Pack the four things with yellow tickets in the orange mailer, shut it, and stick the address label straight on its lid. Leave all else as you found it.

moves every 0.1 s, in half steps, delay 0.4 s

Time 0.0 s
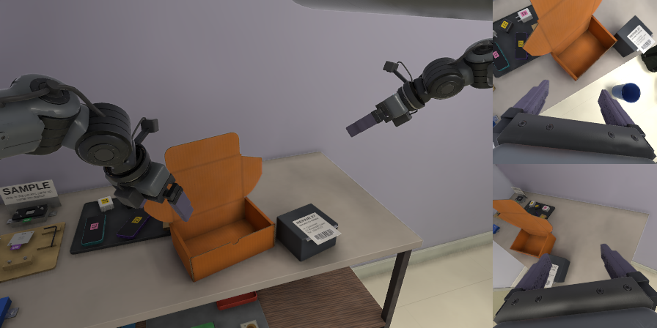C528 R570575440435566538559512580094e643529345 L459586372516589543591503459094e420515272

hold
L500492500
L500478500
L500454500
L500426500
L499410502
L498408499
L500424500
L500450500
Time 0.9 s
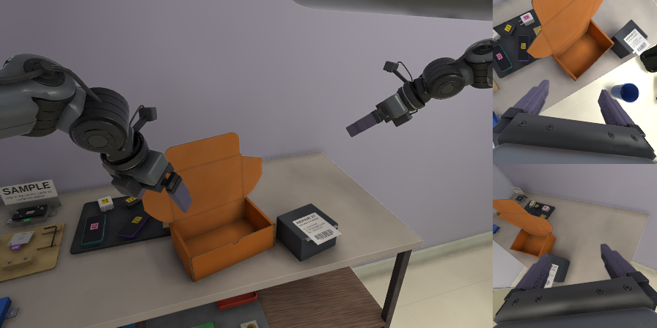C528 R570575440435566538559512580094e643529345 L459578372516589543591503460094e418513273

L500474500
L500490500
hold
hold
hold
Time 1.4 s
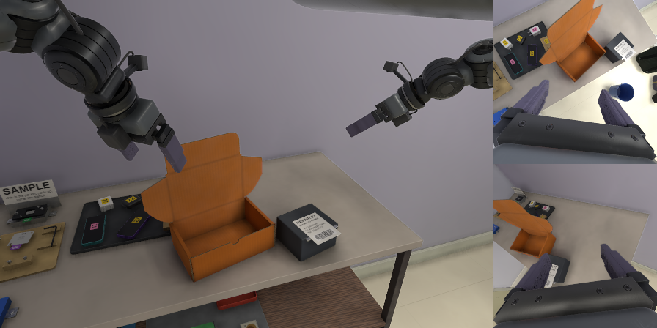C528 R570575440435566538559512580094e643529345 L459559372516589543591504460094e410505279

B503500500
B511500500
B521501500
B532501500
B541501500
B549502500
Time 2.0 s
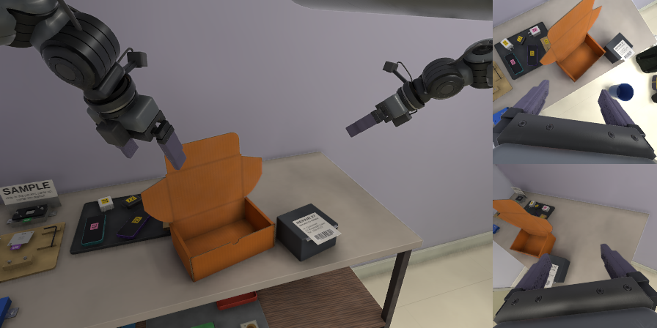C528 R570575441435566538559512580094e643529345 L459558373516589543591503459094e410505281

B556502500
B561502500
B564502500
B566502500
B566502499
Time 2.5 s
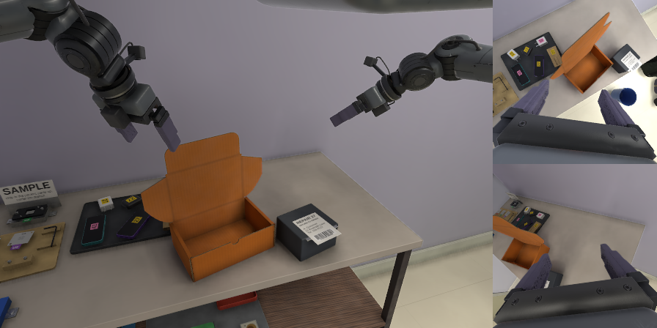C528 R564575461435566538559512580094e638529363 L452558393516589543591503459094e404505298

B563502499
B560502500
B555502500
B548501500
B540501500
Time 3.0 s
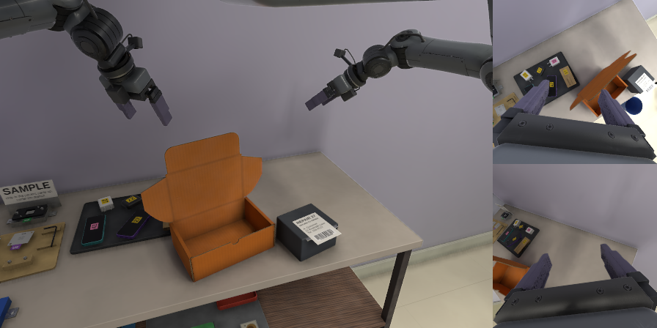C528 R553575496435565538559512580094e627529397 L441558428516589543591503459094e393505332

B530501500
B521501500
B510500500
hold
hold
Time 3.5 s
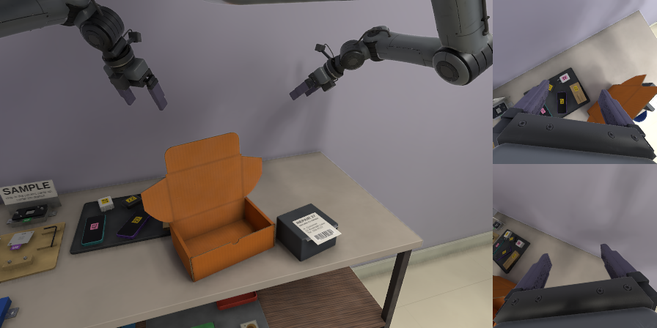C528 R545575521435566538559512580094e618529424 L433558454516589543591503459094e384505360

hold
hold
hold
hold
L502506501498498499500
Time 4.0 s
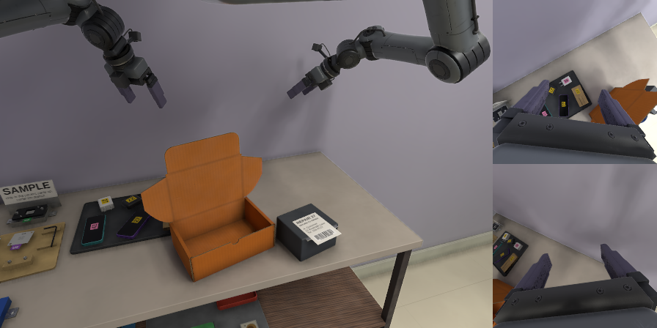C528 R544575525435566538559512580094e616529429 L432558457516589543591503459094e383505365

L505518503498494496500e502506504
L511534505495490492500e505508508
L516550505490486489500e506512513
L518566504487482487500e510516518
L522582502486478489500e512520519
L524596496483474490500e514522523
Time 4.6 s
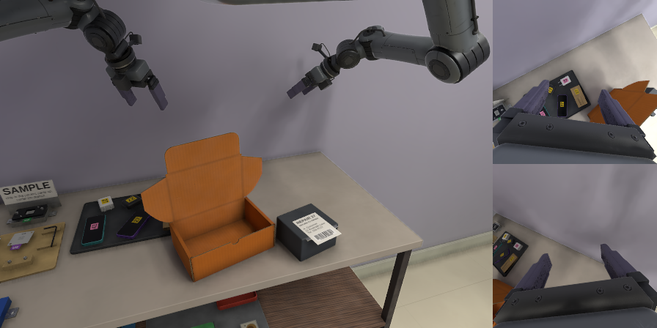C528 R543575525435566538559512580094e616529429 L433561458516589542593501462094e383505365

L523606489481472493500e515522526
L520614479479474496500e516522528
L515618472479474499500e516522528
L508614465481476505500e514518527
L499608460483478508500e514516527
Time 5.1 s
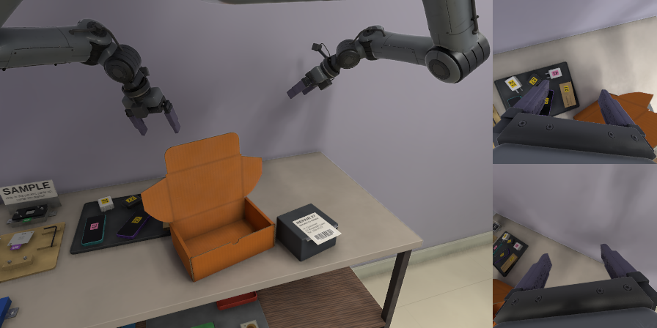C528 R543575525435566538559512580094e616529429 L438583458518593533598487483094e386510371

L492596460487480511500e512514526
L487584459488484512500e511512523
L484568465490488513500e511508521
L483552471493492512500e508506517
L485534482496494510500e505504510
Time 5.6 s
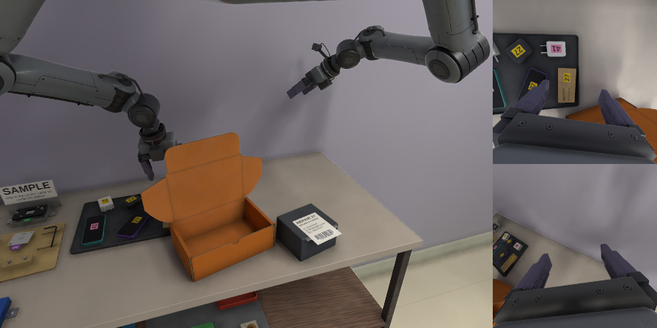C528 R544575525435566538559512580094e616529429 L441615449509598518599489508094e390516379

L491520488e501502506
hold
hold
hold
hold
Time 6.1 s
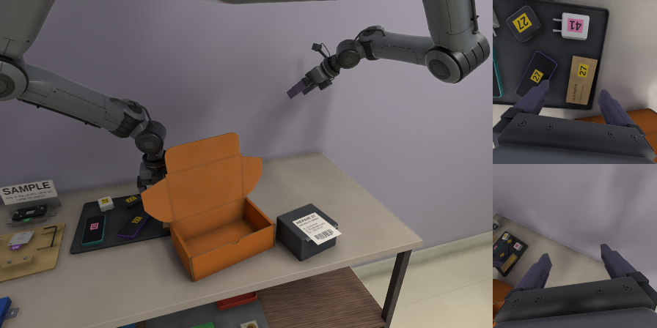C528 R543575525435566538559512580094e616529429 L437630441498599512598500518094e393519384

L500500500500500500478
hold
hold
hold
hold
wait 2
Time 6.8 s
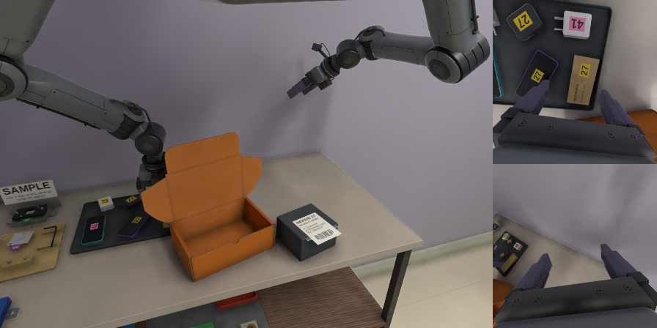C528 R543575525435566538559512580094e616529429 L436630441498599512598500518091e393518384

hold
L506508509500500500460
L512518515500500500460
L518532520500498500460
L518542520
L512538515500500500464
L502530504
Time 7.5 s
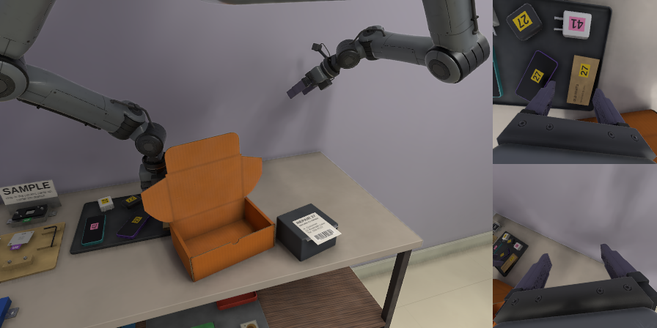C528 R543575525435566538559512580094e616529429 L437631441498599512598500518072e394519385

L498516499
hold
hold
hold
hold
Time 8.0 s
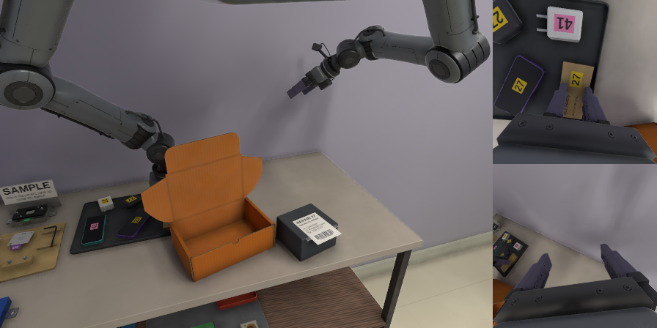C528 R544575525435566538559512580094e616529429 L440640445498599512598500518032e400524390

hold
L500502500
hold
L497502501
L494504499
L489504498
L485502498
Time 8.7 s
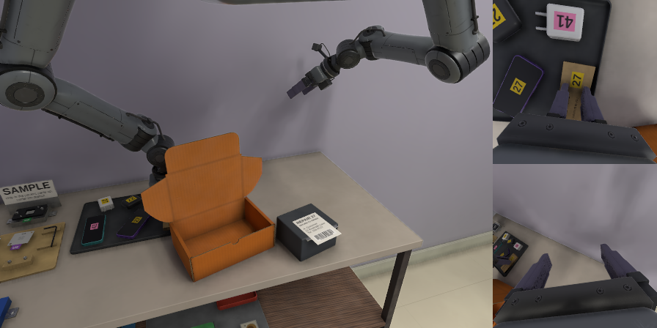C528 R543575525435566538559512580094e616529429 L440641445498599512598500518026e401525390

L485502498
L488502497500498500500
L494502499
hold
hold
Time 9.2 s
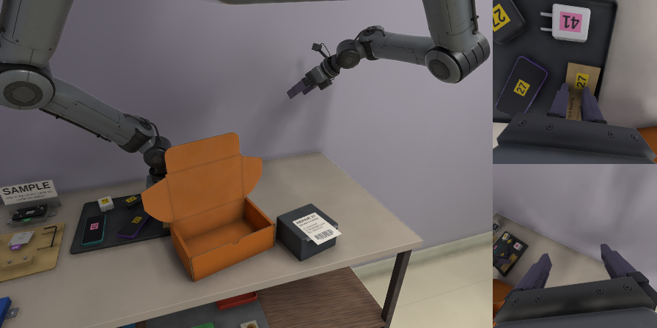C528 R543575525435566538559512580094e616529429 L437642445498599512598500518026e400524389

L500492500
L500484496500502500540
L502474489500502500540
L502466482499500502540
L501472484499500502540
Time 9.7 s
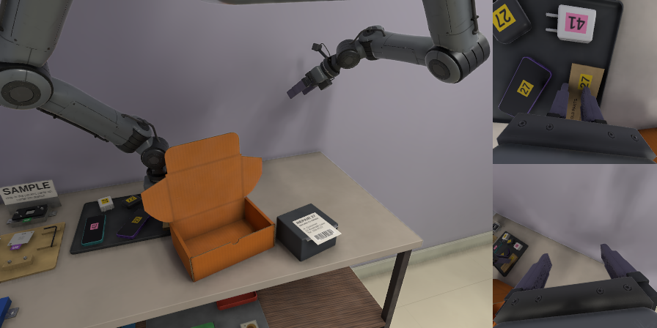C528 R544575525435566538559512580094e616529429 L436642444498599512598500519026e400524389

L502484489500500500540
L501492494500500500528
hold
L500498500
hold
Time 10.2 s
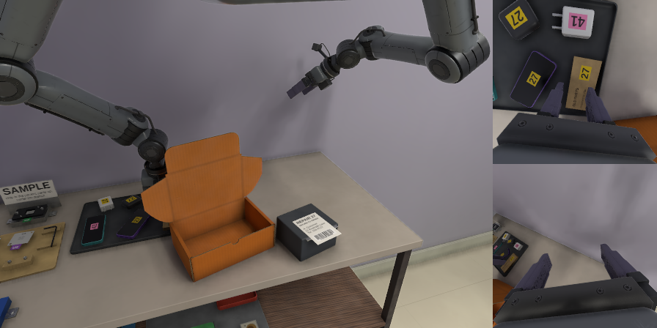C528 R543575525435566538559512580094e616529429 L436635441497599512598501519050e396521386

hold
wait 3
L505508503501500498495
L512518507
L516528512
L517532515
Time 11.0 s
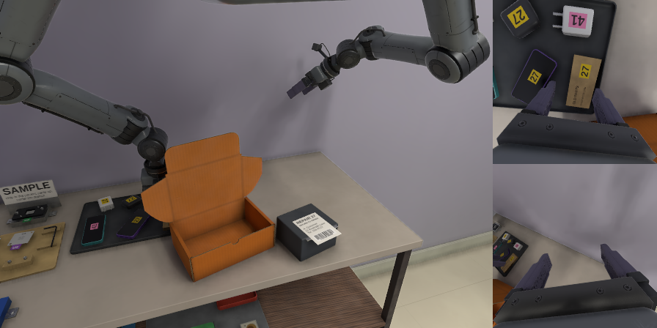C528 R543575525435566538559512580094e616529429 L437634441497599512598501519071e395520385

L511530509
L503524502
L497514498
L490504496
L486500496
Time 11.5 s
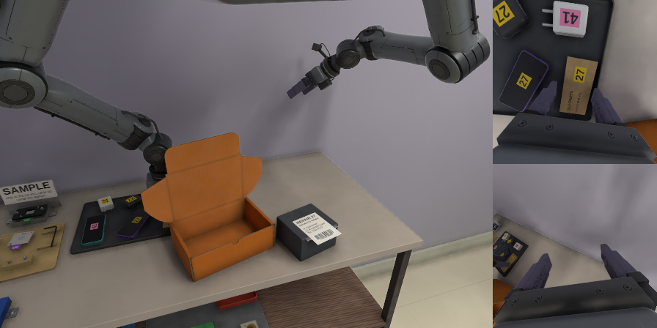C528 R544575525435566538559512580094e616529429 L440639443498599512598500519066e399524388

L483500497
L487500499
L489500498
L494500499
hold
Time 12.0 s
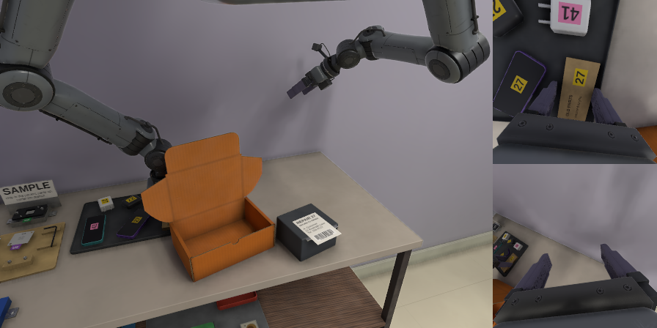C528 R543575525435566538559512580094e616529429 L438643443498599512598500519066e400524388

hold
L503504499498500499500
L506508499
L506506501
L503504499
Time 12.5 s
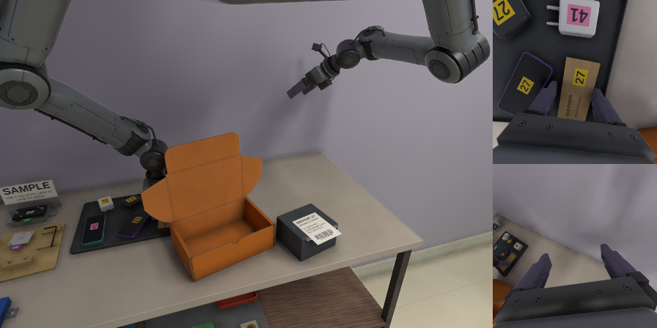C528 R543575525435566538559512580094e616529429 L436643442498599512598500519066e399524388

L500502500
hold
hold
L500500500500500500497
L500500500500500500496
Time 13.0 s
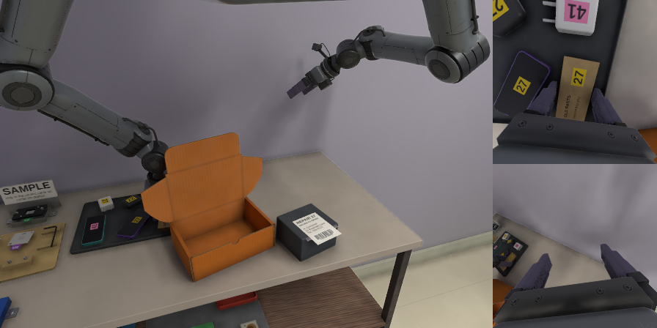C528 R543575525435566538559512580094e616529429 L437644442498599511598500519066e400524389

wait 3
L500500500500500500497
hold
L500500500500500500497
hold
hold
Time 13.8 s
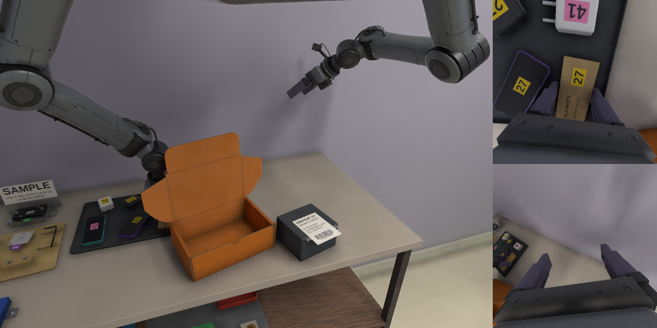C528 R543575525435566538559512580094e616529429 L437644442498599511598500519059e400525389

L500500500500500500497
hold
L500500500500500500496
L500500500500500500508
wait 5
L500486500
L500470500
L497446498
L488426493500496500500
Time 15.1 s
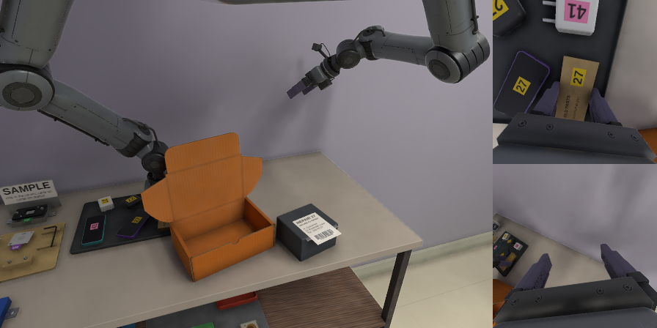C528 R543575525435566538559512580094e616529429 L437644442498599511598500519057e400525389

L459432475500484500500
L431452455500474500500
L415468443500468500500
L411476443500466500500
L411480443500464500500
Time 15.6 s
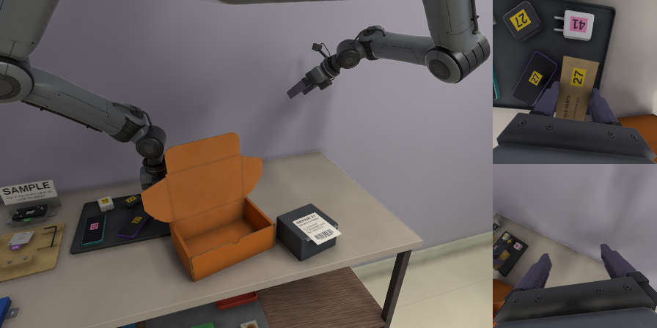C528 R544575525435566538559512580094e617529429 L435631441498599512598499521057e394520385

L413482439500462500500
L428484426500460500500
L453484415500456500500
L496490406500458500500
L532496405500460500500
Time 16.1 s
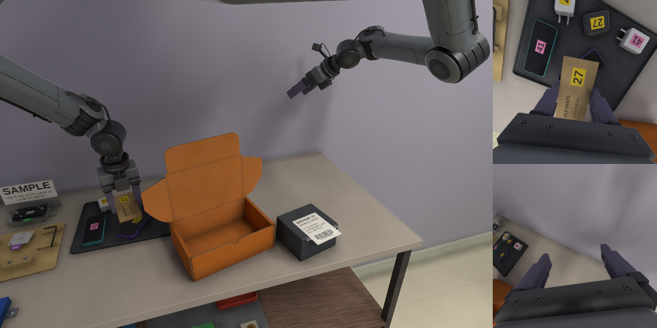C528 R544575525435566538559512580094e616529429 L411623426494599511586500551057e382505371

L555500407500462500500
L560500410500464500500
L560500410500466500500
L563500412500464500500
L572502425500460500500
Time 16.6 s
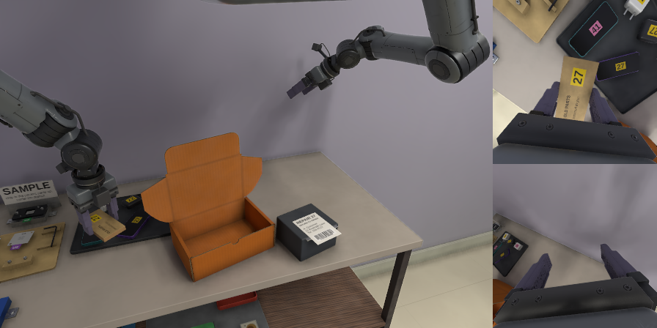C528 R544575525435566538559512580094e616529429 L408620401491599507559499580057e377493359

L584502444500458500500
L592502484500458500500
L595502525500460500500
L592504552500462500500
L590504560500464500500
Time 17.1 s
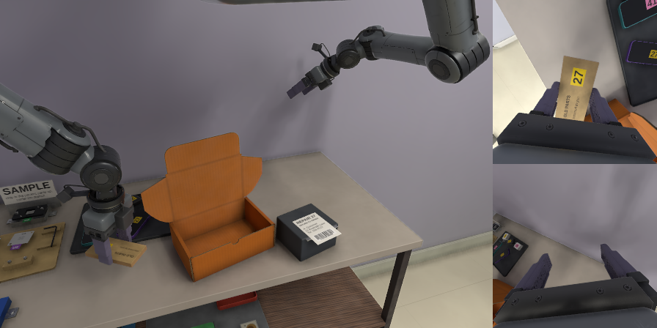C528 R543575525435566538559512580094e616529430 L427620379489599504527499596057e380495351

L586504562500464500500
L585502564501464498500
L587502565501464498500
L586502562500466500500
L582502557500468500500
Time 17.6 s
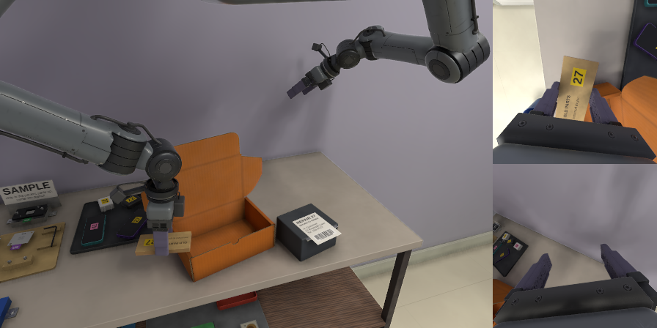C528 R544575525435566538559512580094e616529429 L452621388488599500489499599057e394513349

L571502553500472500500
L550502538500480500500
L530500523500488500500
L513500510
hold
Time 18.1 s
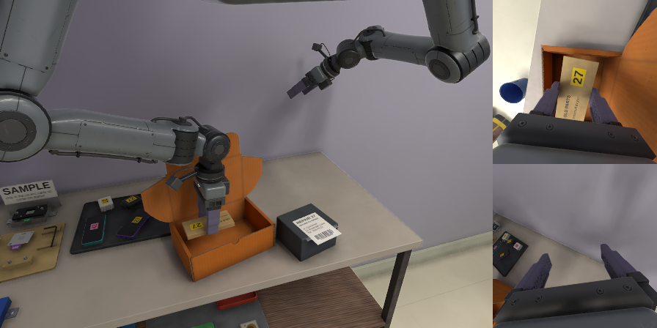C528 R544575525435566538559512580094e616529429 L475622405489599496458499591057e416531351

hold
hold
L500512500
L500528500
L502554501500498500500
L501574503
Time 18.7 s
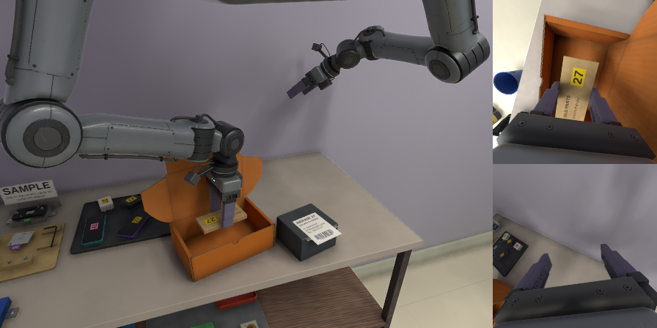C528 R543575525435566538559512580094e616529429 L481622409490599495451499587057e424536355

L501574503
L501562503
L500544500
L500526500501500498511
L500512500
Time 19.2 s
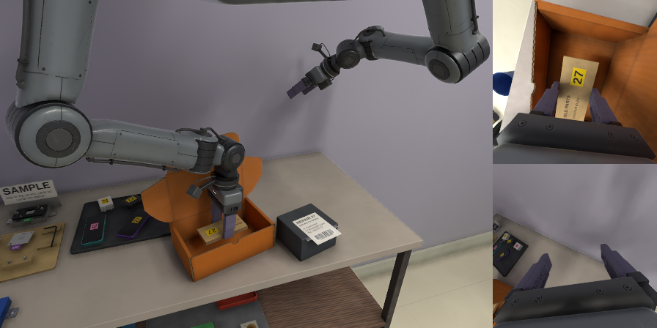C528 R544575525435566538559512580094e616529429 L481633409489599495450499587057e427538358

hold
L500500500
hold
hold
hold
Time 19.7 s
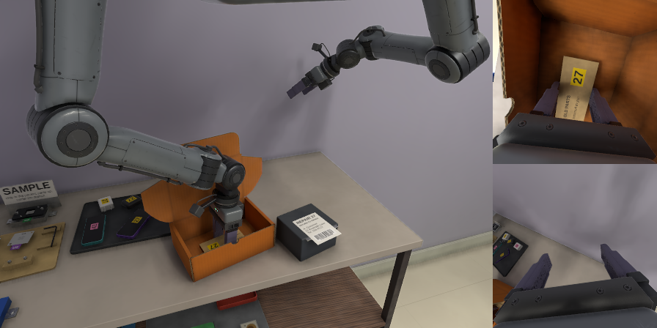C528 R543575525435566538559512580094e616529429 L481644410490599495450499587059e431540361

L500486500
L500468500
L500444500
L498420499500500500507
L491408492500498500500
L479410480501494498500
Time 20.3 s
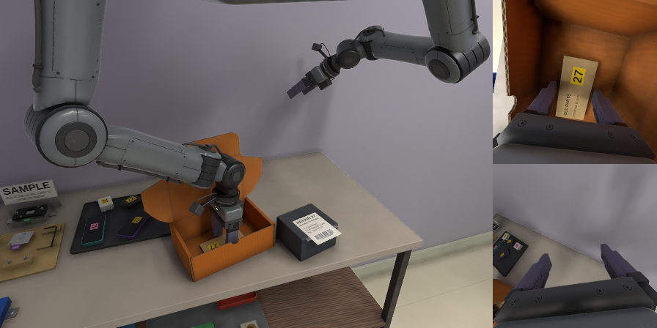C528 R544575525435566538559512580094e616529429 L481642410490599495450499587068e430539361

L455442458504488498500
L432476439507484497500
L419492429508482495500
L418496426509480494500
L420498428509480494500
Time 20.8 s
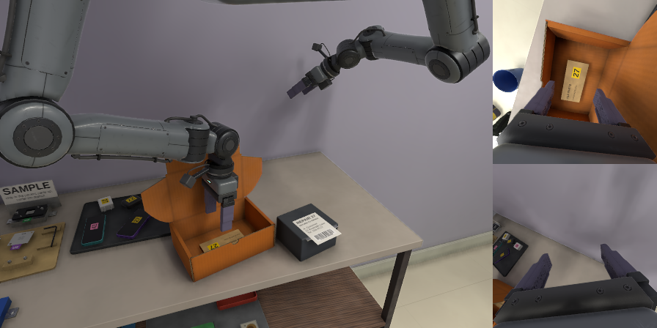C528 R544575525435566538559512580094e616529429 L478620407492600496447499585075e423534352

L418496431509482494500
L415496436509480494500
L411496446509480494500
L405498475509478494500
L400498507510478492500
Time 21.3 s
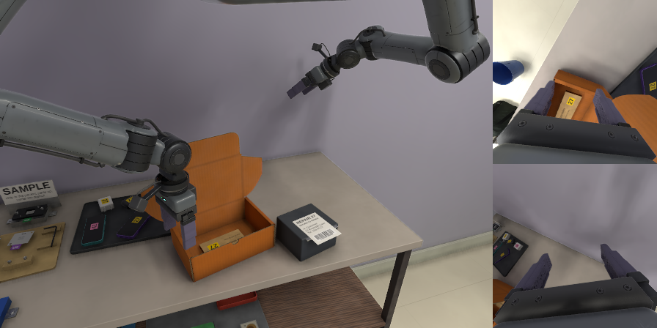C528 R543575525435566538559512580094e616529429 L456618387497600502433496574075e405515335

L401498535509480494500
L405500552509480494500
L413502566509480494500
L420506573509480494500
L442514587509478494500
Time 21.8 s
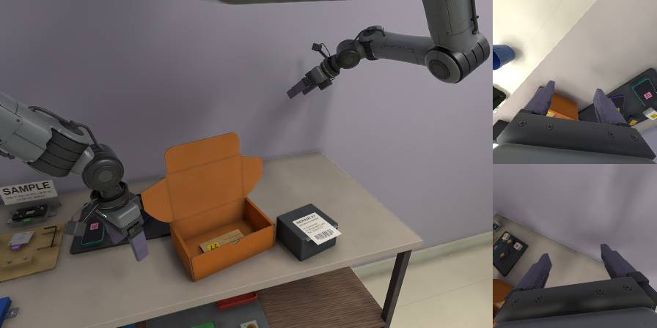C528 R543575525435566538559512580094e616529429 L430617381502599511419496559075e389494334

L466524597509478494500e516552519
L493530604509480494500
L507534603509482494500
L515534598508482495500
L513528586508484495500
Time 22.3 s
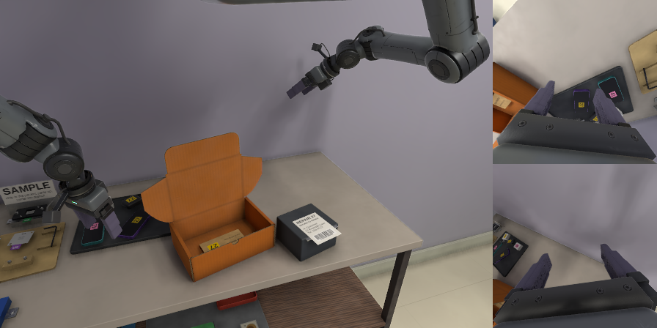C528 R543575525435566538559512580094e616529429 L410620401505598520409497541075e384492341

L510518560505488496500
L505510534
L501506517502498501500
L500504507502498501500
hold
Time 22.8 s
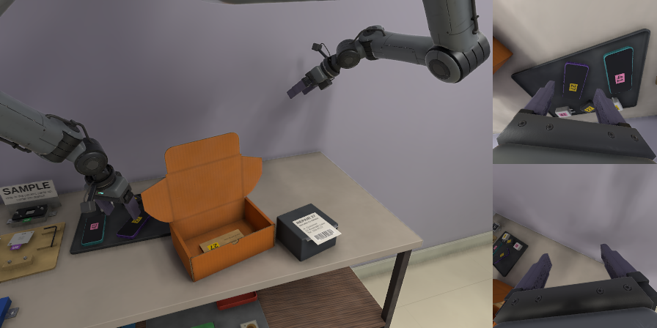C528 R544575525435566538559512580094e616529429 L412628427507596528403500525075e393512348

hold
hold
L501508503
L501518506
L503534511
L503546514
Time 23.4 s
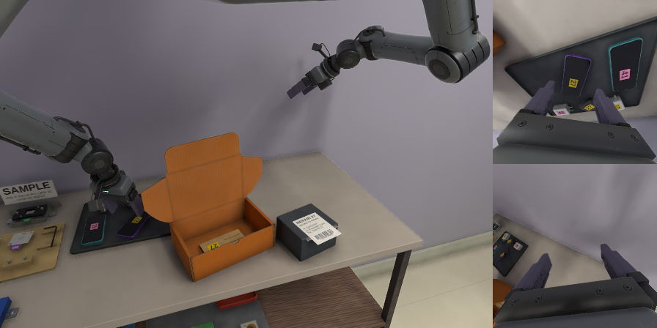C528 R543575525435566538559512580094e616529429 L412629430506595529403500523075e396516351

L504546517501500498500
L504540512
L502530508
L501520506
hold
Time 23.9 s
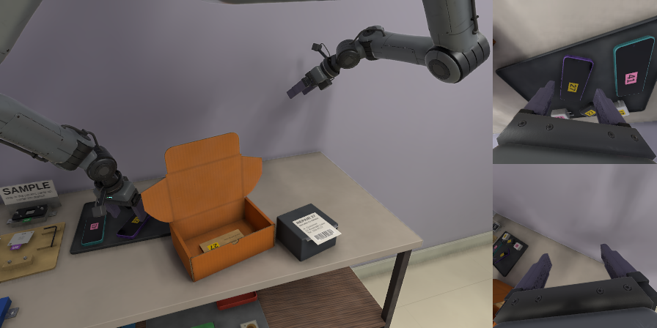C528 R543575525435566538559512580094e616529429 L413636433506595529403500523075e399521354

hold
L500500500498500499477
hold
L499500502
hold
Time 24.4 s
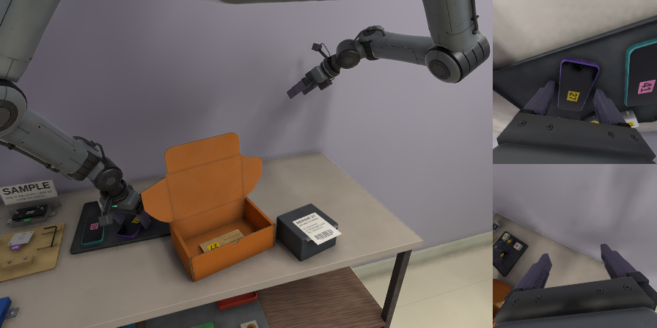C528 R544575525435566538559512580094e616529429 L413644435507595530403500523075e403525358

hold
hold
hold
hold
L500488500
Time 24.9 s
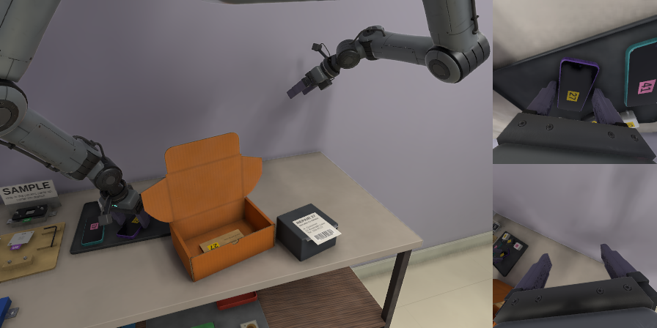C528 R543575525435566538559512580094e616529429 L413644435508595529403501523062e403525359

L500472500502500501508
L499446497502502501500
L497428489500502500500
L492432460500508500500
L489446430500514500500
L488462408498516499500
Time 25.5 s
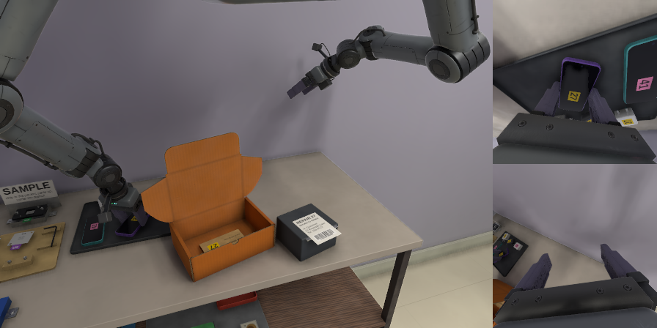C528 R544575525435566538559512580094e616529429 L414641435507595530403500523055e402524357

L487472403500518500500
L489478399500520500500
L496480399500520500500
L515484403500520500500
L539488409500520500500
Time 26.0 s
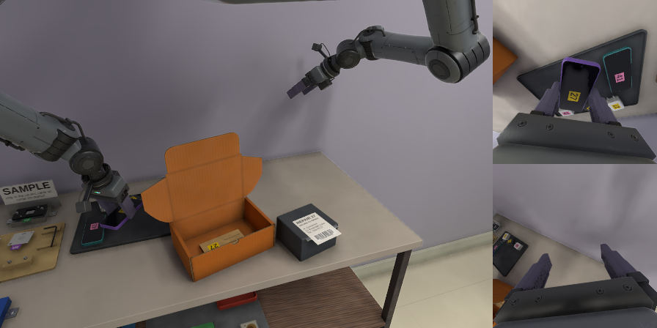C528 R543575525435566538559512580094e616529429 L411625421510595528405500531055e391508346

L564492422500520500500
L580496434500520500500
L588500441500518500500
L591502450501518498500
L596502470500520500500
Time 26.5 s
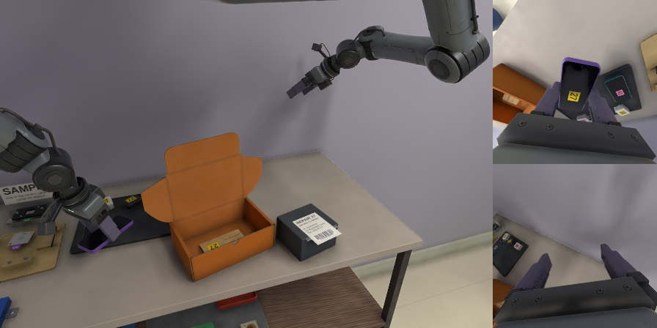C528 R543575525435566538559512580094e616529429 L414620394515595526413500549055e384490339

L599502495500522500500
L595502525498522499500
L586502551498520499500
L582502565500520500500
L579504567500518500500
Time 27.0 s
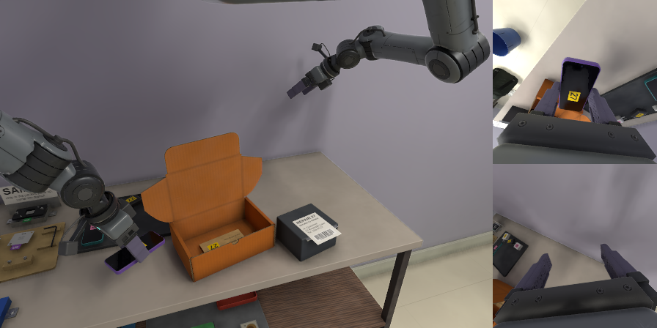C528 R543575525435566538559512580094e616529429 L438620379519595523424500564055e390493332

L578504569500518500500
L575502569501518498500
L572502563501516498500
L561502554500514500500
L544502539500512500500
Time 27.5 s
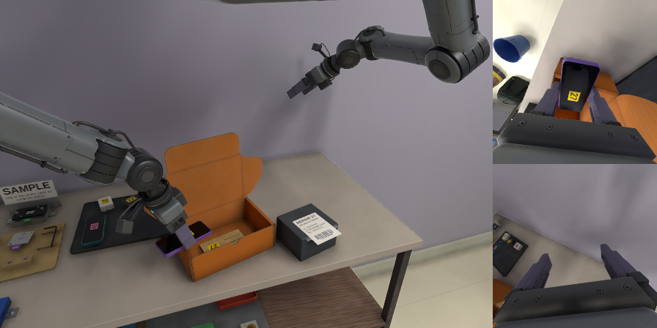C528 R544575525435566538559512580094e616529429 L462621392523596518438500578055e401510333

L525500525500506500500
L511500509
hold
L500498500
hold
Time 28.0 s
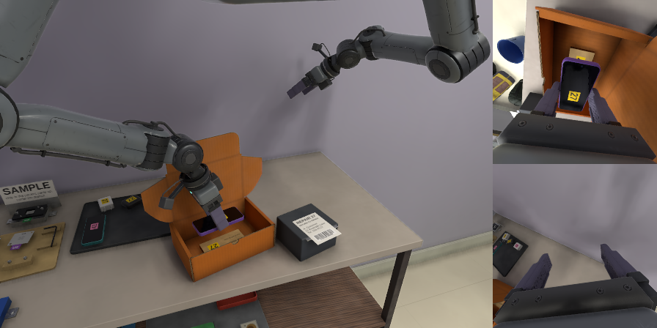C528 R544575525435566538559512580094e616529429 L480622408526595515450500586055e413525342

L500502500500502500500
L500512500
L499524502500500500500
L497544501
L496560500
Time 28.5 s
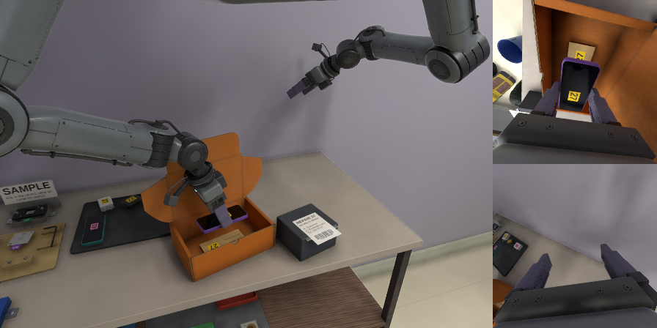C528 R543575525435566538559512580094e616529429 L481622409526595515450500587055e414526343

L497562501
L497554501500498500500
L498538499
L498522499500500500511
L499510502
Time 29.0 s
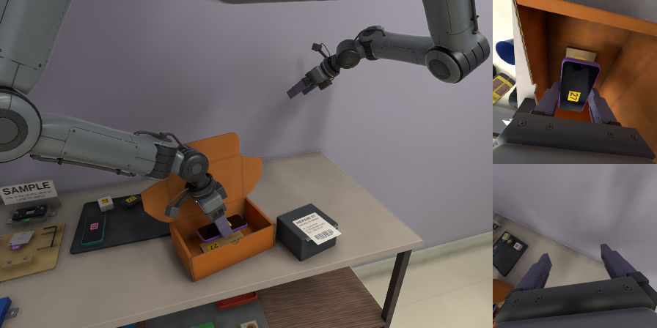C528 R543575525435566538559512580094e616529429 L481631409526595514451500587055e417529345

hold
hold
hold
hold
L500486500
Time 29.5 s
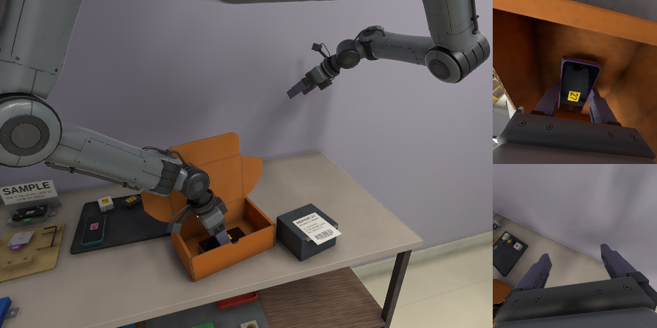C528 R543575525435566538559512580094e616529429 L481641410526595514450500587061e421532348

L500470500
L498446499
L498424496500498500494
L484418483500494500500
L467426470500486500500
L443454451500478500500
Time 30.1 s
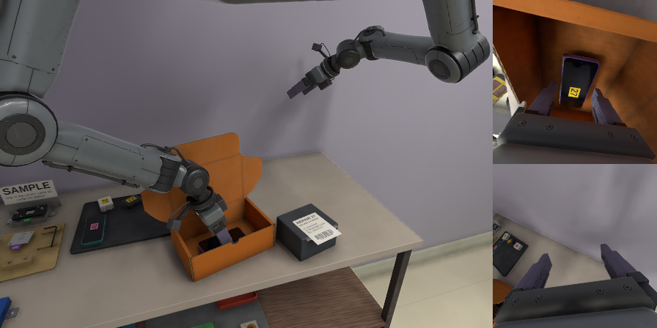C528 R544575525435566538559512580094e616529429 L481637410526595514450500587066e419531347

L428482434501470498500
L418496426503468499500
L417498428502468501500
L419496429502468501500
L417496433502466501500
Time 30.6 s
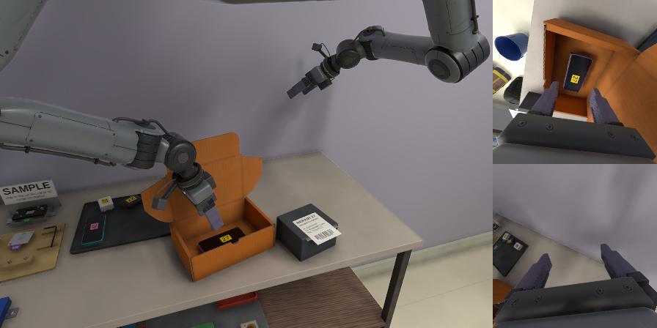C528 R544575525435566538559512580094e616529429 L473619403524595517442500581060e408519337

L408496448500464500500
L399498469501462498500
L397500503503464499500
L401500531502466501500
L403500551502466501500
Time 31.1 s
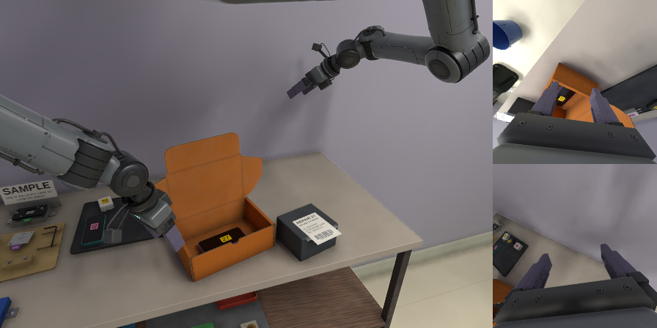C528 R543575525435566538559512580094e616529429 L451618384518595525420499559060e396499328

L406500557500466500500
L413502566500466500500e483502527
L419506575502468501500
L432510585502468501500
L445514590500466500500
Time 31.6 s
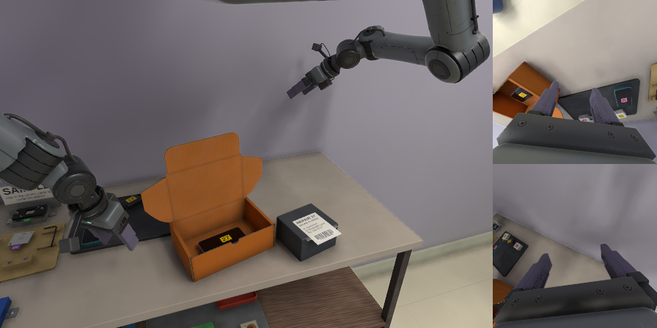C528 R544575525435566538559512580094e616529429 L423617386509595531404499529060e388489331

L455516597500466500500
L461518598502468501500
L462518601502468501500
L462520601501468498500
L464518600501468498500
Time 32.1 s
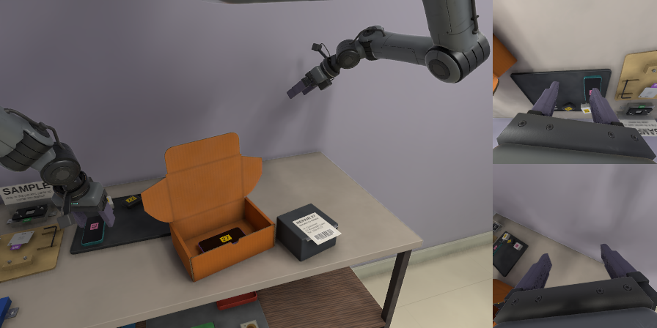C528 R543575525435566538559512580094e616529429 L403619408498594533400499497060e388495337

L464518597502468501500
L465518591502470501500
L470514580500474500500
L480510556500482500500
L488506530500490500500
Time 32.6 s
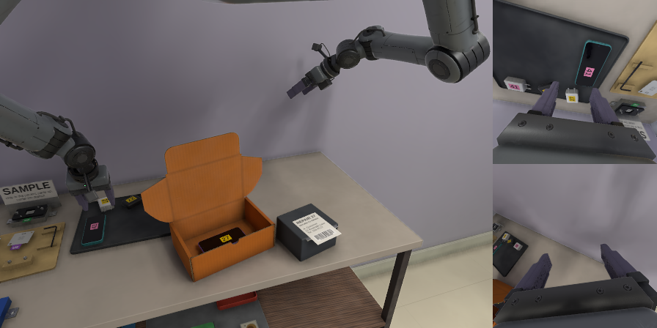C528 R543575525435566538559512580094e616529429 L392625435488594532406500466060e396516349

L493504512
L496500507502498501500
hold
L500500500
hold
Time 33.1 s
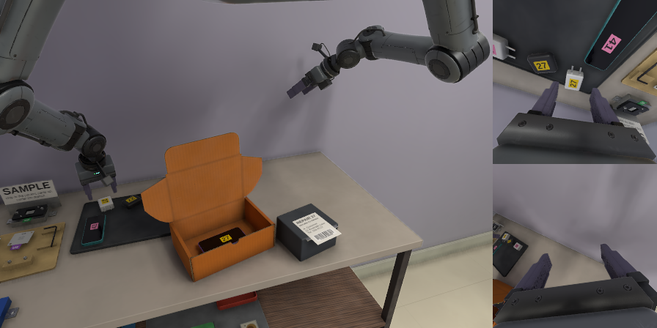C528 R544575525435566538559512580094e616529429 L385628454482594530415500448060e403526364

hold
L499508502500500500497
L496520507
L494534513498502499500
L494546517497504501500
L494546517
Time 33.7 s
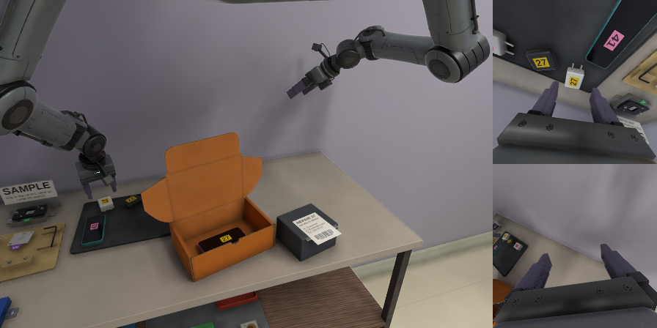C528 R543575525435566538559512580094e616529429 L385628455481594530415500447060e403526365

L494540513500502500500
L494528510
L496518507
L499510502
hold
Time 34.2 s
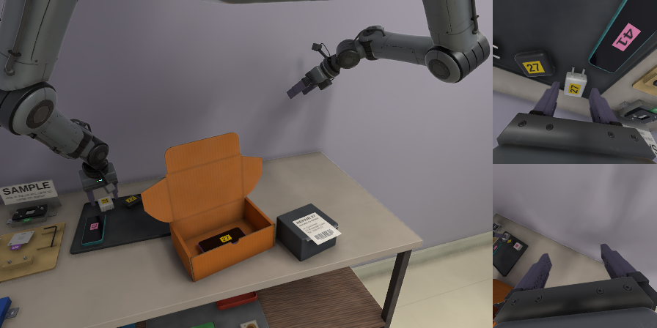C528 R544575525435566538559512580094e616529429 L383638458482594529414500449057e407530374

hold
L500500500500500500478
hold
hold
hold
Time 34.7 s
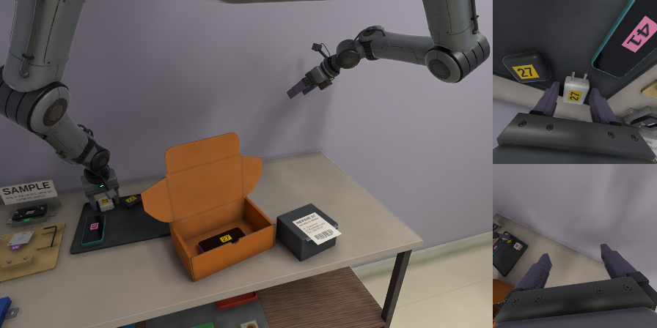C528 R543575525435566538559512580094e616529429 L382643459482594530414500449057e409531379

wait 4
L500500500500500500495
hold
hold
L500486500500500500508
L500468500
L500442496e470480461
L505424484500504500500
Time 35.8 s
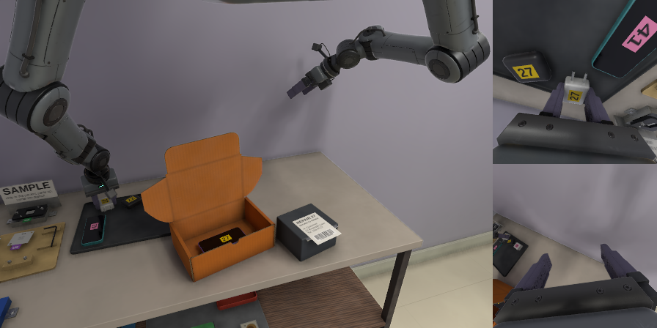C528 R543575525435566538559512580094e616529429 L382643460482594530414500449039e409531379

L517434454500516500500
L529458422500526500500
L539476402500532500500
L540482400500534500500
L540486400500534500500
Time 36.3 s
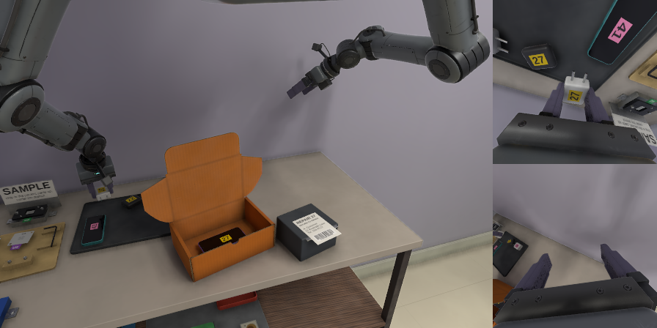C528 R543575525435566538559512580094e616529429 L383629457483594530413500451040e403527370

L541488399500532500500
L541488399500532500500
L541486399501532498500
L541486399499534497500e470430472
L545488401500534500500e474436482
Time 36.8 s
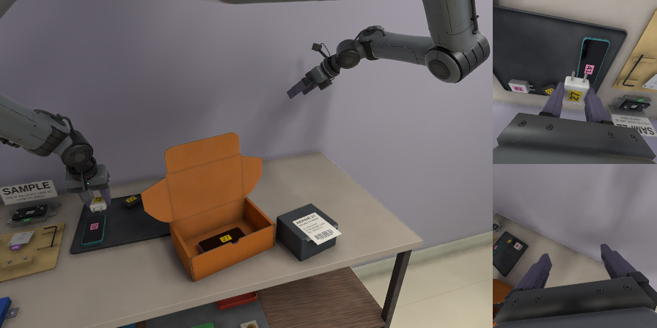C528 R544575525435566538559512580094e616529429 L394623430492594534402499480040e394512348

L555488407500534500500
L568492413500534500500
L579496424500534500500
L590498433500534500500
L596500439500532500500
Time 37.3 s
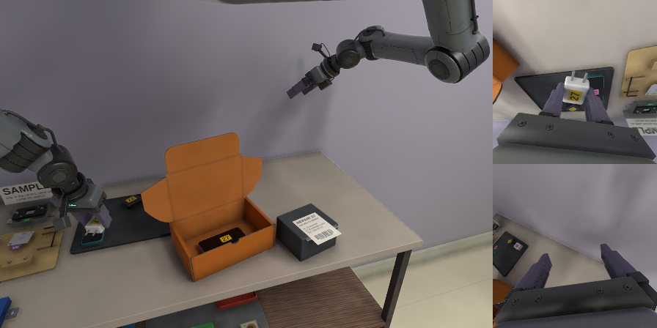C528 R543575525435565538559512580094e616529429 L406619402504594534401500512040e387494337

L598500447500532500500
L600502470500536500500
L605504497498540499500
L601504531498538499500
L590502560500536500500
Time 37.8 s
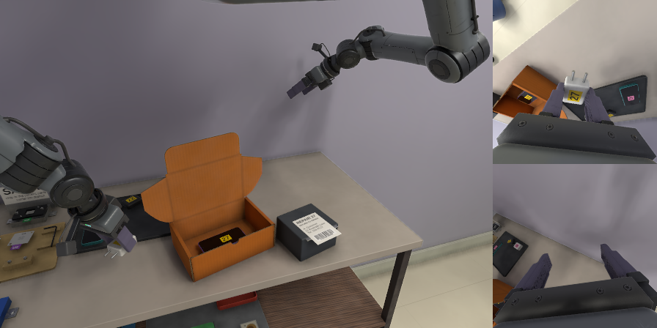C528 R544575525435566538559512580094e616529429 L430618383514594531409499542040e388489332

L583504572500534500500
L579504574500532500500
L572504570500530500500
L563504562500528500500
L547502545498520499500
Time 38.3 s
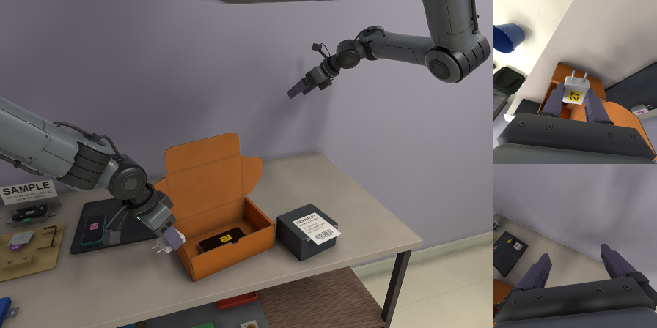C528 R543575525435566538559512580094e616529429 L457619389524594524430500571040e397502330

L530500528499512497500
L513500510500506500500
hold
hold
hold
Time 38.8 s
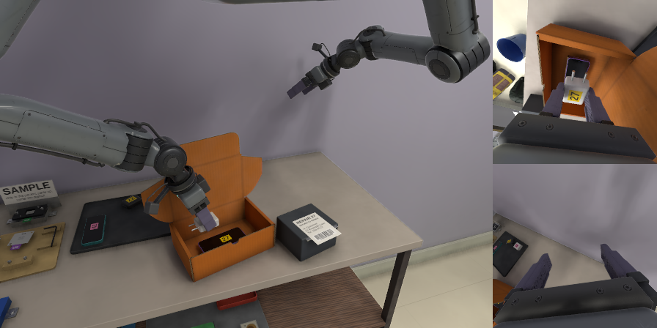C528 R544575525435566538559512580094e616529429 L474621405529594517449500586040e406519340

L499508502
L500522500
L500540500
L499556502
L499556502
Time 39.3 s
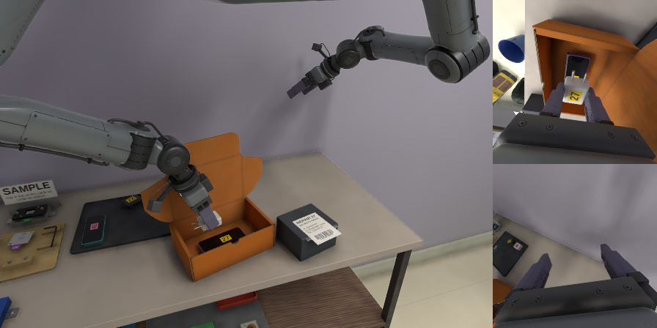C528 R543575525435566538559512580094e616529429 L474621406529594517451500587040e407520341

L500546500
L500532500
L500522500500500500510
L500510500
hold
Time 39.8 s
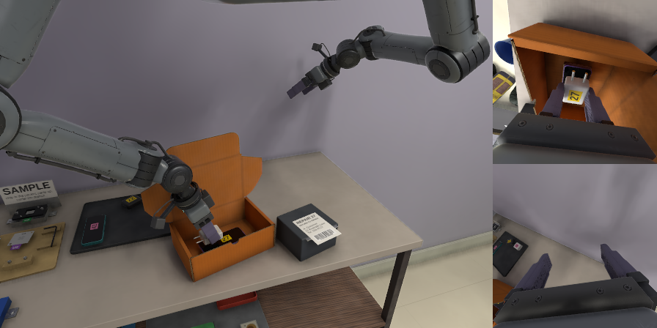C528 R544575525435566538559512580094e616529429 L474633406529594517451500587040e412525343

L500500500
hold
hold
hold
hold
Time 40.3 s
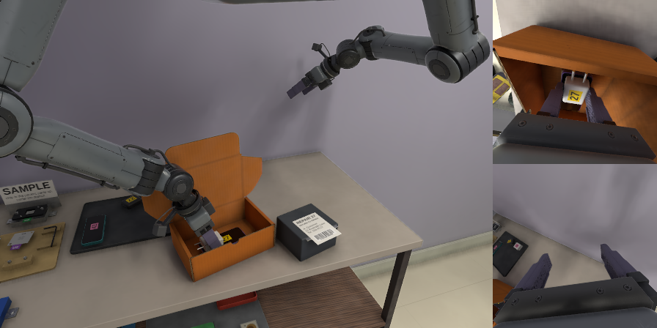C528 R543575525435566538559512580094e616529429 L474638406529594517451500587050e414527345

L500486500
L500470500
L498444499
L496426495500498500509
L474430477500496500500
L452446452500496500500
L433470433500494500500
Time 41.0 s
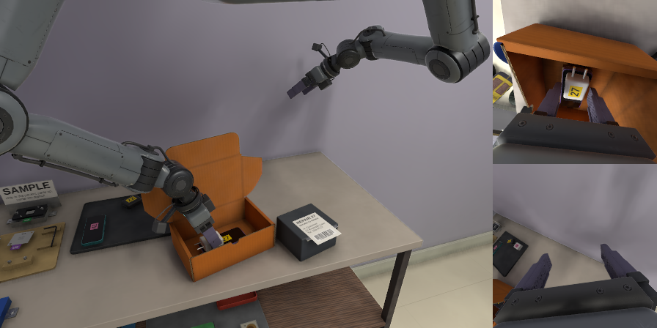C528 R544575525435566538559512580094e616529429 L474634406529594517451500587050e413526344

L426488426500492500500
L424494425500492500500
L421496426500492500500
L414498438500492500500
L406498459500492500500
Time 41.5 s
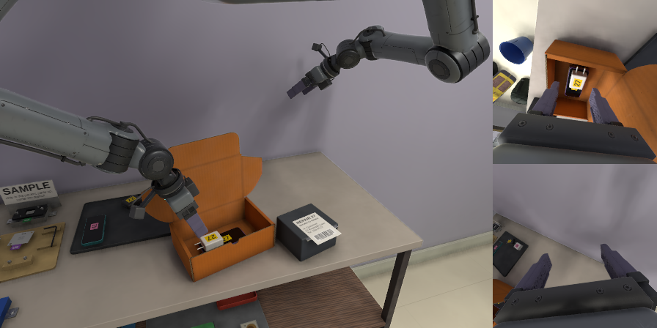C528 R543575525435566538559512580094e616529429 L465619397529594518448500585059e400511337

L401498493500492500500
L400498525500492500500
L404500546500492500500
L407502556500492500500
L415504565500492500500
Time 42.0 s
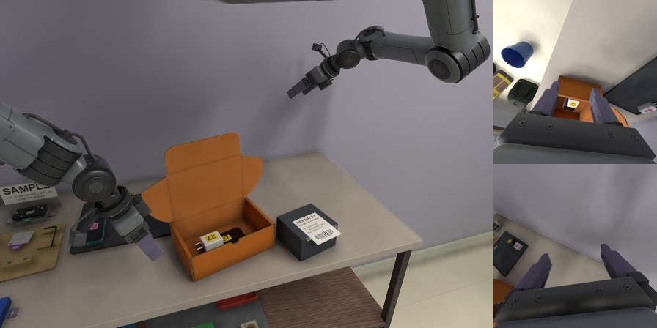C528 R544575525435566538559512580094e616529429 L442617380527594520441500581059e387492335

L425506576500492500500
L443510589500492500500
L458514599500492500500
L475516602500492500500
L483518604499494502500
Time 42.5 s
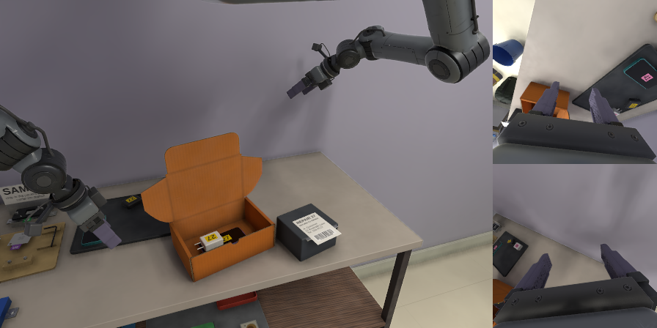C528 R543575525435566538559512580094e616529429 L416618392526594522435500576059e380486343

L486520607499494502500
L488518608500492500500
L486518607500492500500
L486518604500492500500
L487518598500494500500
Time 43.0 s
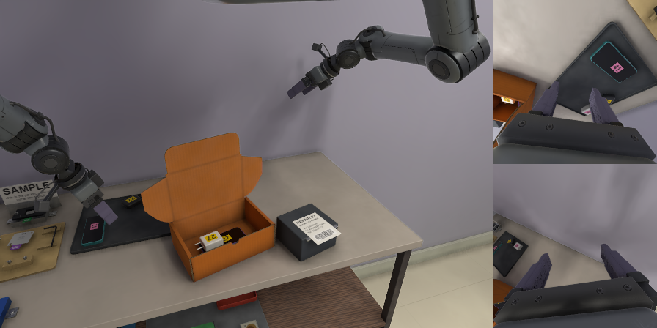C528 R543575525435566538559512580094e616529429 L405622419524594524430500571059e384501351

L489516587499494502500
L491510560
L495506532500498500500
L496504514500498500500
L498502508
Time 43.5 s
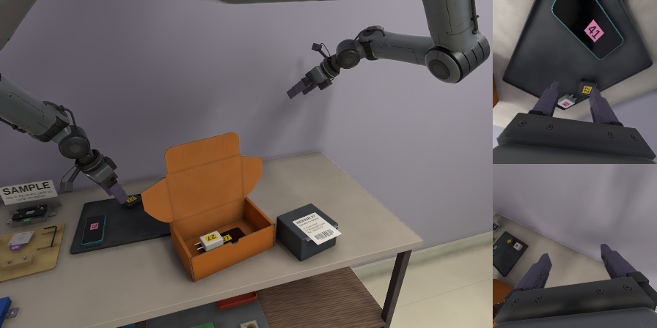C528 R543575525435566538559512580094e616529429 L402627447523594526425500566059e391517370

hold
L500500500
hold
hold
L502508501
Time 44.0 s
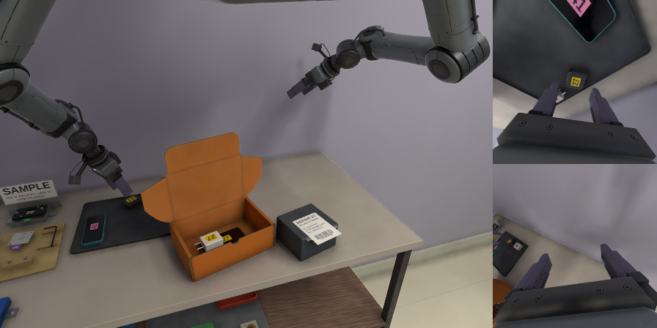C528 R543575525435566538559512580094e616529429 L400628457522594526423500564059e394520379

L504518505
L510534511
L512546515500502500500
L512546515
L509540512
L505530508
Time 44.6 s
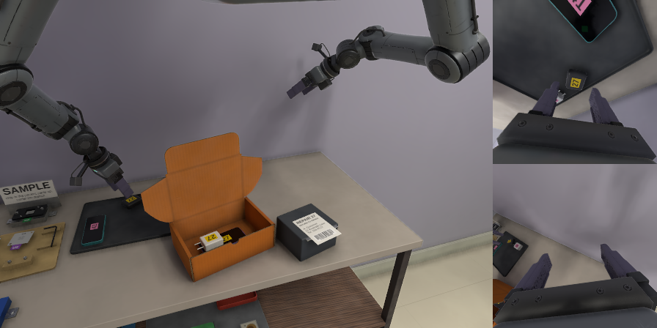C528 R543575525435566538559512580094e616529429 L401630458522594526423500564059e395521380

L504518505
L502508501
hold
hold
L500500500499500502480
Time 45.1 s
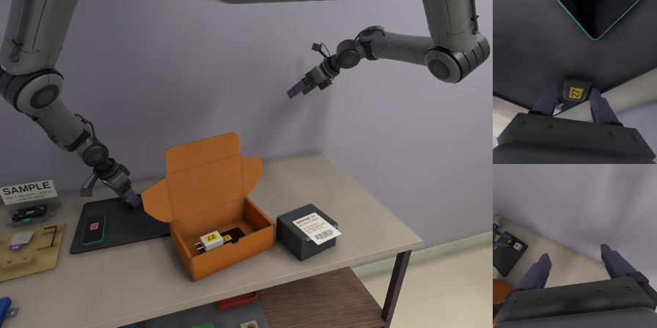C528 R544575525435566538559512580094e616529429 L403642461522594526424500565059e402526390

L500500500
hold
hold
hold
hold
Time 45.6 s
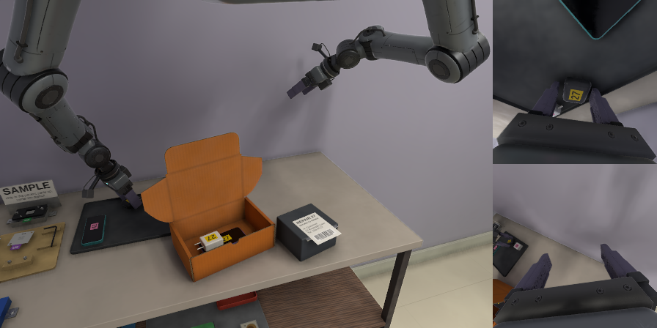C528 R543575525435566538559512580094e616529429 L404643461522594525424500565059e403526391

hold
hold
L500486500
L500468500501500498508
L499442494
L500424481500502500500
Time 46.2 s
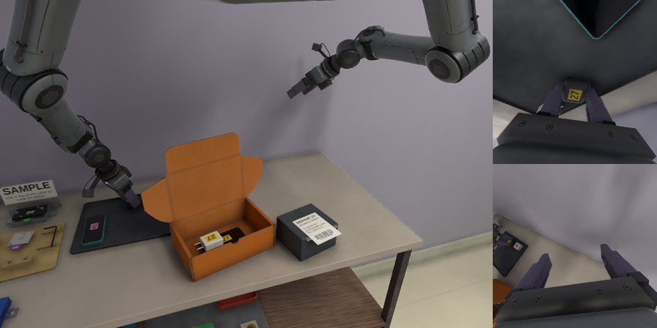C528 R544575525435566538559512580094e616529429 L404643461522594525424500565044e403526391

L502436447500504500500
L507458413500506500500
L509476393501506498500
L509484390501506498500
L509486390500506500500
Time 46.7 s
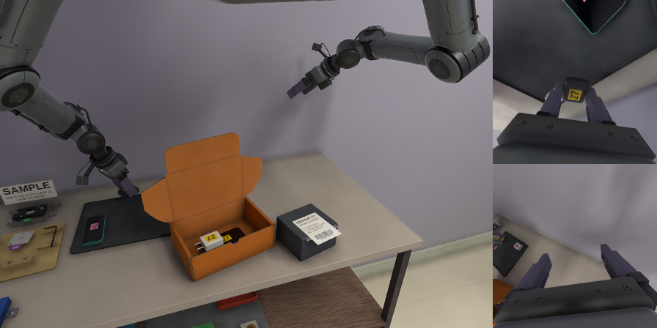C528 R543575525435566538559512580094e616529429 L403629458522594526425499566044e396522381

L509486390500506500500
L509486390500508500500
L510486389500508500500
L513488391500506500500
L523488394501506498500
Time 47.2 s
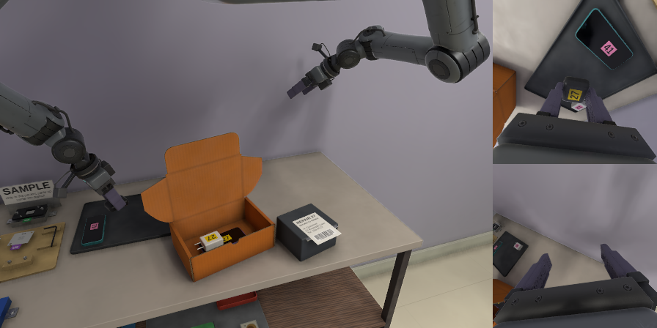C528 R544575525435566538559512580094e616529429 L406623429523594524428499570044e388509358

L543490402501508498500
L562494411500508500500
L579498424500506500500
L589500435500506500500
L597500445500506500500
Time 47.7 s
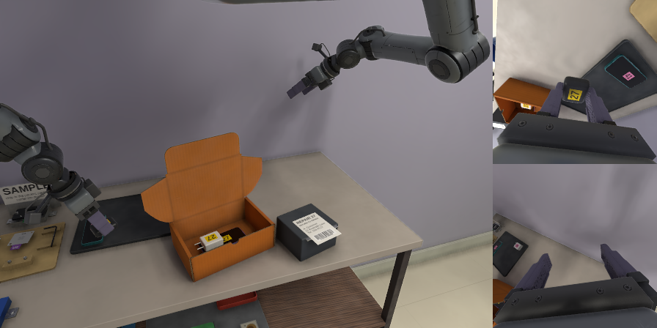C528 R543575525435566538559512580094e616529429 L411619399525594523433500574044e382491345

L600500456500508500500
L603500486500508500500
L602502518500508500500
L597504548500508500500
L591502563498506499500
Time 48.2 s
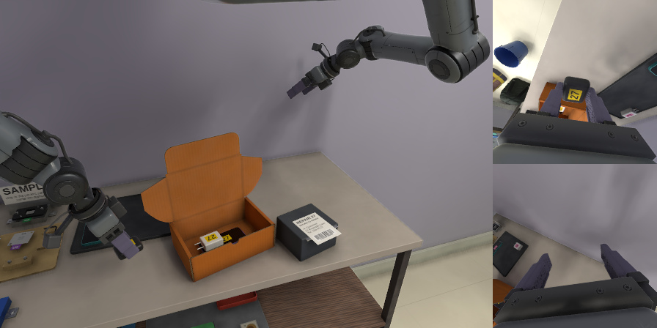C528 R543575525435566538559512580094e616529429 L434619380526594521438499579044e384489337

L585502571498506499500
L584502573500508500500
L584502573500508500500
L584502570500506500500
L577502566500506500500
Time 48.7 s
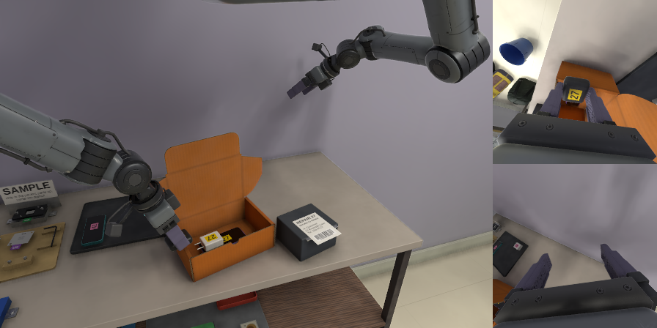C528 R544575525435566538559512580094e616529429 L461619390528594519444500583044e396504333

L569502559500506500500
L551502543
L531500526501502498500
L513500510
hold
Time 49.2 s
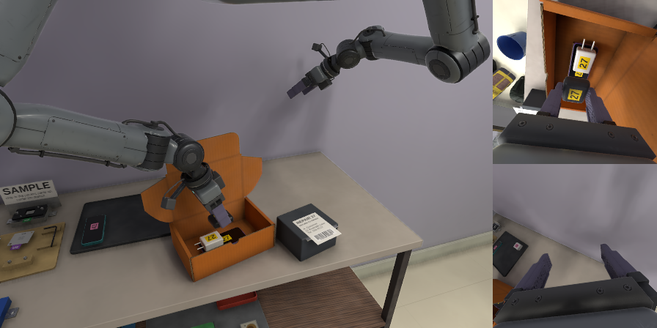C528 R544575525435566538559512580094e616529429 L483620409529594517450500586044e413524340

hold
hold
L499510502
L499522502
L500540500
L500556500
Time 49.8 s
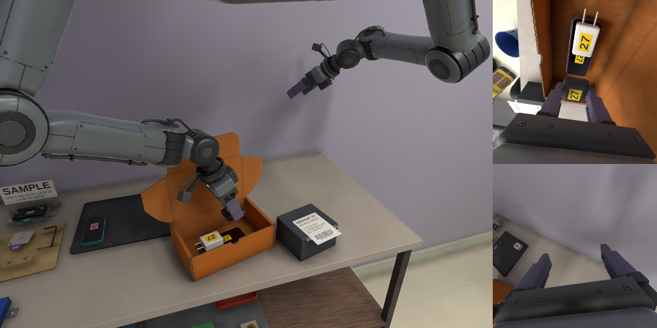C528 R544575525435566538559512580094e616529429 L489620414529594517451500587044e419529344

L501556503
L501546503
L500534500
L498522499499500502511
L500510500
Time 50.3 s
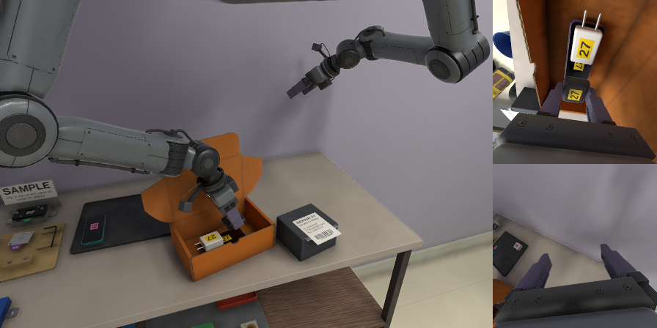C528 R543575525435566538559512580094e616529429 L489629414530594517451500587044e421532347

hold
hold
hold
hold
L498492499
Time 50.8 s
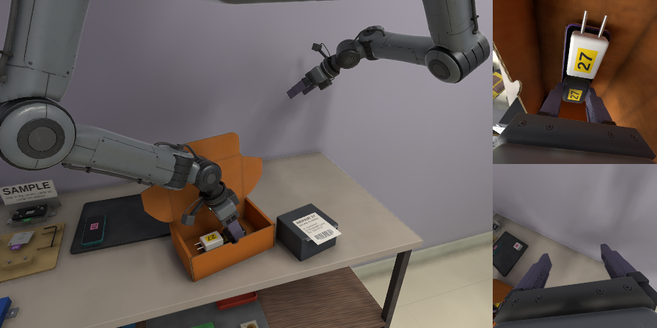C528 R543575525435566538559512580094e616529429 L489637414529594517451500587044e424534349

L498480499
L500462500
L500446500
L500440500
L500442500
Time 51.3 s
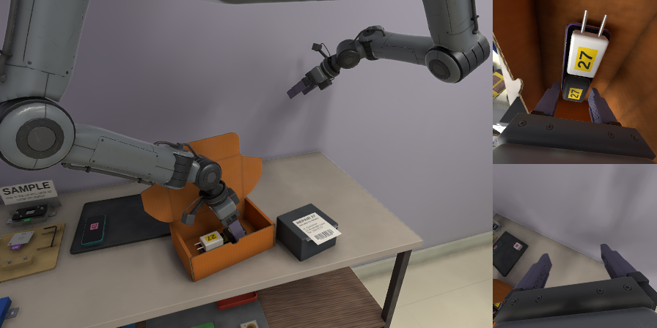C528 R544575525435566538559512580094e616529429 L489636414529594517451500587055e424534349

L500456500
L500474500
L500490500
hold
hold
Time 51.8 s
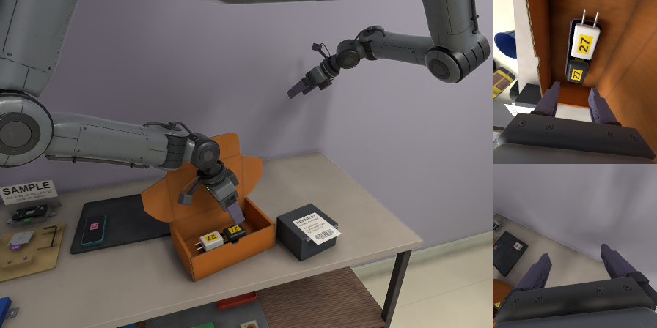C528 R543575525435566538559512580094e616529429 L489622414529594517451500587055e420530345

B497501501
B489503504
B478507507
B466510511
B456513515
B448515517
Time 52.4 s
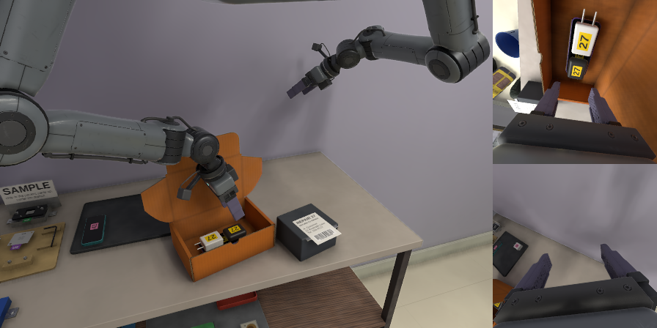C528 R543575525435566538559512580094e616529429 L489619414529594517451500587055e419529344

B442517519
B439517520
B439517520
B442517520
B446516519
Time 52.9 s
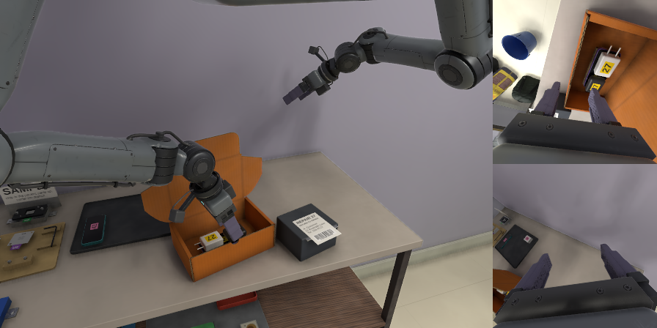C528 R537575505433566535555512583094e614529413 L488619392528594518447500585055e421529319

B452514516
B461511513
B471508509
L500498504 B482505506
hold
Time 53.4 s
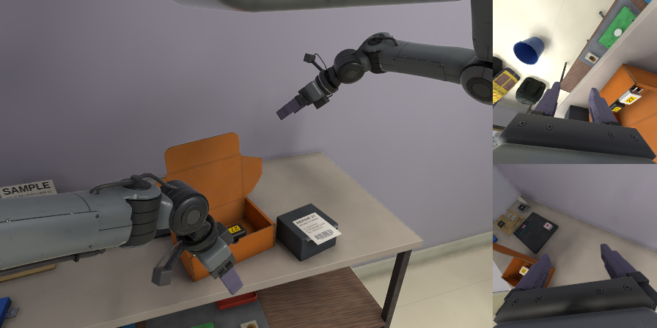C528 R528575472431566530549512587094e612529387 L488619355527594520440500580055e427529278

hold
hold
hold
hold
hold
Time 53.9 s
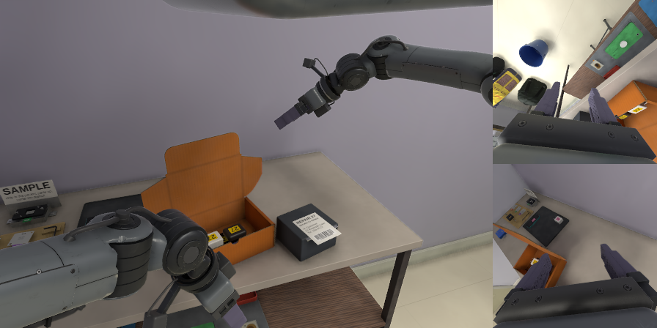C528 R526575458430566528546512588094e612529375 L489619340526594521438500578055e430529260

R498496499494506501486 L497496512500498500525
R496494495488514504500 L494490529501494498500
R491490492479526508500 L489480556504490498500
R487486487469536512500 L485474575506488499500
R487482487464542513500 L480468593507484497500
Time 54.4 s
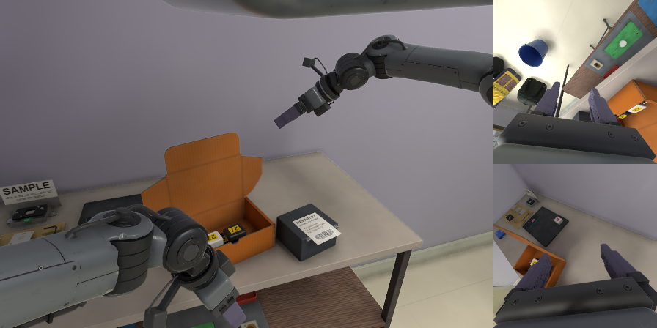C528 R525575459430566528546512588094e612529376 L489619341526594521438500578055e430529261

R486482484461546514500e472522473 L478466601505482496500
R484482483460548515500 L476466605505482496500
R484484483460548515500 L473464601507480497500
R486486484460548515500 L460460593508478495500
R486490484460546515500 L442458575508476495500
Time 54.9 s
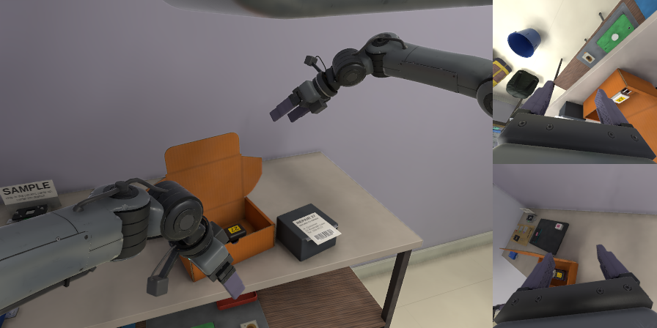C528 R523572456432567531565535567080e609532371 L485613357525593527430498572080e433534267

R484496483458546514500e461518488 L420460538508476495500
R486500484458548514500 L407462502509478496500
R484504483460548515500 L399468473509478496500
R488508485460548515500 L405470468508480495500
R488512485458548514500 L409464491508478495500
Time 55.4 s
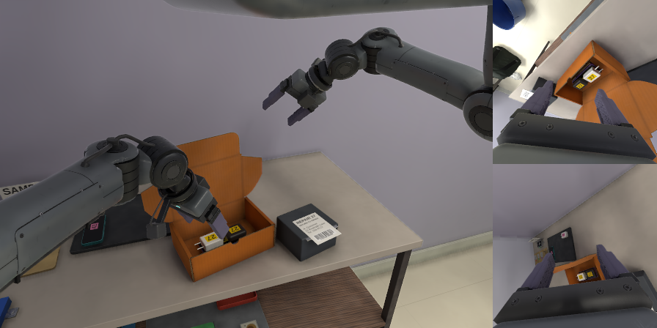C528 R519568451437570535577562515080e601537365 L475603383523590537417498556080e439539279

R487516487458546514500e455512486 L417460524508474495500
R488520488460546515500e452512482 L450464563508474495500
R489524487461548514500 L484472591508478495500
R492526486459548513500 L503492598507484497500
R488526485458548514500 L506510586504488498500
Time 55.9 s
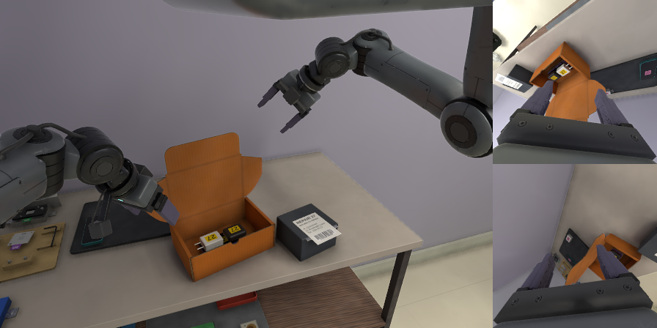C528 R515569447443575534561566456080e590541362 L449593380517586549407498537080e432534269

R488526485460548515500 L506520555
R488528485460546515500e450504481 L504518528502498501500
R484532483460546515500 L501512510
R480534487461546514500 L501506506
R476542493462544512500
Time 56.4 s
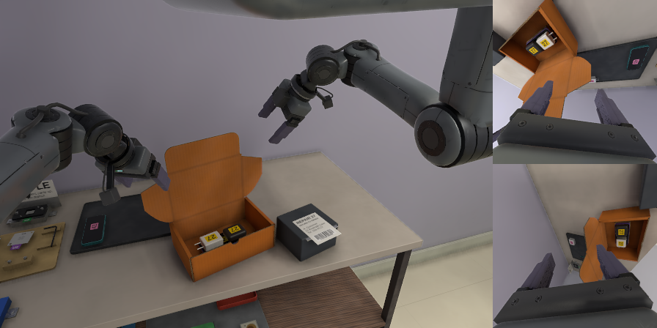C528 R512576443447579529522546414080e578543357 L443589402511582556402500519080e434539284

R473546495468538511500
R478538498480524506500
R486524501
R492512505499502502500
R497508501
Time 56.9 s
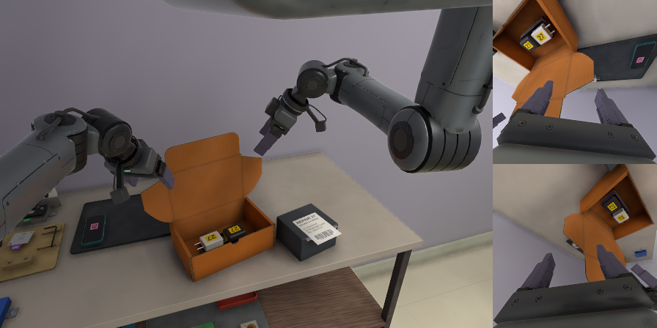C528 R507585440446582522476510403080e566544353 L444591406510582557402500518080e435540287

hold
R500500500
hold
hold
R493508503 L501510506
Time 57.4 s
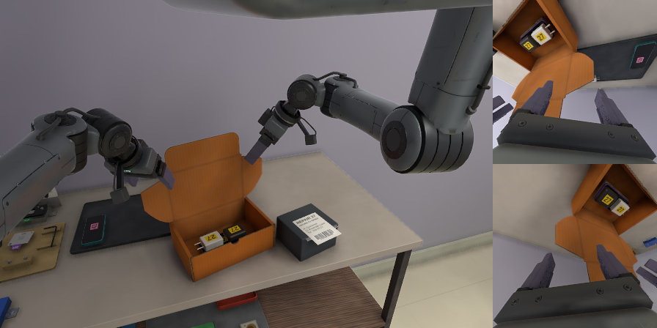C528 R504592440446582520465500406080e564544352 L444591406510582557402500518080e435540287

R485522505 L503522514
R476536509 L505536526
R472546511501502498460 L508546533500500500460
R475540510501502498460 L506540529500500500460
R482526506500500500460 L506526518500500500460
R490512494 L511514505
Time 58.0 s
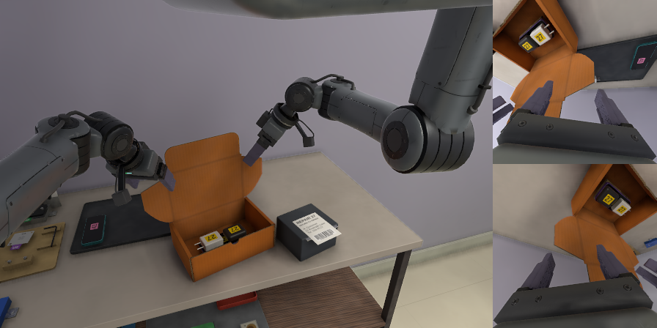C528 R502594441446582520465500406080e564544353 L444594407510582557402500518080e435540289

R494504482502500501460 L518504494500500500460
R500502474500500500460 L520500486500500500460
R504500474500500500463 L519502484500500500467
R506500483e499500478 L517502484
R507500488 L509502485
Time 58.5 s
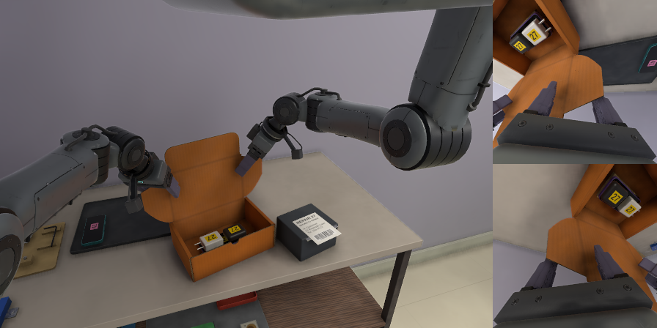C528 R496602442446582520465500406064e565544355 L446603413510582557402500518060e437541295

R508500498 L501500491
R511500502500500500497 L493500496
R509500505 L488500497
R507500507
hold
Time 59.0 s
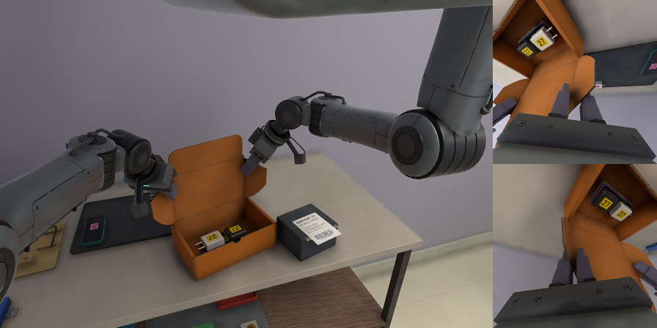C528 R497603437446582521465501406014e566544350 L450603409510582557402500519016e437541291

L494498499
hold
R504500505
hold
R500500500500500500500 L500500500500500500500
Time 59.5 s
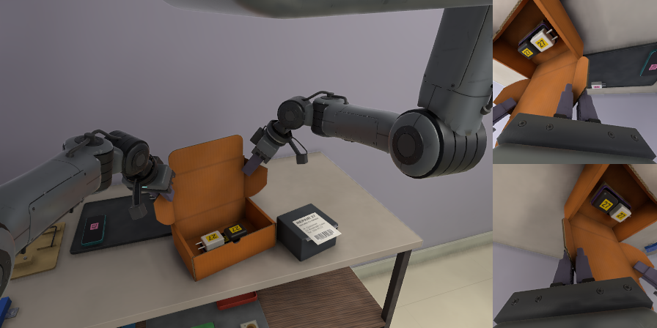C528 R498603437446582520466500406011e566544350 L449603409511582557402500519014e437541291

hold
R500500500500500500503
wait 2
R506500501503502502496 L501500498503496502493
R510500504505502503500 L502498497507494504500
R510500504 L502498497
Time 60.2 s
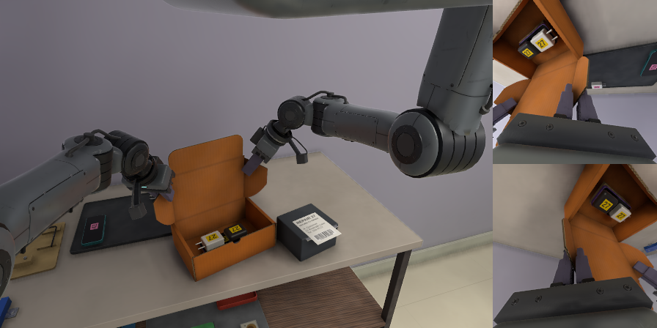C528 R498603437446582519467500406011e566544350 L449603409511582556402500519014e437541291

hold
R505498508503502499500
hold
hold
hold
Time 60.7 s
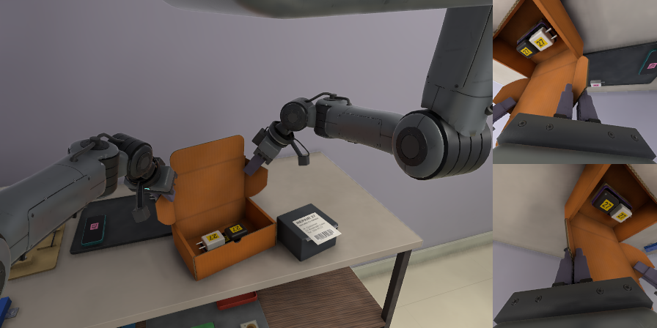C528 R499603437444580521467502406007e567544349 L450603408509580559402498517013e437540288

R512500507499512502500 L487500494498486499500
R515500507498522503500 L484500492499476497500
R513500506498536503500 L486502492499464497500
R511502505498550503500 L490502494499450497500
R511500502500562504500 L493500496499438497500
R509500501500568504500 L496500495499432497500
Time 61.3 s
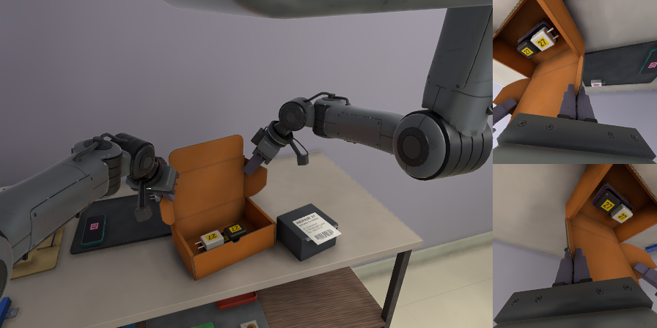C528 R499603437445581523465503406007e568544348 L451603409507580559401497515007e438541288

R507500497503564507500 L497502493503436499500
R510502495509556508500 L501502491509446501500
R513506489514542511500 L504504486516458505500
R517508487521528515500e512490461 L504506482521472508500
R520512482528516519500e543494468 L507510476527484514500
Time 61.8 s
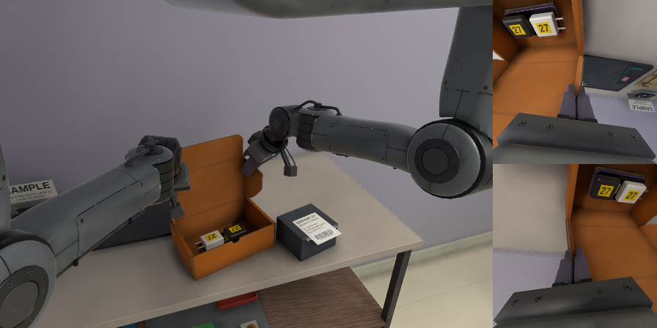C528 R498603436458580543429500430007e566543336 L452603409482580558404499472007e447543290

R524516480534510521500e551492470 L509514470532492517500
R526522476540506522500 L511520467535496519500
R525524475542504523500 L511522467538498523500
R525526478540506522500 L512524470539498521500
R523526481539506521500 L508524475535498519500
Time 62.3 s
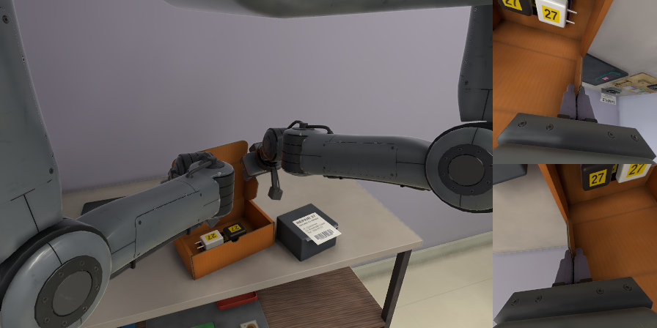C528 R499604432465567565411498454007e569540325 L454604405458566563417501444007e456544293

R520524486532504517500 L504522479528498515500
R517520492524504515500 L502518485522498511500
R514516497517504510500 L498514487516496508500
R511510497510504506500 L497510489510496504500
R511506502505506503500 L497506493504498500500
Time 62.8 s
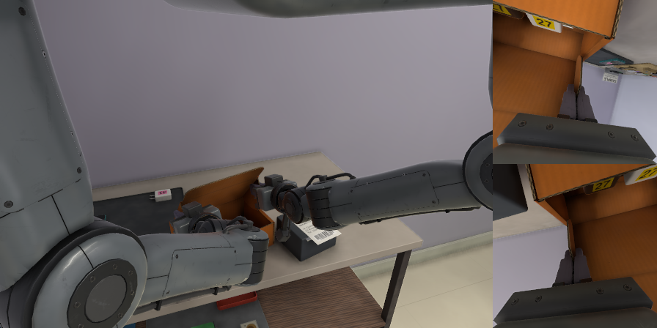C528 R503610424455531584411495454007e575539323 L459610398448530580417504444007e465544293

hold
hold
hold
R500500500500500500500
hold
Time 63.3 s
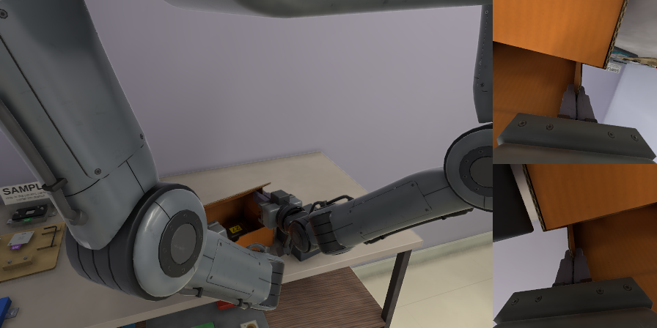C528 R505613422453514587412494453007e573541327 L460613396446513583417505445007e476542303

L497500498
hold
R500500500500500500500
L497500498
hold
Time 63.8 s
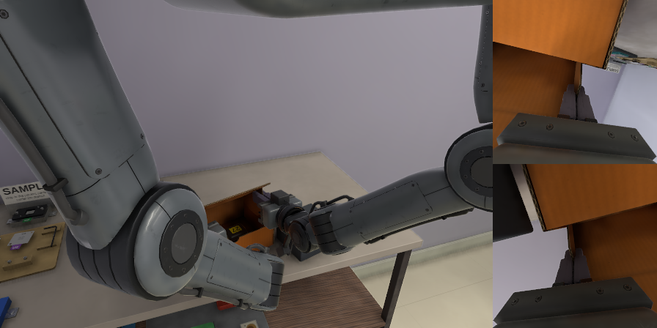C528 R504613422452515587412494453007e573541327 L460613396446514583417505444007e476542303

hold
R500500500499502502533
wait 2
R500500500502500501500
R498500499
R500500500500500500500
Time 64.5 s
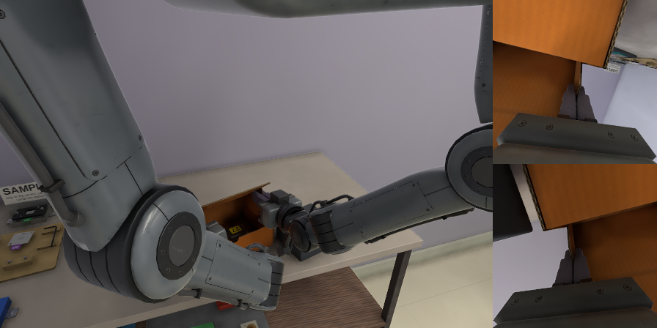C528 R504613422452515587412494453007e574541327 L460613396445514583417505444007e475542302

hold
R506500494500502500500
R517500487502504501500
R527496467500504500500
R533490443498502499460
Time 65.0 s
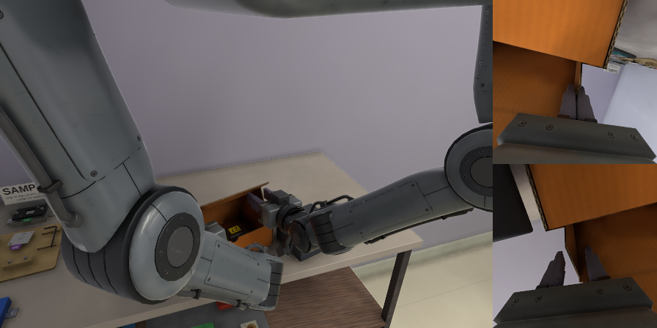C528 R504613422452515587412494452040e573541327 L459613396445515582417505444007e475542302

R533480427491498492500
R529462422480492483500
R515444429468486476500
R496432441459484468500
R470424465457484467500 L500498500
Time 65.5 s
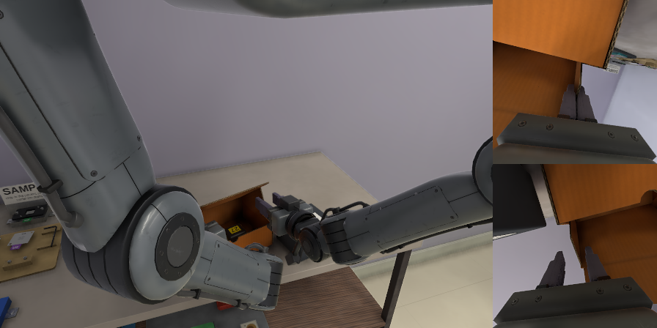C528 R511612413454516587411495454040e577538320 L459613396445515582417505444007e475542302

R452424487459484468500
R440428506462484470500
R434434511464486471500
R436468512470488477500e413542543
R442516514475490483500e441546569 L500498500502500501533
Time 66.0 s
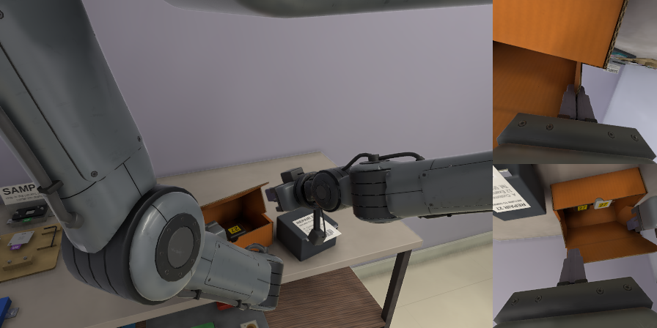C528 R510594397454556569417501444000e592525302 L459613395445515582417505444007e475542302

R461540514484494488500e462534559
R479536508491498495500
R492524502 L504498493
R499508502498500499500 L513498482
L524494461500500500500
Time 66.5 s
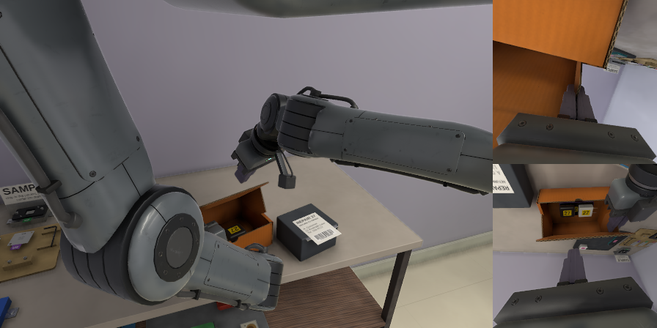C528 R494587401462581544425501434000e575533309 L459613395445515582417505444007e475542302

L535488439499502502500
L514484436492508505500
L477478453484518507500
L449476464478526510540
R501508494 L435476479470536514540e349474414
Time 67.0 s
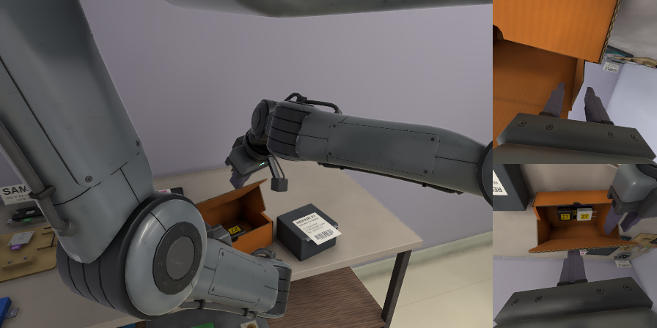C528 R492591401463583541425500434000e571536314 L463612390445514583417505444040e476542298

R508520486 L427478497462544516540e342456424
R513538475 L428482529455552519540e338448466
R518554467 L442492563451560522529
R524568465 L452502586450562524500
R521580466 L456508590449560522500
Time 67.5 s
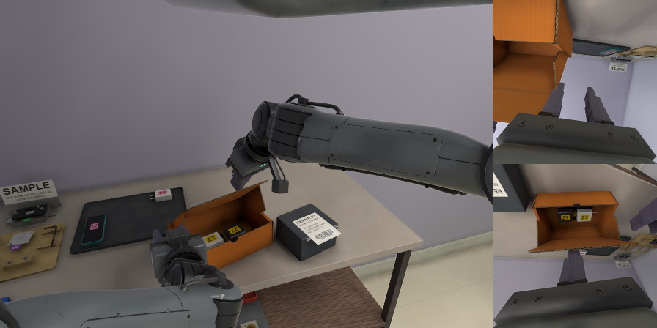C528 R493592400463583542425500434000e572535313 L454606379464529589407487466048e449540274

R518580471 L464512593449556522500
R512568481 L470514594451554522500
R508548491 L491518595455550519500
R505526496 L516522597462542516500
R502502501 L542526592469532512500
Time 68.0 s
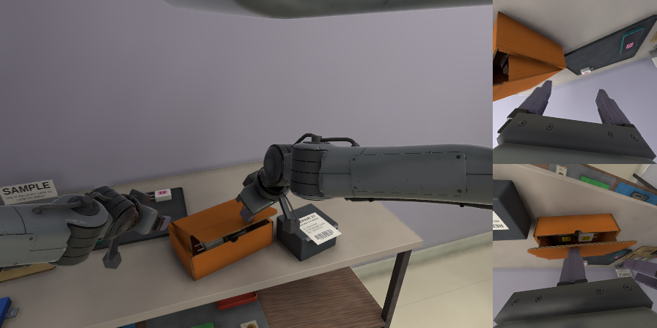C528 R497610391464583542425500434000e577533309 L440606398500565576411466530084e411527281

R500484504 L556530584476526509500
R494458510 L564534579479522508500
R490432517 L565536577481520507500
R485416524 L565540563487514506500
R482408529 L560550539491508504500
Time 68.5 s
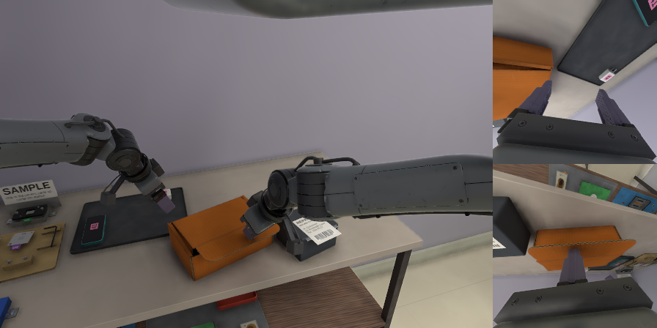C528 R498618390463583542425500434000e577534310 L443613423513588546437471572084e410525318

R484408518 L546548517493504503500
R490414505 L528532508
R493440489 L512518500
R494472480 L503508499
R496492483
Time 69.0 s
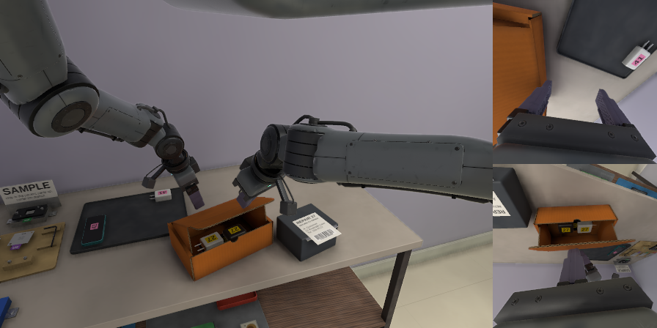C528 R495597395463583542425500434000e576534310 L460624439514594531450479584084e435522350

hold
R500500500
hold
hold
hold
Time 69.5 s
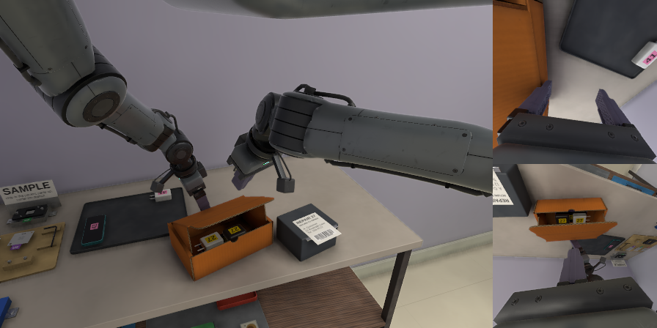C528 R493586392463583541425500434000e575533308 L463628439513594531450479584084e444520355

hold
L500502500
R500502500
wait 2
R502508497502498501500 L500498496502498501500
R505518491507498504500 L501496491
R509534482511496509500e540484480 L501498491502498501500
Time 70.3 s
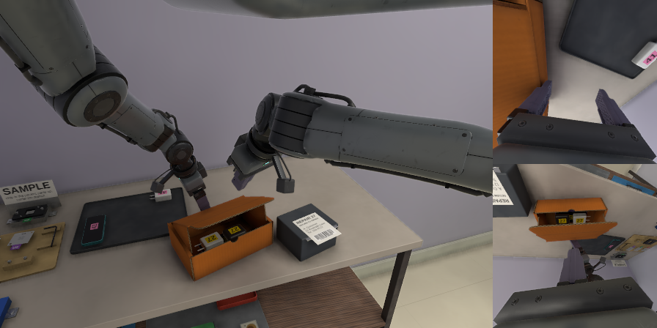C528 R494586393464583541425500434000e575533308 L463628439513594531450479584084e444520355

R510546476515496514500
R511548474515496514500
R508540479512496512500
R500530493506496509500
R493520503
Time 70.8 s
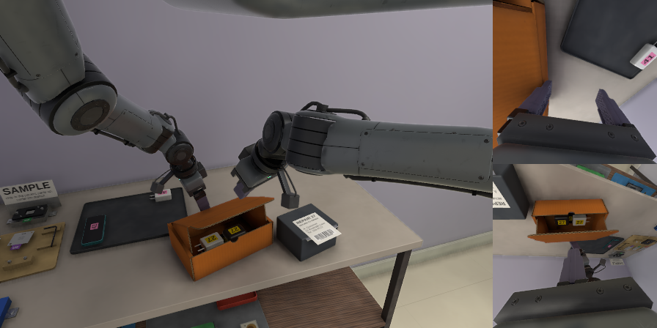C528 R495592390459579546426501432000e580531306 L463627438512594533449478583084e441522352

R494514506503500502500
R500512500505500503500
R502516497506500506500
R502518497507500507500
R503524495508500510500
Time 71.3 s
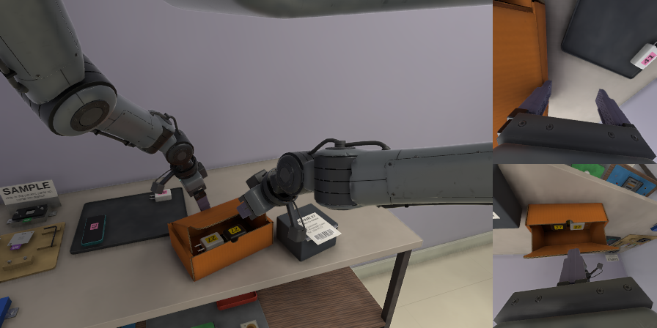C528 R495600387452572550428500430000e587530306 L463627438512594533449478583084e441522352

R503528495512500512500
R501532498515500514500 L501500498
R500532504517500515500
R495532511517500515500
R491532518517500515500
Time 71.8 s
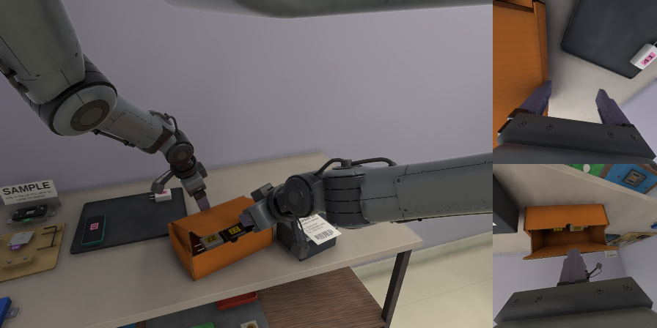C528 R496606385447565555428500430000e590530307 L463627438512594533449478583084e441522352

R485530528513500513500
R480528537510500511500
R475524545511502509500
R471522548511502509500
R477520538509500508500
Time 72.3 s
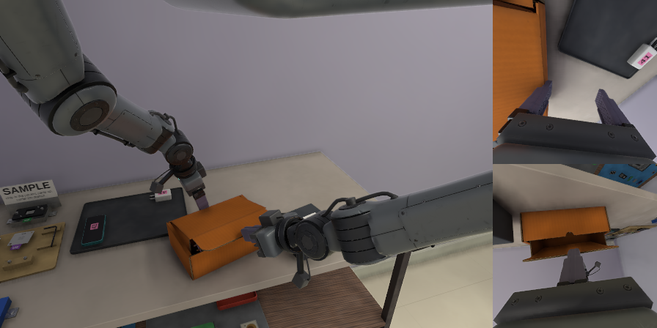C528 R497615385439550562428500430000e590532311 L462627439511593534449476582083e440522352

R480514532509500508500 L506500494
R482508529507500507500 L505492496
R484506526506500506500 L505480496
R487504520 L507474500
R490500517 L513476501
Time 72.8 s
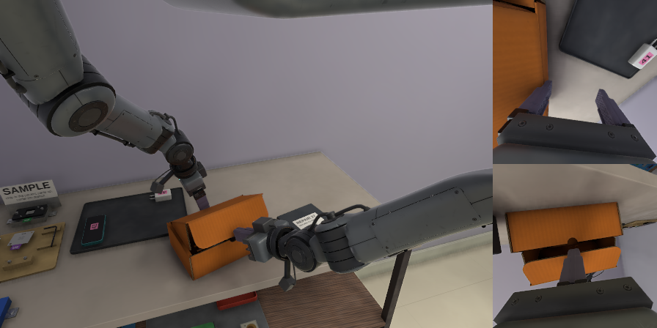C528 R491621394436539566428500430000e583538320 L462627439511594533449477583084e440522352

R492500514 L519480493
R494502510 L520482479
R496502507 L520476463
L529470452e463516456
L532468447e467514459
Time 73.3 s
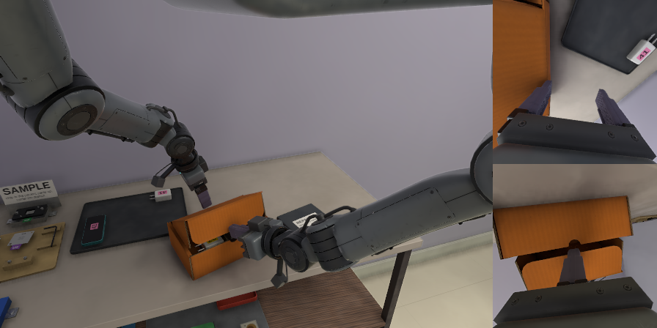C528 R488622398435534567428500430000e578540325 L465622438512594533449477583084e437523350

L531470449
L525480459
L518490474
L511496486
L507500493
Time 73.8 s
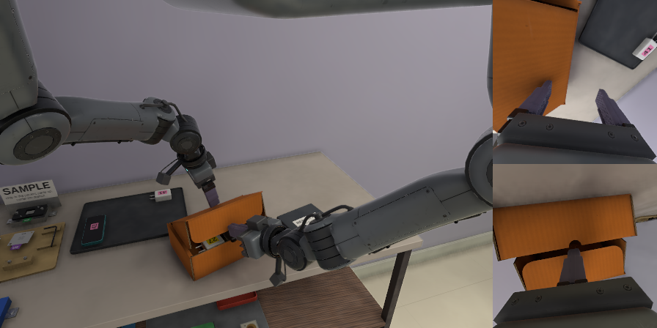C528 R488623399435535567428500430000e578540326 L471614428511594533449477583084e429526340

hold
hold
R499498494502498501500 L505502489
R499498490502494501500 L506504483
R499498490 L508506484
R499498497 L506508490
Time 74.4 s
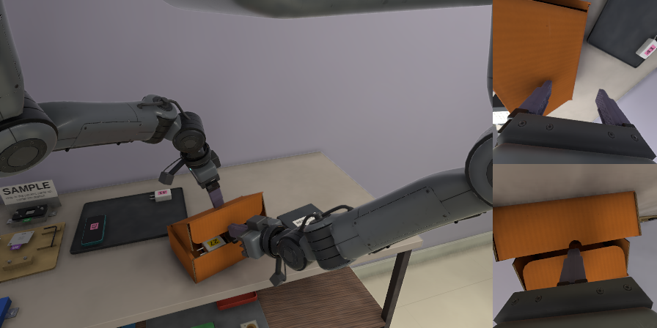C528 R488623399435535567428500430000e578540326 L474611423511594533449477583084e426528335

R498498499 L505512491
R499500497 L506516490
R499500497 L506518490
R501498498 L506518490
R500496500 L505518491
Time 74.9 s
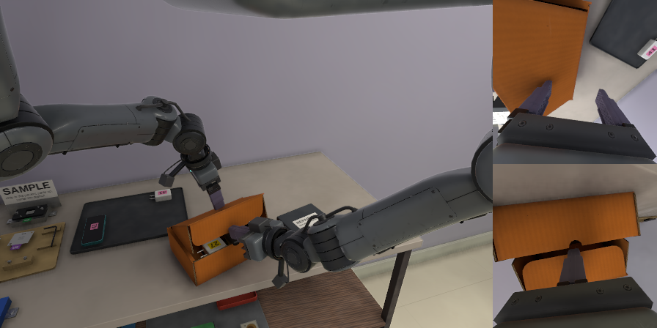C528 R488623397433534566430500429000e579540326 L474611421511594533449477583084e426529334

R500496500 L505516491
L504514493
R499496502 L504514493
R503492495
R509486485502500501530
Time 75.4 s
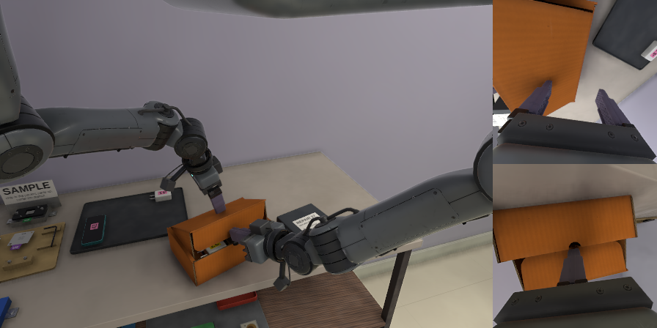C528 R489623396433535566430500429000e579540326 L475614420512594533449477583084e426529333

R521476466 L504512493
R531464453 L504514493
R535454446 L503516495
R530448455 L503518495
R519458469 L503522495
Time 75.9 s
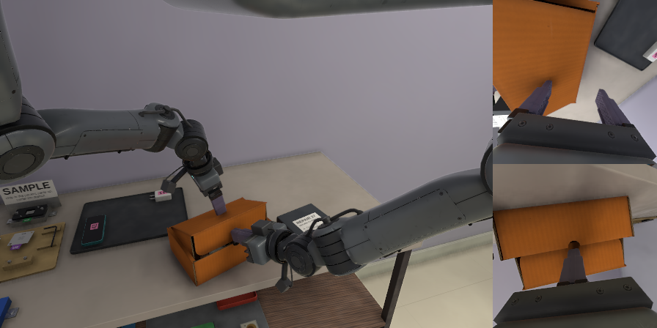C528 R490622394433534566430500429000e581539324 L476615420512594532449478583084e427529333

R512474481 L503526495
R505488491 L503524495
L502522497
L501518498
L501512498
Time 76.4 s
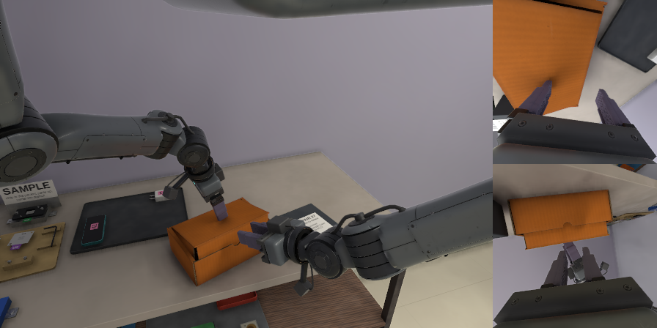C528 R498611383433534566430500428030e593532312 L476619418512594533449478583084e428530333

hold
hold
L501494498
L501482498500500500460
L499460502500500500460
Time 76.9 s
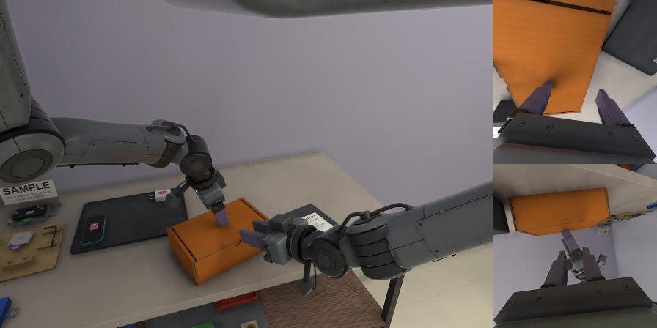C528 R498609382433534566430500429030e594531311 L477623418512594532449478583084e430530333

L498440503500500500460
L499432502
L500436500
L499452502
L499470502
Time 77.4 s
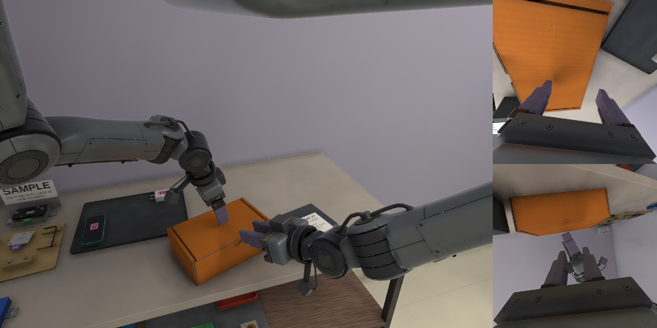C528 R499609382433534566430500429030e594531311 L477619418512594532449478583084e428530332

L500488500500500500460
L500498500500500500460
L500500500500500500460
L500500500500500500465
hold
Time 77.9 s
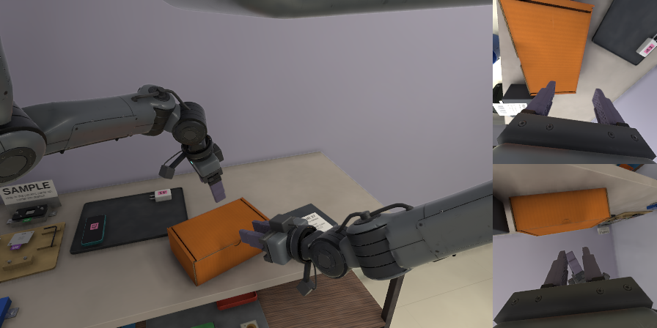C528 R498609382433534566430500428030e594531311 L476604418512594532449478583064e425529331

hold
hold
R512504500506498494500
R527508502515496488500
R550514503527492479500 L502500501
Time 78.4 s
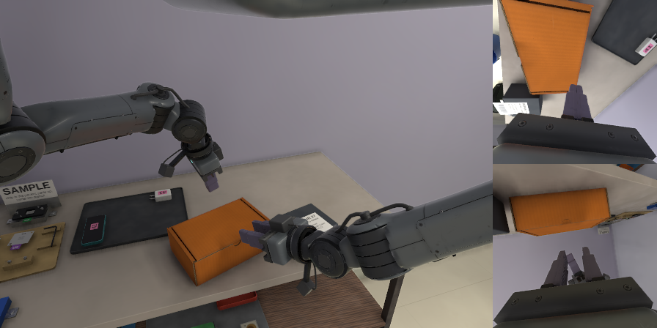C528 R498609382433534566430500429030e594531311 L476604418512594532449478583000e425529331

R569518502538488469500
R582520501545486464500
R588522502549486462500
R589522503549486462500
R587522504549486462500
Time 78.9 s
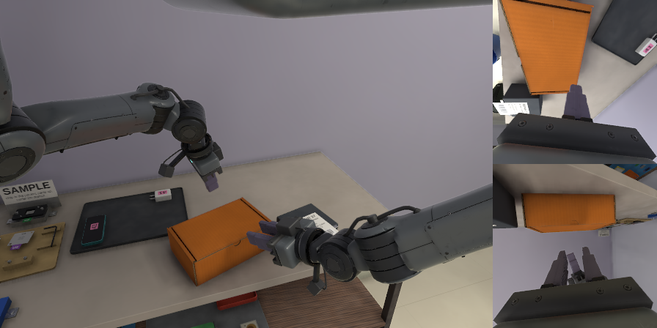C528 R504611382434532567433515427030e597530312 L476604418512594532449478583000e425529331

R587522504550486460500
R585522503550486460500
R587524504550486460500
R584524505547486461500
R570522512545486464500
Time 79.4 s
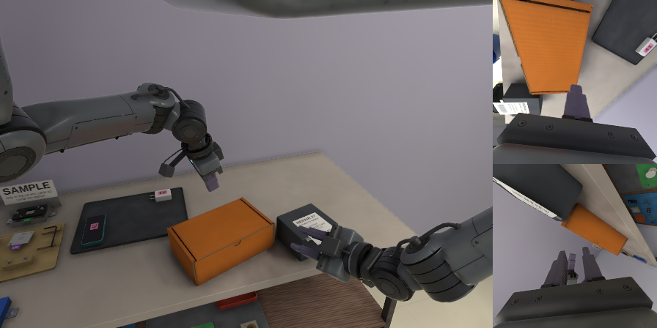C528 R528617383434524571458567438030e608529319 L477604418512594532449478583000e425529331

R554522519540488468500
R524516522527494479500
R502510520511498490500
R494506513504500498500
R498502508501500498500
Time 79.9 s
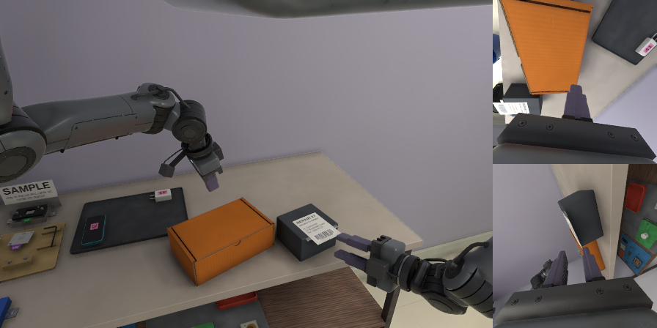C528 R551623384432516571496597475030e610531326 L477604418512594532449478583000e425529331

hold
hold
hold
hold
R491502506
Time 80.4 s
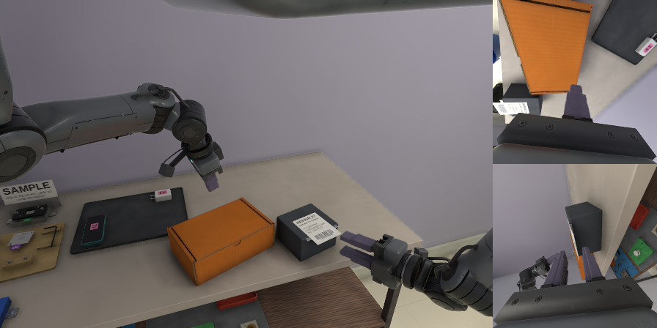C528 R553626389431513571507599488030e606534330 L476604418512594532449478583000e425529331

R483504516
R473506528
R468506532
R472506527
R481504519
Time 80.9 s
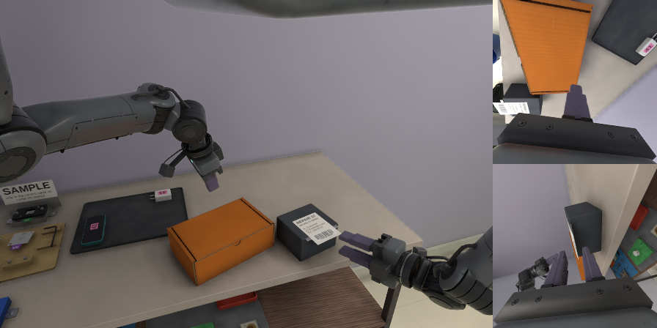C528 R552626390431514571507599488030e606534331 L477604418512594532449478583000e425529331

R492502509
R498500503502500501500
hold
R500500500500500500470
hold
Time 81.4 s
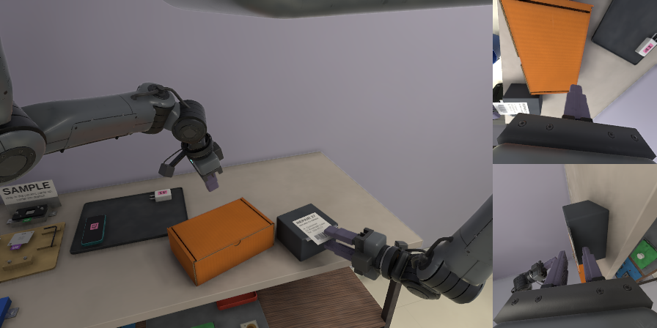C528 R546627396431514571507599488030e603536335 L477604418512594532449478583000e425529331

R500500500
hold
hold
hold
hold
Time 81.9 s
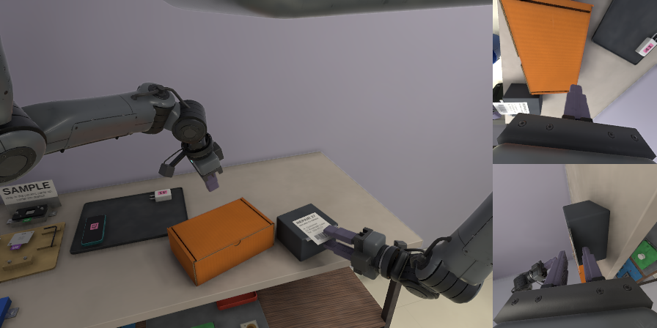C528 R546627396431513571507599488030e602537335 L477604418512594532449478583000e425529331

hold
hold
hold
R503498495495500497500
R506492490
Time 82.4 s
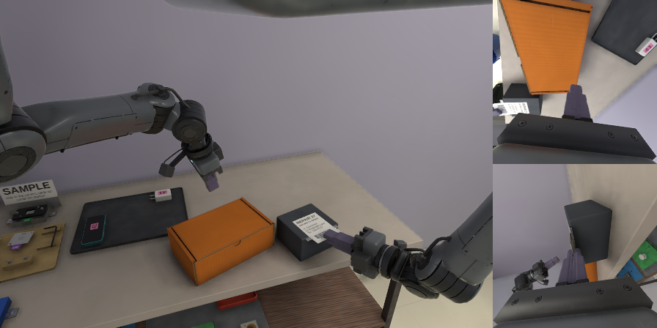C528 R546627396430512571506599489000e602537335 L477604418512594532449478583000e425529331

R510482483493502496500
R513476480490502496500
R510472483492500498500
R508472486495500497500
R506466487497500498500
R506462490498500499500
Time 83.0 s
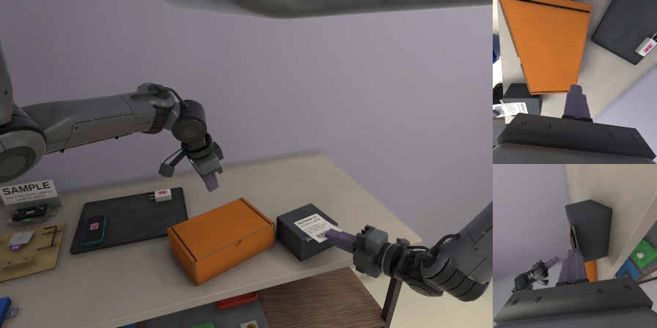C528 R547625395431516571508599486000e608534333 L476604418512594532449478583000e425529331

R506466494498500499500
R501476498
R498488499
hold
R500500500
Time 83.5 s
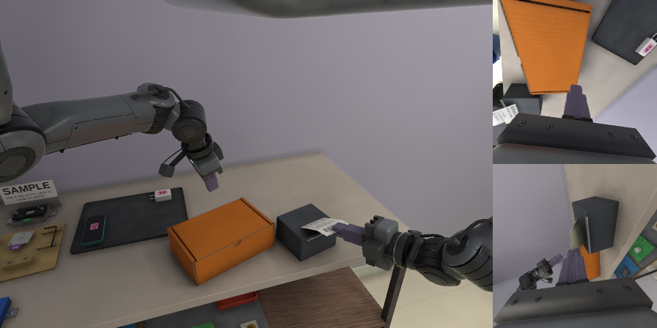C528 R549616391432521570511598481000e620526331 L477604418512594532449478583000e425529331

hold
R497500501
R487500502 L501506498
R471500506500498500500 L501510498
R442500511502496501500 L501508498
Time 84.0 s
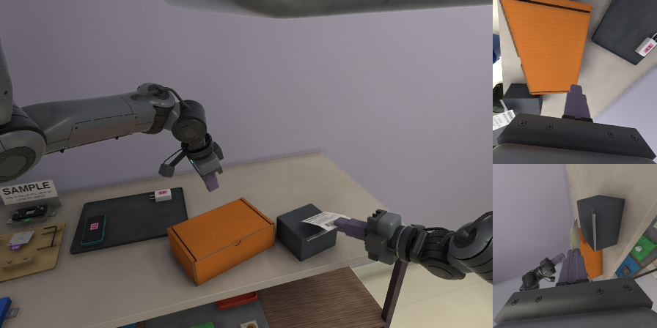C528 R549613390432522570511597480000e623523330 L477604418512594532449478583000e425529331

R416500514502496501500
R399502515500496500500
R392502516500496500500
R390500519500496500500
R388500518500494500500
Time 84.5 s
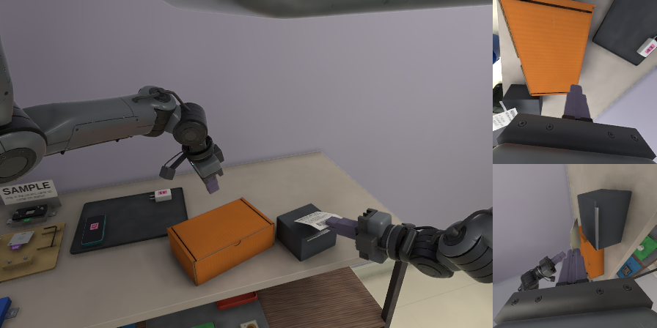C528 R542613392431521569511598481000e620526332 L477605418512594532449478583000e425529331

R392502518500494500500
R392502518500494500500
R398502517500496500500
R409500515500496500500
R436500508
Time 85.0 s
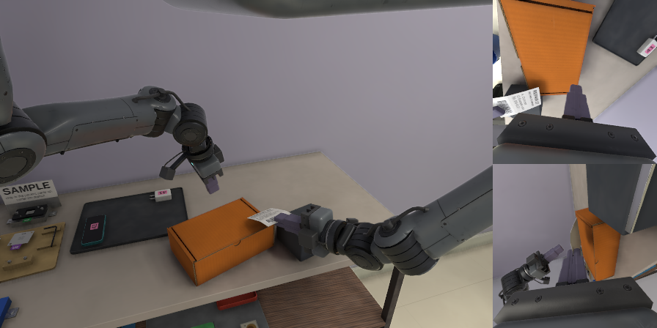C528 R513613396428520566511598482000e606535336 L477605418512594532449478583000e425529331

R466500505500498500500
R485502502
R492500502
hold
hold
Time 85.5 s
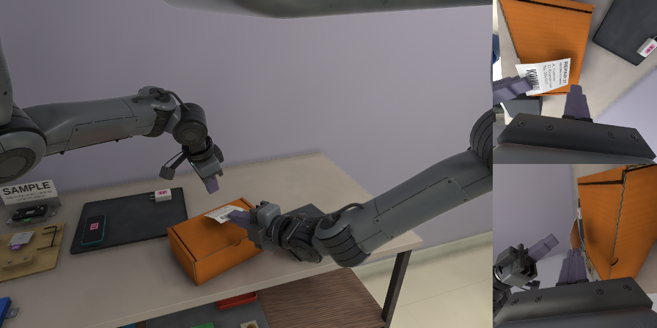C528 R487613401425519564511598483000e589542341 L477605418512594532449478583000e425529331

hold
R500500500
R500504500 L500506500
R500512500 L500518500
R500522500 L502538501
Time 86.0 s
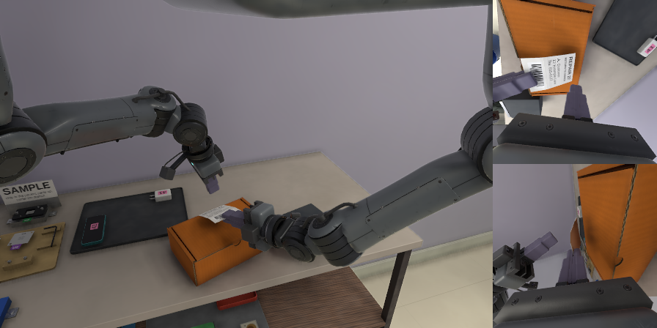C528 R485613401425520563511598483000e587542342 L477605418512594532449478583000e425529331

R500532500 L502560501
R500532500 L502566501
R500526500 L502560501
R500516500 L502546501
R503506499498502499500 L500530500
R500500500 L501520498
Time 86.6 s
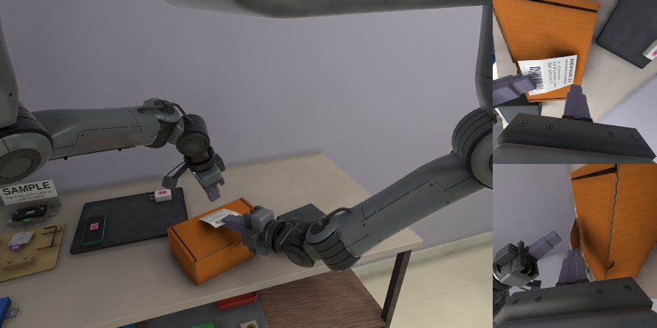C528 R485618401425520563511598483000e583543343 L477613418512594532449478583000e427530332

R498500499 L501514498
L500508500
L499506502
hold
hold
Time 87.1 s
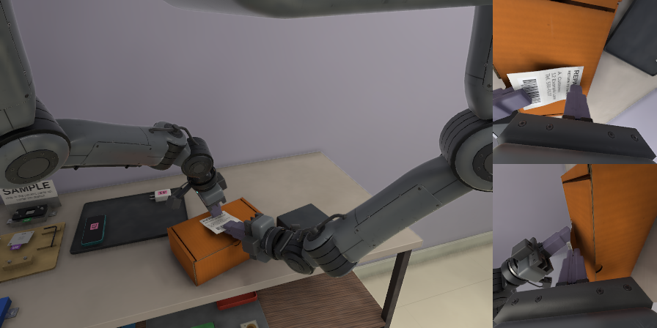C528 R485621401426520564511598483000e580543343 L477625418512594532449478583000e431531334

R500500500500498500514
hold
hold
R500500500500500500500
R500498500
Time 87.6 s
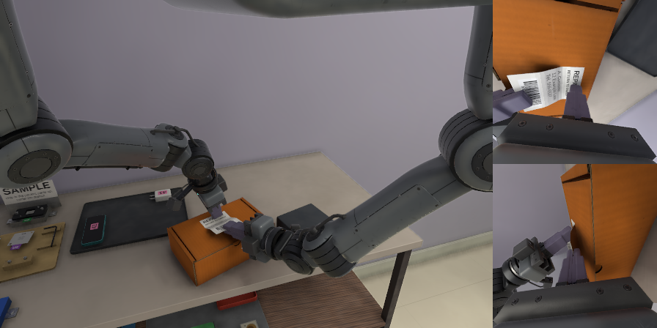C528 R485622401426520564512598483000e580543343 L478625418512594532449478583000e431531334

hold
R504498498
R511498490
R528494477
R543484465
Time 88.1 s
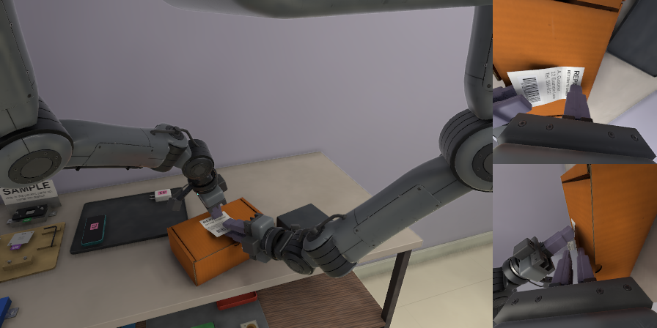C528 R485622401426520564512598483014e580543343 L477626418512594532449478583000e432531334

R554470458500498500540 L500498500
R555452456502498501540 L499492497
R547440461502500501540 L509488485
R533436469500500500540 L523490462e488504478
R524444480500500500540 L527500460
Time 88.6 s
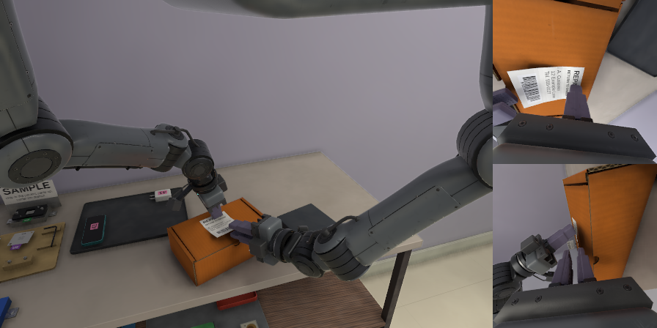C528 R491620396425521563512598482014e587542340 L477626418512594532449478583000e432531334

R516462489502500501539 L515510479
R506480494 L507514493
L501512498
R500500500 L500508500
hold
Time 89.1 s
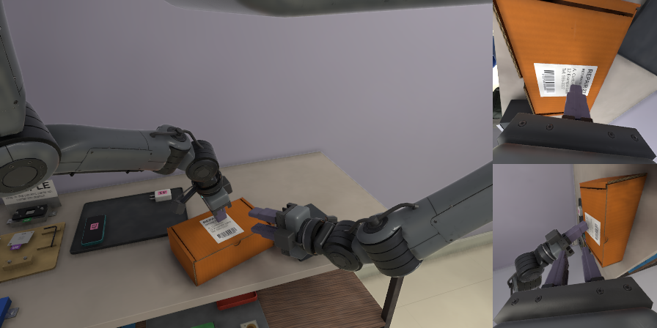C528 R502605387425521563513598483036e607534334 L481624412512594532449478583000e429532330

L501500498
L502492497
L510488483
L525490464
L527500460
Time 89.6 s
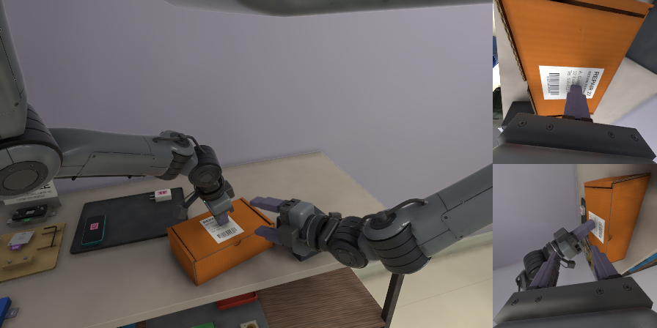C528 R503602386425520563512598483060e609533333 L482626411512594532449478583000e430532329

L517510475
L506514494
L503512499
L500506500
hold
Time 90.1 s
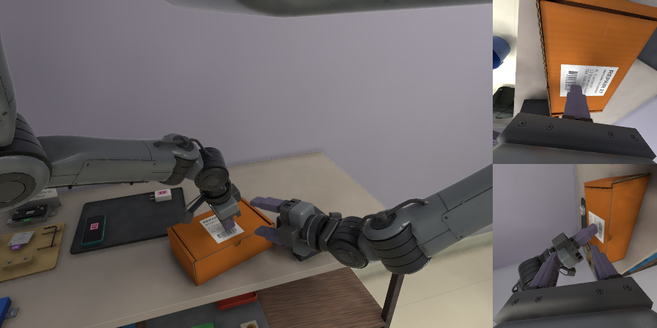C528 R503602386425520563512598483060e609533334 L487625404512594532449478583000e429533325

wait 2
L500492500
L498474499500500500540
L495446492500498500540
L493426484500500500540
L492418479500500500540
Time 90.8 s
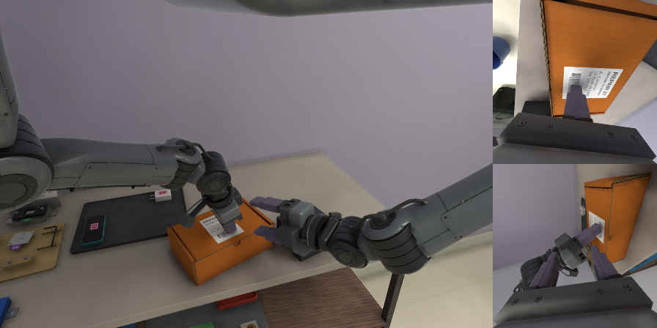C528 R503602386425520563512598483060e609533333 L487626404512594532449478583000e430534325

L492420479500500500540
L493440484500500500540e485498486
L495464490500500500539
L498482496
hold
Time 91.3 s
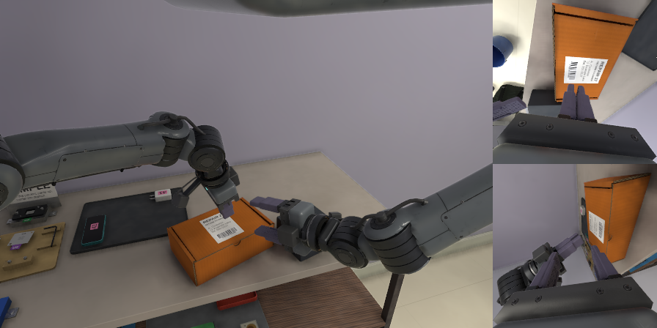C528 R503602386425520563512598483060e609533334 L486608400512594533449478583013e424533320

hold
hold
hold
hold
hold
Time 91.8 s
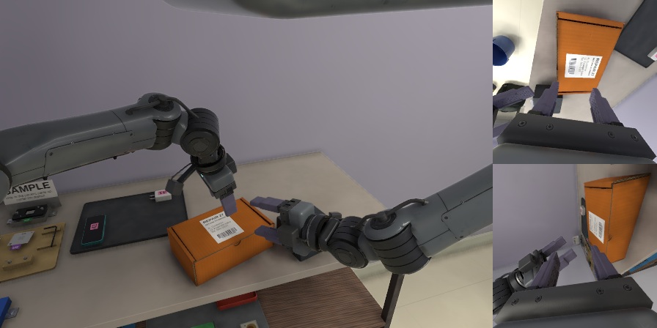C528 R503602386425520563512598483060e609533334 L485601398512594533449477583060e422533317

hold
hold
hold
hold
hold
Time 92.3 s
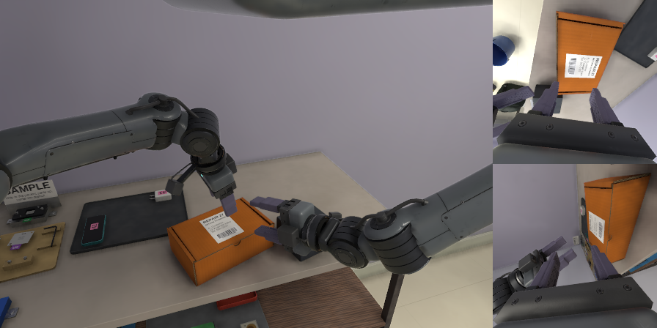C528 R503602386425520563512598483060e609533334 L485601398512594533449478583060e422533317

hold
hold
hold
hold
hold
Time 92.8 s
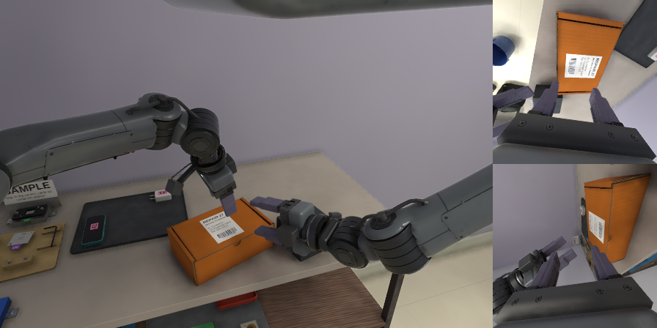C528 R503602386425520563512598483060e609533334 L485601398512594533449478583060e422533317

done
